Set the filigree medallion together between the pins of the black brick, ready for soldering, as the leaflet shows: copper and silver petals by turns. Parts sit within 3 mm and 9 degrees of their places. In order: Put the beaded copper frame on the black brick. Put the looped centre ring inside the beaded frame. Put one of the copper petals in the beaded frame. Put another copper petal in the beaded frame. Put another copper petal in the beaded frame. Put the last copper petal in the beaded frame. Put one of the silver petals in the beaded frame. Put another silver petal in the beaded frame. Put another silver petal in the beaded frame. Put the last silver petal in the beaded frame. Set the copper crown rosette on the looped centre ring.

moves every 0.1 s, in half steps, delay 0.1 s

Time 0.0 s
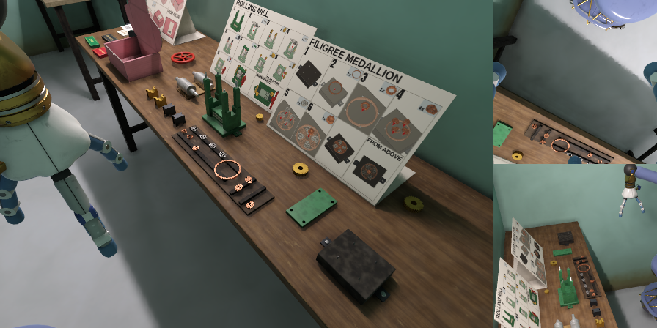C545 R446582310500600500433500574142t500418647i571541647m429541647e390559266

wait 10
B502500500
B508500500
B517501500
B525501500
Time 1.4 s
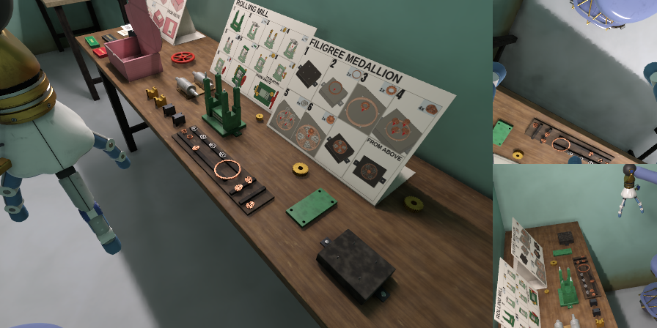C545 R448582311500600500433500574142t500418647i571541647m429541647e391559267

B531501500
B536502500
B541502500
B545502500
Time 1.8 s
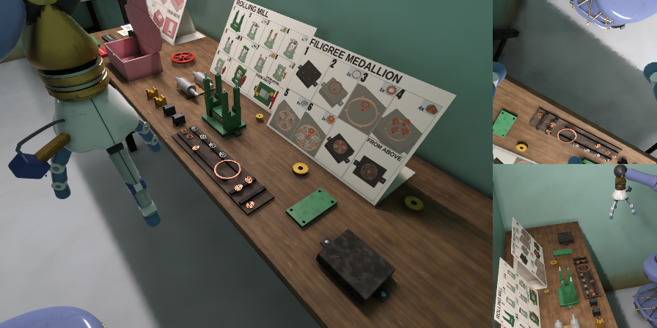C545 R458582322500600500433500574142t500418647i571541647m429541647e401559276

B546502500
B546502500
B544502500
B541502500
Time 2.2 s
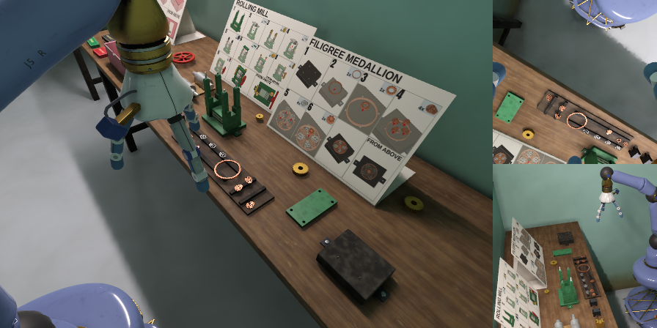C545 R473582336500600500433500574142t500418647i571541647m429541647e416559290

B537502500
B531501500
B524501500
B516501500
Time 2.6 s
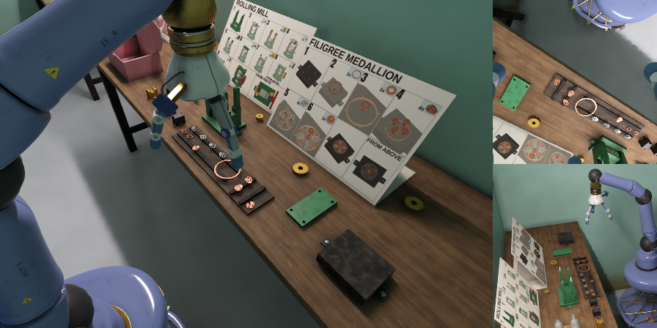C545 R484582347500600500433500574142t500418647i571541647m429541647e427559302

B508500500
hold
hold
hold
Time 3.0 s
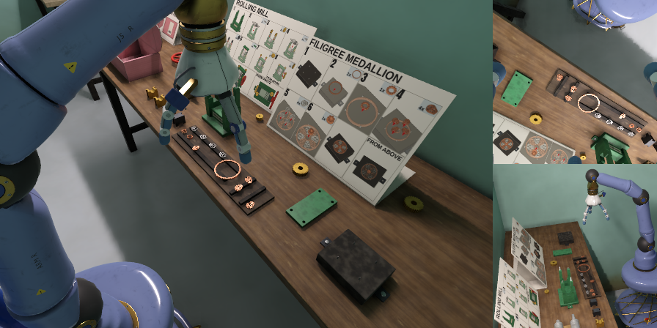C545 R486582349500600500433500574142t500418647i571541647m429541647e431559305

R501504506500502500500t500504500i497498500m503498500
R500510510500506500500t500509500i492495500m508495500
R500516518500508500500t500512500i490494500m510494500
R501520524500510500500t500510500i491495500m509495500
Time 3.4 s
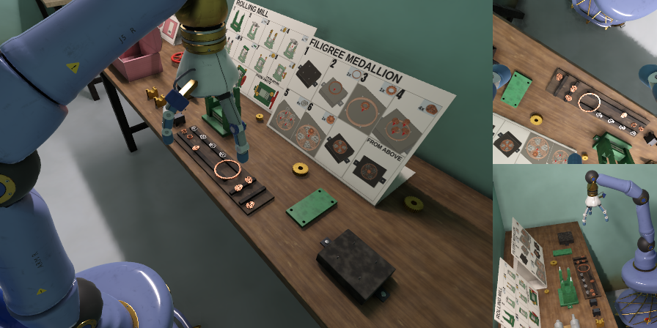C545 R486583350500600500435500576133t500425647i565537647m435537647e430559305

R502530533500512500500t500507500i491495500m509495500
R501536540500512500500t500505500i491495500m509495500
R501538542500512500500t500505500i491495500m509495500
R500540544501514498500t500506500i491495500m509495500
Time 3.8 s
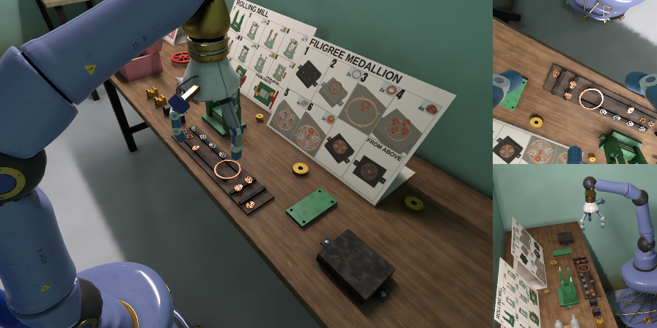C545 R486590358500600500442500582109t500435647i553531647m447531647e431560307

R500540544501514498500t500507500i491495500m509495500
R502538545500512500500t500508500i491495500m509495500
R502540545502512501500t500508499i490494498m510494498
R501542542503512500500t500508500i490494495m510495495
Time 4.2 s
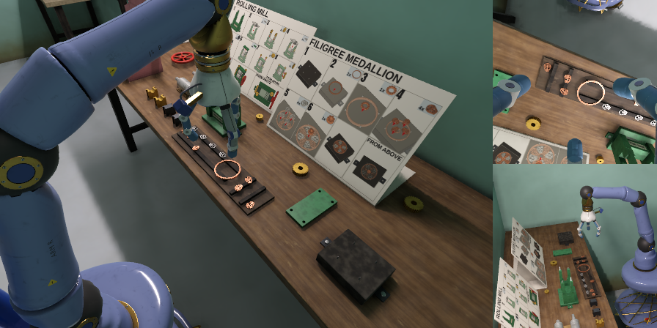C545 R486600368500600499451500587087t500444647i543525647m457525647e433560311

R501542542501512498500t500508500i496497498m504498498
R501542542500512500500t500508500i497498497m503498497
R501544540500512500500t500506497i499500499m501499499
R501546537501514498500t500506499i491495496m509494496
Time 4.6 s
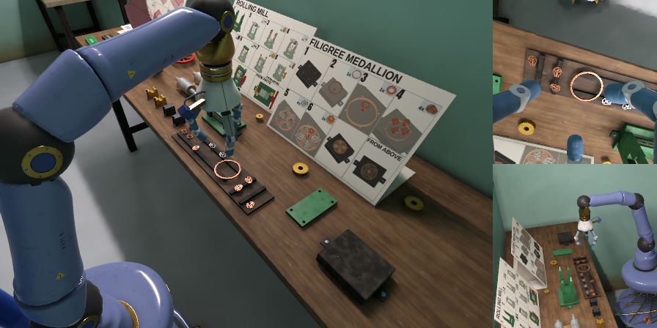C545 R486609378499600499459500591068t500454647i535520643m465520643e435562316

R501548537501514498500t500501500i500500499m500500499
R501548534501512498500t500503499i500500499m500500499
R502550530500512500500t500509497i494497498m506497498
R500552526502512501500t500502498i502501501m498501501
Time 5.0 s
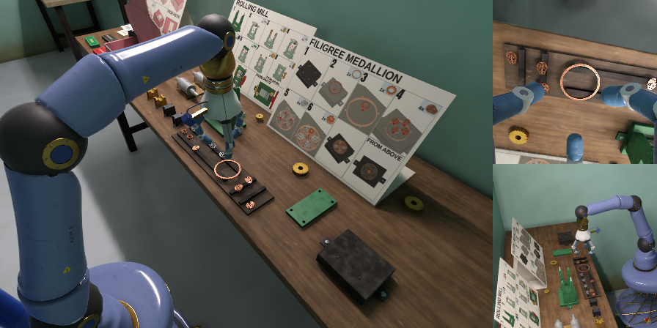C545 R486620386500600499469501595061t500459645i532519641m467519641e436563321

R499552520503512500500t500499498m497502501
R500550513501512498500
R501542506500512500500t500499499
R500534503500512500500
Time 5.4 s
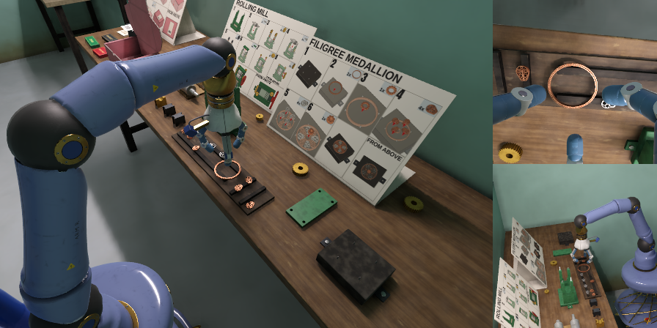C545 R486632389500600499478500598062t500460642i534519642m466519642e438565324

R500524500501510498500
R500514500501506498500
R500506500
hold
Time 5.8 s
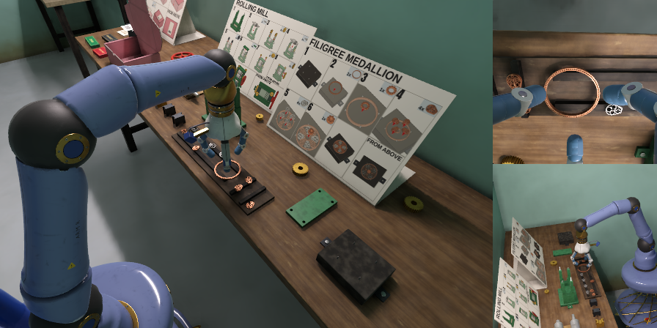C545 R486637390500600500484500599063t500460642i534520642m466520642e438565324

hold
hold
R503508497
R505520497
R507526498
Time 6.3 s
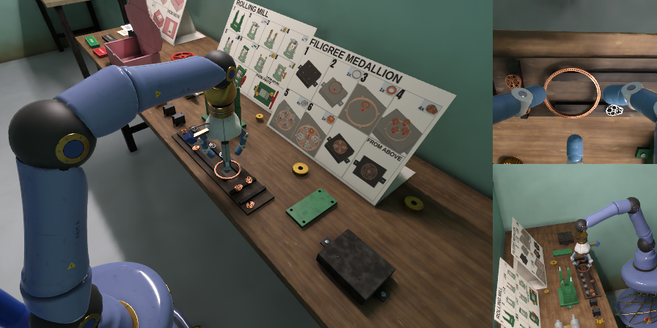C545 R486638390500600500484500599063t500460642i534520642m466520642e438565324

R504526498
R501522498
R500518500
R500512500
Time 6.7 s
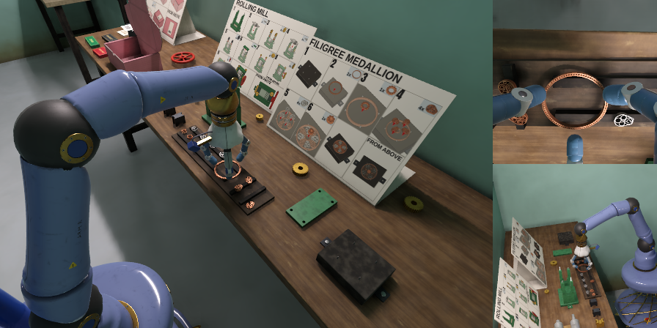C545 R487643389500600500484500599063t500460642i534520642m466520642e438566325

R500506500
hold
R503504500i501501500
hold
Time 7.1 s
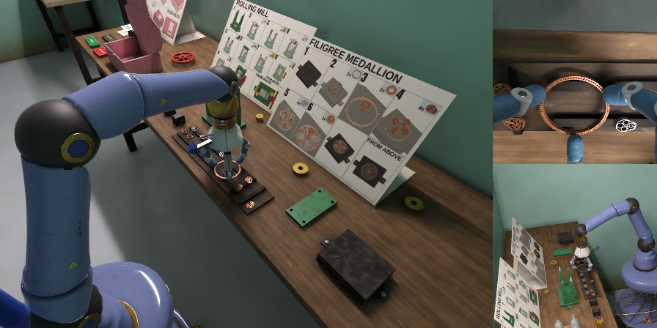C545 R487645389500600500484500599063t500460642i534520642m466520642e439566325

hold
R500502500500500500500t500501499i497499497m502499497
R500504500t500502499i497499500m502499500
Rt500506498i494497499m505497499
Ri493496500m506497500
Rt500505498i493496498m506496498
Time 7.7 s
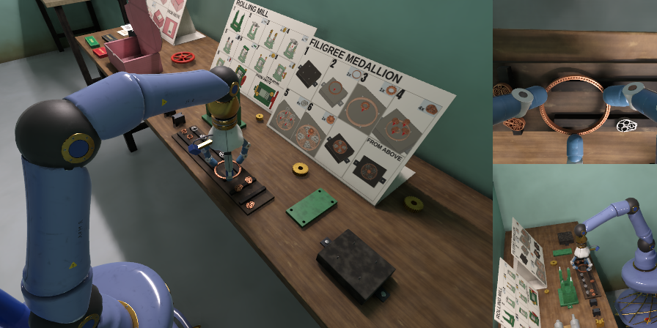C545 R487645389500600500484500599059t500463641i533519640m467519641e439566325

hold
R500506500
Ri494497499
Rm505498499
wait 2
R501498498
R501490498
R501472498
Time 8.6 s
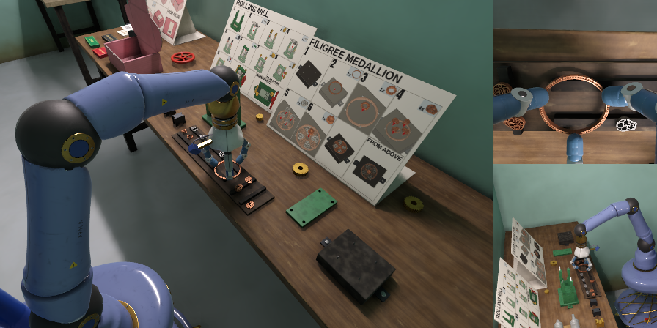C545 R487645389500600500484500599058t500463640i533519641m468518640e439566325

R503456497
R513444485
R530442470
R549460450
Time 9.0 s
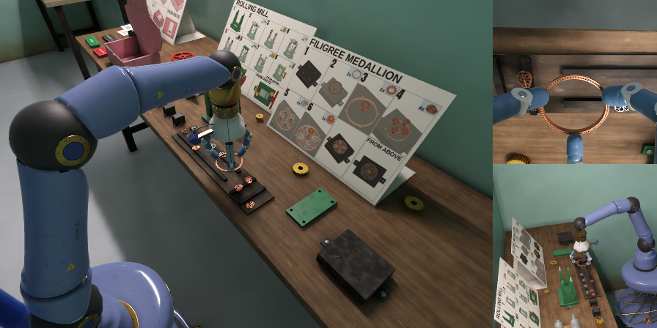C545 R489634387500600500484500599058t500463640i533519641m468518640e438565323

R562482437
R568494429499502502500
R569498428
R568500429
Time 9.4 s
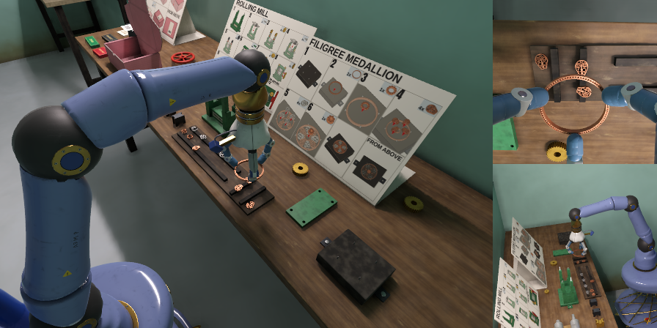C545 R502630375500600500485500599058t500463640i533519641m468518640e442565320

R568500429m504497499
R570500430
R570500430
R569500428
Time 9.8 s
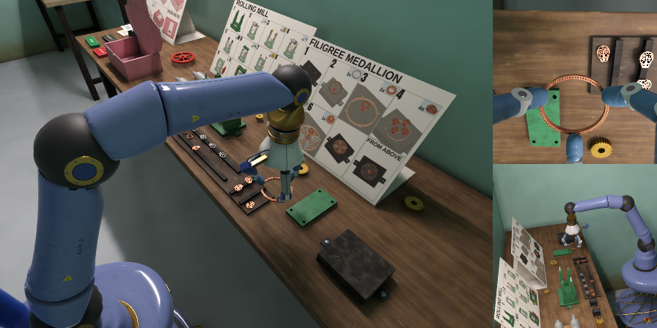C545 R520630358499600500485500599058t500463640i533519641m468518641e448566318

R568500429
R567500431e541520500
R568500429
R568500429498502499500
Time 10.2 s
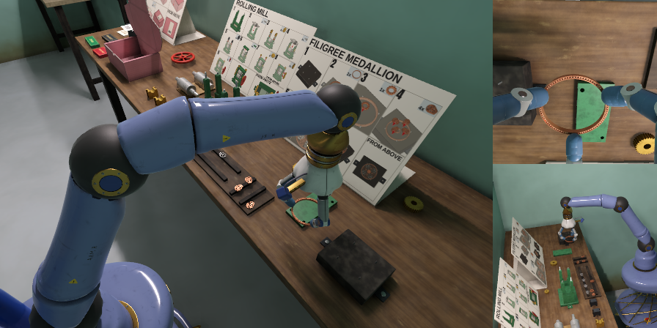C545 R536630342499600500485500599058t500463640i533519641m468518641e457570317

R568502429
R566504435t500504499i495496498
R558506442
R545514454
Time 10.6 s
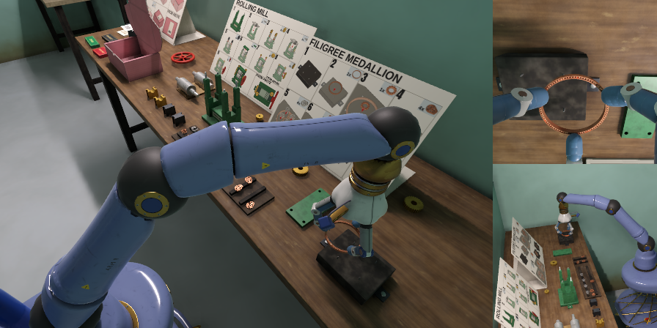C545 R551631327499600500486500599058t500463640i533518641m468518641e470577315

R531522468
R517522483
R505516494
R500508500
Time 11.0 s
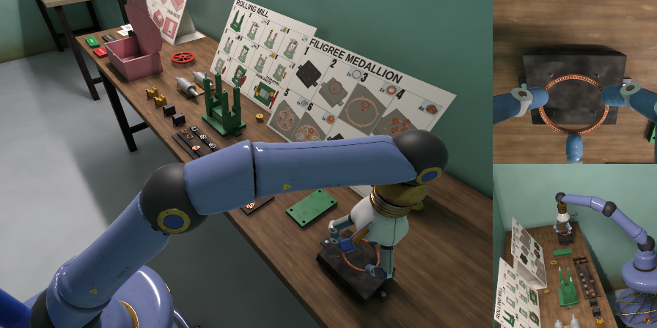C545 R557635321499600500486500599058t500463640i533518641m468518641e477582312

R499502502
hold
hold
R500504500
R500510500
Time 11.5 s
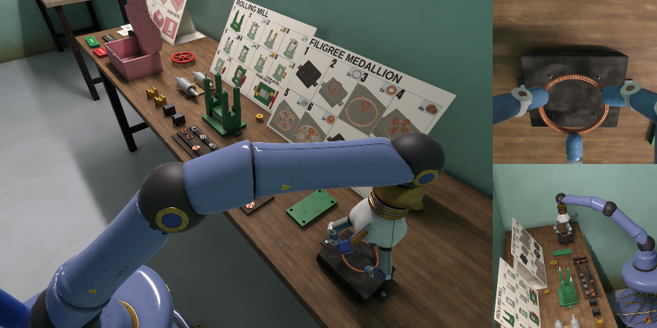C545 R557636322500600500486500599058t500463640i533518641m468518641e477582312

R502514501
R500514503500502500500
R499514502
R500512500
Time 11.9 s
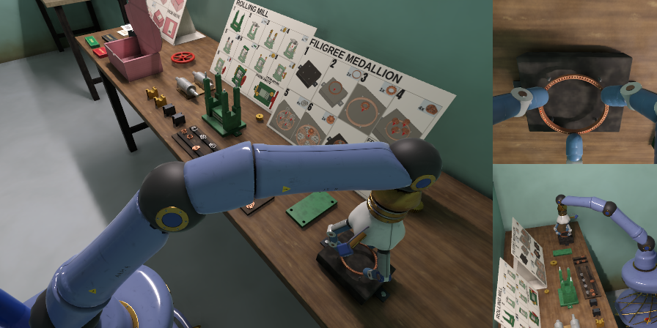C545 R557639322499600500487500599058t500463640i533518641m468518641e476582313

R500508500
R500506500
R500506500
Rm504496499
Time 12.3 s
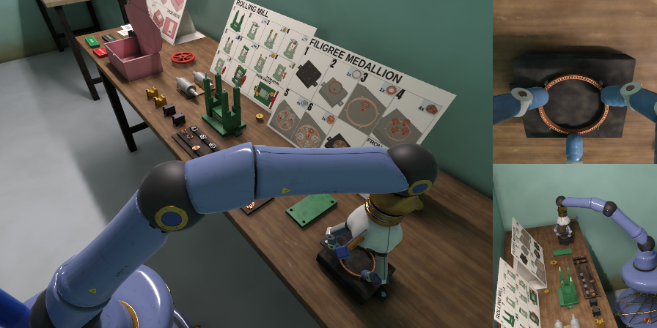C545 R557641322500600500487500599058t500463640i533518641m468518641e476582313

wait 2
Rt500502499i498498499m502498499
Rt500501500i500500501m500501500
R500498500t500499501i501501501m499501501
R500496500i501501502m499501502
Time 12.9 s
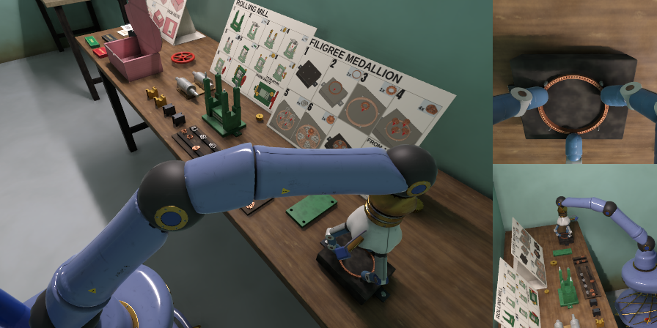C545 R557642322500600500487500599058t500462640i533518641m468518641e476582313

R500496500t500498502i501501501m499500501
R500496500t500499501m499501500
R500490500
R500484500i500501500
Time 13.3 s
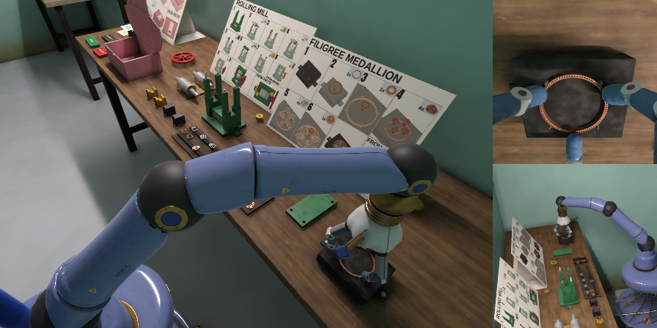C545 R557641322500600500487500599061t500461642i534519642m466519642e476582313

R498478499t500499500
R500476500i501501500
R500484500
hold
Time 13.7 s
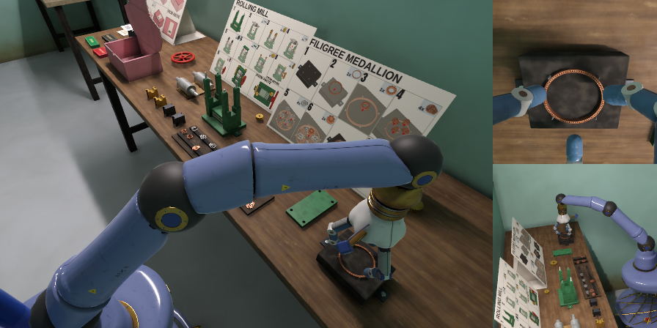C545 R557636322500600500487500599063t500460642i534520642m466519642e477582313

hold
hold
R499488502498502499500
R495478506498504499500
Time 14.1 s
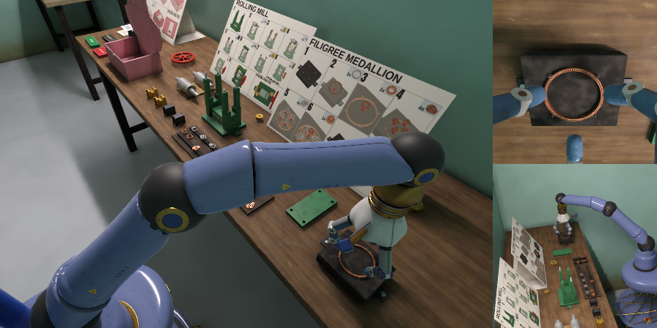C545 R557636322500600500487500599063t500460642i535520642m466519642e477582312

R481476520498506499500
R465478536497508497500m500501500
R449486554495508496500
R437494567497510497500
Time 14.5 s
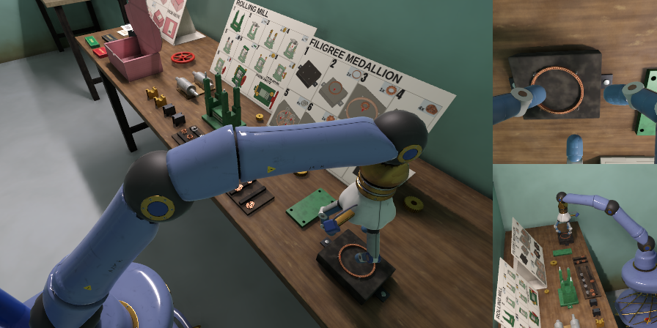C545 R551631328502600498492503600063t500460642i535520642m466520642e472579314

R431498575497510497500
R430498577497508497500
R428498578497508497500
R428500578497510497500
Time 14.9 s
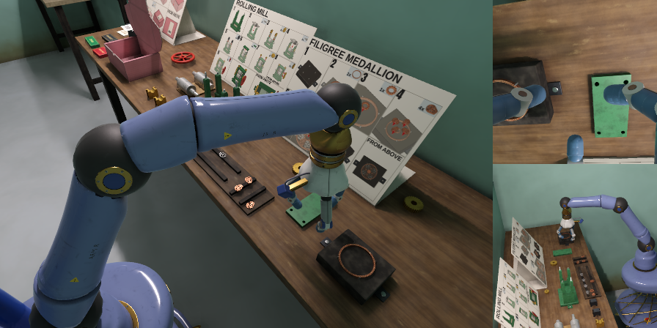C545 R537630342504600495499505600063t500460642i535520642m466520642e458570319

R430500577497510497500
R430500577497508497500
R428500578497508497500
R428500578497510497500
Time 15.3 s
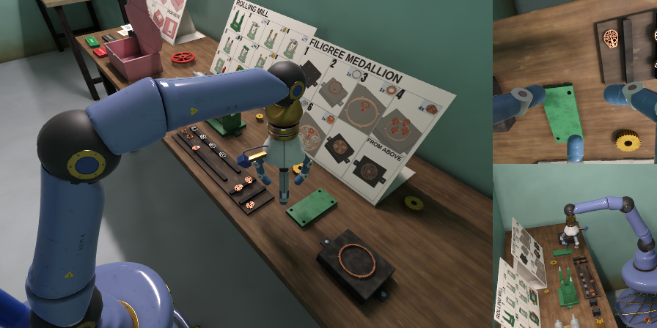C545 R519630361507599492507508599063t500460642i535520642m466520642e447567321

R430498577497510497500e470498524
R430500577497508497500
R428500578497508497500
R428500578500510497500
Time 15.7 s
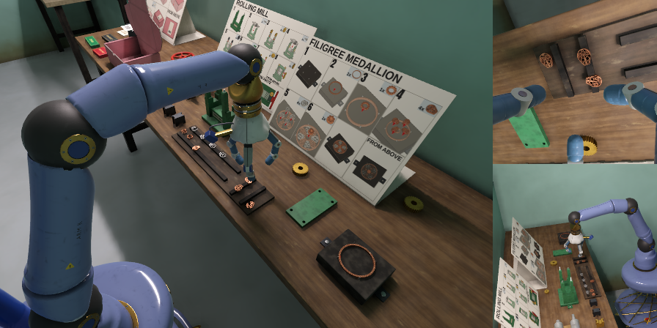C545 R502630378510599488514510598063t500460642i535520642m466520642e440566326

R430500577500510497500
R430500577497508497500
R430500580498508496500
R430500577498508496500
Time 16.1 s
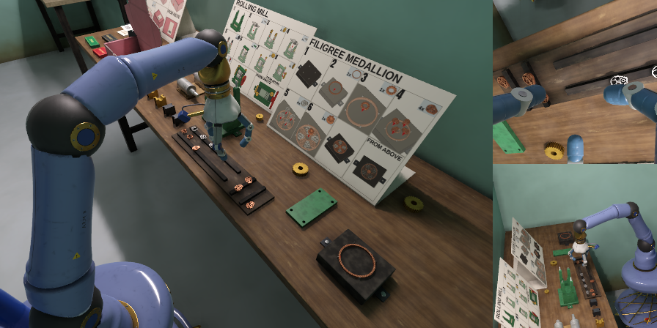C545 R486630395512598486522512597063t500460642i535520642m466520642e436568333

R430500577498508496500
R428502578498510496500
R432506574498510496500
R438512566498508496500
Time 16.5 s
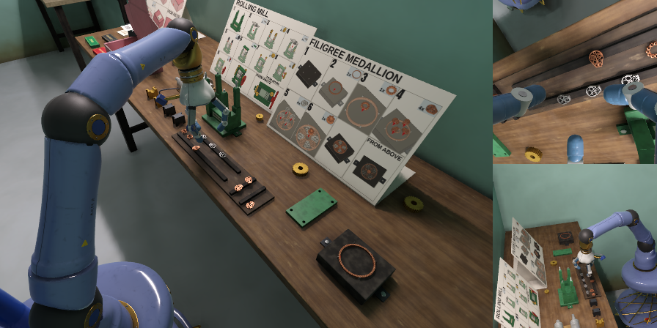C545 R469630412514598483529512595063t500460642i535520642m466520642e433575344

R456526547498508496500
R474536528498508496500
R489532514500506497500
R496520505
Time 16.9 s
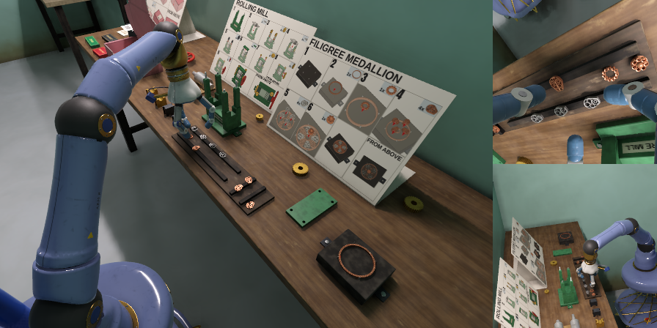C545 R461637420516597480536513592063t500460642i535520642m466520642e430582354

R500510500500502500500
hold
hold
hold
R503506497
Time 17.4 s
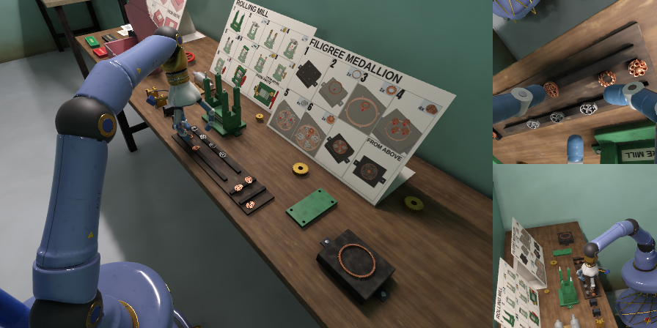C545 R461639421516597480537513592063t500460642i535520642m466520642e429583355

R504514495
R502518494
R501518496
R501516498
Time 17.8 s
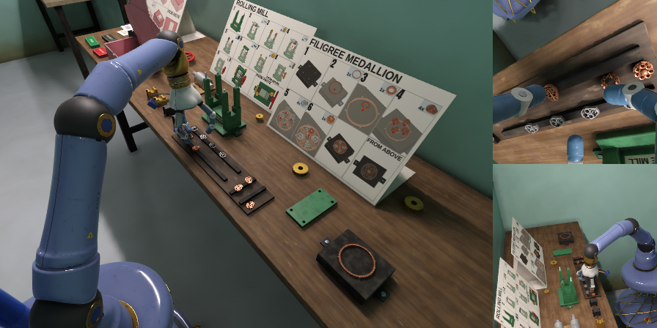C545 R461641420516597480537513592063t500460642i535520642m466520642e429582354

R500512500
R500508500
R500506500
hold
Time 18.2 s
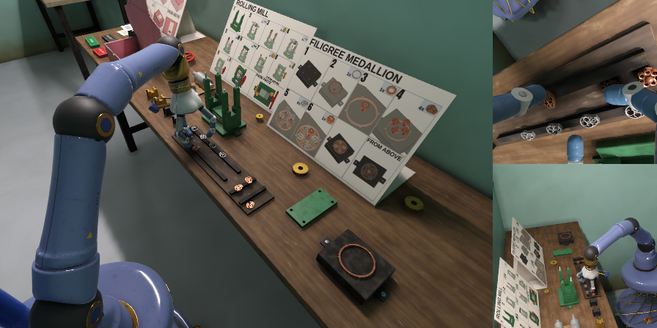C545 R461644420516597480537513592063t500460642i534520642m466520642e429582354

hold
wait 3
R504502495i502501501
R509502492
R514502489
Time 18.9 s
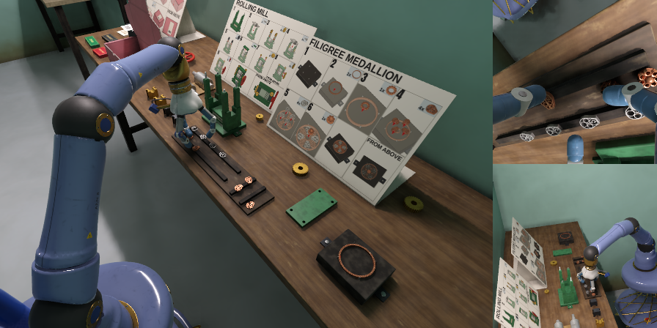C545 R461645419516597480537513592063t500460642i534520641m466520642e429581354

R517502485i502501501
R520502482
R520502482
R514502486
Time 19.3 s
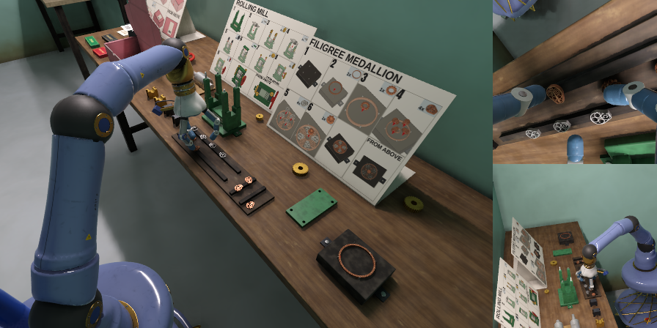C545 R465644417516597480537513592063t500460642i535520641m466520642e430580351

R510502490
R507502495i501501501
hold
hold
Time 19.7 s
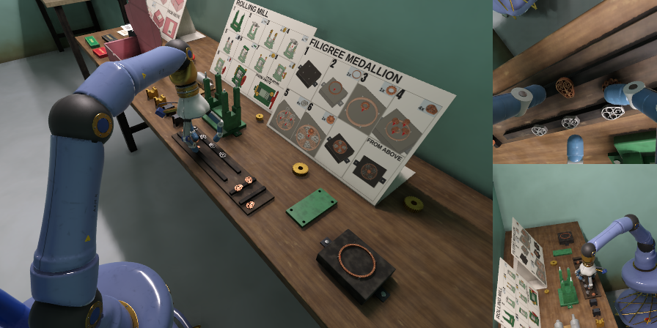C545 R467644415516597480537513592064t500460642i535520642m466520642e431579350

R501502498
Ri501501502
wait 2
R505504494i501501501
R510504488
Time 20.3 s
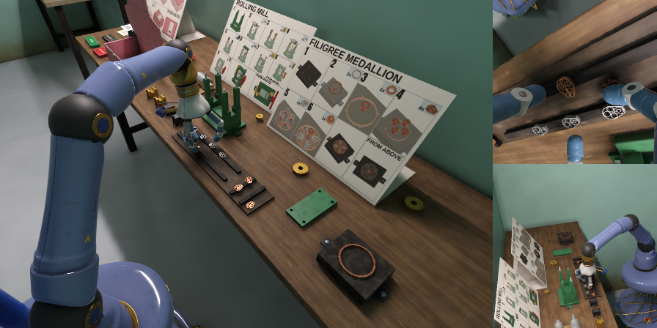C545 R467644415516597480537512592063t500460642i534520642m466520642e431578350

R516504480
R522504474
R527504467e498488483
R530502460
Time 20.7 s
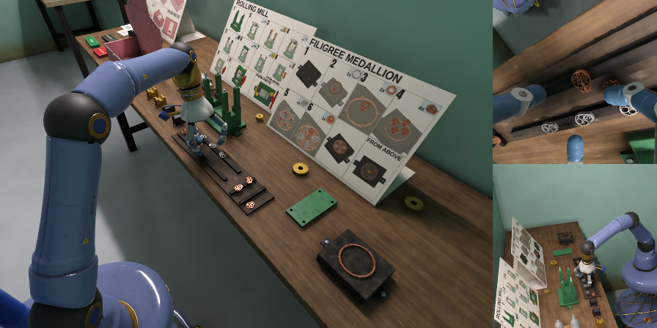C545 R471644410516597481537512592063t500460642i534521642m466520642e431576347

R536502452i502500500
R541504446
R543502445
R543502445
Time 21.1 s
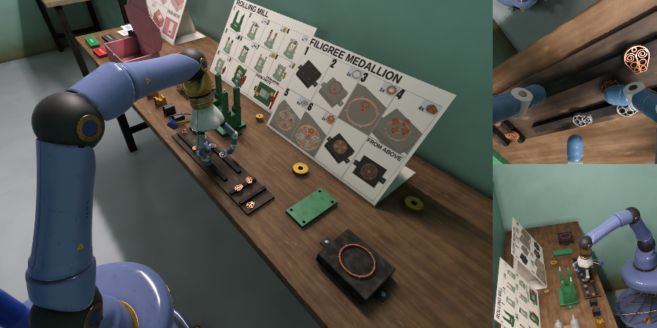C545 R479644400516597481537512592064t500460642i535521642m466520642e432572341

R543502445i501499501
R541502446
R540502448
R539502449
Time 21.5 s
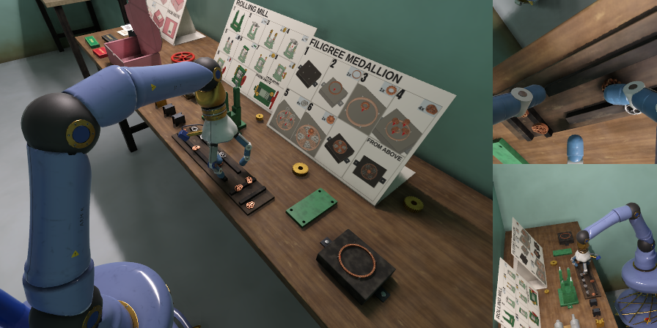C545 R488644389516597481537512592064t500460642i535520642m466520642e434569334

R535502454
R530502460
R525502466
R520502472
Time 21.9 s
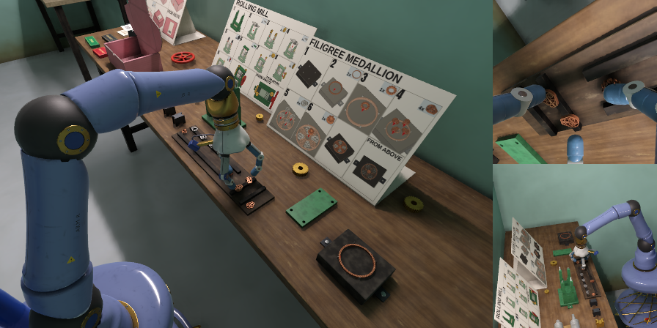C545 R495644380516597481537512592064t500460642i535520642m466520642e436567330

R515502481i500501501
R509502489
R504498495
R501496498
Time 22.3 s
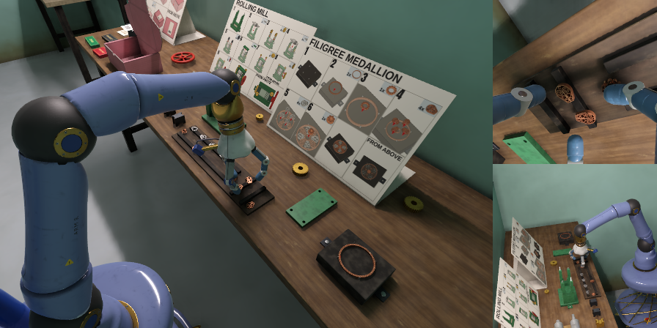C545 R498644376516597480537512592064t500460642i535520642m466520642e436566328

R500490500
R500486500i499500500
hold
Ri499499499
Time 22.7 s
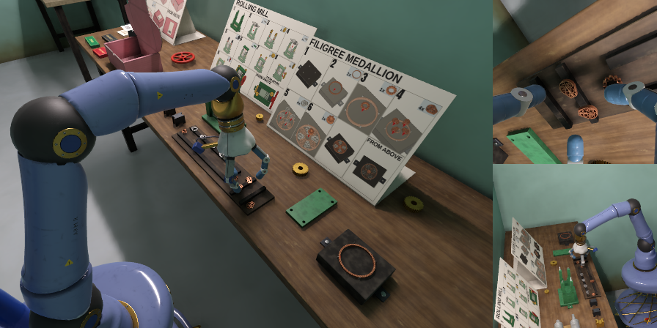C545 R498642376517597480537513592064t500460642i535521643m466520642e436566327

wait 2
R500498500502500501500t500504496i496498494m505497494
R499498502503500503500t500511491i491495491m509494491
R497496503506500505500t500512491i490494492m510494492
R495496506508500506500t500508495i491495496m509495496
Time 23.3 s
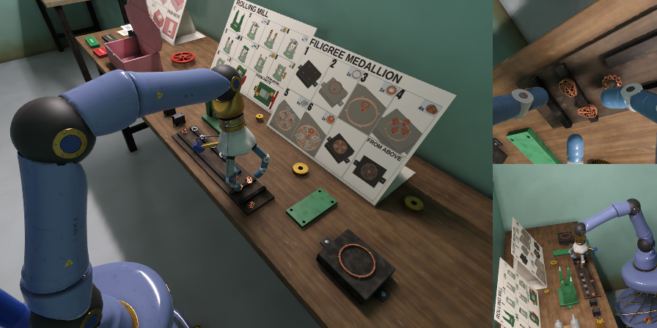C545 R498642376516597481537512592052t500465638i530517637m471517636e436566327

R494496508508502506500
R491494511508500506500t500502500i495497500m505497500
R490496512508500506500t500503499i495497500m504497500
R489498514509500505500t500505500
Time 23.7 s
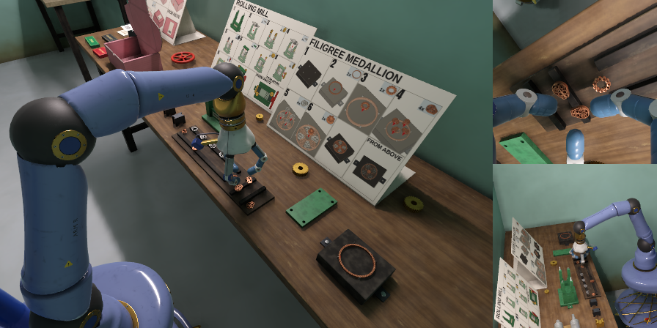C545 R496641378511599486537509593033t500473633i521512633m480512633e437565326

R490500515509500505500t500503499i499499499m501499499
R489500514508500506500t500504499i497498498m504498498
R489504514508500506500t500503500i499500500m501500500
R491504511508500506500t500501500i497499499m502499499
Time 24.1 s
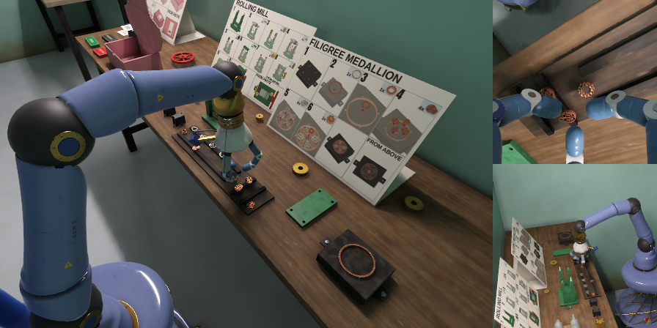C545 R494641382506600492536505593025t500478632i517510632m483510632e437565326

R495506506508500506500t500501501i501501501m499501501
R497508503508500506500
R499506502506500505500
R500502500505500504500
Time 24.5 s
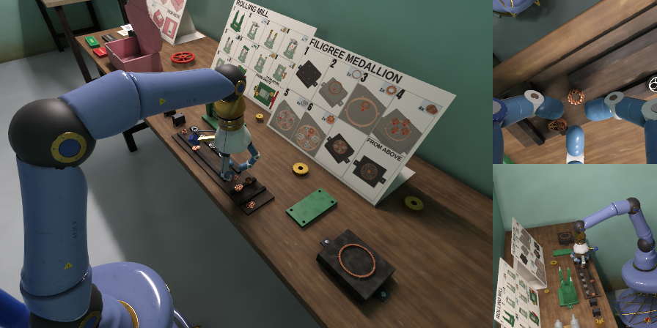C545 R492642383502600498536501593023t500480633i517510632m483510632e437565325

hold
hold
hold
R500508500
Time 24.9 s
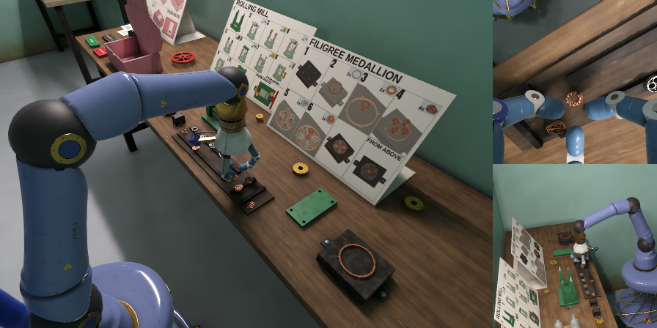C545 R492643384500600500536500593023t500480633i517510633m483510632e438565325

R500516500
R500520500
R500520500
R500518500
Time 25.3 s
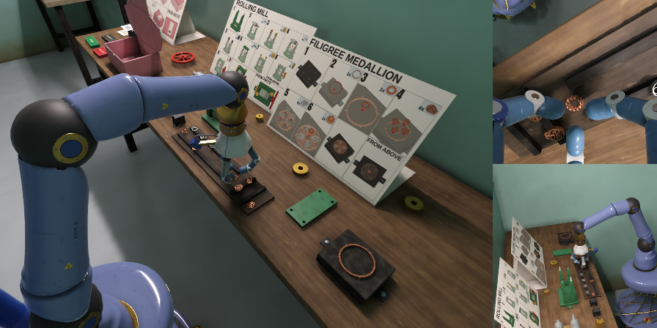C545 R492646384500600500536500593023t500480633i517510633m483510632e438565325

R500514500
R500510500
R500506500
R500504500
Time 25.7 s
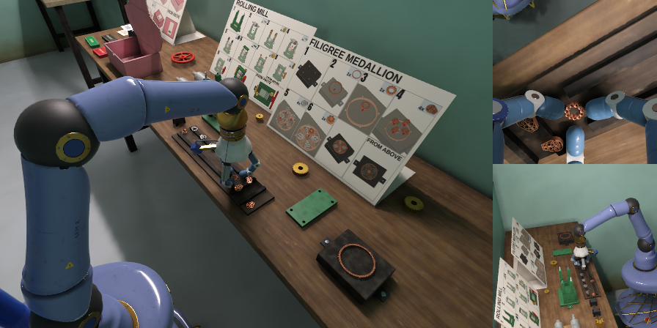C545 R492649384500600500536500593023t500480633i517510633m483510632e438566326

hold
hold
hold
Rt500505500i496497500m504497500
hold
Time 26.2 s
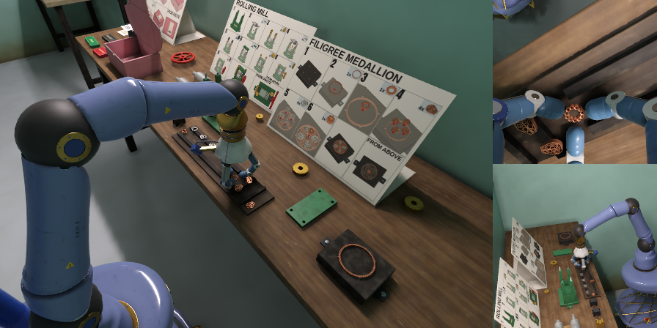C545 R492650384500600500536500593023t500480633i517510633m483510632e438566326

Rt500505500i496497500m504497500
Rt500504500i496497500m504498500
Rt500504500i496498500m504498500
Rt500501499i498499499m502499499
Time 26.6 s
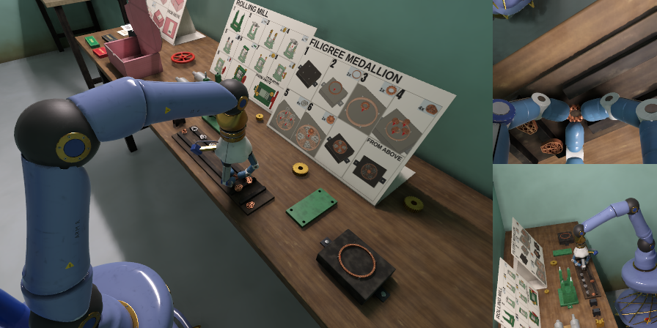C545 R492649384500600500536500593013t500485634i513508633m487507633e438566326

Rt500501497i497498497m503498497
hold
R500498500t500502498
R500492500i497499498m503499498
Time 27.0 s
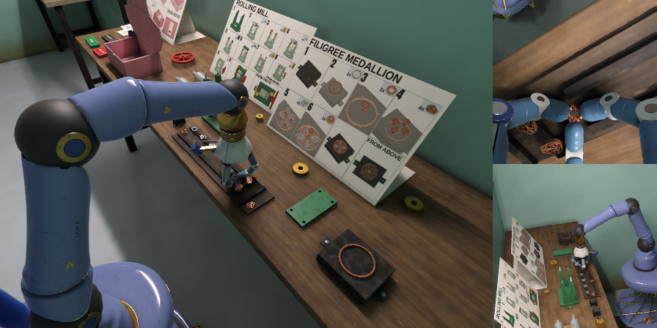C545 R492650384500600500536500593014t500485632i513507633m487507633e438566326

R500478497
R500462497
R509450489
R525442476
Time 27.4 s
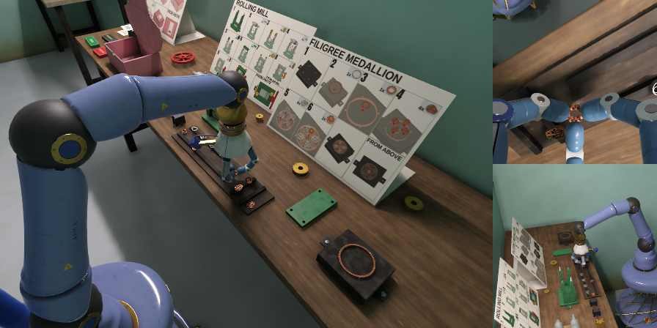C545 R492645383500600500536500593013t500485632i513507633m487507633e438565325

R543452457
R559474440
R570490430
R572498427
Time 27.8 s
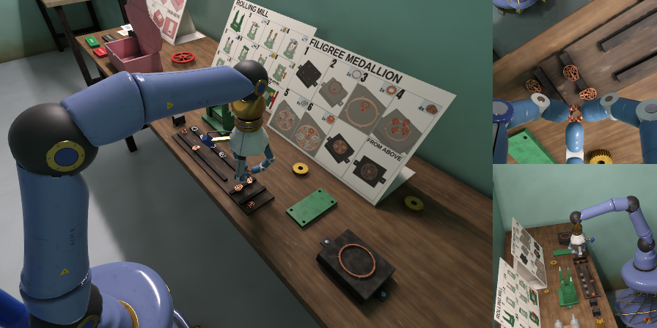C545 R503635373500600500536500593013t500485632i513508633m487507633e440564321

R574500426
R572500427
R572500427e533512501
R572500427498498499500e537516502
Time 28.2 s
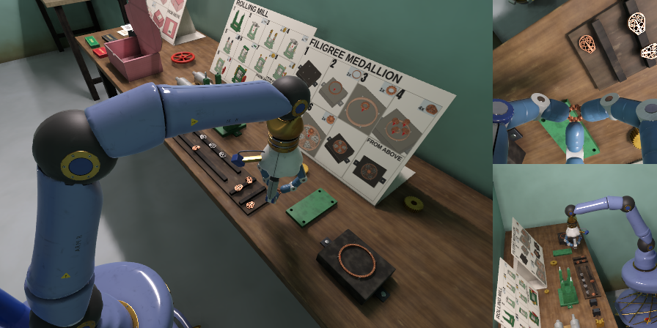C545 R520635357499600500536500593014t500485632i513508633m487507633e447566320

R572500427e542518499
R574500426t500501500i497498498
R572500427
R572500427
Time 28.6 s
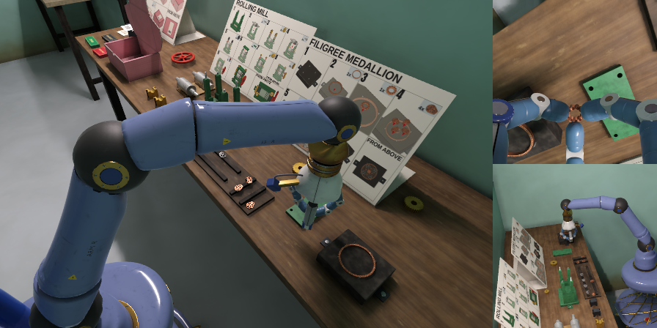C545 R537635341499600500536500593014t500485633i513507633m487507633e457570320

R570500430
R566502435
R556510445500498497500
R540520458
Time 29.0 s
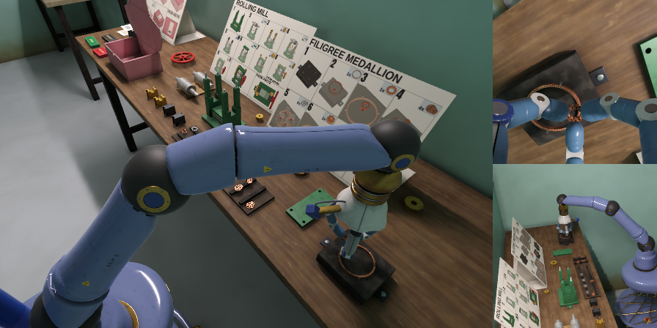C545 R552635326499600500535500594014t500485633i513507633m487507632e471578317

R525522476
R510520490500500500500
R501514498
hold
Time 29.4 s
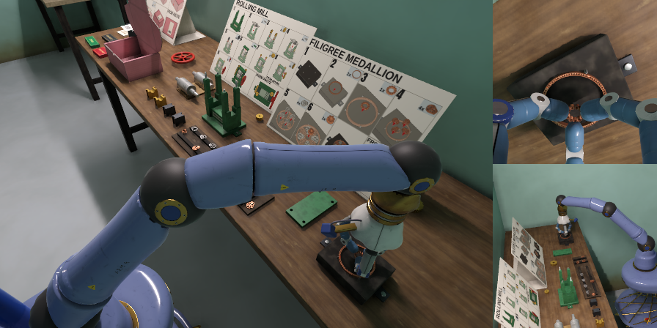C545 R557640321500600500535500594014t500485633i513507633m487507632e476582315

hold
hold
R501504498
R501508498
R500510500
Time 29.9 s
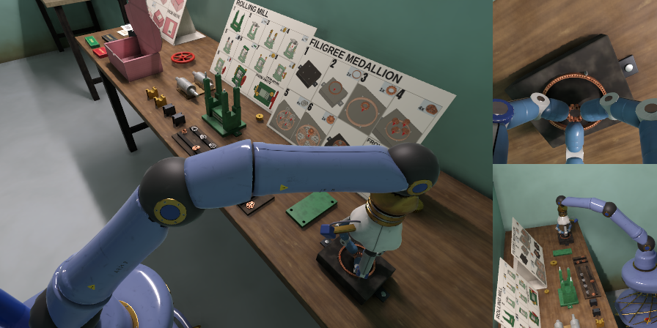C545 R557641321500600500535500594014t500485633i513507633m487507632e476582315

R500510500
R500508500
R500508500
R500506500
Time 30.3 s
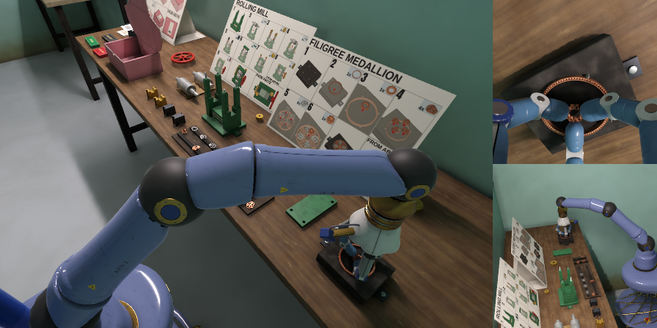C545 R557643321500600500535500594014t500485633i513507633m487507632e476582315

R500506500
hold
hold
hold
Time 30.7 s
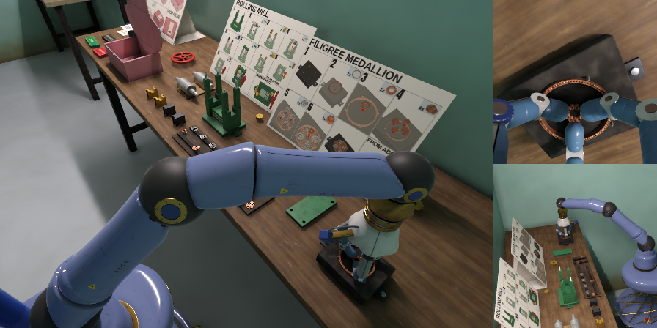C545 R557644321500600500535500594014t500485633i513507633m487507632e476582315

Ri499499499m501499499
Rt500500499i499500500m501500500
Rt500499500i501501500m499501500
Rt500498500i502501500m498501500
Rt500497500i503501500m497502500
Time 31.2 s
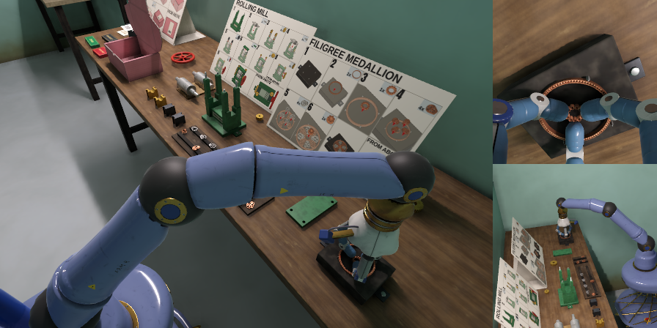C545 R557644321500600500535500594014t500484633i513508633m487507633e476582315

Rt500496500i504502500m496502500
hold
hold
Ri500501500
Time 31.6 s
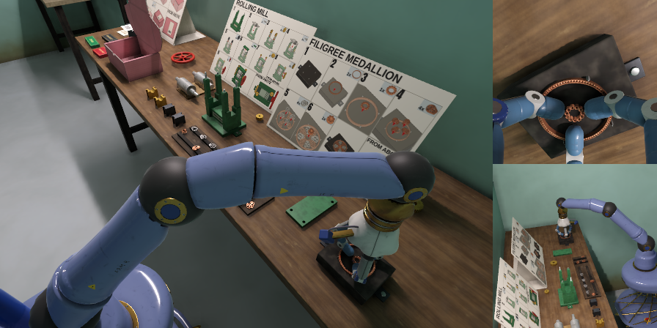C545 R557644321500600500535500594023t500480633i518509633m483510633e476582315

hold
R500496500
R500490500
R496480502500498500500
R490470510500494500500
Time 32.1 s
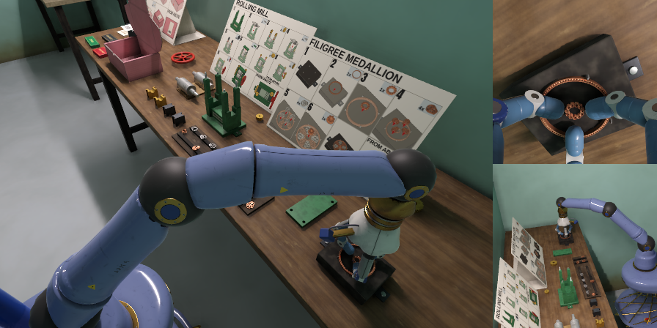C545 R557643321500600500535500594024t500480633i517510633m483510633e476582315

R477468525500490500500
R460474542500484500500
R446484559500482500500
R439494569500480500500
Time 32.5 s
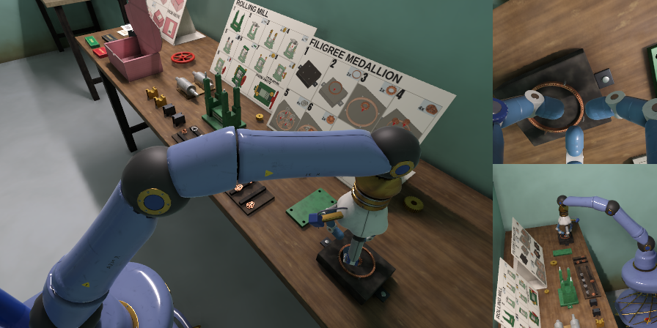C545 R550637328500600500525500597024t500480633i517510633m483510633e471578316

R435498571499480502500
R435498571500480503500
R436500572502480501500e452480515
R433500572500480500500
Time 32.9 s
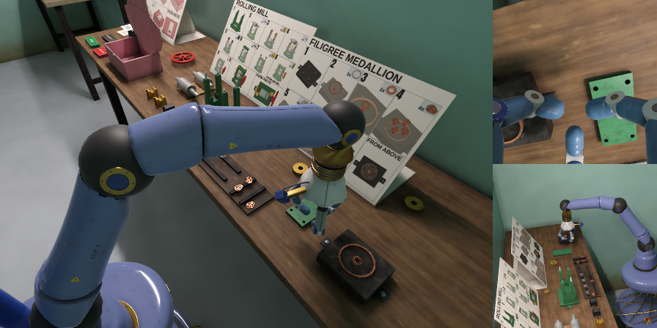C545 R535636344500600500510500599024t500480633i517510633m483510633e459571319

R433498572500480500500
R435498571500480503500
R436500572500480503500
R436500572500480500500
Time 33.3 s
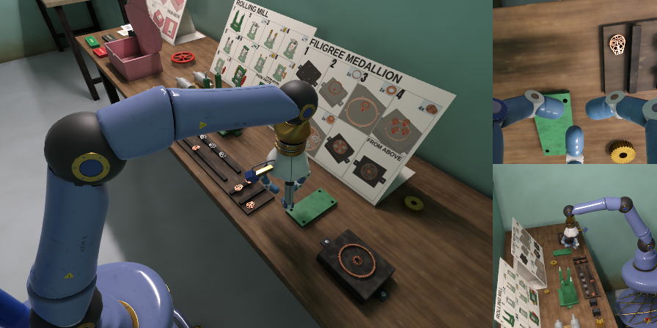C545 R520636360500600500495500600024t500480633i517510633m483510633e449567321

R437502570500480500500
R440502567502480501500
R450510555502480501500
R463522539502482501500
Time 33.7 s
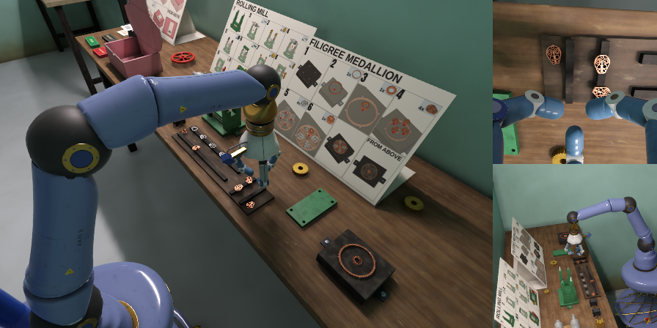C545 R506637375501600500479500598024t500480633i517510633m483510633e444566322

R477526525500484503500
R491522511500488500500
R499514502500492500500
hold
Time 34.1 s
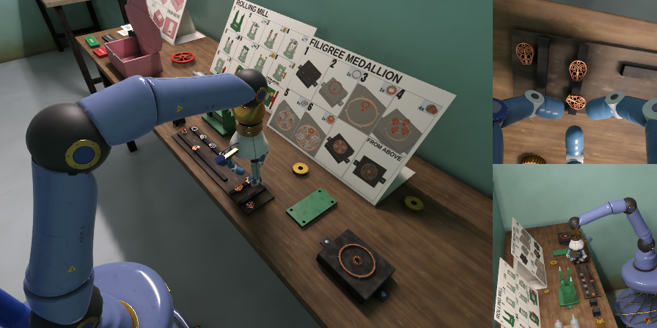C545 R502642379500600500468500595024t500480633i517510633m483510633e443566324

hold
hold
R502508501
R502516501
R499518502
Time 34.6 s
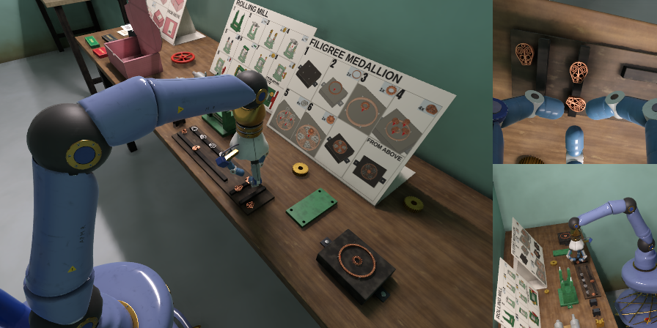C545 R502643379500600500468500595024t500480633i517510633m483510633e443566324

R499516502
R500512500
R501508498
R500504500
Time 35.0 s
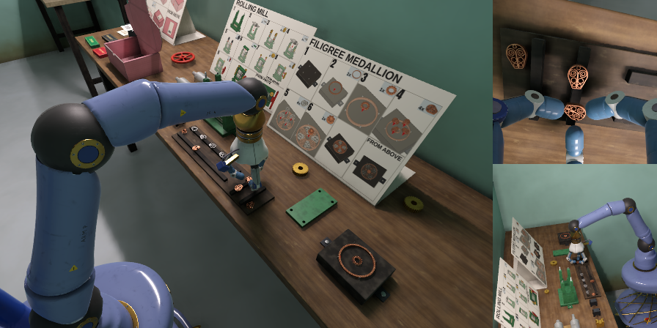C545 R502647379500600500468500595024t500480633i517510633m483510633e443567325

hold
hold
hold
Rt500506500i496497500m504498500
hold
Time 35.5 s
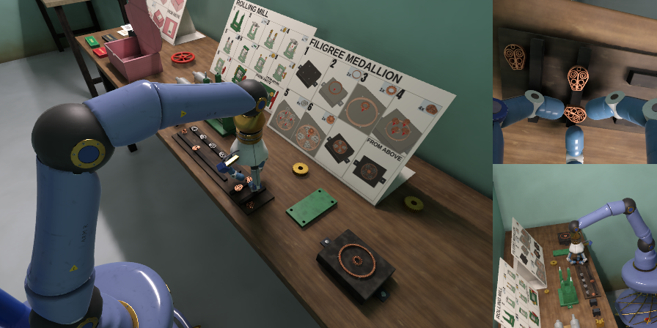C545 R502647379500600500468500595023t500480633i517510633m483510633e443567325

Ri496497500m504498500
Rt500504500i495497500m505498500
Rt500504500i495498500m504498500
Rt500501499i497499498m503499498
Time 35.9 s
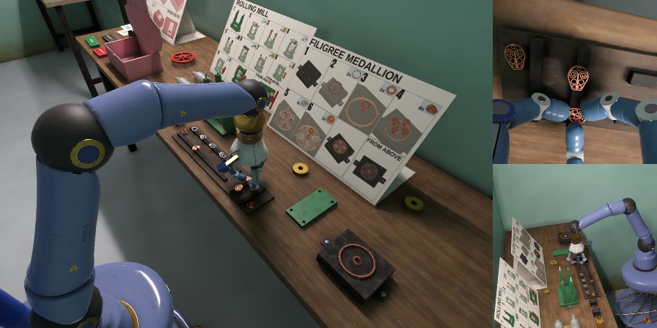C545 R502647379500600500468500595014t500486634i513507634m486508634e443567325

R500498500t500501497i497498496m503498496
R500494500
R501480498500502500500m503498497
R503464497500510500500t500502499i497499498m503499498
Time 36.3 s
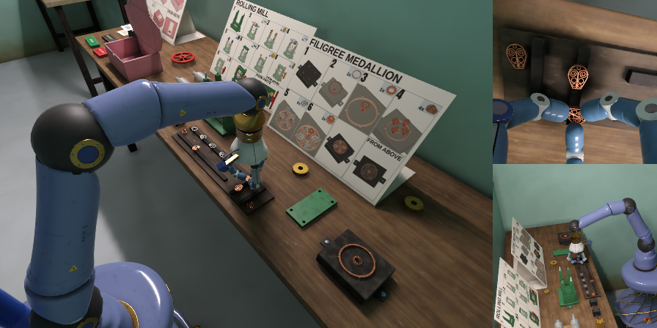C545 R502646379500600500468500595014t500485632i513507633m486508632e443567325

R514454486501520498500
R531452468500528500500
R550462451500532500500
R566482438500534500500
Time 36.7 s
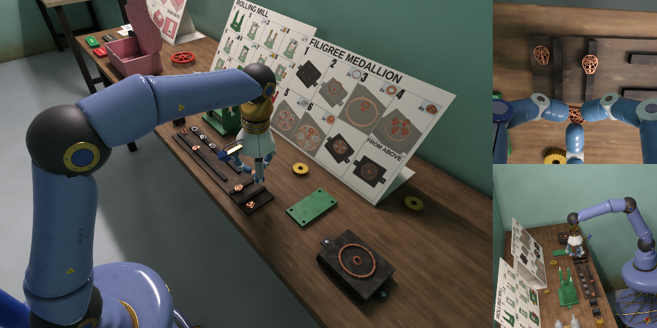C545 R507636374500600500484500599014t500485632i513507633m486508632e443566323

R573494430500536500500
R574500429500538500500
R574500426500538500500
R575500427498536499500
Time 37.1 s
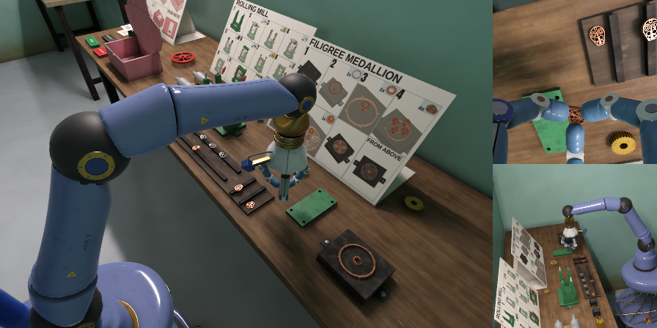C545 R523635359500600500513500599014t500485632i513508633m486508632e450568322

R574500429498536499500
R574500429500536500500e549528504
R574500429501536498500e554532500
R574500429500536497500
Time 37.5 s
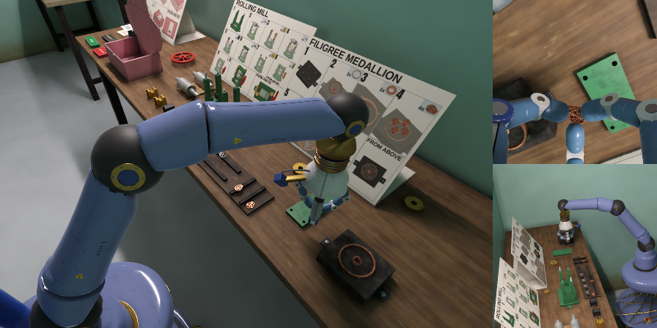C545 R541635344499600501540500592014t500485633i513508633m487508632e461573322

R573500430498536499500i497498498m502498499
R567504436498536499500
R556512447498536499500
R541520459501534498500
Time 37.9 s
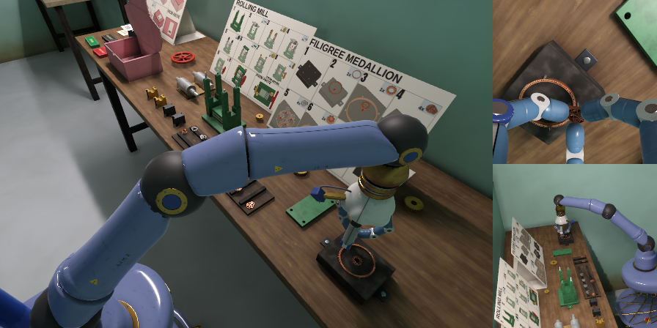C545 R556635329499600500564500577014t500485633i513508633m486508633e475583319

R525522476501530498500
R510520490498522499500
R503512500498514499500
R500506500
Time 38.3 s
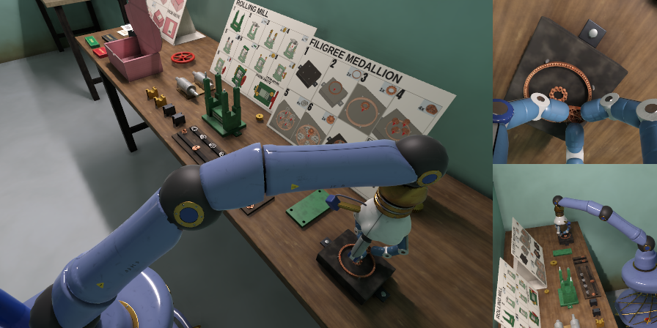C545 R561640325500600500578500562014t500485633i513508633m486508633e481588317

hold
hold
R500498500
R500500500504500495500
R500506500508500491500
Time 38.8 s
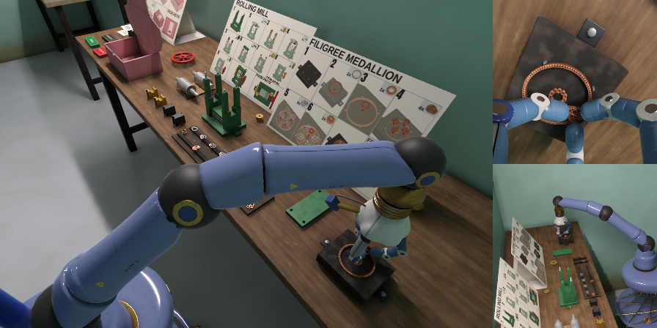C545 R561640325500600500579500561014t500485633i513508633m486508633e481588318

R500508500510498485500
R500510500511498483500
R498508499509500489500
R498506499504500495500
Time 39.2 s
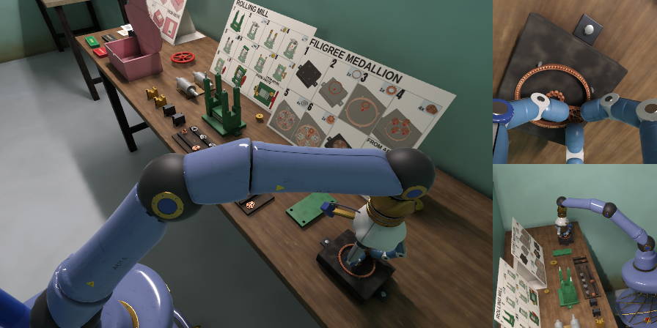C545 R562642325510599507578488561014t500485633i513507632m486508633e474581316

Ri498498499m502497498
R496500499
R497500497497500503500
R500500500492500509500
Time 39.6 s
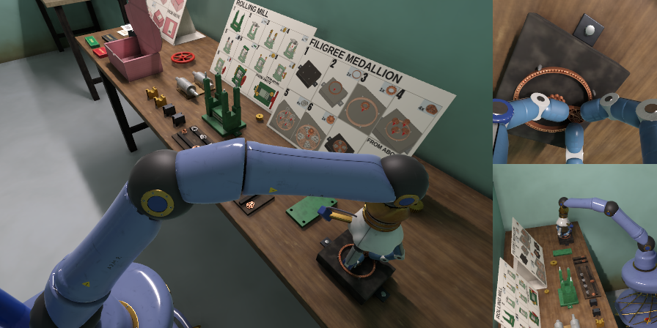C545 R561643325512599509578485561014t500485633i513507633m486507633e472579316

R502502501489500514500
R502502501489500517500
R502502501493500512500
R500502500496500505500
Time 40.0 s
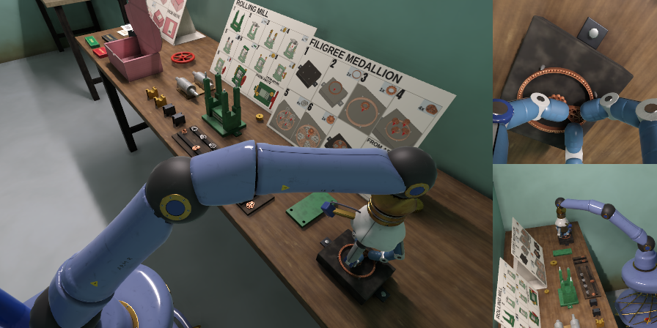C545 R561643325502600502579497562014t500485633i513507633m486507632e478585318

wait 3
Rt500501499i499499499m501499499
Rt500501500i499500500m501500500
Rt500499500i501501500m499501500
Rt500498500i502501500m498501500
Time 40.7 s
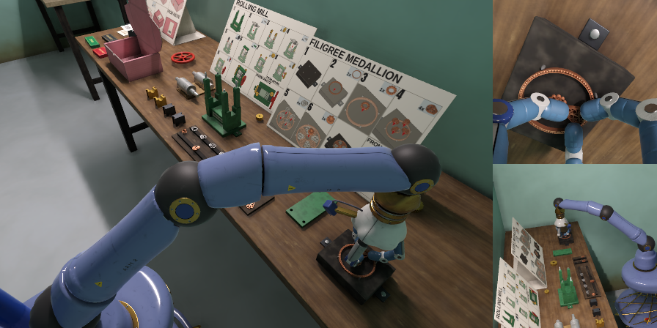C545 R561644324500600500579500562014t500485633i513507633m486507633e480587318

Rt500497500i503501500m497501500
Rt500496500i504502500m497502500
hold
hold
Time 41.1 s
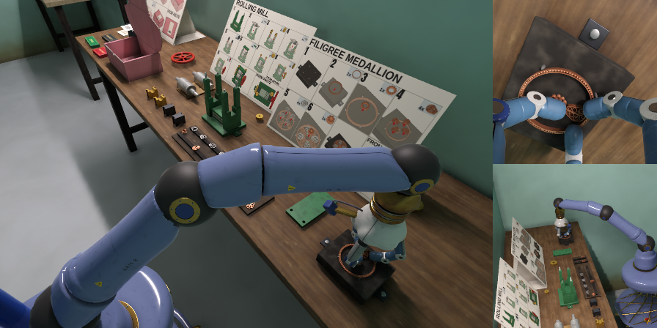C545 R561644324500600500579500562021t500481633i516509633m483509633e480587318

Rm500501500
hold
R500496500
R500490500
R497480503
R487470510
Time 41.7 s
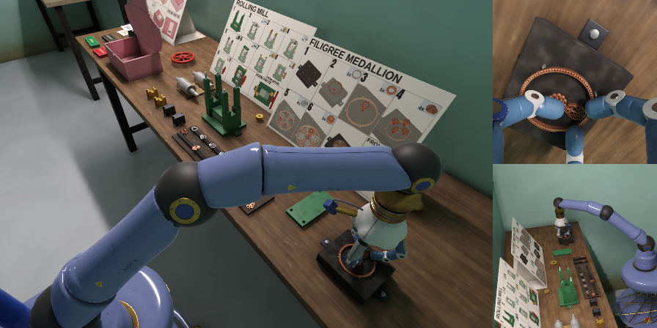C545 R561643324500600500579500562024t500480633i518510633m483510633e480587318

R469470522
R450478536500498500500
R435488551
R426494556500496503500
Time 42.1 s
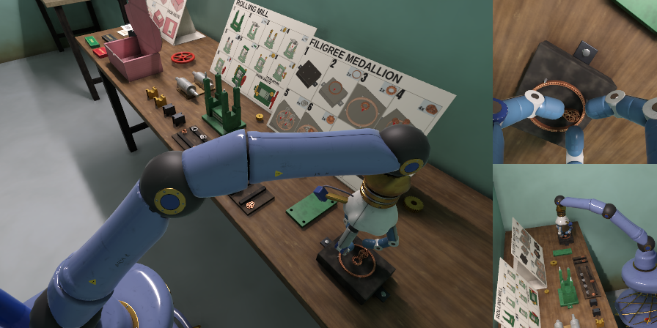C545 R554637329501600500578499562024t500480633i518510633m483510633e473581319

R424498559
R422500560500498500500
R422500560500498500500
R421498559500498503500
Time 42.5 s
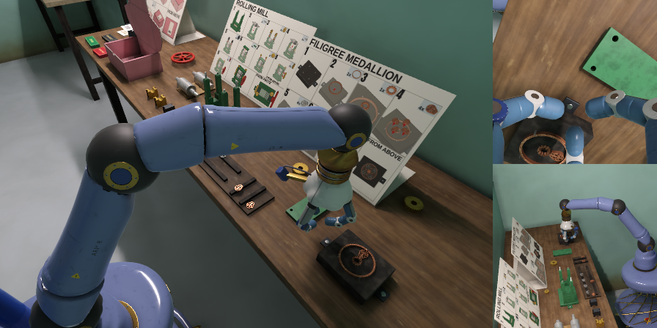C545 R537636342501600500577499564024t500480633i518510633m483510633e457571322

R421498559500496503500
R422500560
R422500560
R422500560500496500500
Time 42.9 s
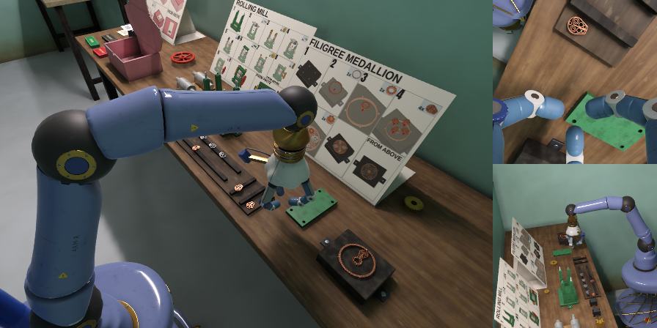C545 R519636355501600500575499566024t500480633i518510633m483510633e445566320

R425500557
R430502554500498503500
R441510547500496503500
R457520534
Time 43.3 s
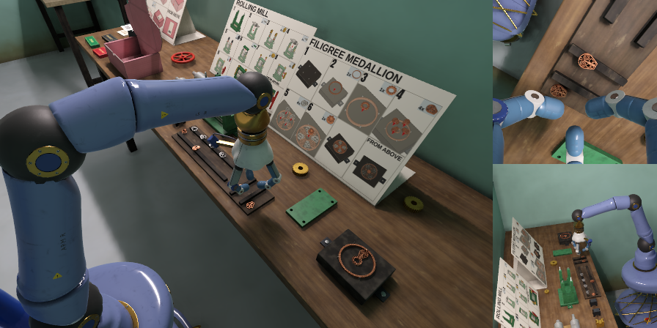C545 R502637367501600500574499567024t500480633i518510633m483510633e437563318

R472524521
R488522508502498501500e494500508
R497514500
R500506500
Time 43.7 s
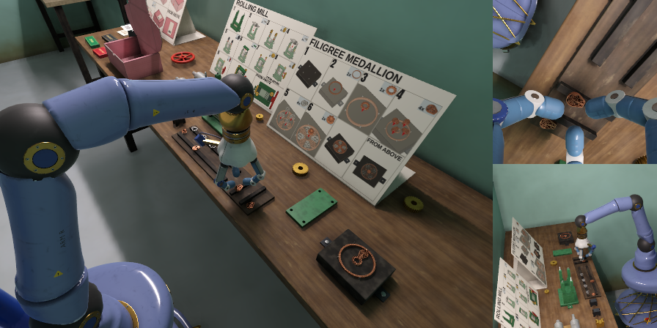C545 R495642372500600500573500569024t500480633i518510633m483510633e435563319

hold
hold
hold
R500508500
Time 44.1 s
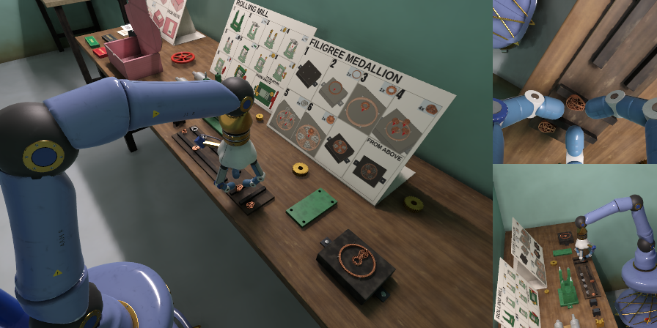C545 R495642372500600500572500569024t500480633i518510633m483510633e435563319

R500516500
R501518498
R501516498
R500512500
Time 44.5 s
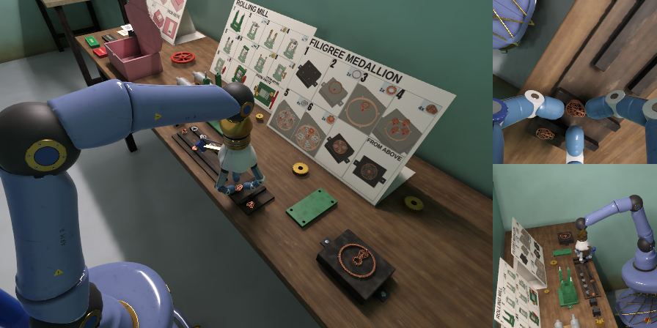C545 R495646372500600500573500569024t500480633i518510633m483510633e435563320

R500508500
R500504500
hold
hold
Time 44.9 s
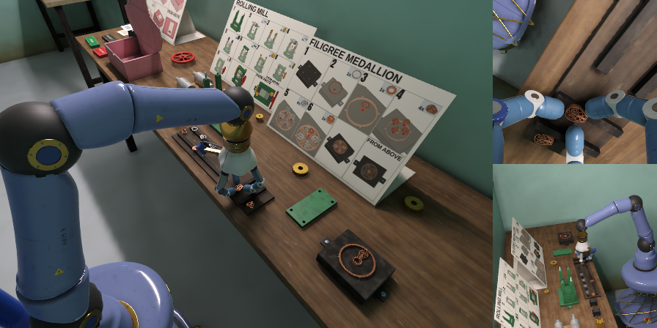C545 R495647372500600500572500569024t500480633i518510633m483510633e435563320

Rt500503500i497499500m502499500
Rt500505500i495498500m504498500
Rt500505500m504498500
Rt500504500i495497500m504498500
Rt500504500i495497500m504498500
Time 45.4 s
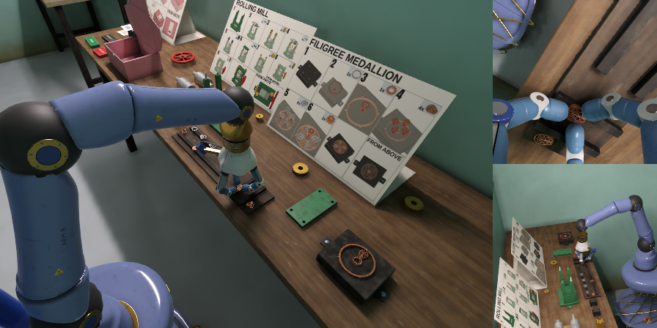C545 R495647372500600500572500569015t500485633i513508633m486508633e435563320

Rt500504500i495497500m504497500
Rt500500499i498499498m502499499
Rt500501498i496498497m503498497
Ri497498496
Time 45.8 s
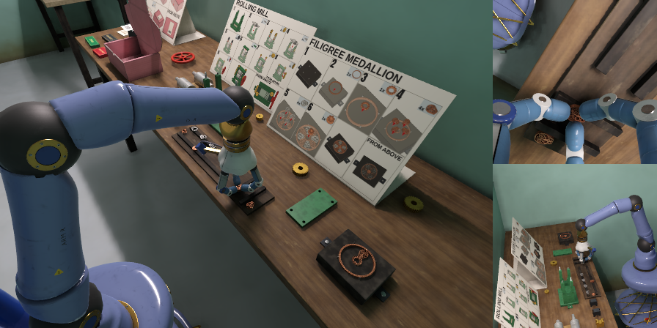C545 R495647372500600500572500569012t500486633i512507634m487507634e435563320

R500496500
R500488500500498500500
R501474498500492500500m503499498
R504464495500486500500i497499498
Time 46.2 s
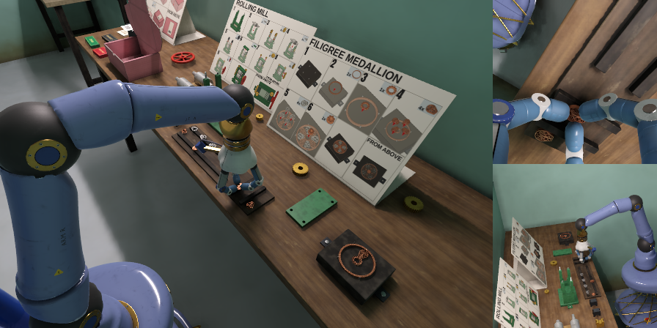C545 R495645372500600500571500570012t500485633i512507633m487507633e435563320

R515456484500478500500
R530454473499472502500
R547466458499468502500
R559484447500466500500
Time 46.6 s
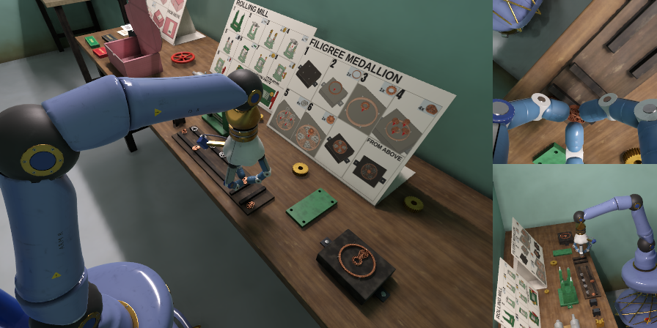C545 R500636368500600500557500582012t500485633i512507633m487507633e436563318

R565496442500464500500
R565500442498464499500
R565500442498466499500
R564500441498466499500
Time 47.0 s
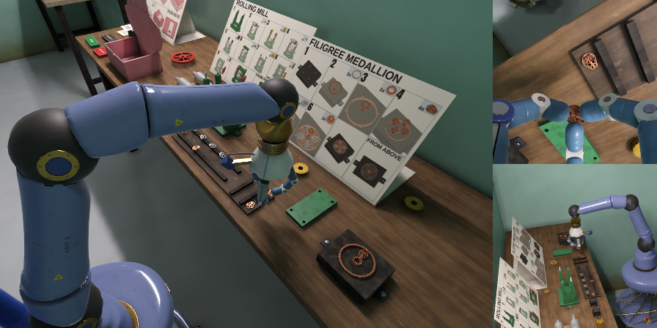C545 R515635356500600500533500594012t500485633i512507633m487507633e442564318

R567500441500464500500
R565498442500464500500
R565500442500466497500
R565500442500466497500
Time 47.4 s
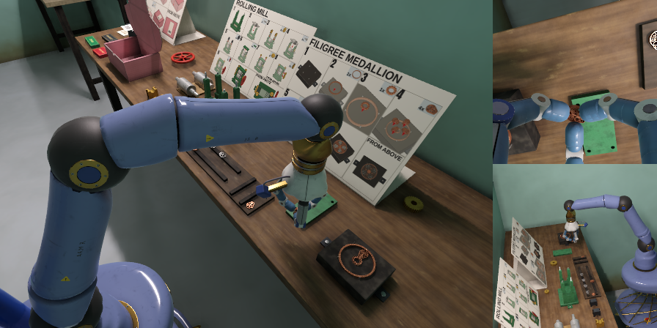C545 R530635343499600500506500600012t500485633i512507633m487507633e451567318

R564500441498466499500
R564500441498466499500
R565500442500464500500
R565502442500464500500
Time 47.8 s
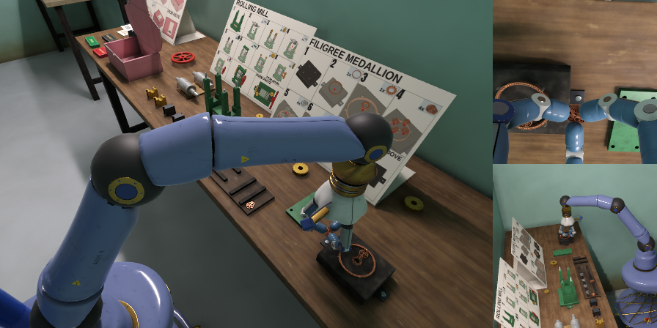C545 R545635330499600500479500598012t500485633i512507633m487507633e463573316

R561504447500466497500
R555506452500466497500
R542516462498466499500
R529524474500468500500
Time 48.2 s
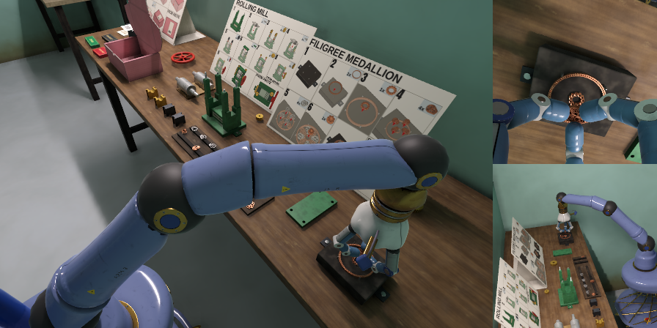C545 R558636319500600500454500589012t500485633i512507633m487507633e476582312

R514520489501476498500
R504516498500484497500
R500506500498492499500
hold
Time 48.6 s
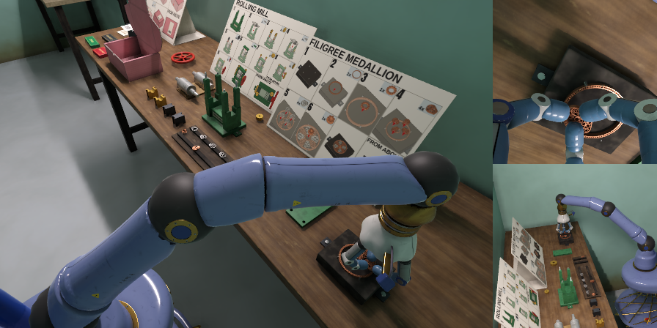C545 R561640317500600500440500580012t500485633i512507633m487507633e480584310

R500500500
hold
R500500500498500499500
R498504499494498495500
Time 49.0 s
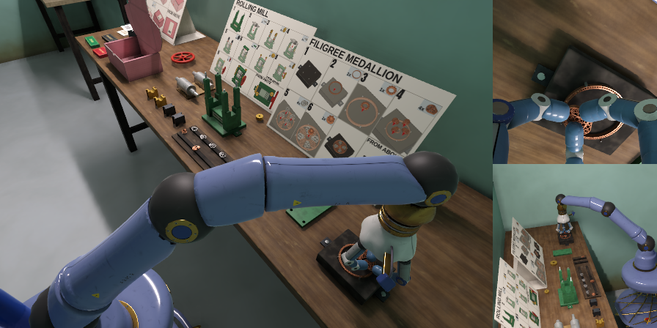C545 R561640317500600500439500580012t500485633i512507633m487507633e480585310

R498508499489496491500e477484522
R499508502486498489500
R499510502485498490500
R497508500489498494500
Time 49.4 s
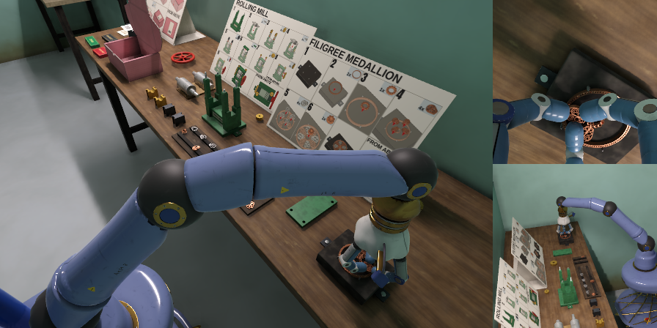C545 R561642316507599491438511578012t500485633i512507633m487507633e476582314

R499504502
R499502502
R497502503
R499500502507500504500
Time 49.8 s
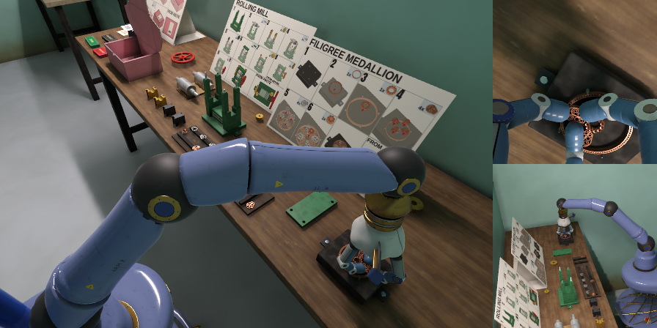C545 R560643316509599488438515577012t500485633i512507633m487507633e474580315

R500500500514500509500
R501502498514500511500
R501502498514500511500i497499499m504499497
R501500498511500506500
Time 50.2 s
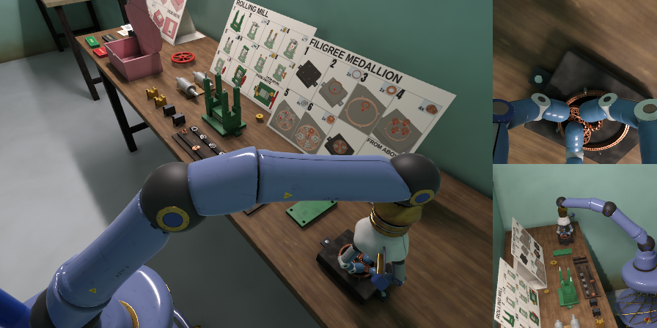C545 R560643317502600497437504578012t500485633i512507633m487507633e477582313

hold
hold
hold
Ri497499498m502499499
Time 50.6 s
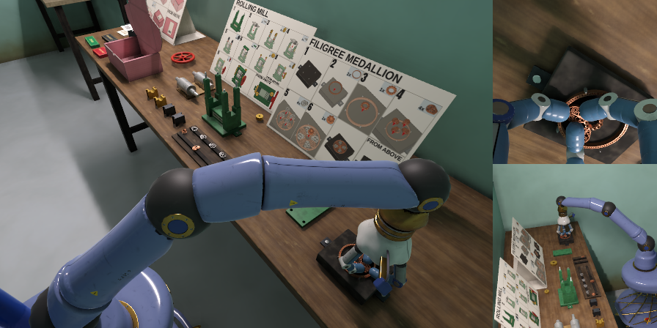C545 R560644317500600500437500578012t500486633i513507634m488507632e479584311

Rt500501500i499500500m501500500
Rt500499500i501500500m499500500
Rt500498500i501501500m499501500
Rt500497500i502501500m498501500
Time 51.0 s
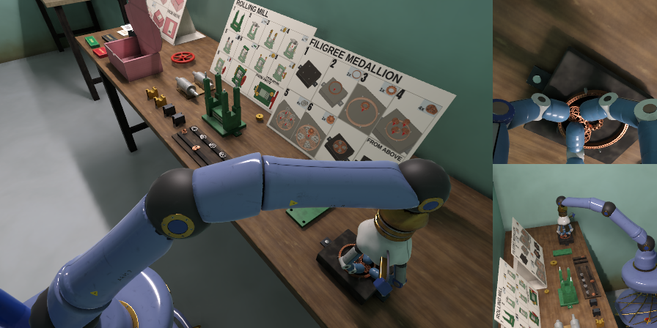C545 R560644317501600500437500578013t500485633i513507634m488507632e479584311

Rt500495500i505503499m496502500
Rm496502500
hold
Ri501501500
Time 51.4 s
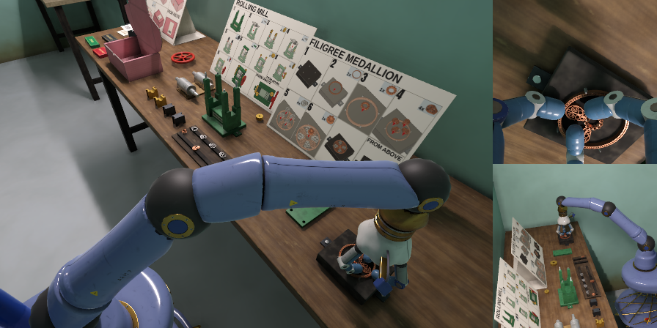C545 R560644317501600500437500578022t500480633i517509633m484509632e479584311

hold
R500498500
R500494500
R499486502
R490474510500498500500
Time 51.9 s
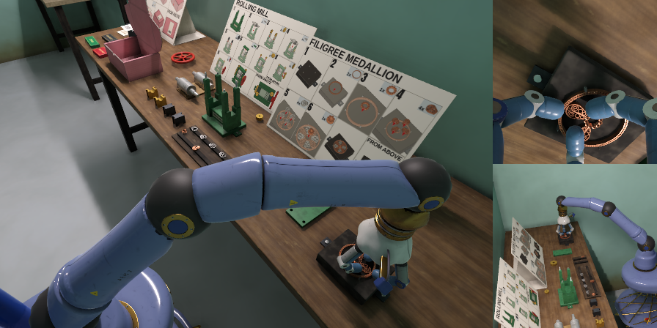C545 R560643317500600500437500578024t500480633i518510633m483510632e479584311

R479466519500496500500
R461474538499494502500
R446486557499492502500
R433492569500492500500
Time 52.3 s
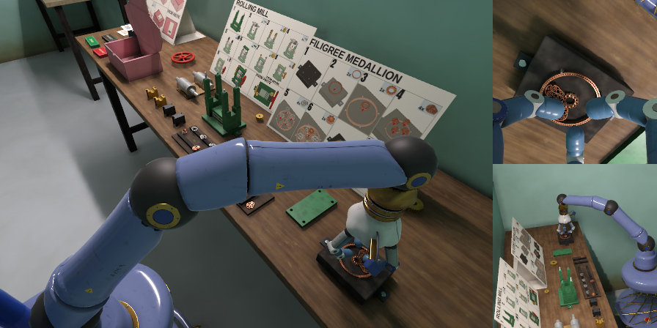C545 R555637321500600500435500576024t500480633i518510633m483510632e474580313

R428496573502492501500
R425498576502490501500
R425500576500490500500
R425500576499490502500
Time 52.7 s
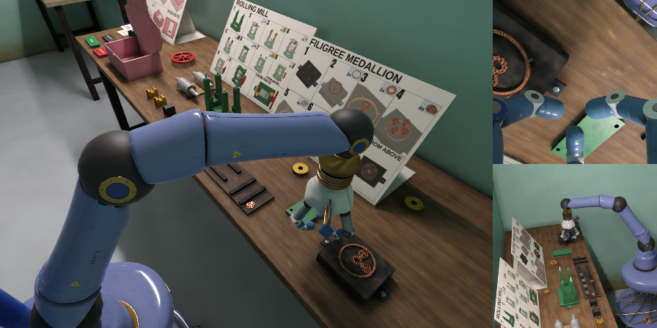C545 R537636339501600500429501571024t500480633i518510633m483510632e460571316

R426500574500490503500
R426500574502492501500
R425498576502492501500
R427498577500490503500
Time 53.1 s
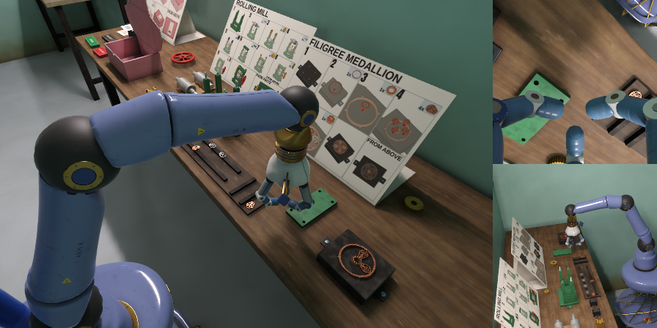C545 R520636356501600500425501566024t500480633i518510633m483510632e449566317

R427500577500490503500
R426500574500490500500
R426498574500490500500
R425500576502490501500
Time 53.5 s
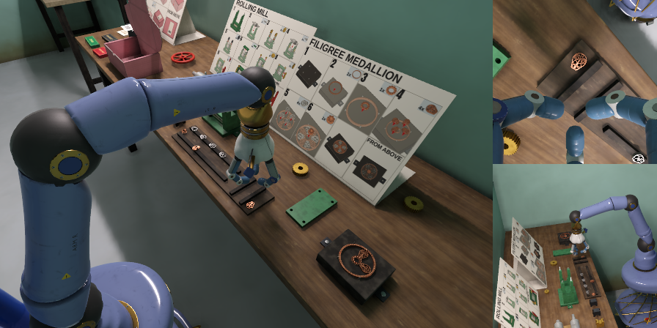C545 R502636372501600500420501560024t500480633i518510633m483510632e442564318

R427500577502492501500
R425500576502492501500
R425500576502490501500
R426500574500490500500e485508534
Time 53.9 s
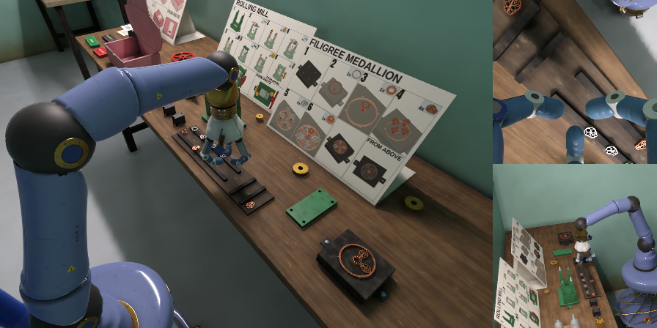C545 R485636389501600500416501554024t500480633i518510633m483510632e439564322

R428500576500490500500
R431502572502490501500
R437506565502492501500
R450516552502492501500
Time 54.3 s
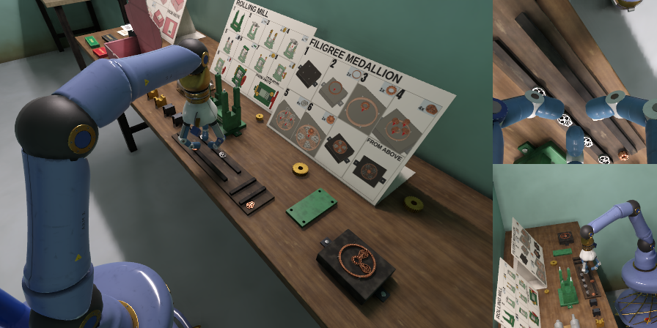C545 R469637405501600500412501548024t500480633i518510633m483510632e436567330

R465524536502492501500
R482522519502492501500
R493518505
R500510500500498500500
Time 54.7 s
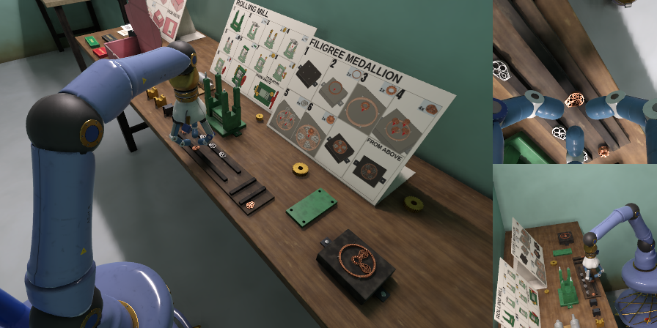C545 R462641411500600500409500542024t500480633i518510633m483510632e435569335

hold
hold
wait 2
R498508499
R500518497
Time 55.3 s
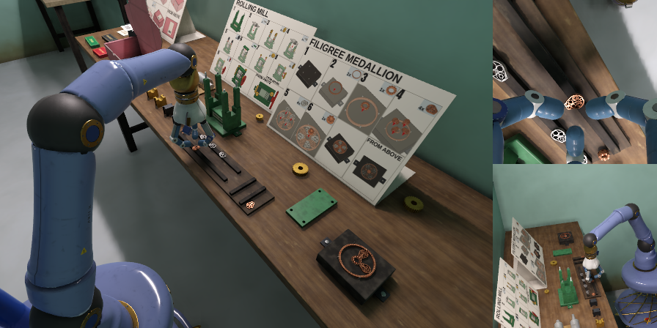C545 R462642411500600500409500542024t500480633i518510633m483510632e435569335

R498518499
R498516499500498500500
R498512499
R502508501
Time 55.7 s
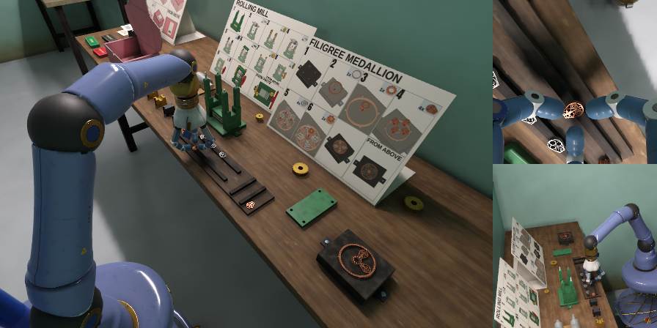C545 R462646411500600499409500541024t500480633i518510633m483510632e435569335

hold
hold
hold
Rt500506500i496498500m504498500
hold
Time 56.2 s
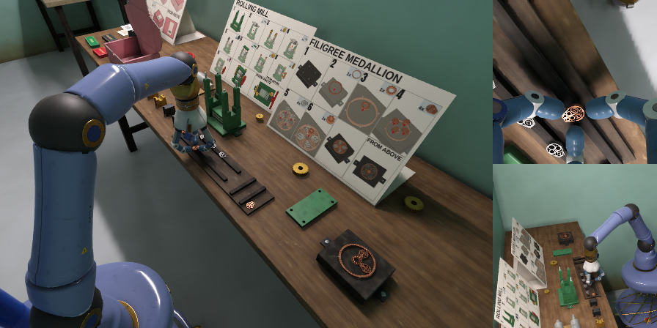C545 R462647411500600500409500541023t500480633i518510633m483510632e435570336

Rt500505500i495498500m504498500
Rt500504500i495497500m504497500
Rt500504500i496497500m504497500
Rt500499500i499499500m500499500
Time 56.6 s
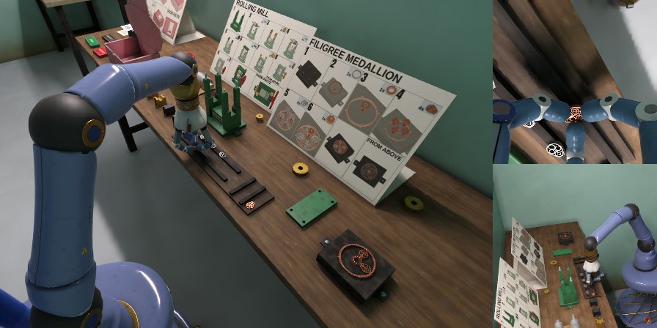C545 R462647411500600500409500541012t500486633i513508633m487508633e435570336

Rt500501498i497498497m503498498
Rm503498497
R501498498t500502498m503499498
R498492499
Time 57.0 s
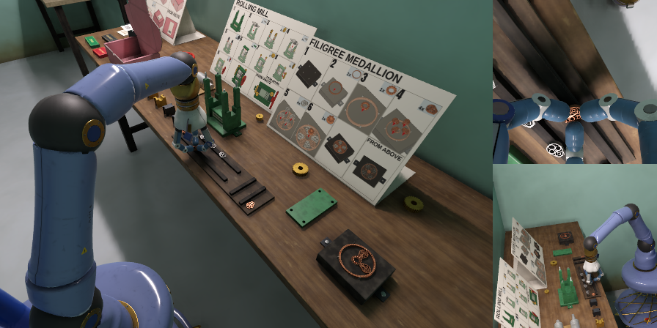C545 R462647411500600500409500541012t500486633i512507633m487507633e435570336

R501480498500504500500
R503464497501508498500
R514454486502516501500
R530452470502524501500
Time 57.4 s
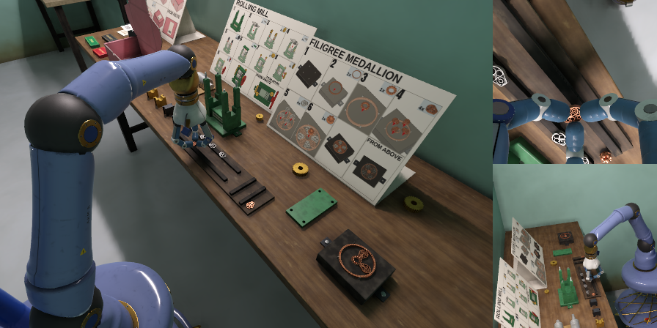C545 R462641410500600500411500545012t500486633i512507633m487507633e435569334

R548462454500528500500
R562480437500530500500
R570494430499530502500
R574500429497530500500
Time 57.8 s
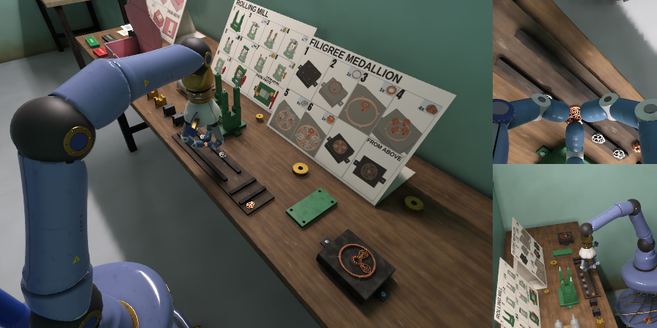C545 R474635399500600501423499564012t500486633i512507633m487507633e436566328

R573500430498530499500
R572500427500532500500
R572500427500532500500
R573498430498530499500
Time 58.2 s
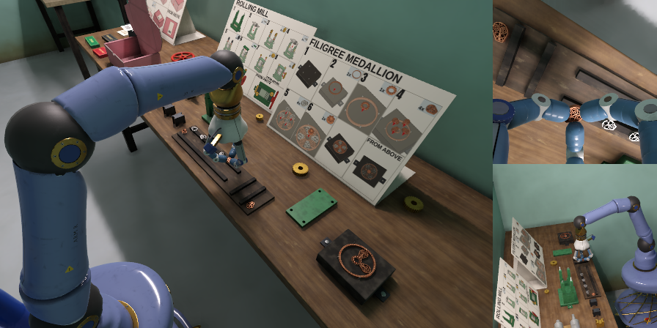C545 R491635384499600501441499581012t500486633i512507633m487507633e438564322

R573498430498530499500
R574500429498530499500
R573500430498530499500
R571500429500532500500
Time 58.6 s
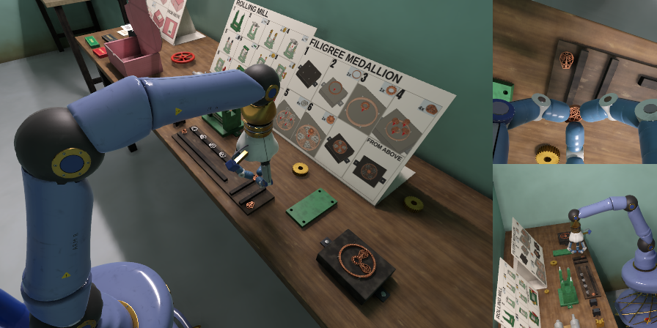C545 R508635368500600500461500592012t500486633i512507633m487507633e443565319

R571500429500532500500e529510503
R573500430498530499500
R573500430498530499500
R572500427498532499500t500502499m503498497
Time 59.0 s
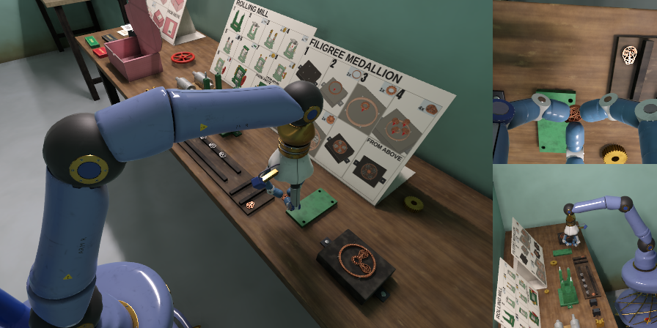C545 R525635353499600500484500599012t500486633i512507633m487507633e450567319

R573500430500532497500
R573500430500530497500
R570500430500530500500
R565502437500530500500
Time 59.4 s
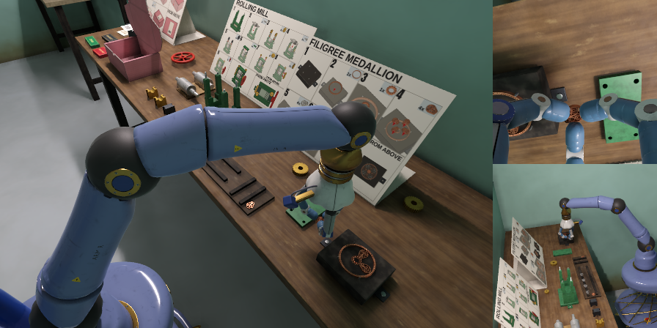C545 R542635337500600500509500600012t500486633i512507633m487507632e461572319

R556510447500530497500
R540520460500528497500
R525524476498524499500
R510520490500520500500
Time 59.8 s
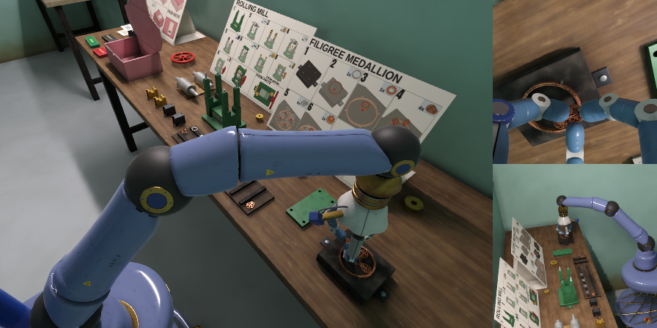C545 R553638327500600500531500595012t500486633i512507633m487507632e471579317

R501512498501512498500
R500504500
hold
R500500500
hold
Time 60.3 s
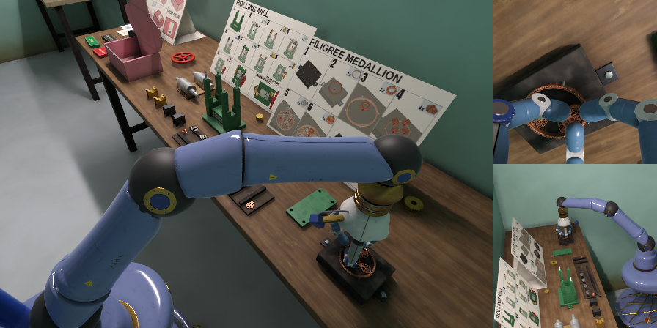C545 R554640326500600500538499593012t500486633i512507633m487507632e472580317

R500502500503502503500
R500506500509504508500
R498510499514504511500
R500512500515506513500i498499499m502498498
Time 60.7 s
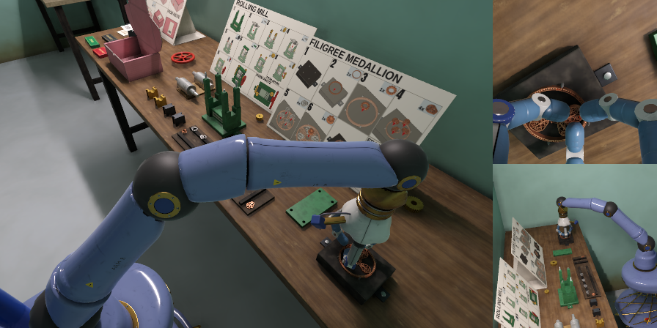C545 R553641326498600504539498592012t500486633i512507633m487507632e474581316

R500508500511504509500
R500506497505502504500
R501502498
R503502497
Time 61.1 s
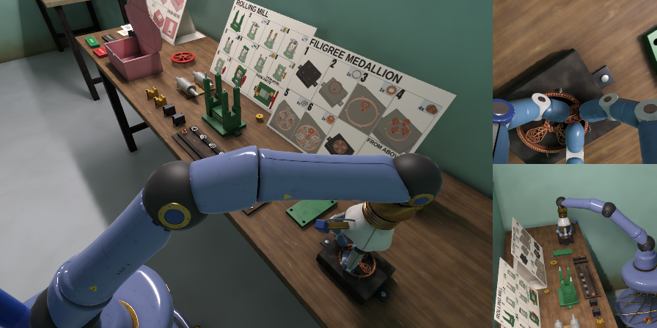C545 R553643326491599511542493590012t500486633i512507633m487507632e477583314

R503502497497500497500
R500500500491500492500
R499500502486500489500
R499500502486500489500
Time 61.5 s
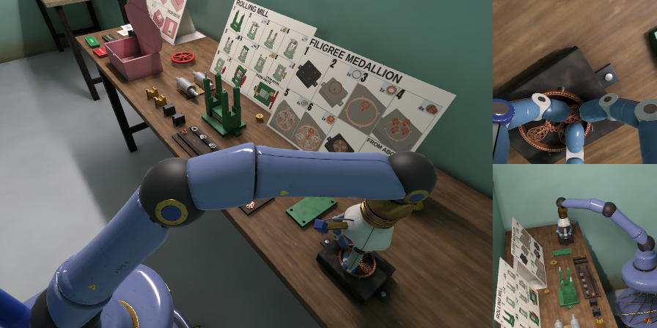C545 R554643326495600507542496591012t500486633i512507633m487507632e476582315

R499500502489500491500
hold
hold
hold
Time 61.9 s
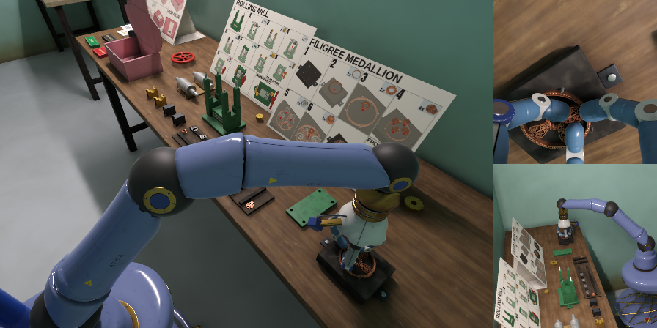C545 R554644326500600501542499591012t500486633i512507633m487507632e472580317

hold
Rt500501499i499499499m501499499
Rt500501500i499500500m501500500
Rt500499500i501501500m499501500
Rt500498500i502501500m498501500
Rt500497500i503502500m497501500
Rt500495500i504502500m496502500
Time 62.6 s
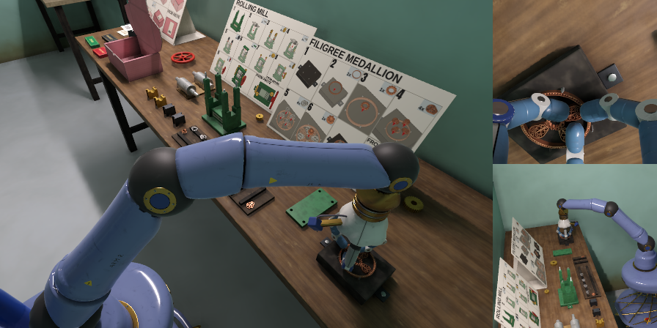C545 R554644326500600501542499591014t500485633i513508633m487508632e472580317

Rm498501500
hold
hold
Rm499501501
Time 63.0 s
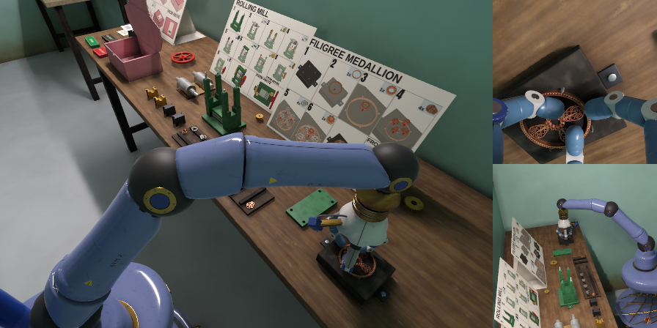C545 R554644326500600501542499591022t500480633i517509633m484509632e472580317

R500496500
R500490500
R495480503499496502500
R484468510499492502500
R468468523500486500500
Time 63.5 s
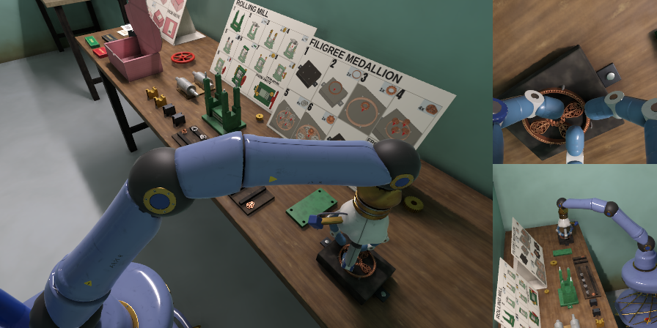C545 R553641326500600500541500591023t500480633i517510633m483510633e472580317

R446478538500478500500e449466512
R430488548500472500500
R420496556500472500500
R418500559500472500500
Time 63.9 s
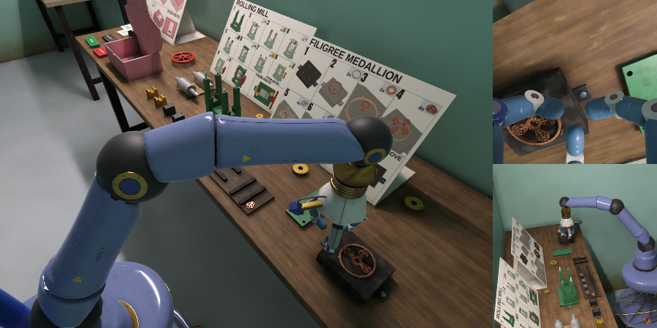C545 R542636334500600500526500597023t500480633i517510633m483510633e461572319

R415500560499470502500
R415498560500470503500
R415498560500472503500
R419502558499472502500
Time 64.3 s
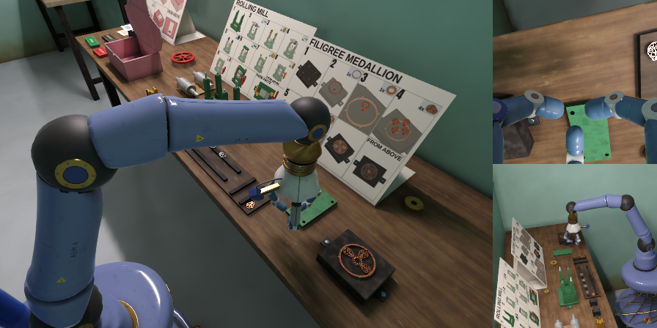C545 R522636347501600500503500600023t500480633i517510633m483510633e447565316

R423506556499470502500
R438518545502472501500
R459532528502474501500
R479534516500476503500
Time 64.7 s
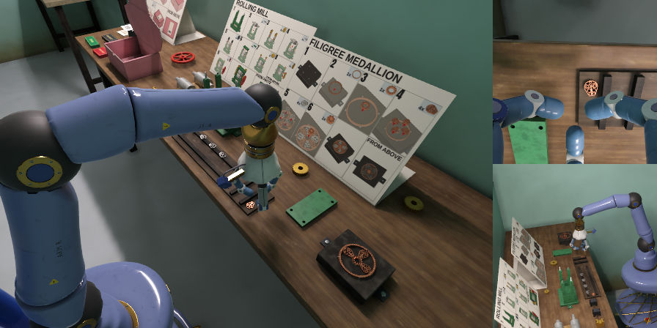C545 R505638358501600500481500598023t500480633i517510633m483510633e438562313

R492526506500482503500
R497516500500490500500
hold
R500500500500498500500
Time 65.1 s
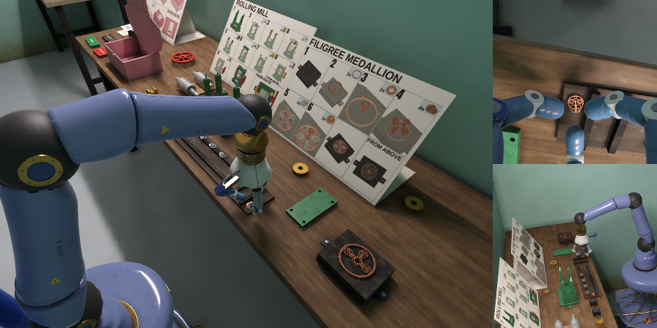C545 R502644360500600500468500595023t500480633i517510633m483510633e438562314

hold
hold
R498502496
R495506493
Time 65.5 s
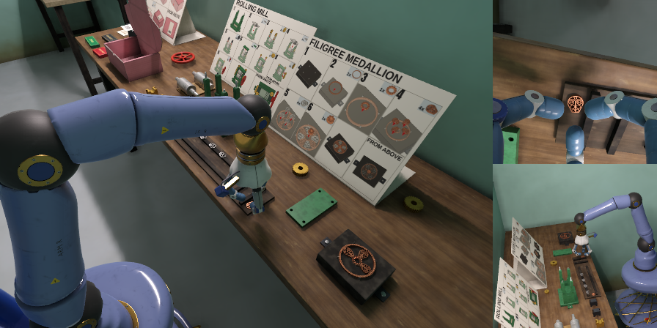C545 R502644360500600500467500594023t500480633i517510633m483510633e438562314

R490508490
R489508491
R491510492
R495512493
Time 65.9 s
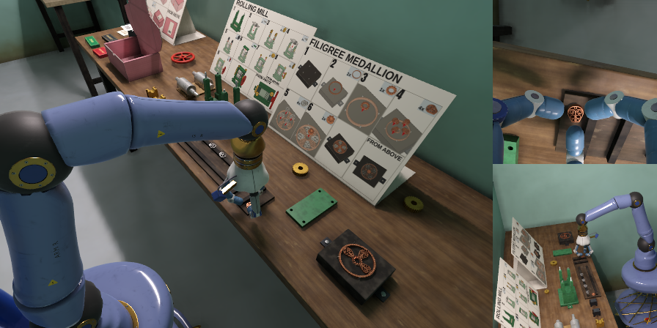C545 R501646358500600500467500594023t500480633i517510633m483510633e437561312

R498510496
R498508499
R500506500
R500506500
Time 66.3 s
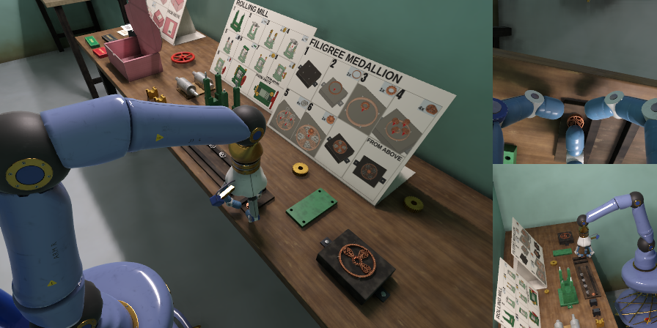C545 R500649357500600500467500594023t500480633i517510633m483510633e436561312

R498504499
R497500495
R495500491
R494500488
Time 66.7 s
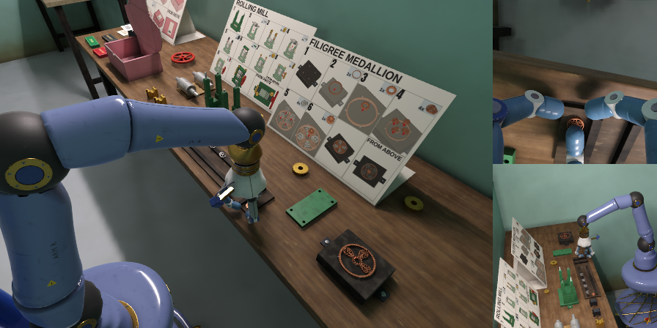C545 R500649357500600500467500594023t500480633i517510633m483510632e436561312

R494500488
R496502489
R496502492m499500501
R497500495
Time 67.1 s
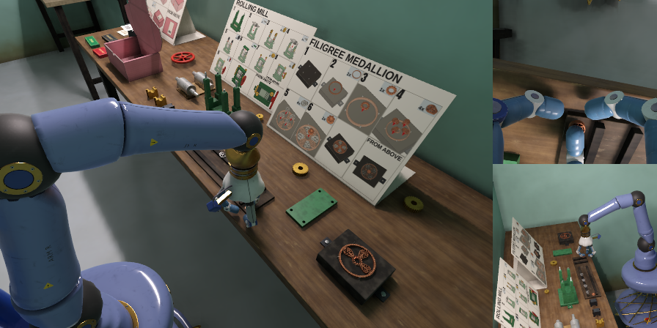C545 R498649354500600500467500594023t500480633i517510633m483510632e435561310

R498496496
R500492500
R502490501
R502488501
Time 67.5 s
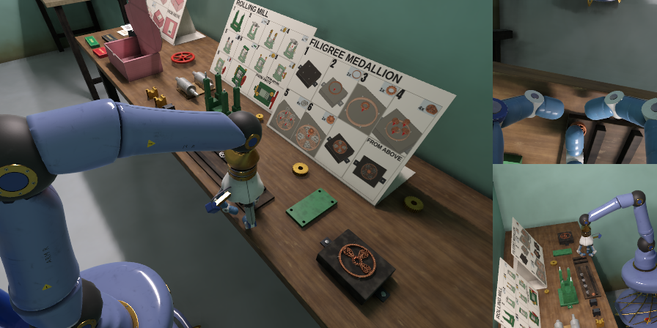C545 R498648353500600500467500594023t500480633i517510633m482510633e434560309

R506484508
R513482516m500500499
R513488516
R510494510
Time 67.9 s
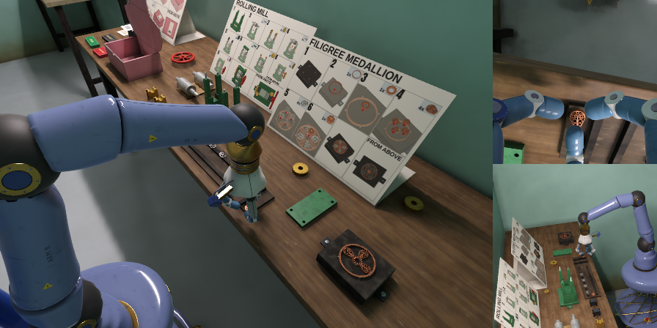C545 R500645355500600500467500594023t500480633i517510633m482510633e435561310

hold
hold
hold
R503504503500496500500
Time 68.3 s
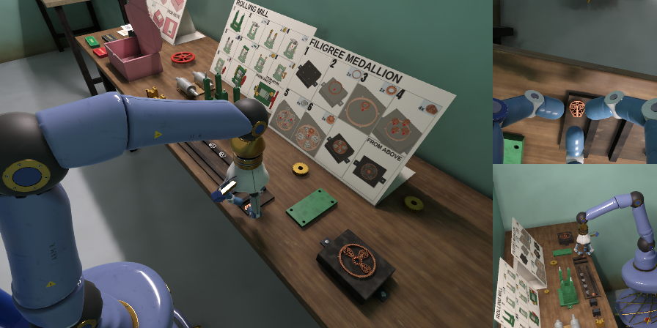C545 R501644357500600500467500594023t500480633i517510633m482510632e436561311

R506510505500492500500
R505514507500486500500
R505516507500482500500
R505514504500480500500
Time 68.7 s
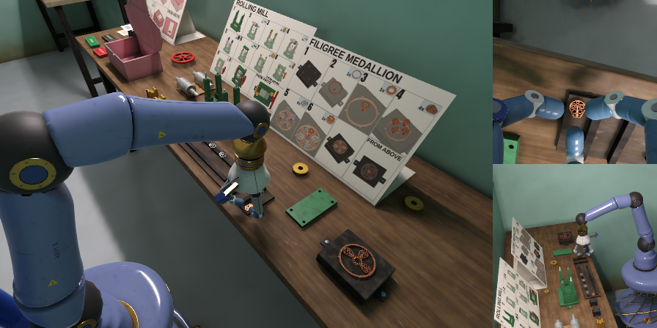C545 R502646358500600500461500592023t500480633i517510633m482510632e437562313

R502512501500482500500
R500508500501486498500
R500504500501488498500
R500502500
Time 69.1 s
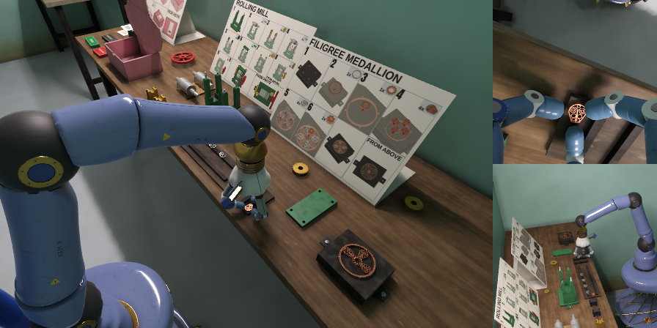C545 R502649358500600500449500586023t500480633i517510633m482510632e438562313

hold
hold
hold
Rt500505500i496498500m504498500
hold
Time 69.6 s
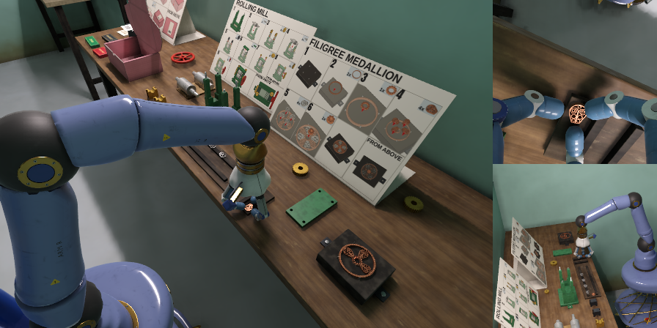C545 R502649358500600500447500585023t500480633i517510633m482510632e438562313

Rt500505500i496498500m504498500
Rt500504500i495497500m504498500
Rt500504500m504498500
Rt500501498i497498498m502499498
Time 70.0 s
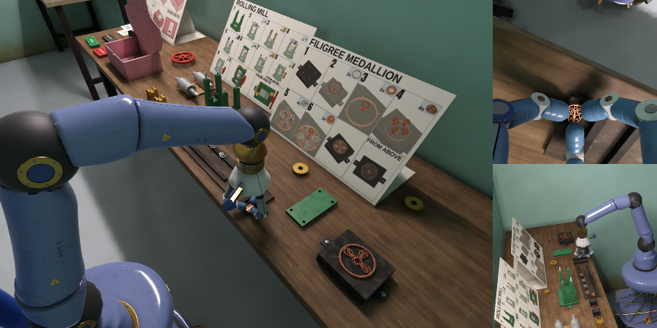C545 R502649358500600500447500585014t500485634i513508634m486508633e438562313

Ri497498496m503498497
hold
Ri497499498
Rt500502499
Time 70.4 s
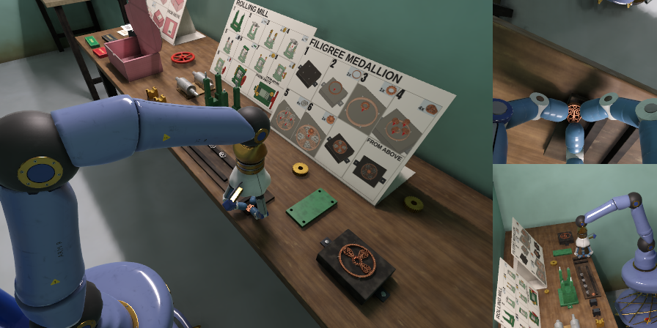C545 R502649358500600500447500585014t500484633i513507632m486508633e438562313

hold
hold
R500494500
R500486500
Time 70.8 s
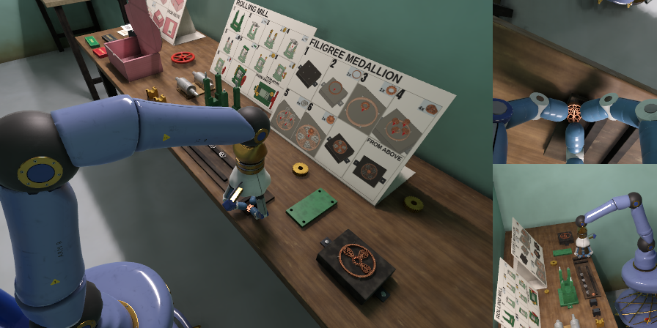C545 R502649358500600500447500585014t500484633i513507633m486508632e438562313

R501472498500502500500
R504458495
R515446484499504502500
R533444473499506502500
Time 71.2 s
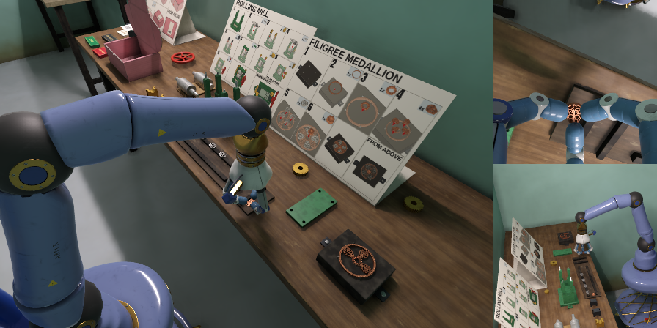C545 R503642357501600500448500585014t500484633i513507633m486508632e437561312

R554462456500508500500
R571482442500508500500
R577494437500506500500
R577500437500506500500
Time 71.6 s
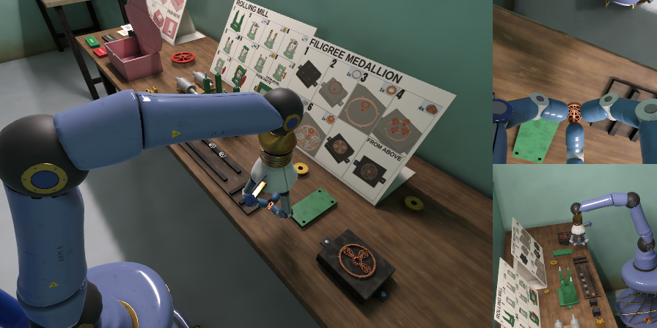C545 R516635347500600500453500588014t500484633i513507633m487508632e442563312

R576500435500508500500
R577500434498508499500e552524512
R576500435500506497500
R576502438500506497500
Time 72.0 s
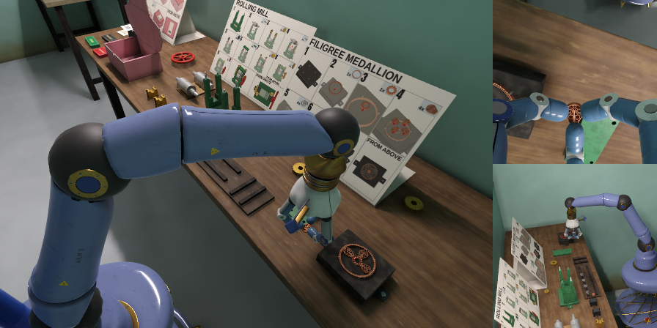C545 R534635333499600500457500591014t500484633i513507633m487508632e453567315

R572502440498508499500
R564506447498508499500
R550516458501506498500
R534524471501506498500
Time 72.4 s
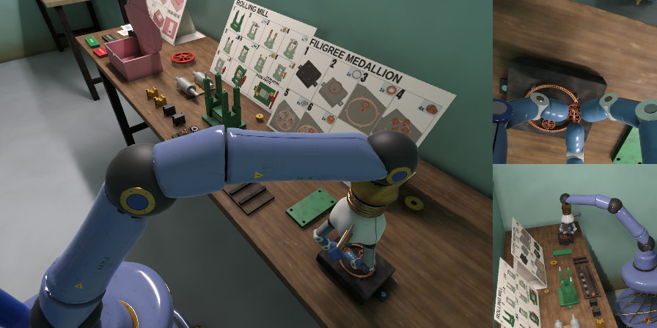C545 R549636321499600500463500593014t500484633i513507633m487508632e467575314

R519522487
R507516495498504499500m502498499
hold
R500502500
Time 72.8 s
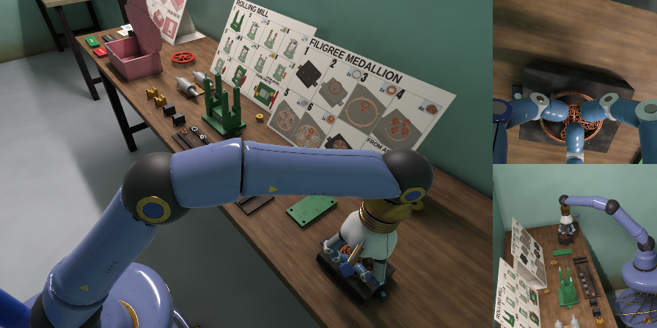C545 R553640318500600500466500594014t500484633i513507633m486508632e472578313

hold
hold
R497504500495510506500
R496508499490520512500
R497510500487522513500
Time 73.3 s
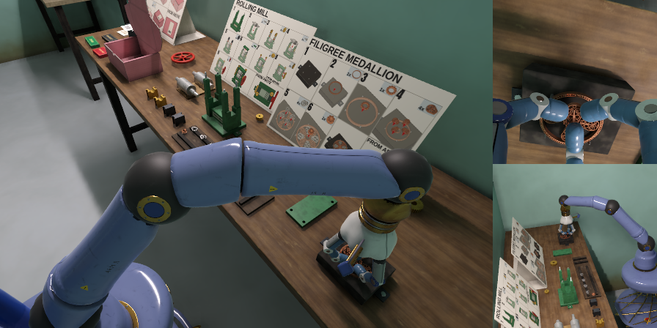C545 R553640318499600499467500594014t500484633i513507633m486508633e473579314

R499510502487520513500
R500508503492514509500
R502506501
hold
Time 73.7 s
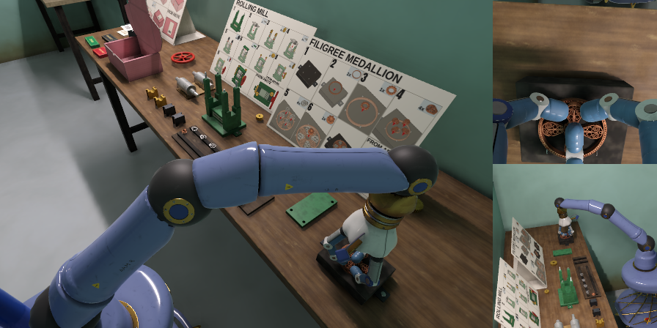C545 R552643318489599491483507598014t500484633i513507633m486508633e478585317

R503500503501498498500
R502500501505498494500
R498502499510500488500
R498502499511500483500
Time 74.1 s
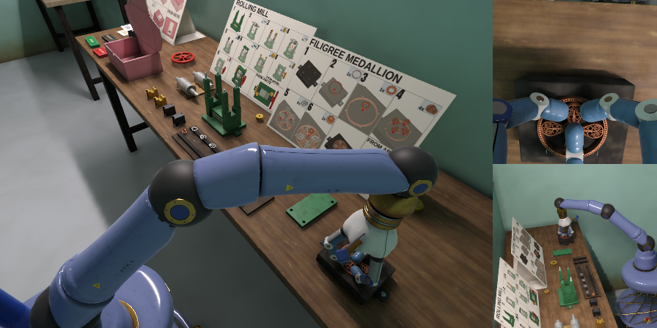C545 R553643318490599493482505598014t500484633i513507633m486507633e478584316

R498500499510500485500
R498500499506500492500i498498498m502498498
hold
hold
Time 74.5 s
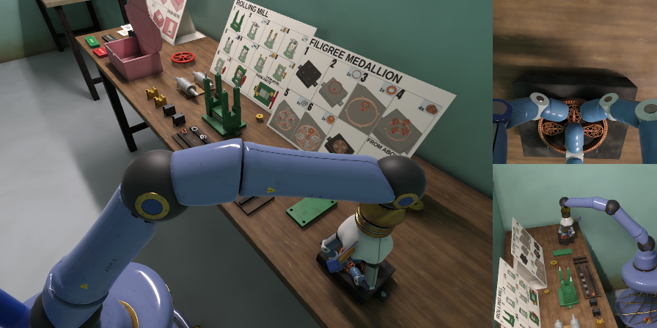C545 R553644318500600500483500598014t500484633i513507633m486507633e471578314

hold
Rt500501499i499499499m501499499
Rt500500499i499500500m500500501
Rt500499500i501501500m499501500
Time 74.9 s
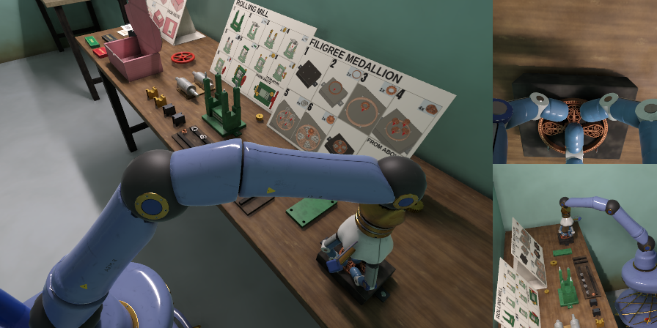C545 R553644318500600500483500598014t500484633i513507632m486507632e471578314

Rt500498500i502501500m498501500
R500498500t500497500i503502500m497501499
Rt500496500i503502500m497502500
Rt500498500i503502500
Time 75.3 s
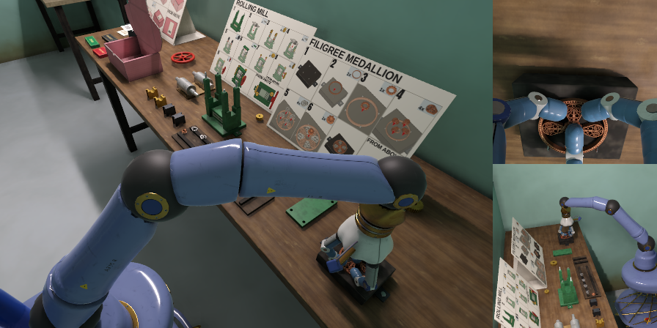C545 R553644318500600500483500598018t500482632i514508632m485508632e471578314

hold
R500496500
R500490500
R496480505500502500500
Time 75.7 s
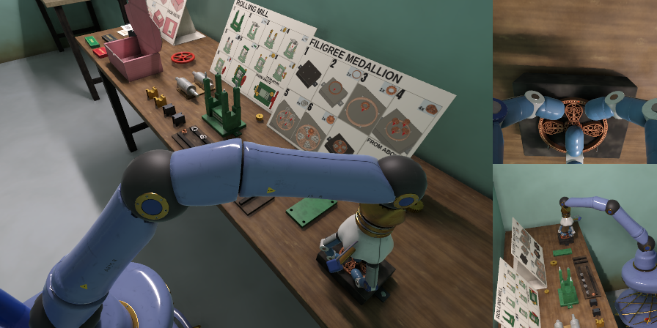C545 R553643318500600500483500598023t500480632i517510632m483510632e471578314

R487470515
R473470533500504500500
R460478552500508500500
R447488571500510500500
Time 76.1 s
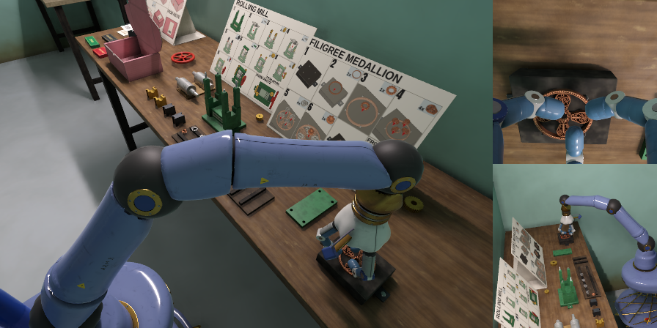C545 R550638322500600500485500599023t500480632i517510632m483510632e468576315

R438496579500510500500
R436498582502508501500e447478524
R435498583502508501500
R436500585500510500500
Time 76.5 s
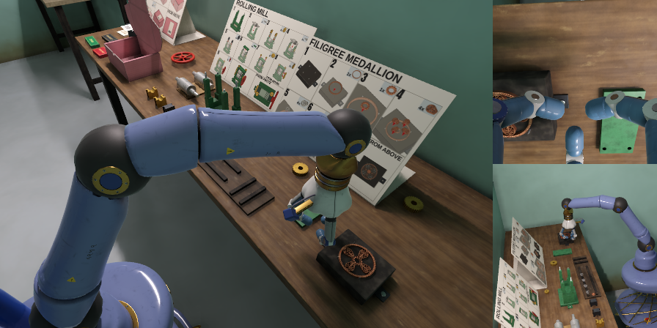C545 R536636339500600500492500600023t500480632i517510632m483510632e457570319

R435500583502510501500
R435500583500508503500
R435498583500508503500
R436500585500510500500
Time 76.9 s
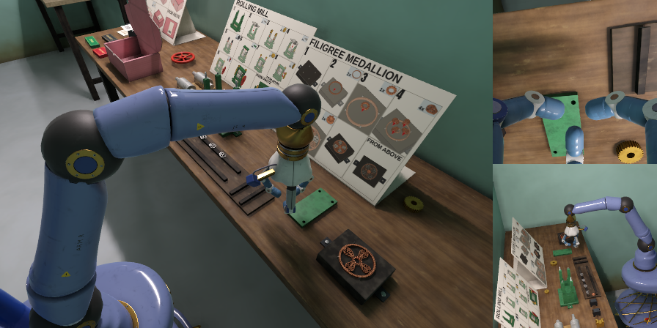C545 R521636357500600500499500600023t500480632i517510632m483510632e447567322

R437500583500510500500
R435500583502508501500
R435500583502508501500
R435498583502510501500
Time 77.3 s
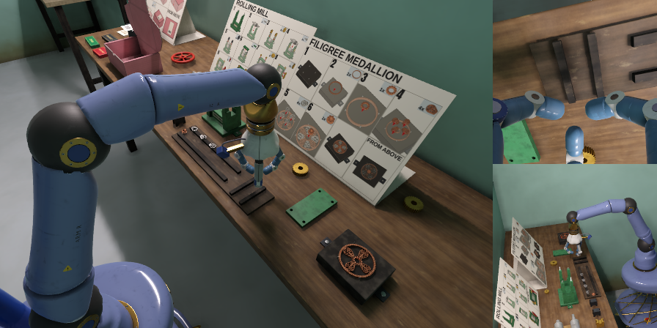C545 R508636373501600500506500600023t500480632i517510632m483510632e442566325

R437498583502510501500
R436500585502508501500
R436500585500508500500
R437500580500508500500
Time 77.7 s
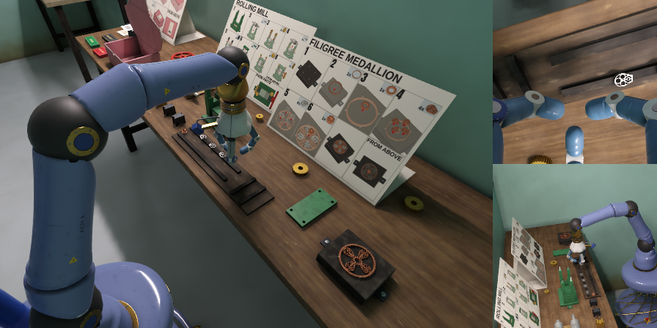C545 R491636394500600500514500599023t500480632i517510632m483510632e438568332

R440502577502510501500e481520542
R450510565502510501500
R462522549501508498500
R478526531503506500500
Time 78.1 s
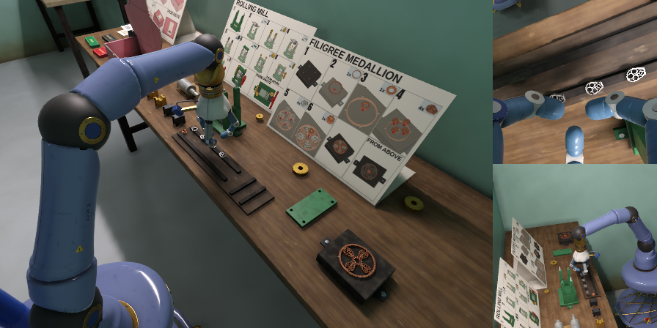C545 R478637409500600499520501598023t500480632i517510632m483510632e435573341

R490522512502506501500
R499514502
R500506500
hold
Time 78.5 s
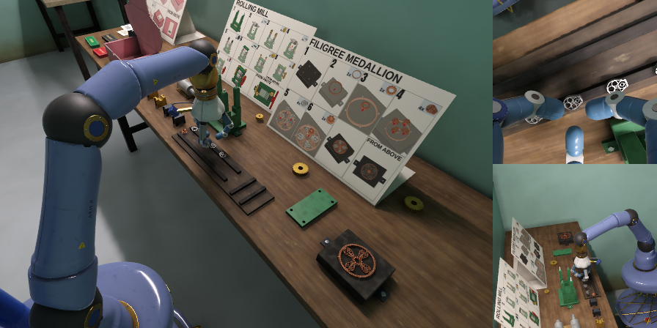C545 R474642414500600500525500597023t500480632i517510632m483510632e434574343

hold
R501508498
R503518497
R501520498
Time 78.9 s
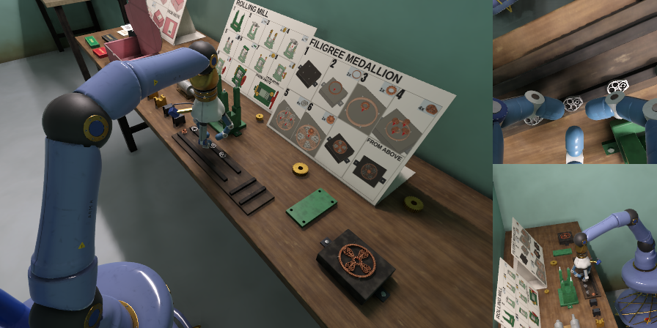C545 R474643414500600500525500597023t500480632i517510632m483510632e434574343

R501516498500502500500
R500512500
R500508500
R500504500
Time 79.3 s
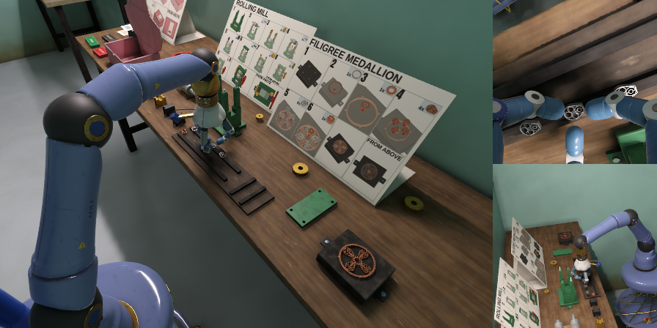C545 R474647414500600500526500597023t500480632i517510632m483510632e434574344

hold
hold
Rt500503500i498499500m502499500
Rt500506500i496497500m504498500
Rm504498500
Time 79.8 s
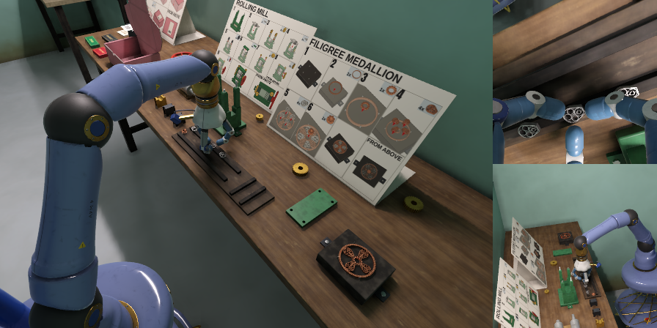C545 R474647414500600500526500597021t500482632i516510632m483509632e434574344

Rt500504500i496497500m504498500
Rt500504500i496498500m504498500
Rt500500499i498499499m501499499
R500500500t500501498i497498497m503498497
R500494500
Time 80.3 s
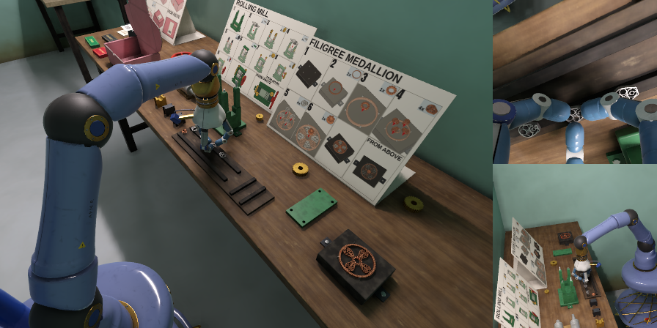C545 R474647414500600500526500597014t500486633i514508634m486508634e434574344

R500486500i497499498m503499498
R503472497500498500500
R506458492500494500500
R520452475500492500500
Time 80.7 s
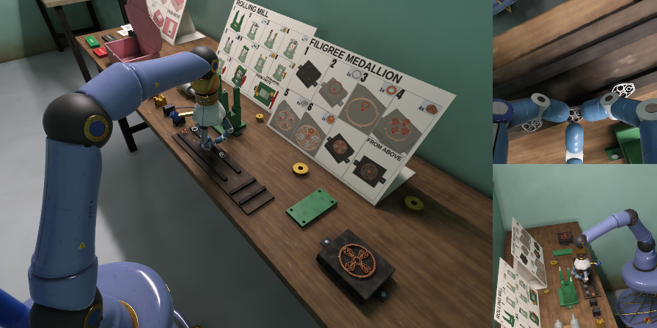C545 R474644414500600500525500597014t500485632i514507633m486508633e434574343

R538454456500490500500
R555470439500488500500
R565490427500486500500
R570498423500486500500
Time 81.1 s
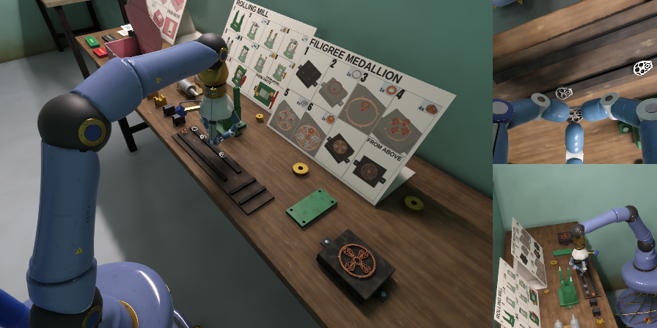C545 R482635405500600501517499598014t500485632i514507633m486508633e436571337

R569500422498488499500
R569500422498488499500
R569498422500486500500
R569500422499486502500
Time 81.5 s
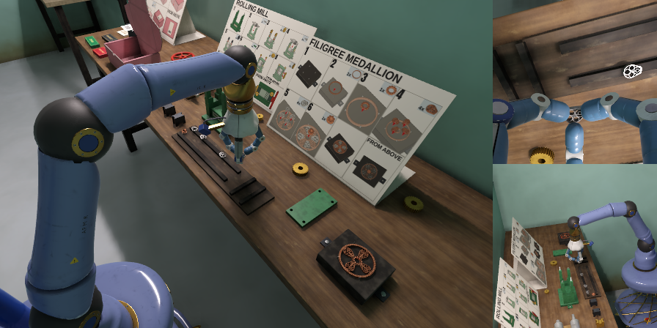C545 R498635388500600501507499600014t500485632i514507633m486508633e441568330

R569500422497488500500
R570500423498488499500
R570500423498488499500
R569500422498488499500e530510491
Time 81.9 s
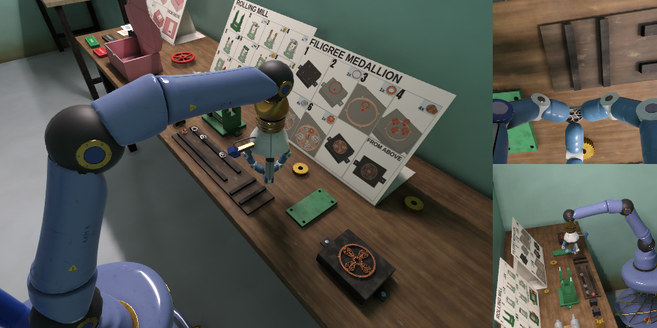C545 R515635371500600501497499600014t500485632i514507633m486508633e447568326

R569500422500486500500e532512493
R569500422500486500500
R570500423498488499500
R568500424500488497500
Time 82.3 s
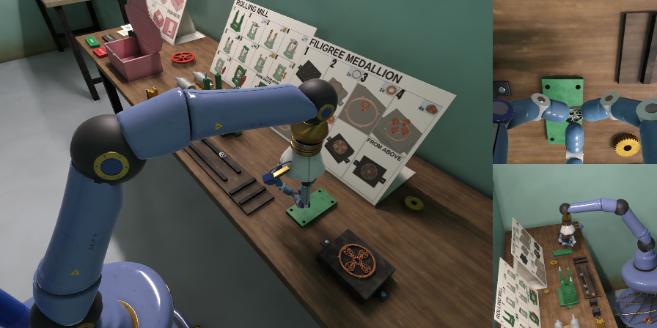C545 R531635354499600500486499599014t500485632i514507633m486508633e456571324

R568500424500486497500
R569498422498486499500
R570500423500488500500
R567502428500488500500
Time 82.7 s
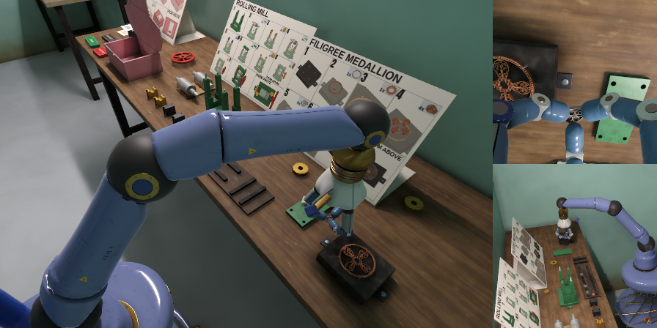C545 R547635337500600500476500597014t500485632i514507633m486508633e468577320

R557506436498486499500
R545516449500488497500
R532524464500490497500
R517522483498490499500
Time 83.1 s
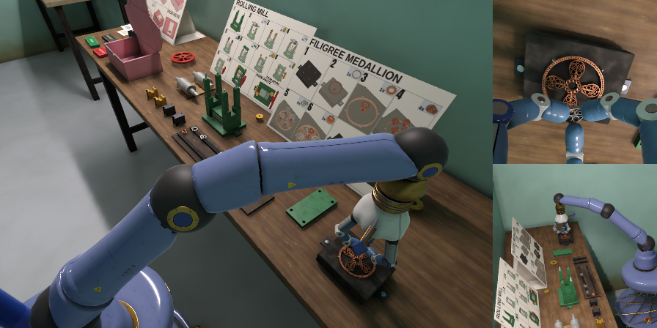C545 R560637323500600500467499594014t500485632i514508633m486508633e480586314

R507516495500492500500
R500508500t500501500i497498497
hold
hold
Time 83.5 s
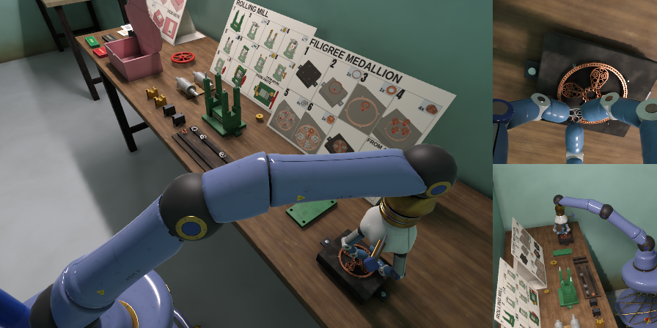C545 R562640321500600501461499592014t500485632i514508633m486508633e482587313

hold
R501504498498500490500
R501508498498500483500
R498508499497502482500
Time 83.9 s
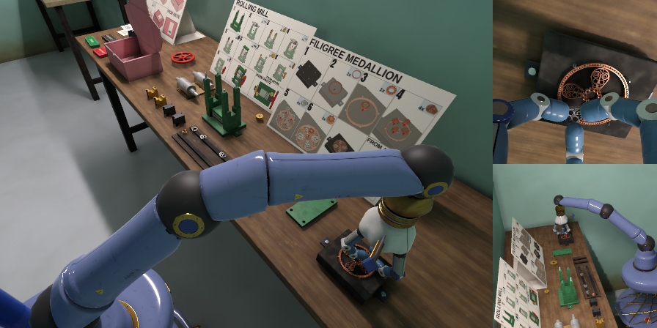C545 R563641321503600500461501592014t500485633i513507632m486508633e480585313

R498510499497502482500
R498506499
R498502499i498499499
R500502500498500499500
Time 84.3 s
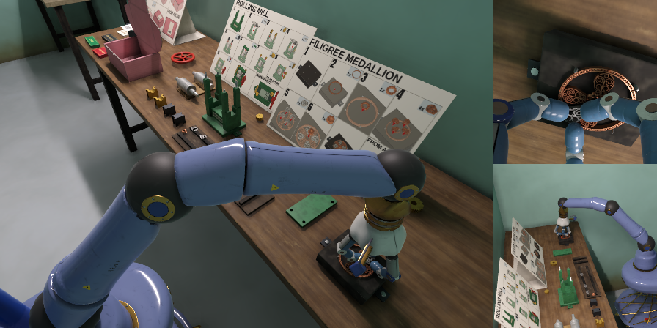C545 R563643321514599499463507593014t500485633i513507632m486508632e473579314

R497500500500500500500
R497502500501500508500
R500502500503500515500
R502502501503500518500
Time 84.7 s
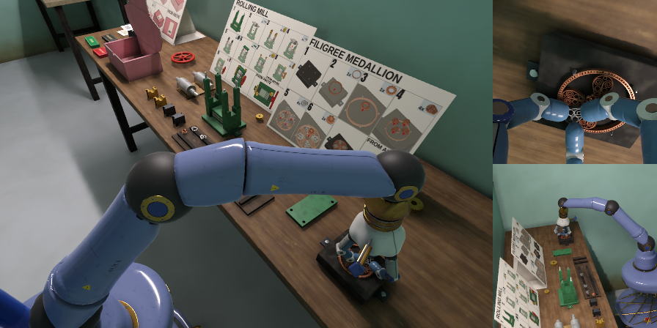C545 R562643320512599498463506593014t500485633i513507632m486508632e473580314

R502502501503500518500
R500502500501500511500
hold
hold
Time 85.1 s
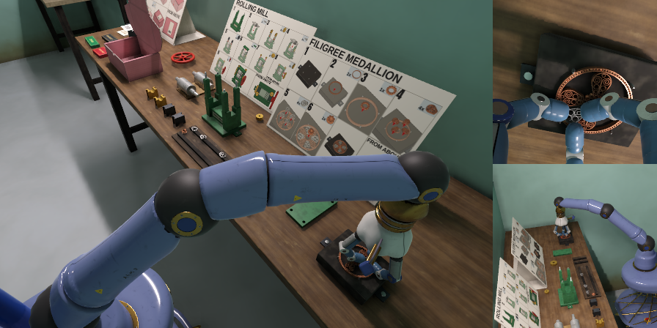C545 R562644321500600500462500593014t500485633i513507632m486508632e481586313

hold
Ri499499500m502499499
Rt500501500m501500500
Rt500499500i501500500m499500500
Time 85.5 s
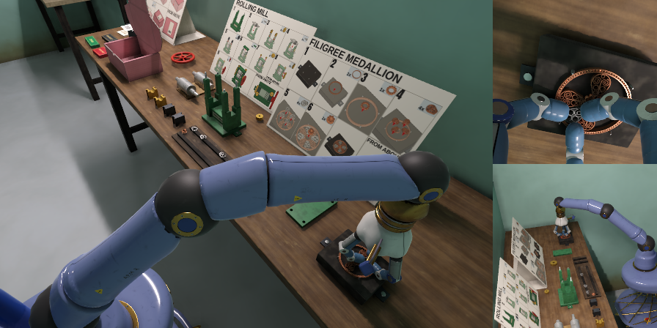C545 R562644321500600500462500593014t500485633i514507632m486508632e481586313

Rt500498500i501501500m498501500
Rt500497500i502501500
Rt500496500i503502500m497502500
hold
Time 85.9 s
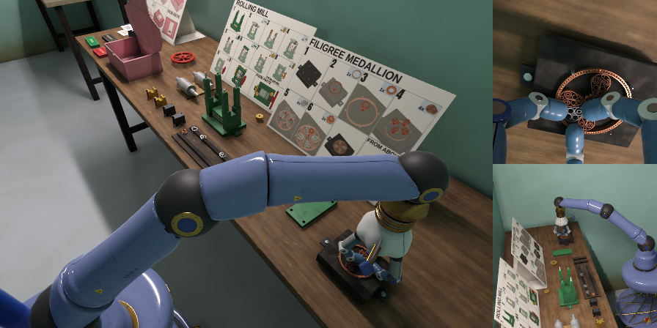C545 R562644321500600500462500593018t500483633i515508632m485509632e481586313

R503500500t500497500
R503498500t500498500
R500494500t500499500
R496486502i500501500
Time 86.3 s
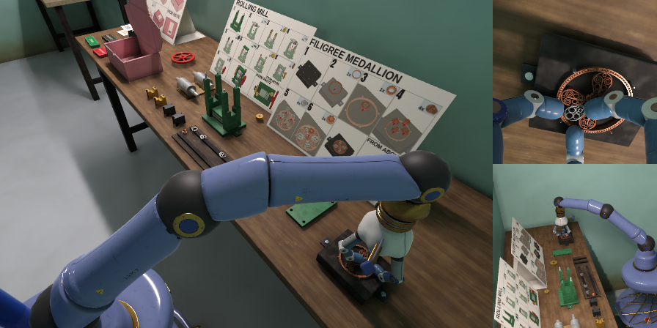C545 R562643321500600500462500593023t500479633i517509632m483510633e481587313

R491474508500502500500t500501500
R484468520500506500500
R466474539500508500500
R452482556502510501500
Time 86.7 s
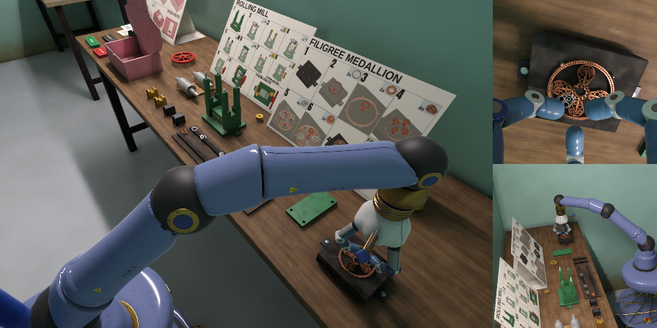C545 R559638324500600500465500594023t500480633i517510632m483510633e480585314

R440490567502512501500e445462533
R435498573500514500500
R432500576500514500500
R434500575500512500500
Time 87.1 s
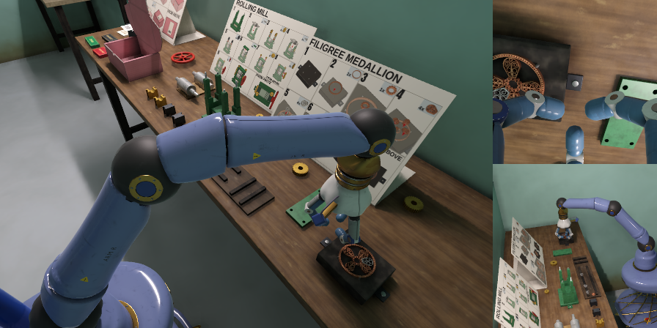C545 R547636337501600500473500596023t500480633i517510632m483510633e467576320

R432498576499512502500
R432498576500514503500
R435500576502514501500
R435500576502512501500
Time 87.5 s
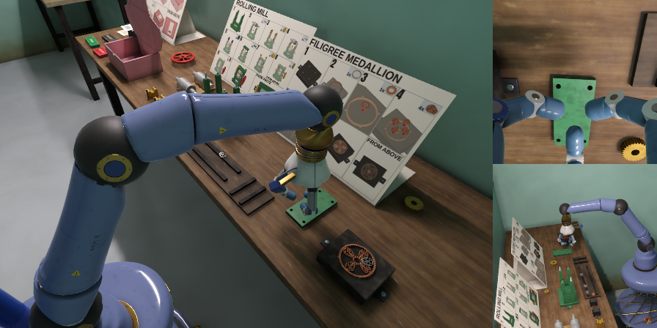C545 R530636356501600500485500599023t500480633i517510632m483510633e455571323

R432498576502512501500
R432500576500512500500
R434500575500512500500
R435500576500514503500
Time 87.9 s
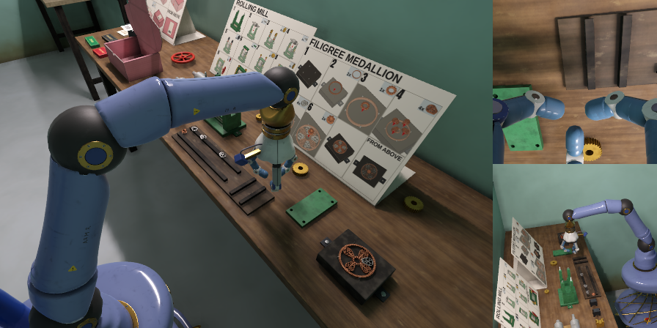C545 R514636372501600500494500600023t500480633i517510632m483510633e447568326

R434498578502514501500
R434500578502512501500
R434500575502512501500e476508529
R432500576500512500500
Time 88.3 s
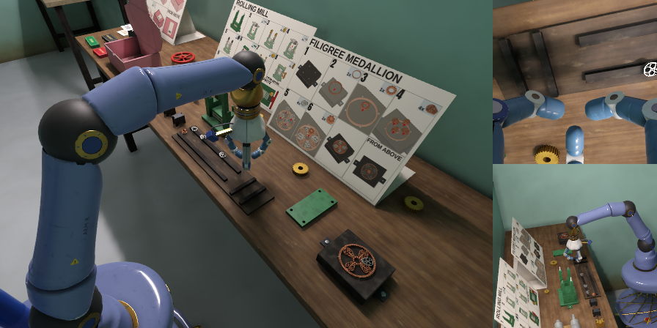C545 R499636389500600500505500600023t500480633i517510632m483510633e442568330

R432498576500512500500
R434500575502514501500
R434500575502514501500
R434500575500512500500
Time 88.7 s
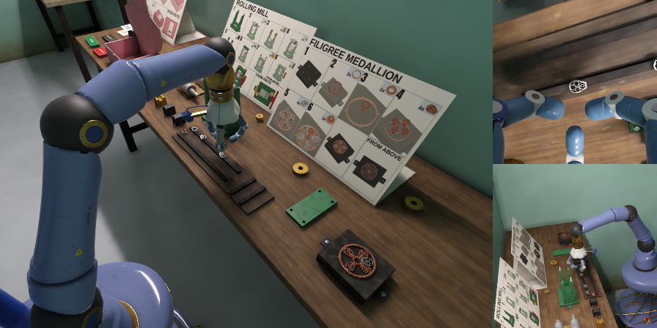C545 R483636406500600500515500599023t500480633i517510632m483510633e437571338

R438502573500512500500
R443506567502512501500
R455516551503512500500
R469524534503512500500
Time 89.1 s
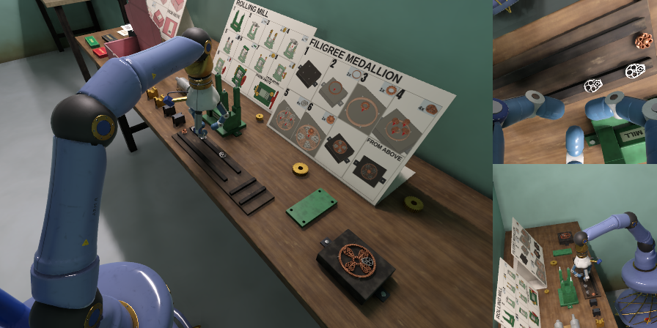C545 R469637421500600499524501597023t500480633i517510632m483510633e434577347

R485524519502510501500
R495518506500506500500
R500510500
hold
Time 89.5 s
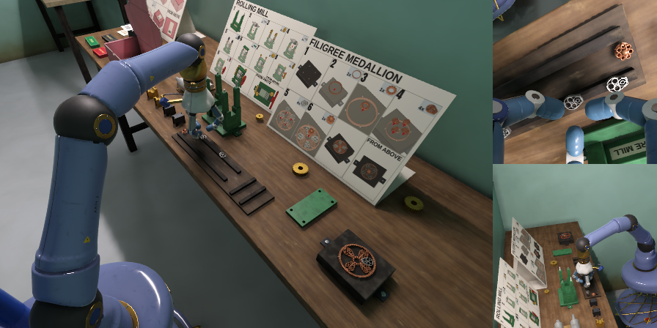C545 R466642424500600500530500595023t500480633i517510632m483510633e432579350

hold
hold
R501508498
R501518498
R500520500
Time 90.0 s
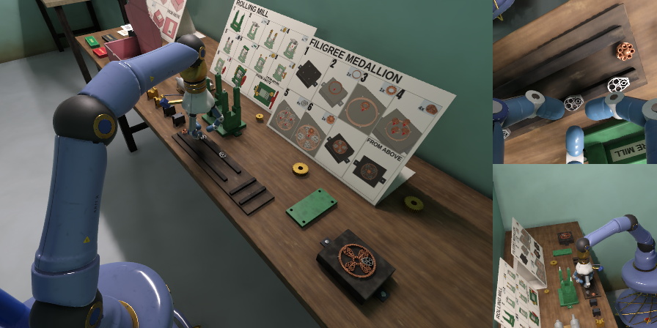C545 R466643424500600500530500595023t500480633i517510632m483510633e432579350

R500516500502502501500
R500512500
R501508498500500500500
hold
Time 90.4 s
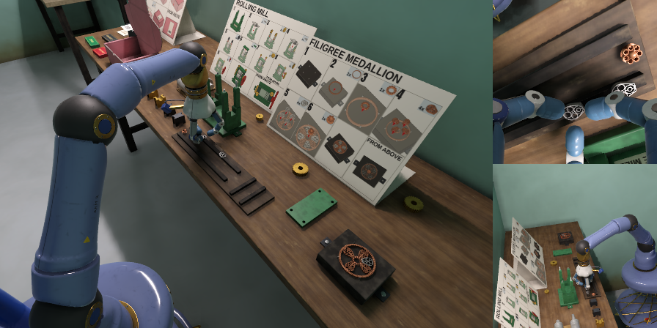C545 R466647424500600500531500595023t500480633i517510632m483510633e432579350

R500500500
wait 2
Rt500505500i496498500m504498500
hold
Rt500505500i496498500m504498500
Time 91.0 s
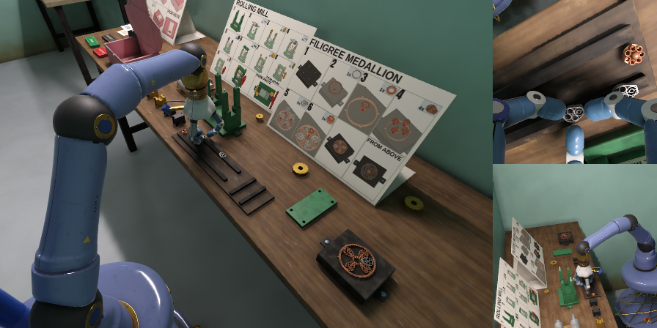C545 R466647424500600500531500595019t500483633i515509632m484509633e432579350

Rt500504500i496497500m504497500
Rt500504500i496497500m504497500
Rt500501498i498498498m503498498
R500500500i497498497m503498497
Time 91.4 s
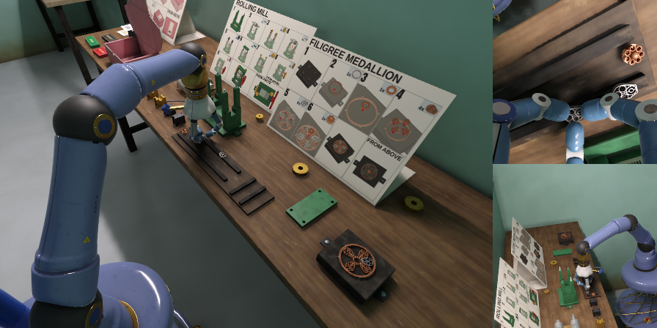C545 R466647424500600500531500595014t500486634i513508634m486508634e432579350

R500496500
R501482498500496500500m503499497
R503468497500490500500i497499498
R508458491500480500500
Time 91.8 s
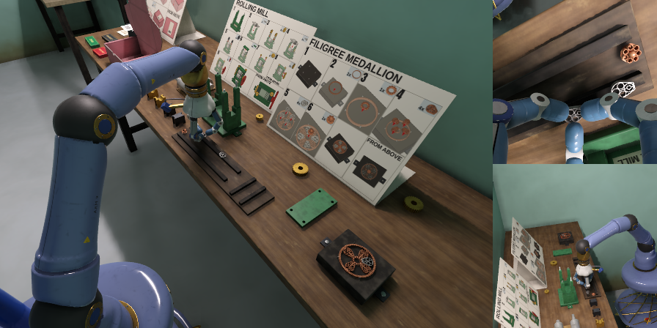C545 R466645424500600500529500596014t500485632i513507633m486507633e432579350

R518452478500472500500
R532458461500468500500
R549476447500464500500
R556490437499462502500
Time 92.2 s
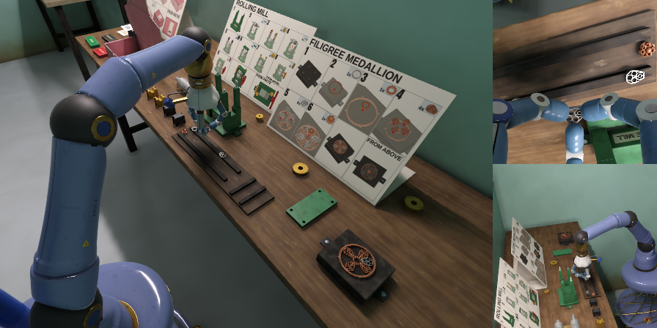C545 R472635418500600501507499600014t500485632i513507633m486508632e435576346

R557496436499462502500e512480466
R557498433498464499500e510482469
R557500433498464499500
R559500434498464499500
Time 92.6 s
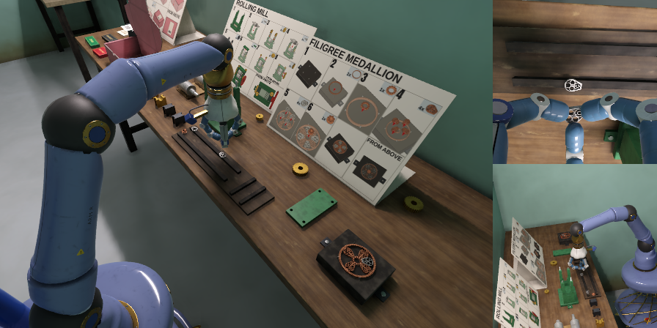C545 R485635404500600501478499598014t500485632i513507633m486508632e438571338

R557500436498462499500
R556500435499462502500
R557500436499464502500
R557498436498464499500
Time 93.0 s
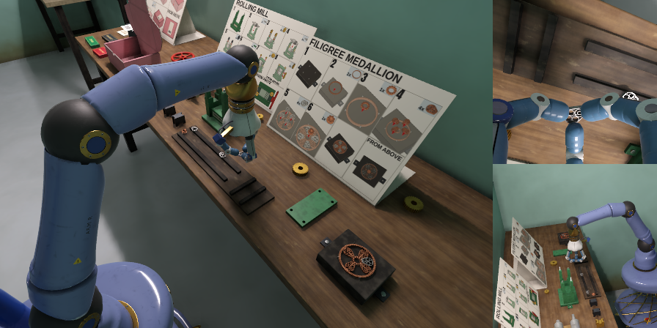C545 R499635389499600500451499587014t500485632i513507633m486508632e442569331

R556498435498462499500
R556500435500462500500
R557500436500464500500
R557500436498464499500
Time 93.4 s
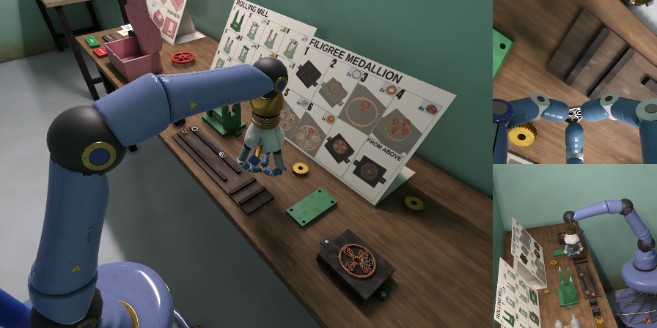C545 R512635375499600500428499569014t500485632i513507633m486508632e447568326

R557500436498462499500
R557500436500462500500
R559500434500464500500
R556500435498464499500
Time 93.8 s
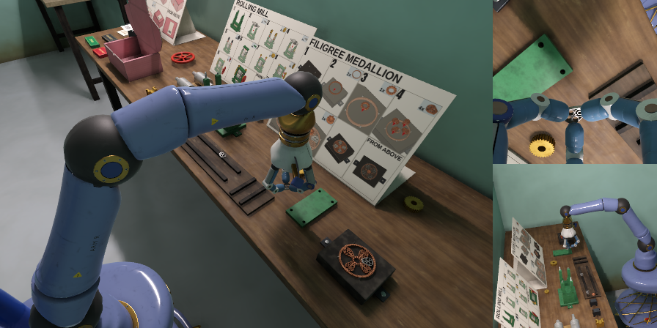C545 R525635361499600500411499546014t500485632i513507633m486508632e453570322

R556500435500462497500
R557498436501462498500
R557500436500464500500
R557500436498464499500
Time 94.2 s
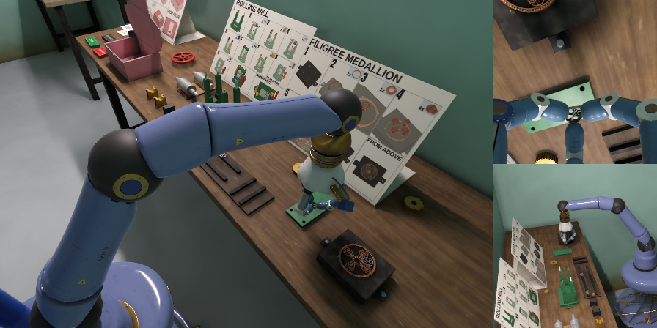C545 R539635347500600501402499519014t500485632i513507633m486508632e461572318

R557500436498462499500e541526487
R551502441500466500500e541526484
R541506453500470500500e540522460
R536508459498472499500e544524433
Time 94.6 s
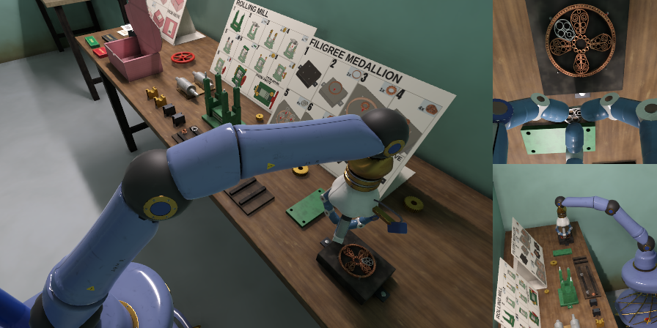C545 R551635334499600500400499491014t500485632i513507633m486508632e471578315

R531514466498472499500e544528417
R523522472500470500500e544534415
R515520484500472500500e535536428
R507516495501478498500e525528448
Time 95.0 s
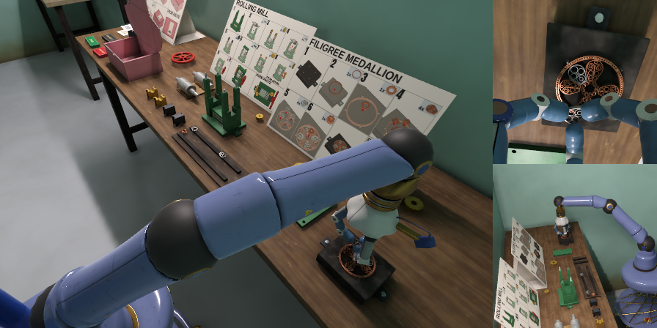C545 R557639327499600499405499469014t500485632i513507633m486508632e482585298

R502508501501488498500e512516469
hold
hold
hold
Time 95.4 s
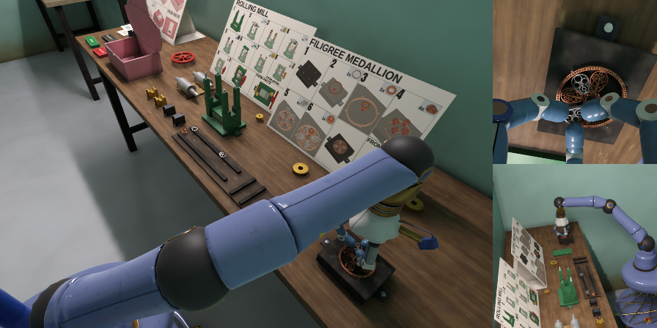C545 R558640326500600500407500462014t500485632i513507633m486508632e485589291

hold
Rt500501500i496499497m503499499
hold
R500500503500498500500
hold
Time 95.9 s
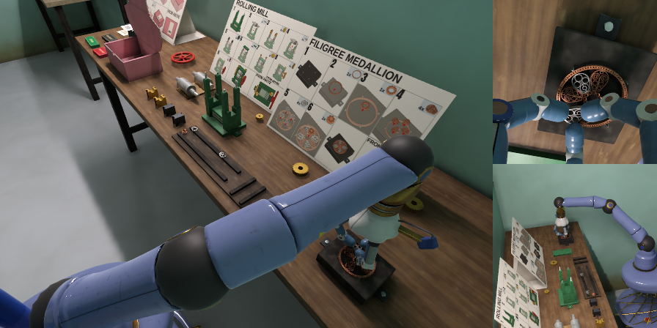C545 R558640326500600500407500462014t500485633i513508632m486508633e485589291

hold
R498500499503500500500i498498498
R497502500508500499500
R497506500515502497500
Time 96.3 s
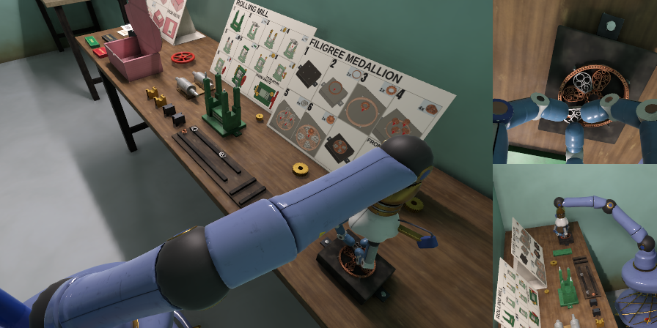C545 R558641327500600501408500461014t500484633i513508632m486508633e485589291

R498510499518502497500
R498510499518500497500
R500508497511500499500
R500504497
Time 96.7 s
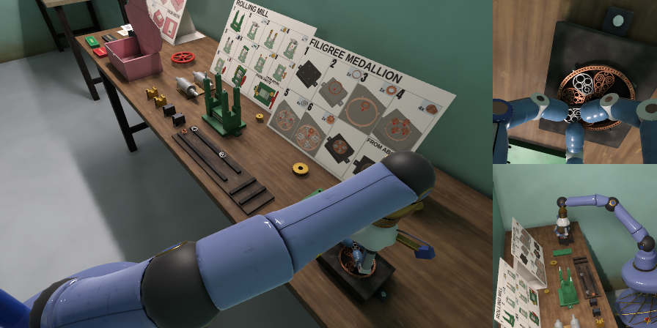C545 R557642327502599511407506462014t500484633i513507632m486508633e483587284

R500504497e502506491
hold
R500502497493500502500
R500502500485500503500i498499499m502498498
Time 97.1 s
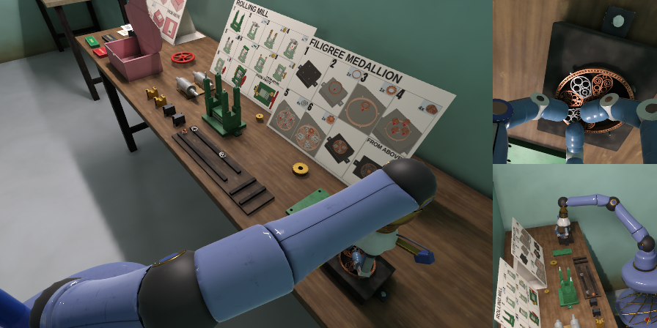C545 R557643327502599514407507463014t500484633i513507631m486508633e483588282

R500502503480500502500
R500502503482500503500
R502502501489500501500
R500502500
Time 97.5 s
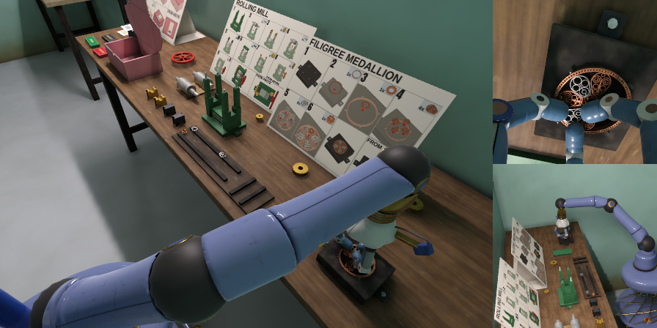C545 R557643327500600502407501462014t500484633i513507631m486508633e485589288

hold
hold
R500500500
hold
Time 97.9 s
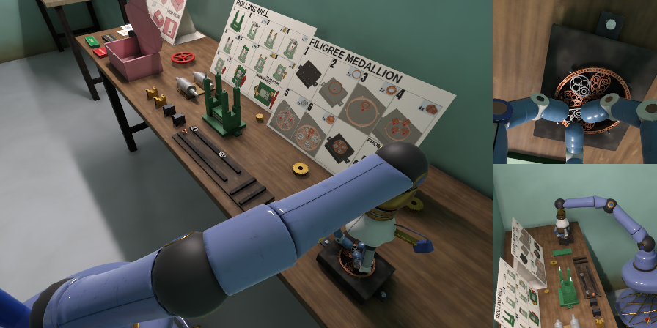C545 R557643326500600500407501462014t500484633i513508632m486508632e485589289

hold
Rt500502499i499499500
hold
Rt500501500m501499500
R500502500t500499500i500500499m499500500
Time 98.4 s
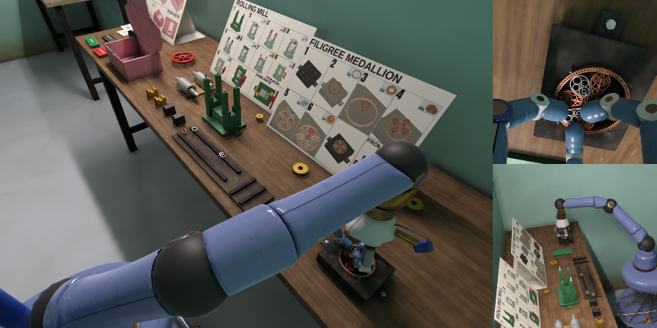C545 R557643326500600500407500462014t500485633i513508632m486508632e485589289

Rt500498500i501501499m499501500
Rt500497500i502501499m498501500
Rt500497500i503502500m497502500
Rt500496501m496502501
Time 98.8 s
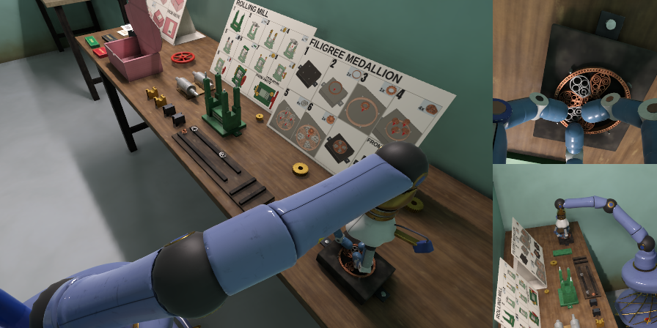C545 R557643326500600500407500462016t500483632i514508631m486508632e485589289

Rm496502501
Rt500497501
R502496501m497502501
R500490503
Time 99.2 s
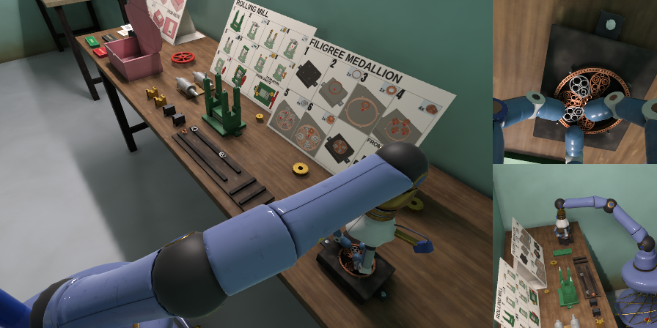C545 R557643326500600500407500462022t500480632i516510632m483509632e485589289

R494478508m500500501
R483466517500502500500i501500501m501500500
R465472536500504500500t500501500
R450484555499504502500
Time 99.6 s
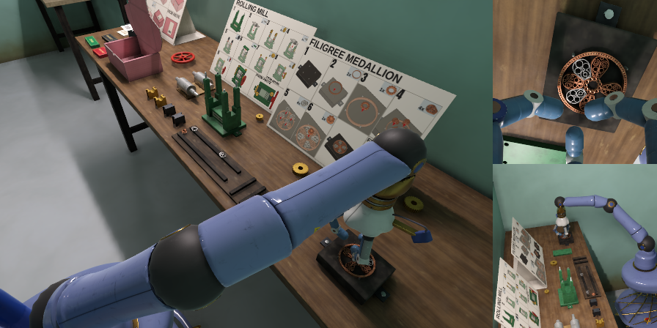C545 R554638330501600500407501463024t500479633i517510632m482510633e484587290

R438492566499506502500
R432496574502506501500
R430498577502506501500
R431500578500506500500
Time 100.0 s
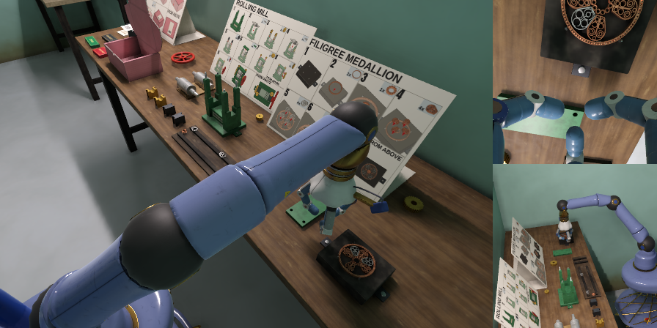C545 R540636344500600500406500467023t500480633i517509632m482510633e477580293

R431498578500506500500
R430498577502506501500
R430500577502504501500e484488523
R430500577502504501500
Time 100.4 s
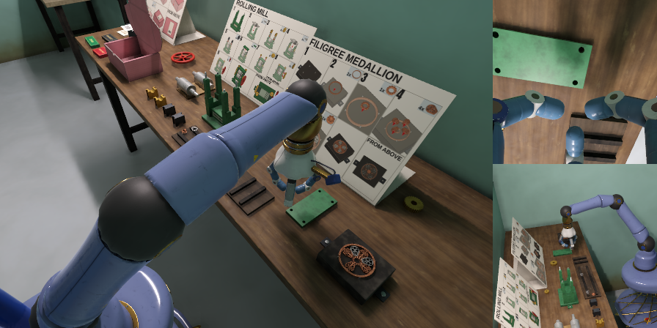C545 R524636361500600500404500471023t500480633i517509632m482510633e471575299

R430498577502506501500
R430498577500506500500
R431500578500506500500
R431500578502506501500
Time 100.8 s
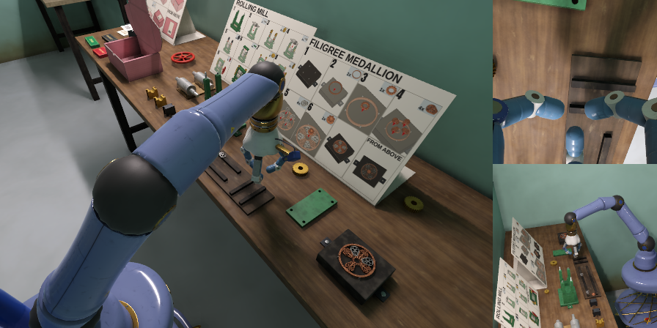C545 R507636378500600499403500475023t500480633i517509632m482510633e467573307

R430500577502504501500
R430500577503504500500
R428498578503506500500
R430498577500506500500
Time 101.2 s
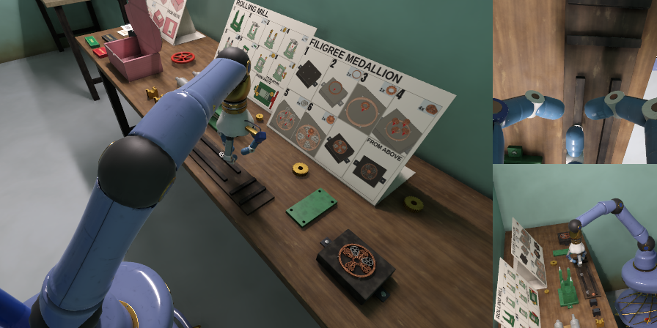C545 R491636395500600500402500479023t500480633i517509632m482510633e465574317

R431500578500506500500
R431500578
R430500577503504500500
R430500577503506500500
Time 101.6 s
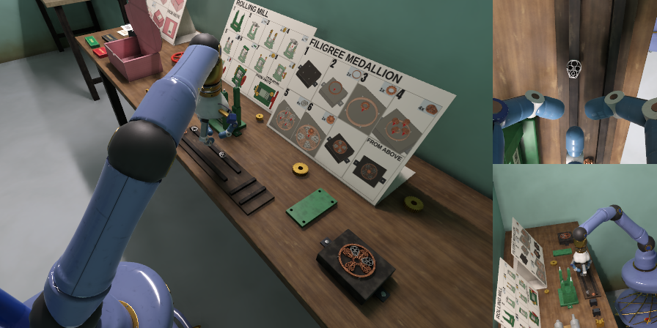C545 R475636412500600499401500483023t500480633i517509632m482510633e462578330

R434502575502506501500
R442508571500506500500
R458518561501506498500
R475524549503504500500
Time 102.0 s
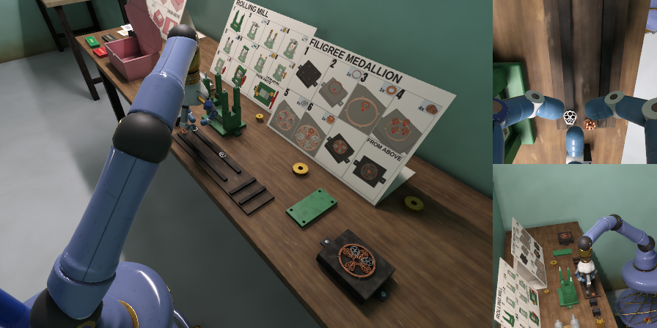C545 R462637426500600499401500488023t500480633i517509632m482510633e456585346

R491522534503504500500
R496518520
R501508508500502500500
hold
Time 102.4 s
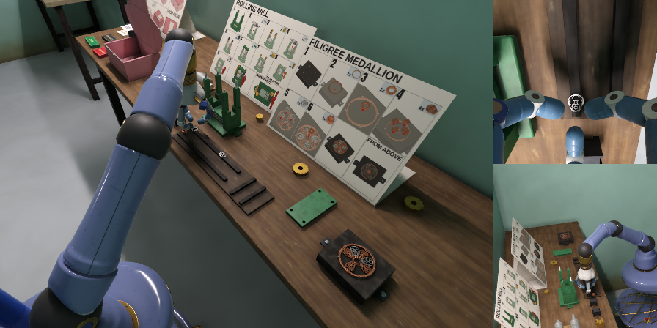C545 R458642434500600500400500491023t500480633i517509632m482510633e453591354

R500500500
hold
hold
R500506500
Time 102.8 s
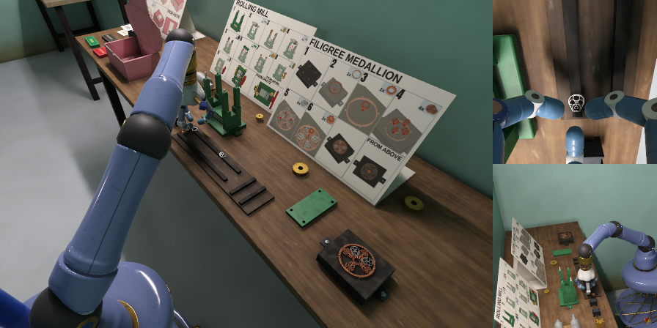C545 R458642435500600500400500491023t500480633i517509632m482510633e453591354

R498514499
R497518500
R497516500
R500514500
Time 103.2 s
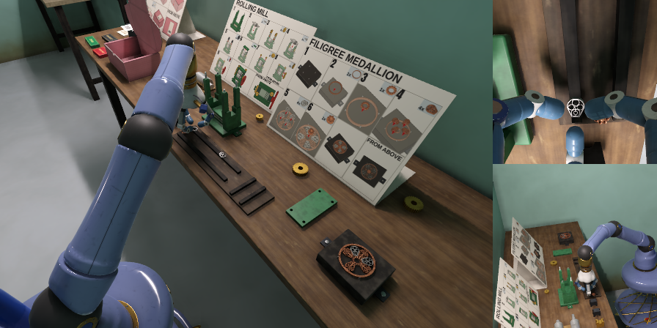C545 R458645435500600500400500491023t500480633i517509632m482510633e454591354

R500508500502502501500
R500504500
Re507504498
hold
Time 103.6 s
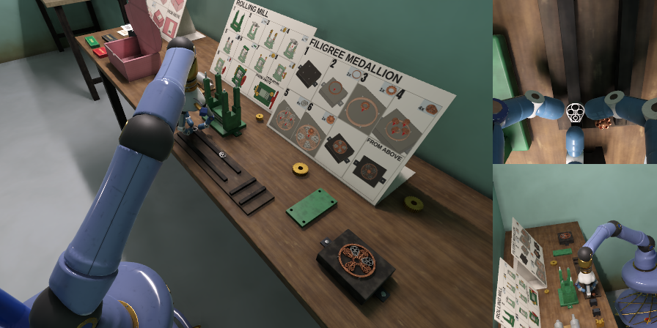C545 R457647435499600500400500492023t500480633i517509632m482510633e454591353

hold
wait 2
Rt500505500i496498500m504498500
Rm504497500
Rt500505500i496498500m504497500
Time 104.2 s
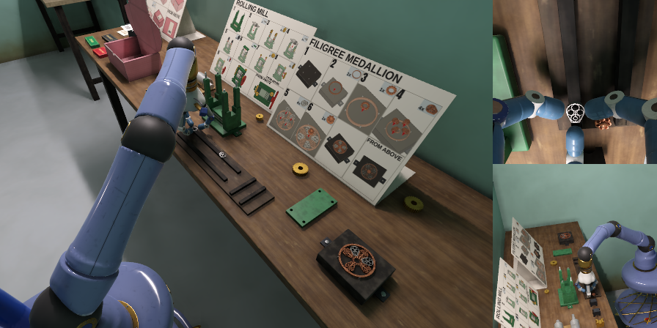C545 R458647435499600500400499492022t500481633i516509633m483510633e455592353

Rt500504500i496498500m504497500
Rt500499500i500499500m505498500
Ri500500499m505498500
Rt500503498i497498498m502499498
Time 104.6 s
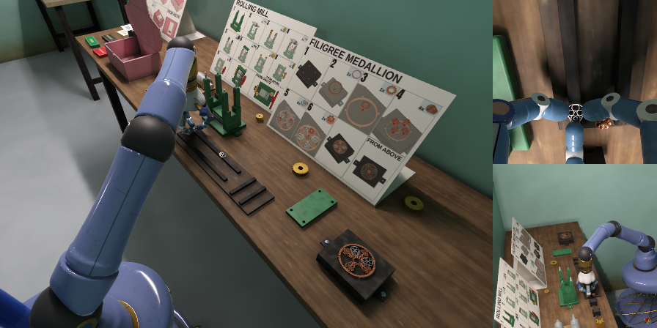C545 R458647435499600500400499492014t500485634i514508634m487507633e455592353

Rm502499498
R500498500i495497498
R500494500t500503498
R500484500501502498500
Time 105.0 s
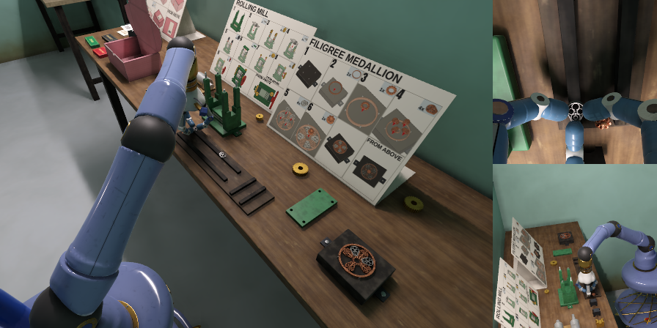C545 R457647435499600500400499492014t500485633i514509634m488507633e455592353

R501470498501510498500i496497497
R506458489500518500500
R519452474499526502500
R535456457500532500500
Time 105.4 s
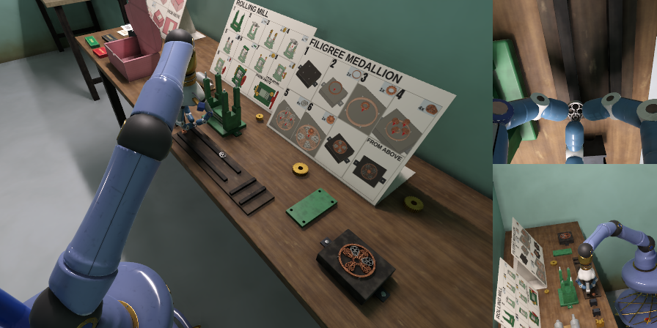C545 R458641434500600501400500499014t500484633i514509634m488506633e454590353

R549474440500536500500
R555490429500538500500
R558498426499538502500
R558498426499538502500
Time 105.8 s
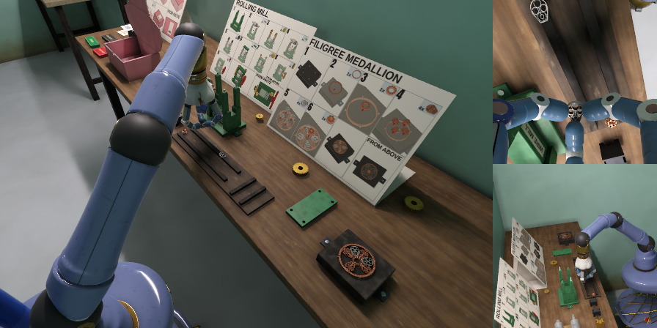C545 R467635424500600501403500523014t500485633i514509633m488507633e457581341

R559498424497536500500
R559498424498536499500
R558500426500538500500
R558500426499538502500e504482451
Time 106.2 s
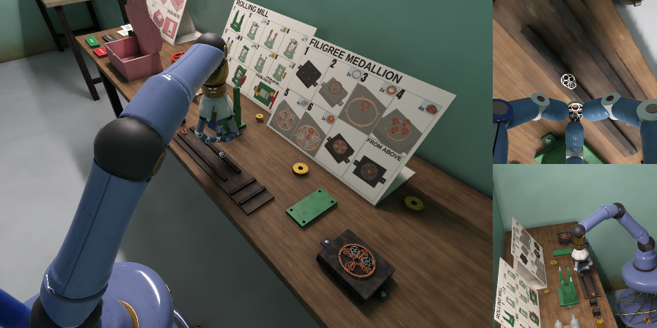C545 R482635405500600501415500553014t500485633i514508633m488507633e458574327

R558500426499536502500e503486456
R558498426498538499500e497486459
R558498426498538499500e495488465
R559500427499536502500
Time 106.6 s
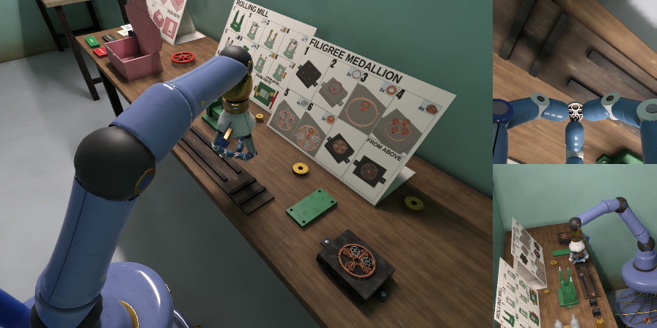C545 R495635389500600501434500575014t500485633i514508633m488507633e458570316

R558500426499536502500
R558500426498538499500
R558498426498538499500
R558498426500538500500
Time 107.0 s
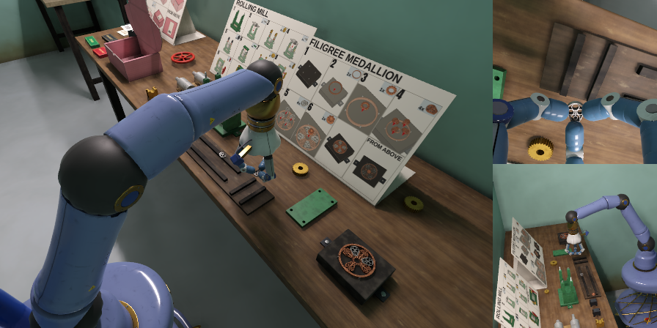C545 R509635373500600501459499591014t500485633i514508633m488507633e458568310

R558500426500538500500
R559500427498536499500
R559500427498536499500
R558500426498538499500i495498497m503500499
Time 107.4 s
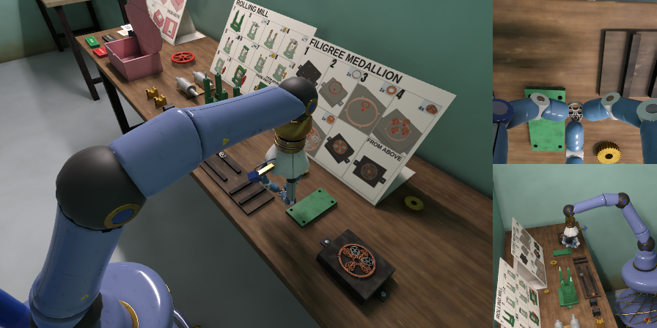C545 R523635357500600501487499599014t500485633i514508633m488507633e460569305

R558500426500538500500
R557500427500536500500
R557500427498538499500
R555502429498538499500
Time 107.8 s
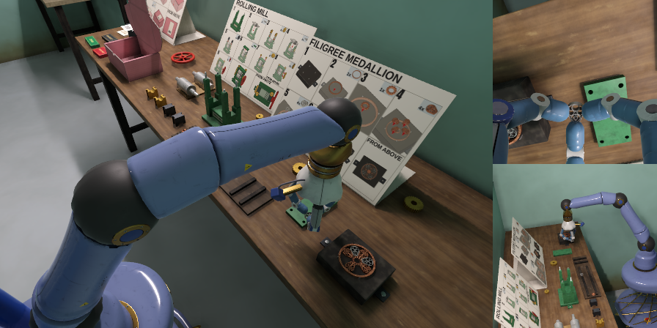C545 R536635341499600501516499599014t500485633i514509633m488508633e465571301

R553504432498536499500
R547508443498536499500
R534518458500536500500
R521524471500532500500
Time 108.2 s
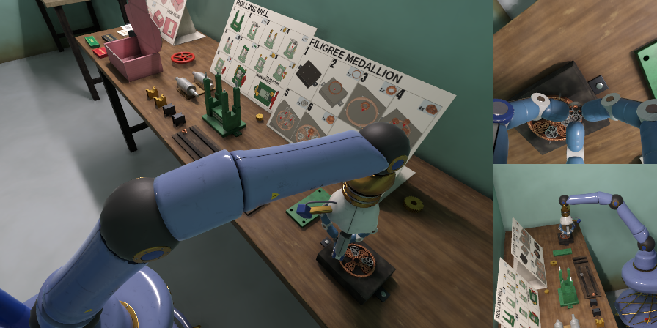C545 R549636326500600500543500590014t500485633i514509633m488508633e472576299

R509520486498524499500t500502499m503498497
R503514497498516499500
hold
hold
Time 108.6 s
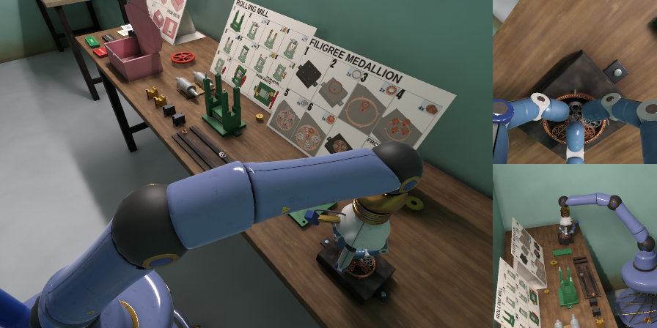C545 R552640322500600500560500580014t500485633i513509633m487507633e474578298

hold
R500504500502500507500
R500508500503500515500
R503510500503498518500
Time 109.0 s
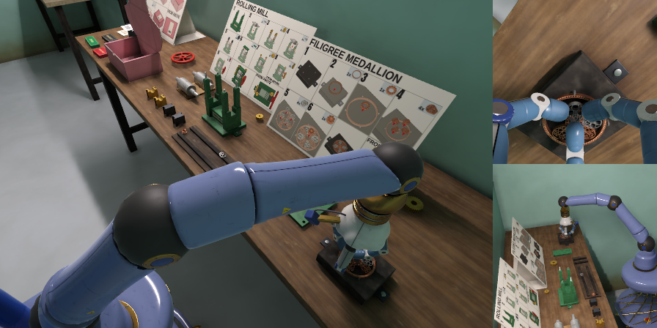C545 R551641322498600501561501580014t500485633i513509633m487507633e475578298

R502510501503498518500
R502510501
hold
R501502498
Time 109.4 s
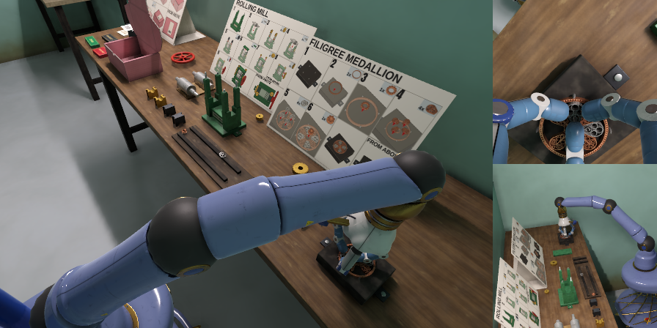C545 R552643323486599502559507580014t500484633i513508633m487507632e482585299

R504502498
R503502500498500493500
R500502500497500485500m502499499e473472488
R497502500497500482500
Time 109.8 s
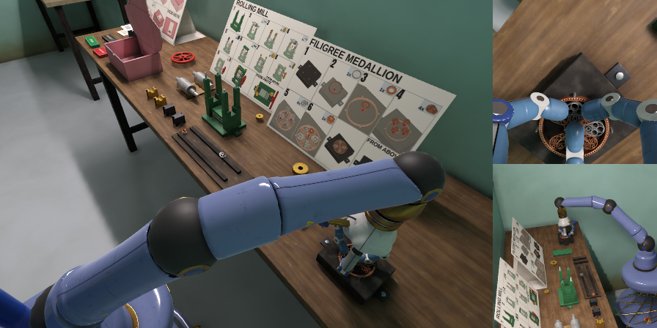C545 R552643322488599502560506580014t500484634i513508633m488507632e481584299

R498502499498500483500
R500502500499500489500
hold
hold
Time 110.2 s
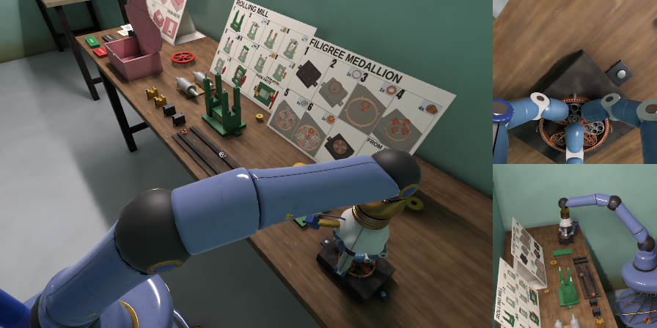C545 R552643322499600500560500580014t500484633i513508633m487507632e475578297

R500500500
hold
hold
hold
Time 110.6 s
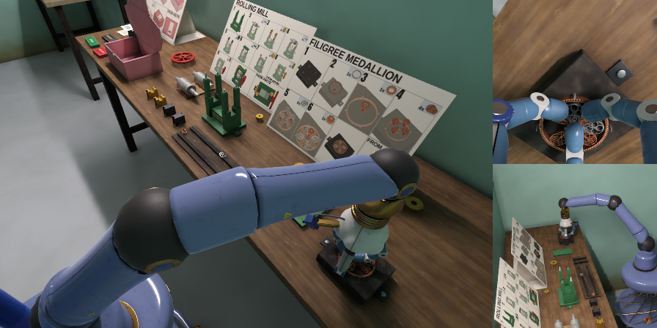C545 R552643322500600500560500580014t500484633i513508633m487507632e474578297

Ri497499498m502499500
Rt500501499i499499499m501500500
Rt500499500i501500500m500500499
R500502500i501501500m499501500
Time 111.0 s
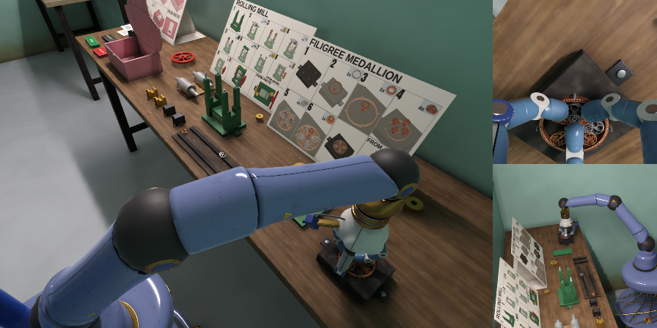C545 R552643322500600500560500580014t500484633i513509633m487507633e474578297

Rt500498500i502501500m498501500
Rt500497500i503502500m497502500
Rt500495500i504502500m497502500
Rt500495501
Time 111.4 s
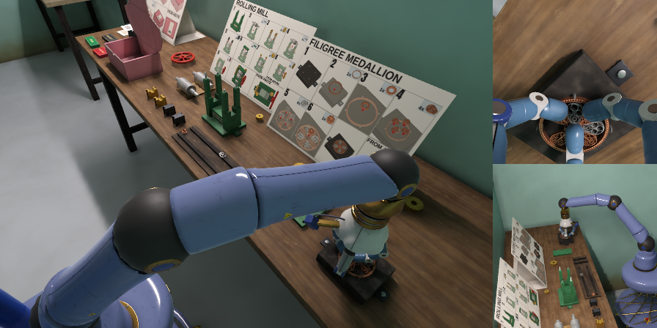C545 R552643322500600500560500580017t500483633i515509632m485508632e475578297

Rt500496501i503502501
R500496500
R500488500i502501501
R494476508i500500501
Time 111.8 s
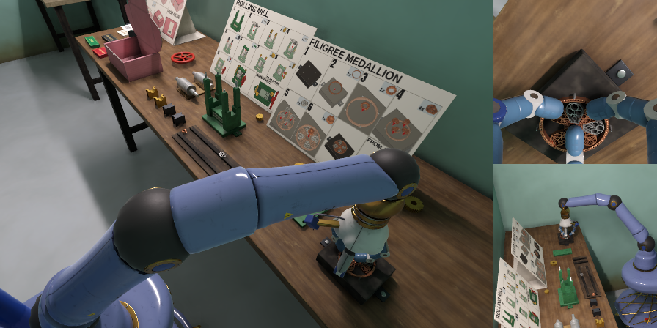C545 R552643322500600500560500580025t500479633i518511633m483510632e475578297

R486468517500498500500t500501500i499499500
R471472536500496500500t500502499
R454482556500496500500
R443490570500496500500
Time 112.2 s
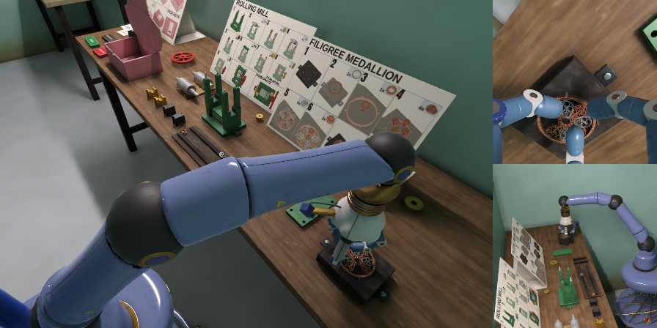C545 R549637327500600500559500581024t500479633i518511633m483510632e472576299

R438496576500496500500
R437500580500496500500
R435500579502496501500
R435500579502494501500
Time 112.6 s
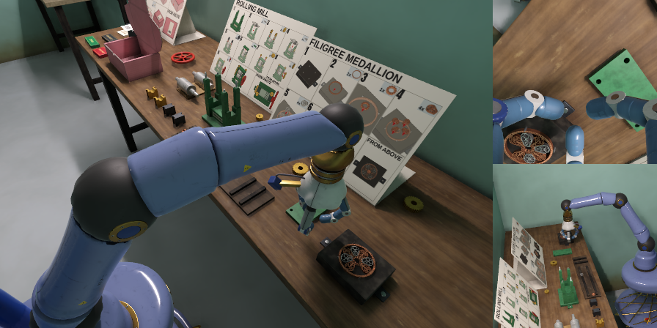C545 R535636343501600500556500583023t500480632i517511633m483510632e463570304

R435498579
R437498580500496500500
R437500580500494500500
R435500579
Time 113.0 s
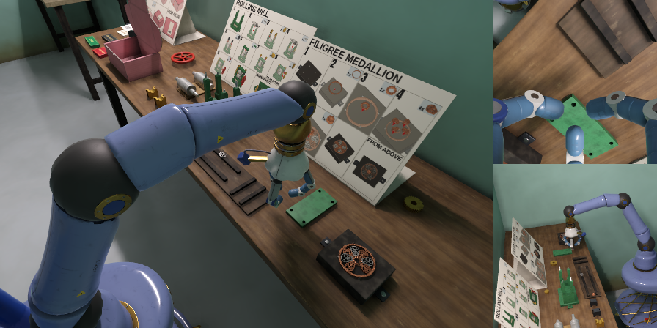C545 R520636360501600500553500585023t500480632i517511633m483510632e456567308

R435500579502496501500
R435500579502494501500
R437500580
R437498580502496501500e504510529
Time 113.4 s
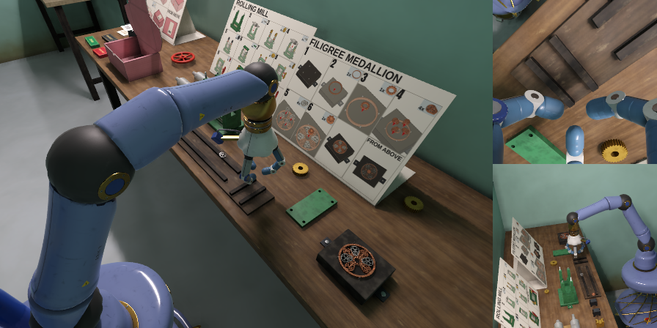C545 R504636378501600500550500587023t500480632i517511633m483510632e453567314

R435498579502494501500
R438502576
R442506571500496500500
R456514557500494500500
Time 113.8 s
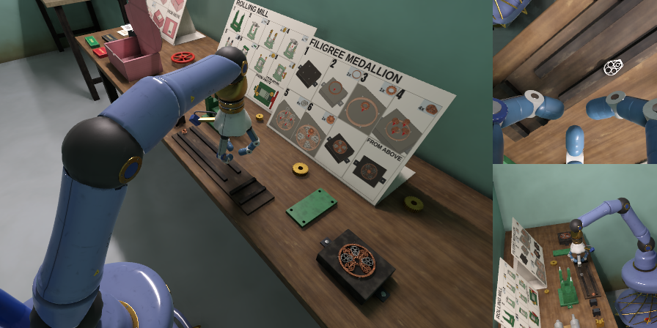C545 R490636395500600500547500588023t500480632i517511633m483510632e453570322

R467522540
R482524522503496500500
R494520508
R500512500
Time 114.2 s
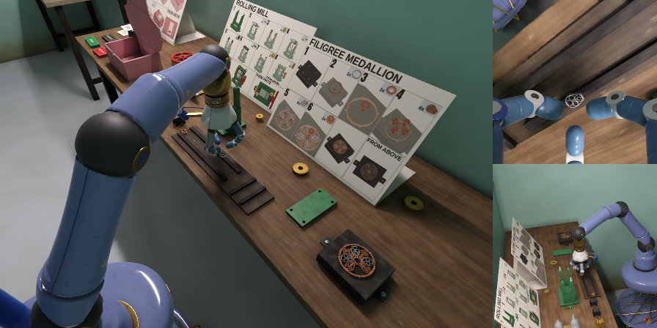C545 R482641404500600500544500590023t500480632i517511633m483510632e454572328

hold
hold
hold
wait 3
R501500498
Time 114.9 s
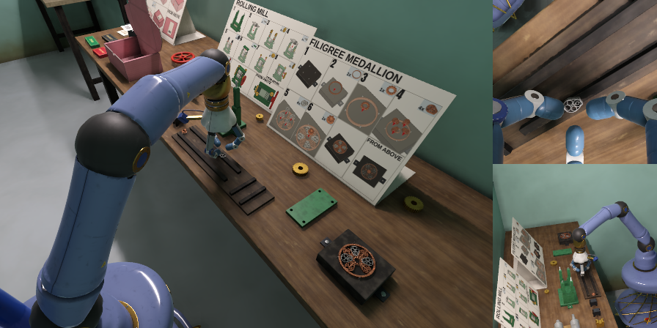C545 R482642404500600501544499590023t500480632i517511633m483510632e454572328

hold
hold
R501508498
R503516500
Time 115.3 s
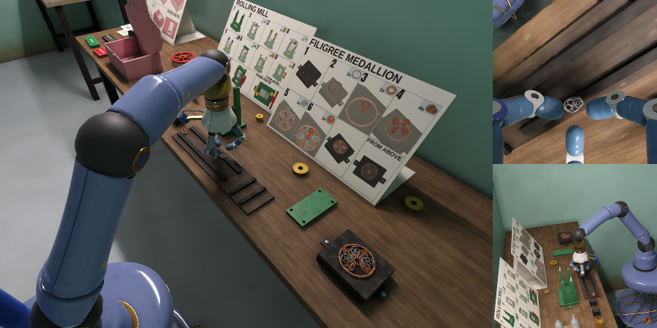C545 R482643404500600501544499590023t500480632i517511633m483510632e454572328

R503518500
R503516500
R501512498499500502500
R500508500
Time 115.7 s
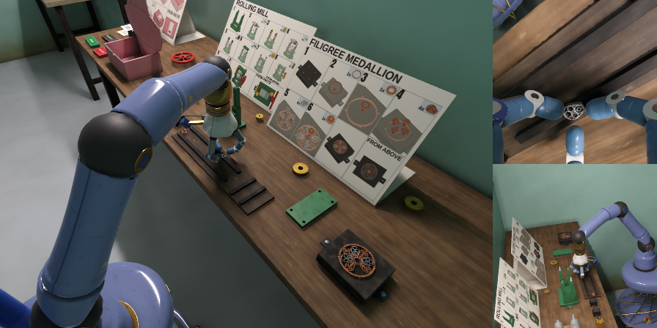C545 R482646404500600500544500590023t500480632i517511633m483510632e454573328

R500504500
hold
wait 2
Rt500505500i495497499m504498500
hold
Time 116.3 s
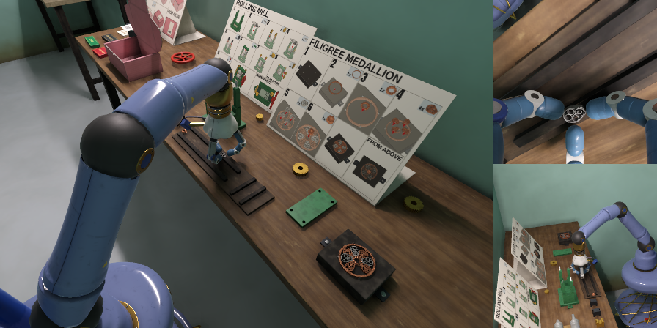C545 R482647404500600500544500590023t500480632i517511633m483510632e455573328

Rt500504500i496497500m504498500
Rt500504500i496497500m504498500
Rt500499500i501500500m504498500
Rt500501498i498498498m502499498
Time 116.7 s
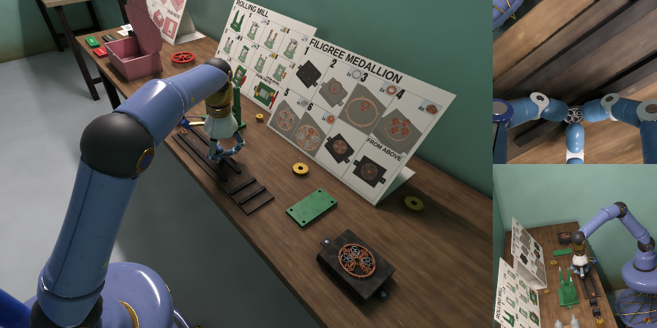C545 R482647404500600500544500590014t500484633i513508633m487508633e455573328

R500498500t500501498
R500492500i497499498
R500480500500502500500
R501464496500506500500
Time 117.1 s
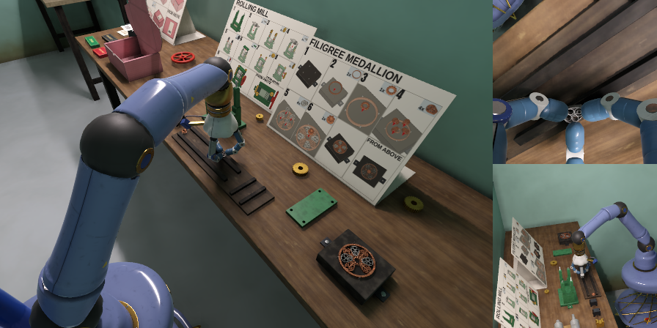C545 R482646404500600500544500590014t500484632i514508632m487507632e455573328

R511454483500508500500
R528452466500512500500
R543462447500514500500
R554480431500514500500
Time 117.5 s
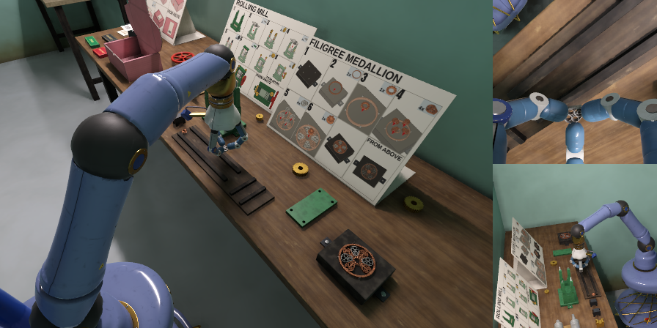C545 R486637400500600500549500587014t500484632i513508632m487507632e453571325

R563494420498516499500
R564498418498516499500
R565500421500516500500
R565500421499516502500
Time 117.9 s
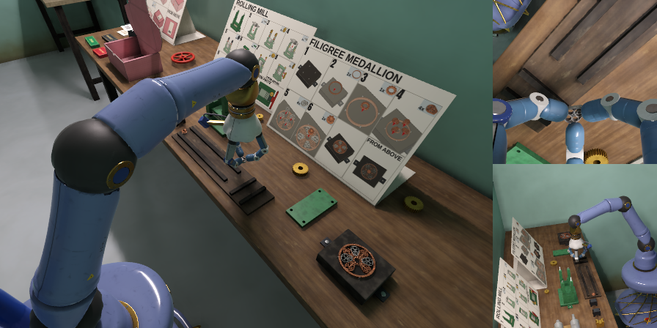C545 R499635384500600500559499581014t500484632i513508632m487507632e453568317

R564500418497516500500
R564500418498516499500e516500471
R563498420500516500500
R563500420500516500500
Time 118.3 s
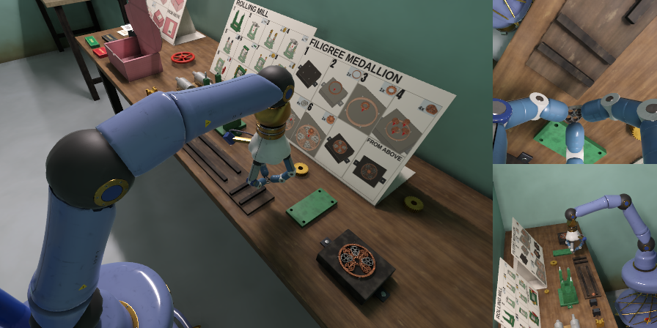C545 R514635366500600500569500573014t500484632i513508632m487507632e455567310

R565500421498516499500
R565500421498516499500
R563500420498516499500
R563500420498516499500
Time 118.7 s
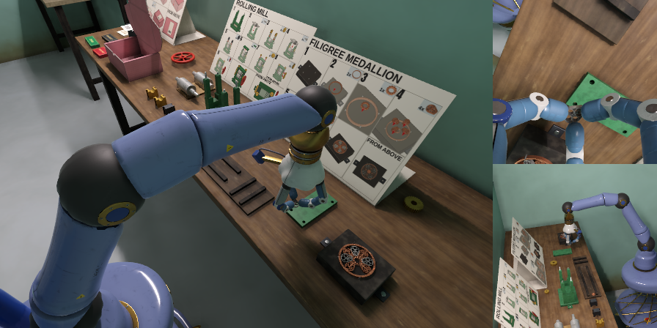C545 R529635349500600500577500563014t500484632i513508632m487507632e460569306

R563500420500516500500
R566500419500516500500
R562500424498516499500
R558502429498516499500
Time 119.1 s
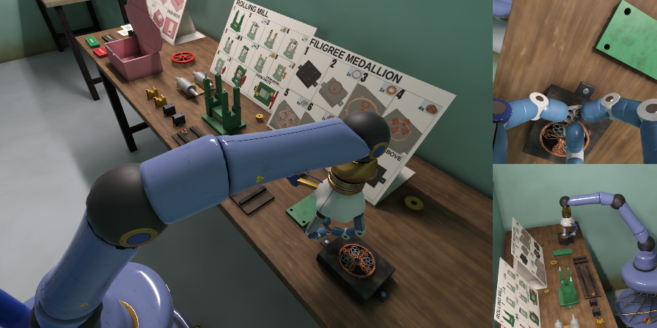C545 R544635331499600500585500553014t500484632i513508632m487507632e468574302

R548510438498516499500
R535520454498514499500
R522522474500512497500t500501500i497498498
R510520488500510497500
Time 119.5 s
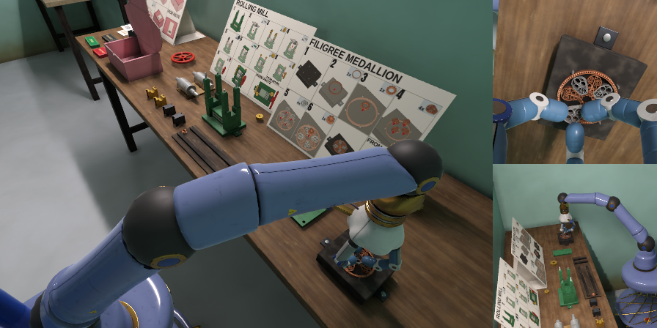C545 R555637318499600500590501543014t500484632i513508632m487507632e477580299

R501512498500506500500
hold
hold
R500500500m502499500
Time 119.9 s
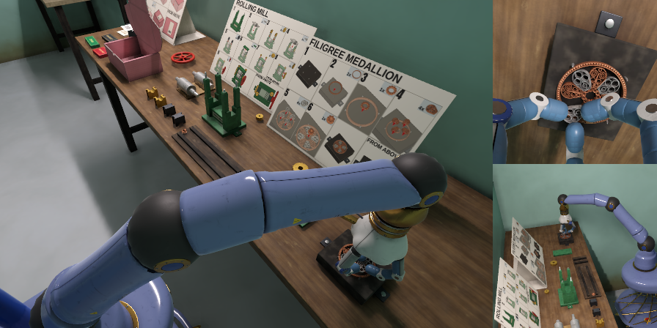C545 R557640316500600500592500538014t500484633i513508632m487507632e477581299

hold
R500502500494500501500
R498506499487500500500
R498510499483500502500
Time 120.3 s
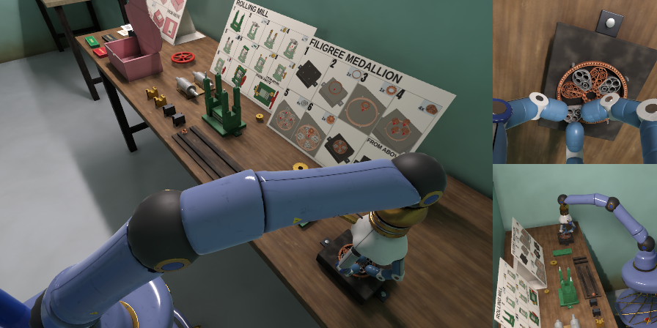C545 R557640316500600499592501538014t500484633i513508632m487507633e477581299

R497510500482498503500
R499510502485498503500
R499506502
R502504501
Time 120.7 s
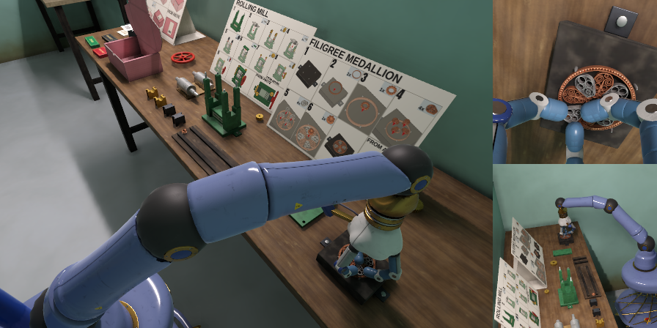C545 R556643316498599486592507539014t500484633i513507632m487507633e479582303

R500502503
R500500503503500500500
R500500500511500499500
R501502498518500497500
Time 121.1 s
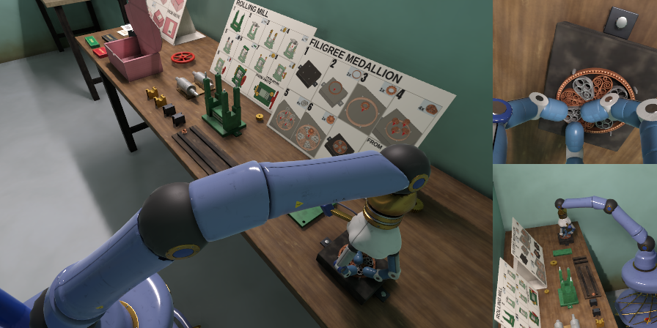C545 R556643316498599486592507539014t500484633i513507632m487507633e479582303

R500502497521500496500
R498500499515500497500
hold
hold
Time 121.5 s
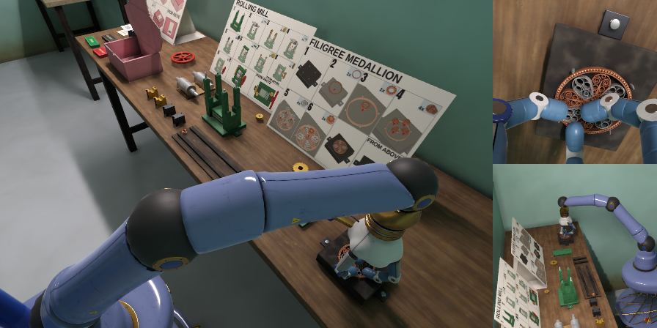C545 R556643316500600499592500539014t500484633i513507632m487507633e477580299

Rt500502499i498499500m502498498
hold
Rt500501499i499499499m501499499
Rt500499500i500500499m500500501
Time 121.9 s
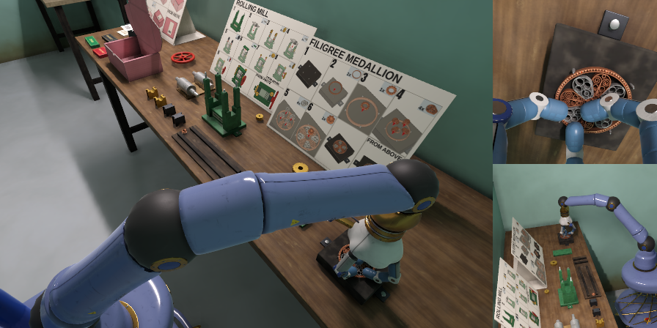C545 R556643316500600500592500539014t500484633i513508633m487507633e477580299

Ri501500499m499501500
Rt500498500i502501499m498501500
Rt500497500i503502500m497502500
Rt500496500i503502500m497502500
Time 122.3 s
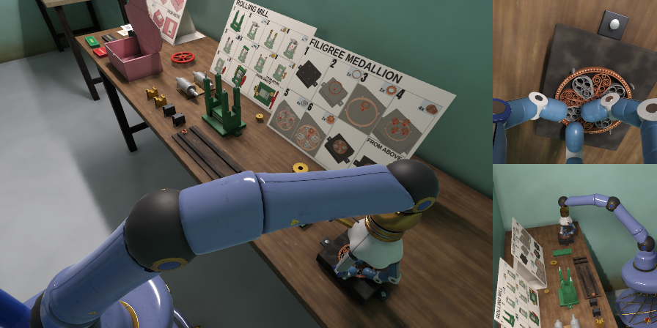C545 R556643316500600500592500539016t500483632i514508632m486507633e477580299

Rm497502500
Rt500497500
R500498500t500498501m498501501
R500496500m499500501
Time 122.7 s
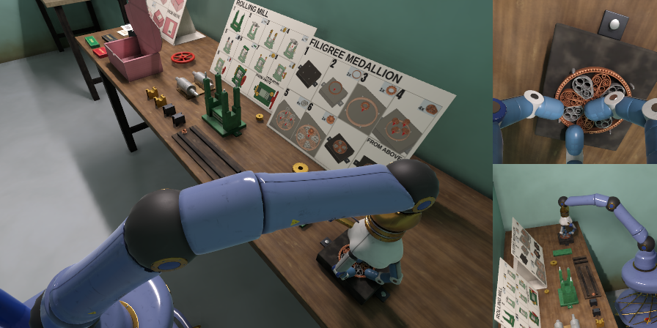C545 R556643316500600500592500539023t500479632i516509632m483509632e477580299

R500490500t500501500m499501500
R500480500i500500501
R500478500t500502500i501500501
R500482500t500501500
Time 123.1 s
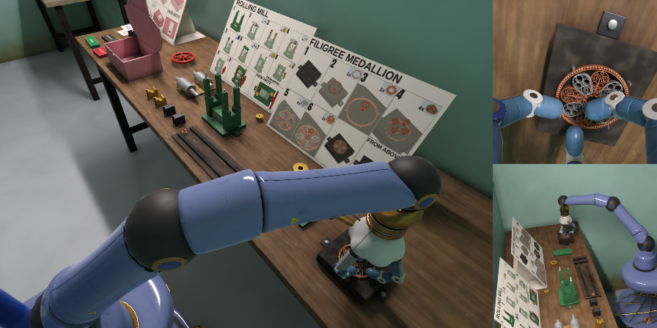C545 R556641316500600500592500539024t500479633i517510632m482510633e477580299

R500490500
Rm501500500
hold
hold
R495500506500506500500
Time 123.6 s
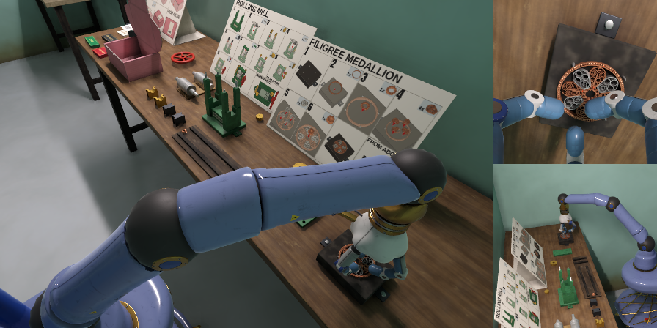C545 R556639316500600500592500539024t500480633i517509633m483510633e477580299

R488502511500514500500
R483502517500520500500
R481506520502524501500e486488501
R483510517500526500500e488490498
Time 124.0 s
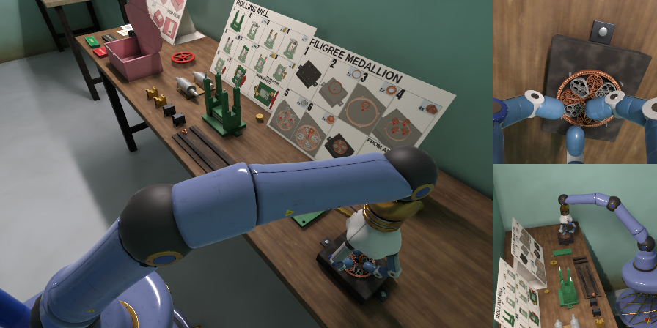C545 R554639319500600500595500530023t500480633i517509633m483510633e475578300

R490514510500526500500e493494502
R495514506500520500500
R499510502500514500500
R500506500500508500500
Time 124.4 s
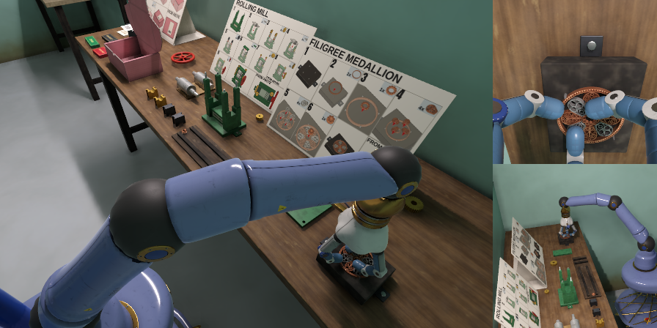C545 R552642321500600500599500512023t500480633i517509633m483510633e473577300

R501506498
R498504496
R497500495
R497498495
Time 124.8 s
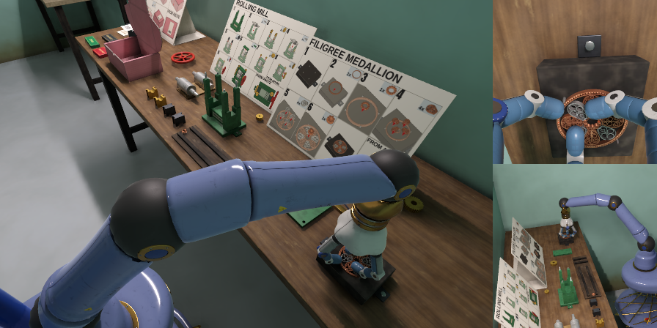C545 R551643321500600500600500509023t500480633i517509633m483510633e473577300

R499500494
R498500496
hold
R500494500
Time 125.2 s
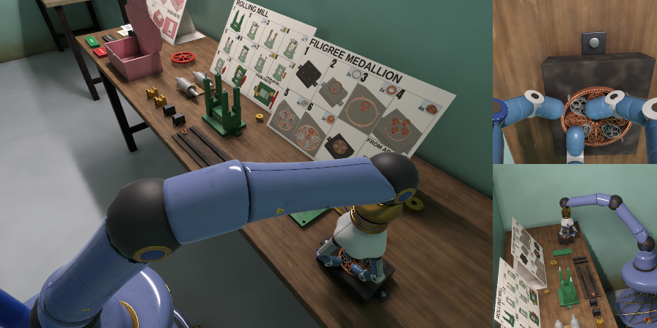C545 R551643320500600500600500509023t500480633i517509633m483510633e472576300

R500490500
R502482501
R500476503
R499474502
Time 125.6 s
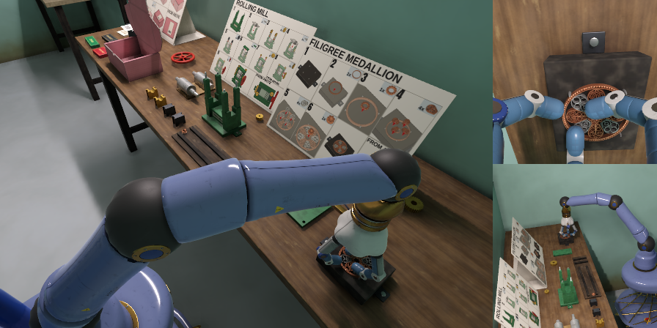C545 R551641320500600500600500509023t500480633i517509633m483510633e472576300

R500476500
R500486500
hold
hold
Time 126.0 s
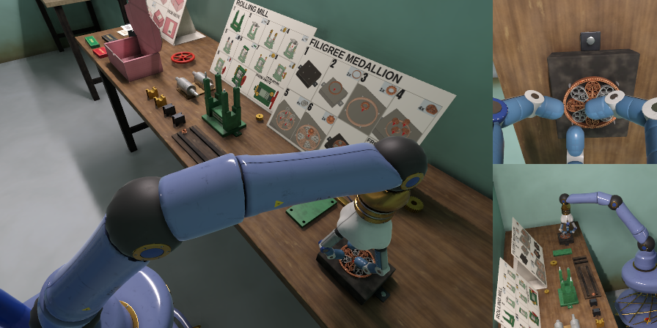C545 R551636320500600500600500509023t500480633i517509633m483510633e472576300

hold
R499488502500494500500
R495478506500486500500
R482476522500478500500
R466478539500472500500
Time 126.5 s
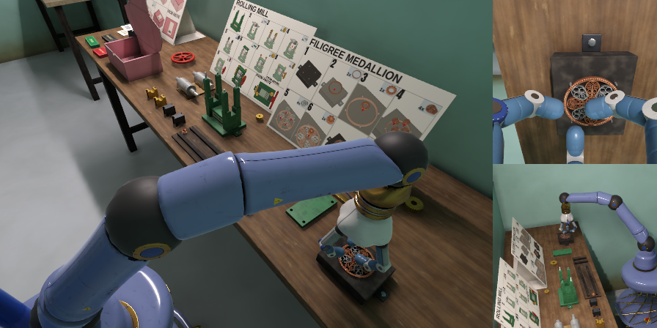C545 R550634321500600500599500514023t500480633i517509633m483510633e472576300

R449486559500470500500
R439494572502468501500
R434498581502468501500
R430500582500468500500
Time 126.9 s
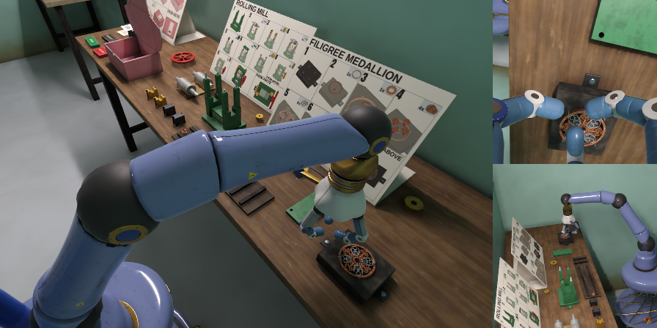C545 R540631333501600500593500536023t500480633i517509633m483510633e464571303

R429500584499466502500
R432498584500466503500
R432498584502468501500
R430500582502468501500
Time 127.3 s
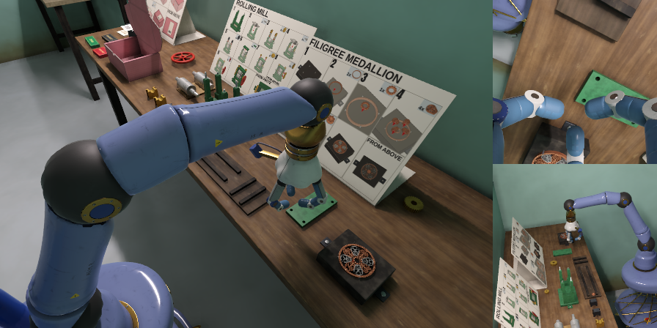C545 R524631351500600499581500559023t500480633i517509633m483510633e455567307

R430500582502468501500
R432500584502468501500
R429500584500466500500
R432500584500466500500e501506521
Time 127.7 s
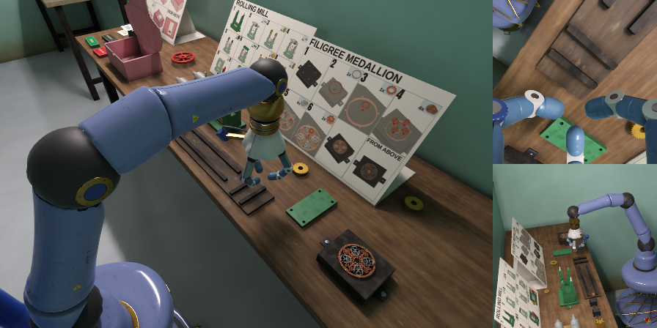C545 R507631369501600500564500577023t500480633i517509633m483510633e450565311

R432498584502468501500
R430500582500468503500
R429500584500466503500
R432500584502468501500
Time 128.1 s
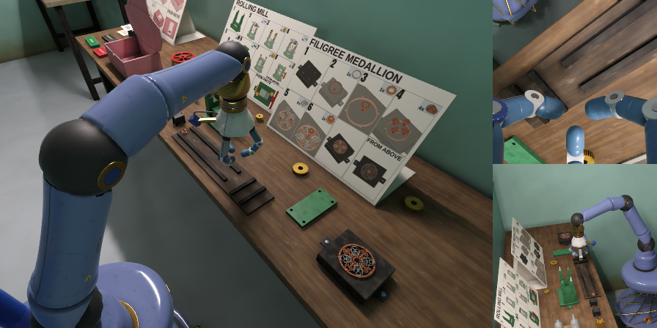C545 R491631388500600499542500591023t500480633i517509633m483510633e451567317

R432500584503468500500
R429500584501466498500
R430500582500466500500
R432500584502468501500
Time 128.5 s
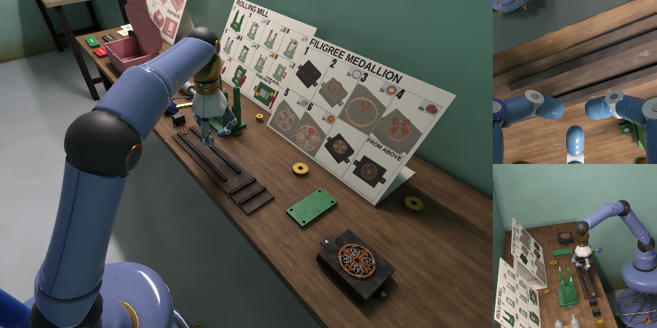C545 R475631406501600499517500599023t500480633i517509633m483510633e451571328

R429500584502468501500
R430504582500468500500
R438518576500468500500
R447532565503466500500
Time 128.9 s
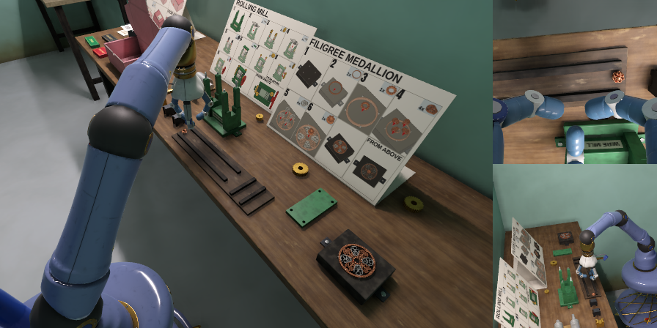C545 R458631424500600499492501600023t500480633i517509633m483510633e449580345

R467542540503468500500
R485548519502472501500
R495540506500476500500
R499524502501482498500
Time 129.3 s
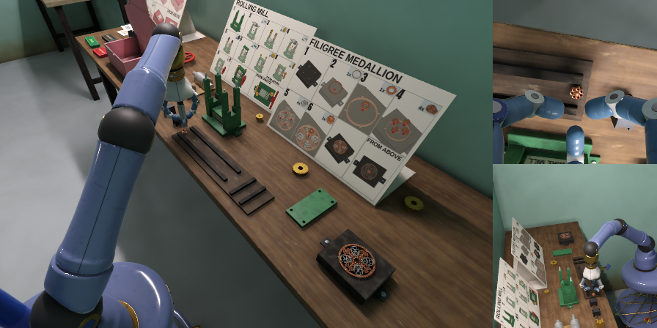C545 R450640434500600499468500595023t500480633i517509633m483510633e447587353

R500510500
R501502498502498501500
hold
hold
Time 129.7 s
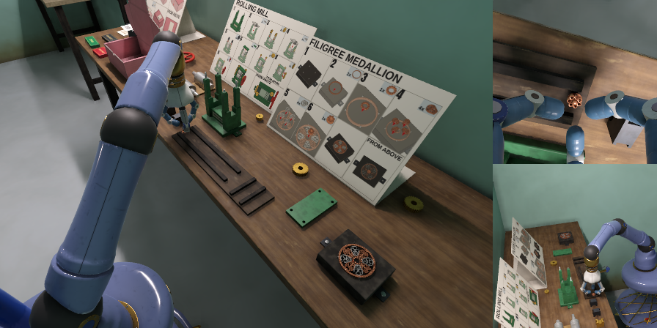C545 R450643434500600500460500592023t500480633i517509633m483510633e448587353

R498508499t500503500i497499500m502498500
R498516499t500501499i498499499m501499499
R501518498t500502498i497499498m503498498
R501516498500498500500t500500499i499500500m501500500
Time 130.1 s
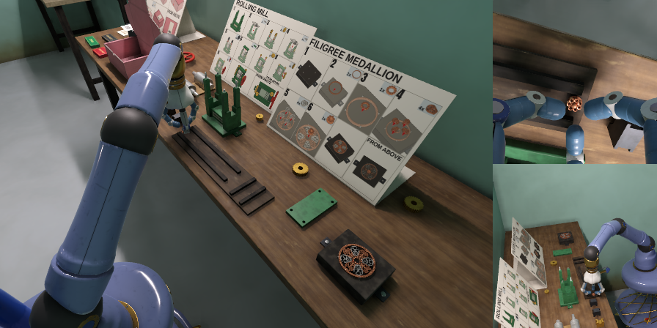C545 R450645434500600500460500592020t500481633i516509632m484509632e448587352

R498512499t500502499i498499499m502499499
R500508500t500501500
hold
R500500500t500499501i501501501m499500501
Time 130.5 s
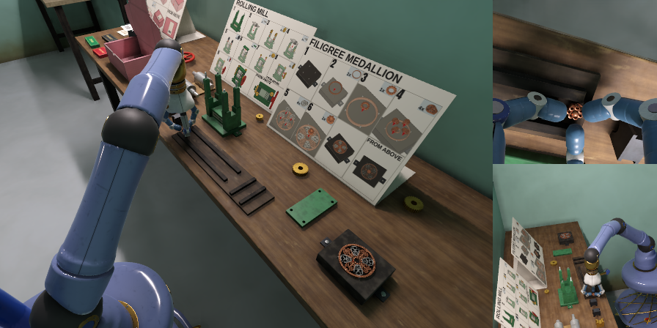C545 R450648434500600500460500591017t500483631i514508631m486508631e449587352

Rt500501500i499499500m501499500
hold
hold
Rt500501500i499499500m501499500
hold
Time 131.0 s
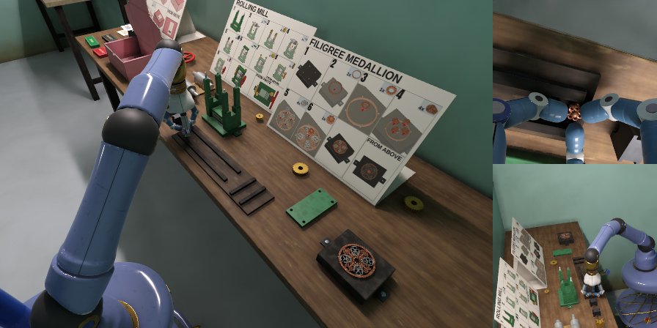C545 R450648434500600500460500591013t500484631i513507631m487507631e449587352

Rt500504502i497499502m502499502
Rt500504501
Rt500504501i497498501m503498501
Rt500501499i499499499m501499499
Rt500501498i497498497m503499497
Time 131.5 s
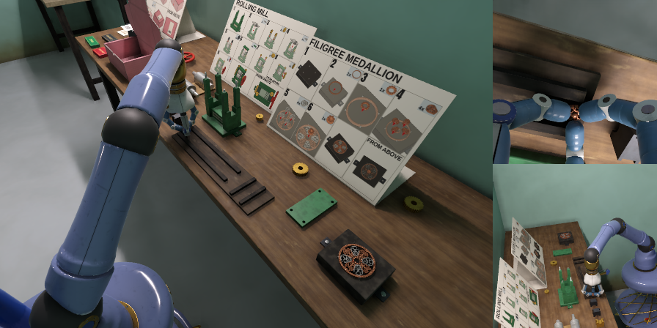C545 R450648434500600500460500591010t500486634i511507634m488507633e449587352

hold
hold
Rm502499499
hold
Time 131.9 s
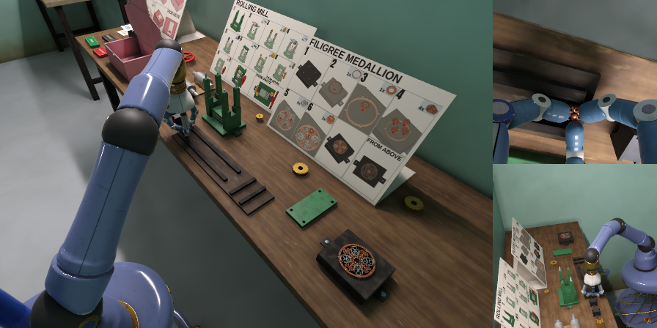C545 R450648434500600500460500591011t500486632i511506633m488507632e449587352

hold
R500494500
R500486500
R498470499e502502501
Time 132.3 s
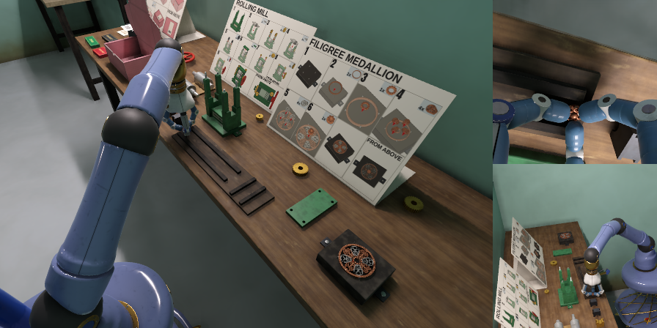C545 R450647434500600500460500591011t500486632i511506632m488507632e449587352

R504454495
R518444481500502500500
R532440464
R551460444497502500500
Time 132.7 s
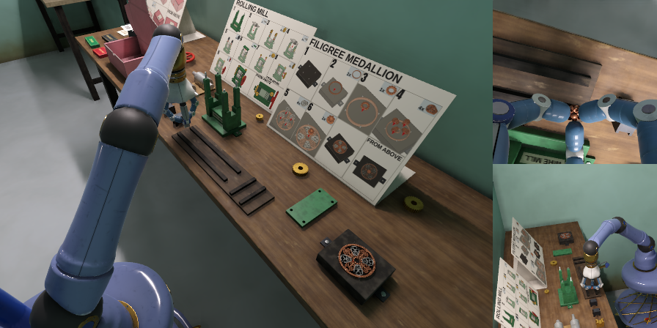C545 R451639432500600501460499592011t500486632i511506632m488507632e449585351

R565484427497502500500
R573494420500504500500
R573496417
R571498419
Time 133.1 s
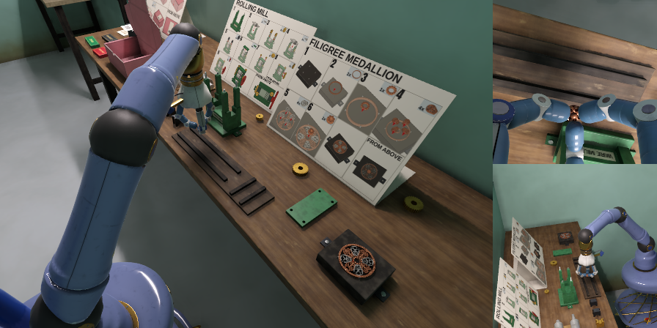C545 R467633415500600501462499593010t500486632i511506632m488507632e453577337

R571500419497502500500
R574500419497504500500i498499499m503499498
R573498420e510484446
R571498419
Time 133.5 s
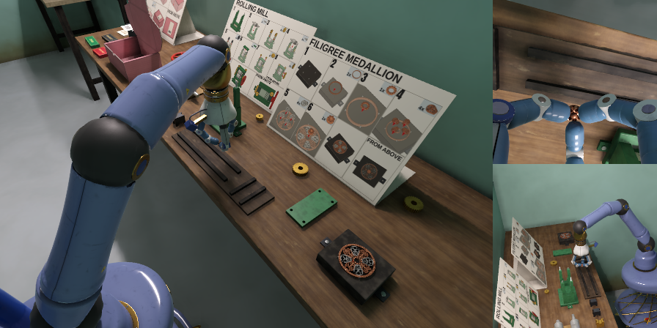C545 R484633398500600500464500593011t500486632i511506632m488507632e455571323

R573500417499502502500
R571500419500504500500
R573500420
R571498419497502500500
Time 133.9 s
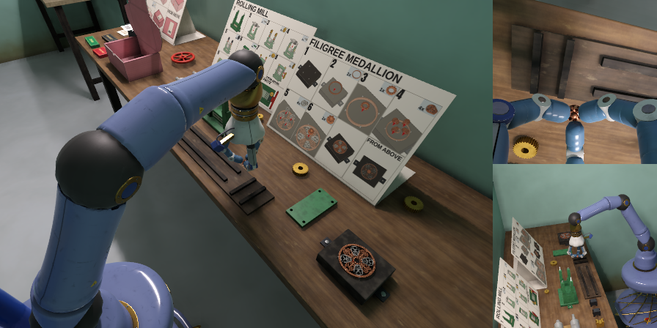C545 R501633380500600501465499594011t500486632i511506633m488507632e456568312

R571500419497504500500
R571500419
R573498420
R573500420498502499500
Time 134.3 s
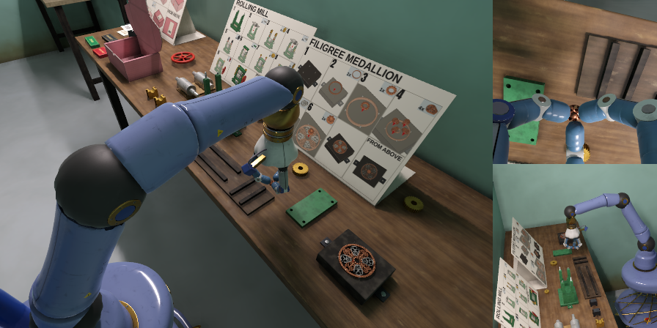C545 R518633362500600500467500594011t500486632i511506633m488507632e459568306

R571500419498504499500
R570500420
R570500420500502500500e538524472
R573500420500502500500
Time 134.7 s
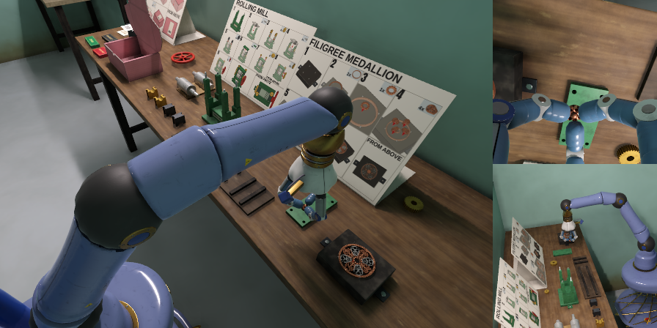C545 R534633345500600500469500595011t500486632i511506633m488507632e465571301

R573500420498502499500
R568502426498502499500
R560506433498504499500
R547514448m503498497
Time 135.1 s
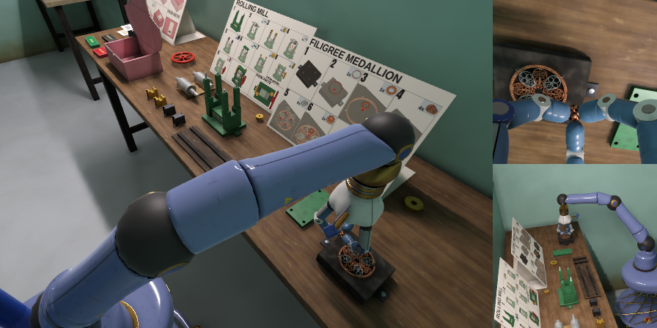C545 R551633328499600500470500595011t500486632i511506633m488507632e475579296

R533522463
R518522481500502497500
R505518494
hold
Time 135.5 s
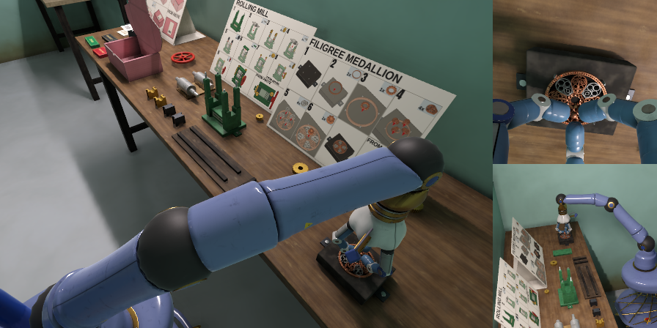C545 R557638321500600500472500596011t500486632i511506633m488507631e480584294

R500502500500500500500
hold
hold
R500504503
R500510503
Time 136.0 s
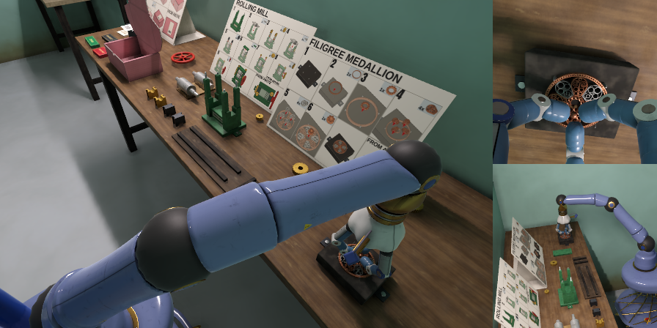C545 R557638321500600500472500596011t500486632i511506633m488507631e480583294

R500512503
R500510500t500501500i497500498m502498499
R500510500
R500508500
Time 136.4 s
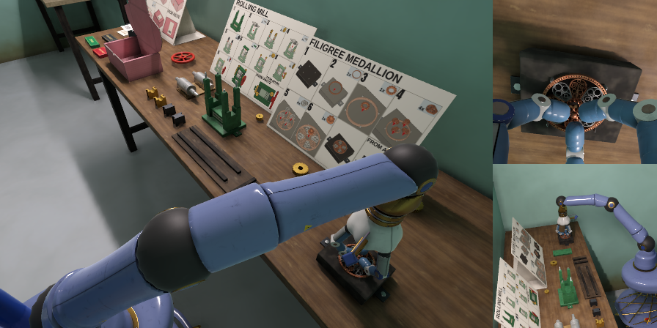C545 R557641322500600500472500596011t500486633i511506633m488507631e480583294

R500506500
R500506500t500502499i498499499
hold
hold
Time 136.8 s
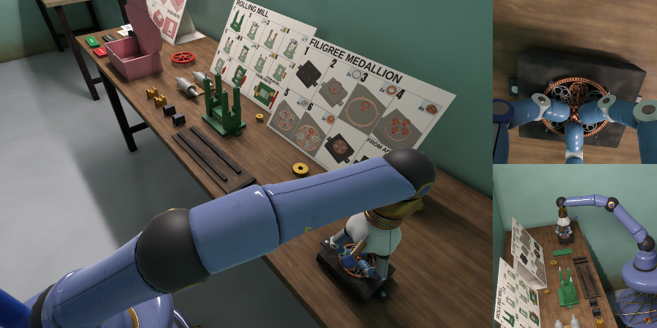C545 R557643322500600500472500596011t500486633i511507632m488506632e480583294

hold
Rt500501499i499499499
Rt500501500m501499500
Rt500499500i501500500m499500500
Rt500498500i501501500m499501500
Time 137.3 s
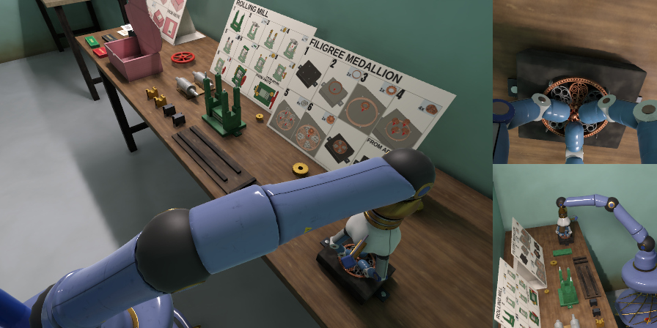C545 R557643322500600500472500596011t500486633i511507632m488506632e480583294

Rt500497500i502502500m498501500
Rt500495500i506503500m495503500
Rm496503500
hold
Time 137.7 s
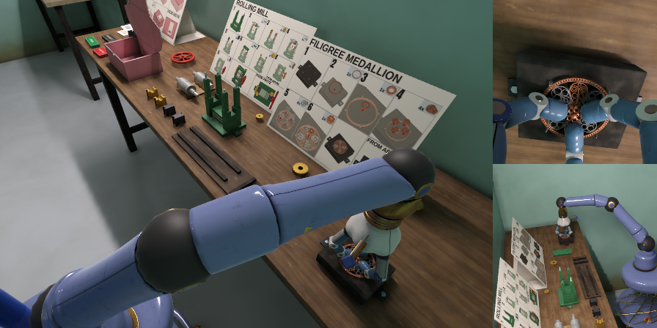C545 R557643322500600500472500596016t500483633i513508632m486508632e480583294

hold
hold
R500498500
R500494500
R500488500
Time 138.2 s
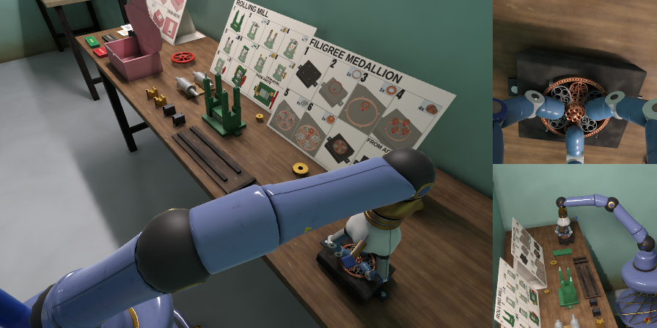C545 R557642322500600500472500596023t500480633i517510632m483510632e480583294

R499476502
R499462502
R500448500
R500438500
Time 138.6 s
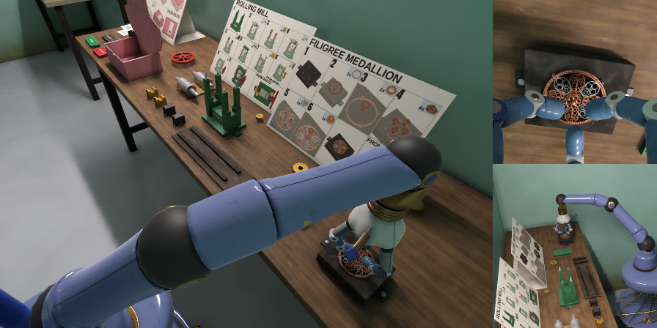C545 R557636322500600500472500596023t500480633i517510632m483510632e480583295

R499440502
R500450500
R500466500
R498478499
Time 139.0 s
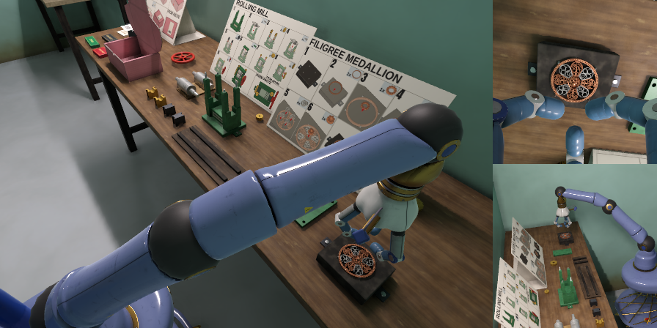C545 R557623322501600500472500596023t500480633i517510632m483510632e482586299

hold
R500496500
hold
hold
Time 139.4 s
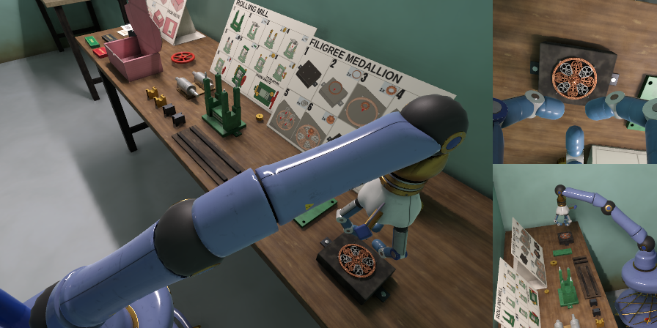C545 R557621322500600500472500596023t500480633i517510632m483510632e483587300

R495494496t500497500i503501501m497501501
R489484491t500492500i507504500m493504500
R480474484t500487501i512507502m488507502
R471466479t500487506i513508507m487508507
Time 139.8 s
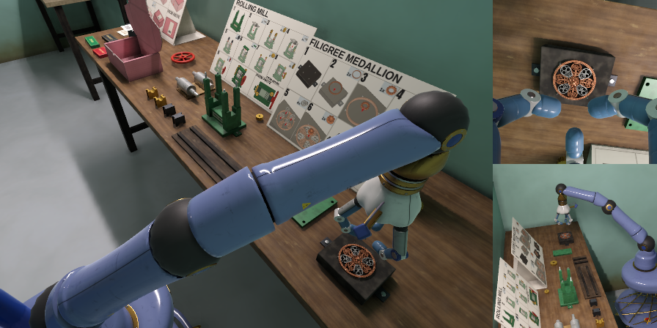C545 R555619320500600500472500596033t500475633i521512633m479512633e482586299

R463454472t500491506
R458448469
R462452471t500497502
R469462478t500497501
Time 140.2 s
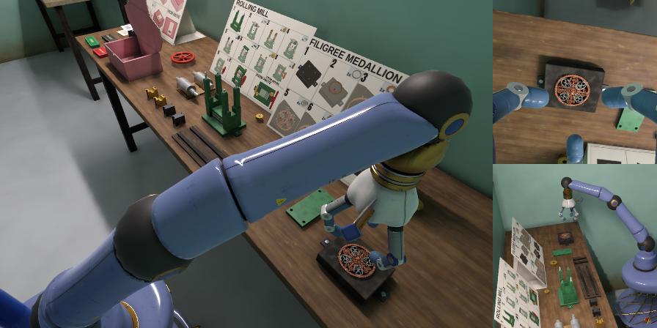C545 R547609314501600500472500596058t500463639i532519639m468519639e475579295

R481474485t500499500
R488484490t500501499
Rt500501500
hold
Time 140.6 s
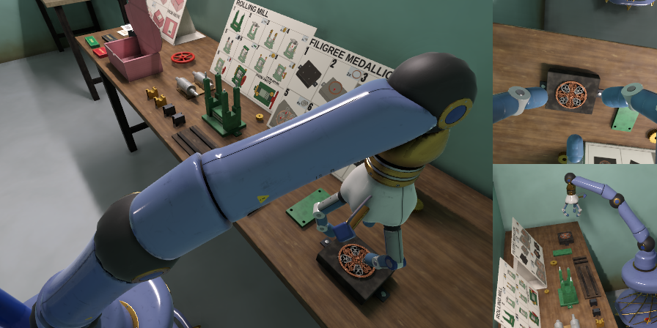C545 R543604311501600500472500596058t500463639i532519640m468519640e471576294

R500500500
hold
hold
hold
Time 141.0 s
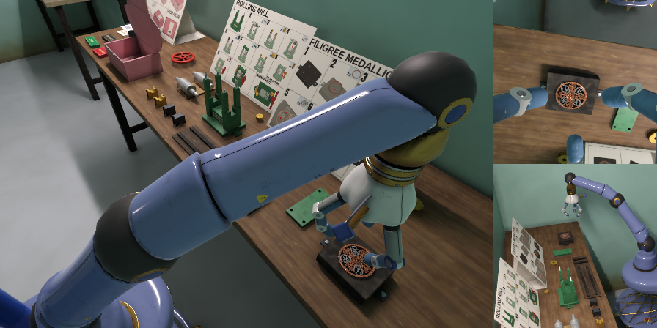C545 R543604311500600500472500596059t500462640i532519640m468519640e471576294

hold
hold
hold
hold
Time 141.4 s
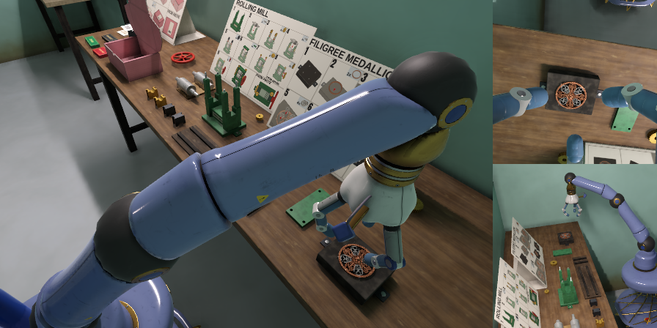C545 R543604311500600500472500596059t500462640i532519640m468519640e471576294

done
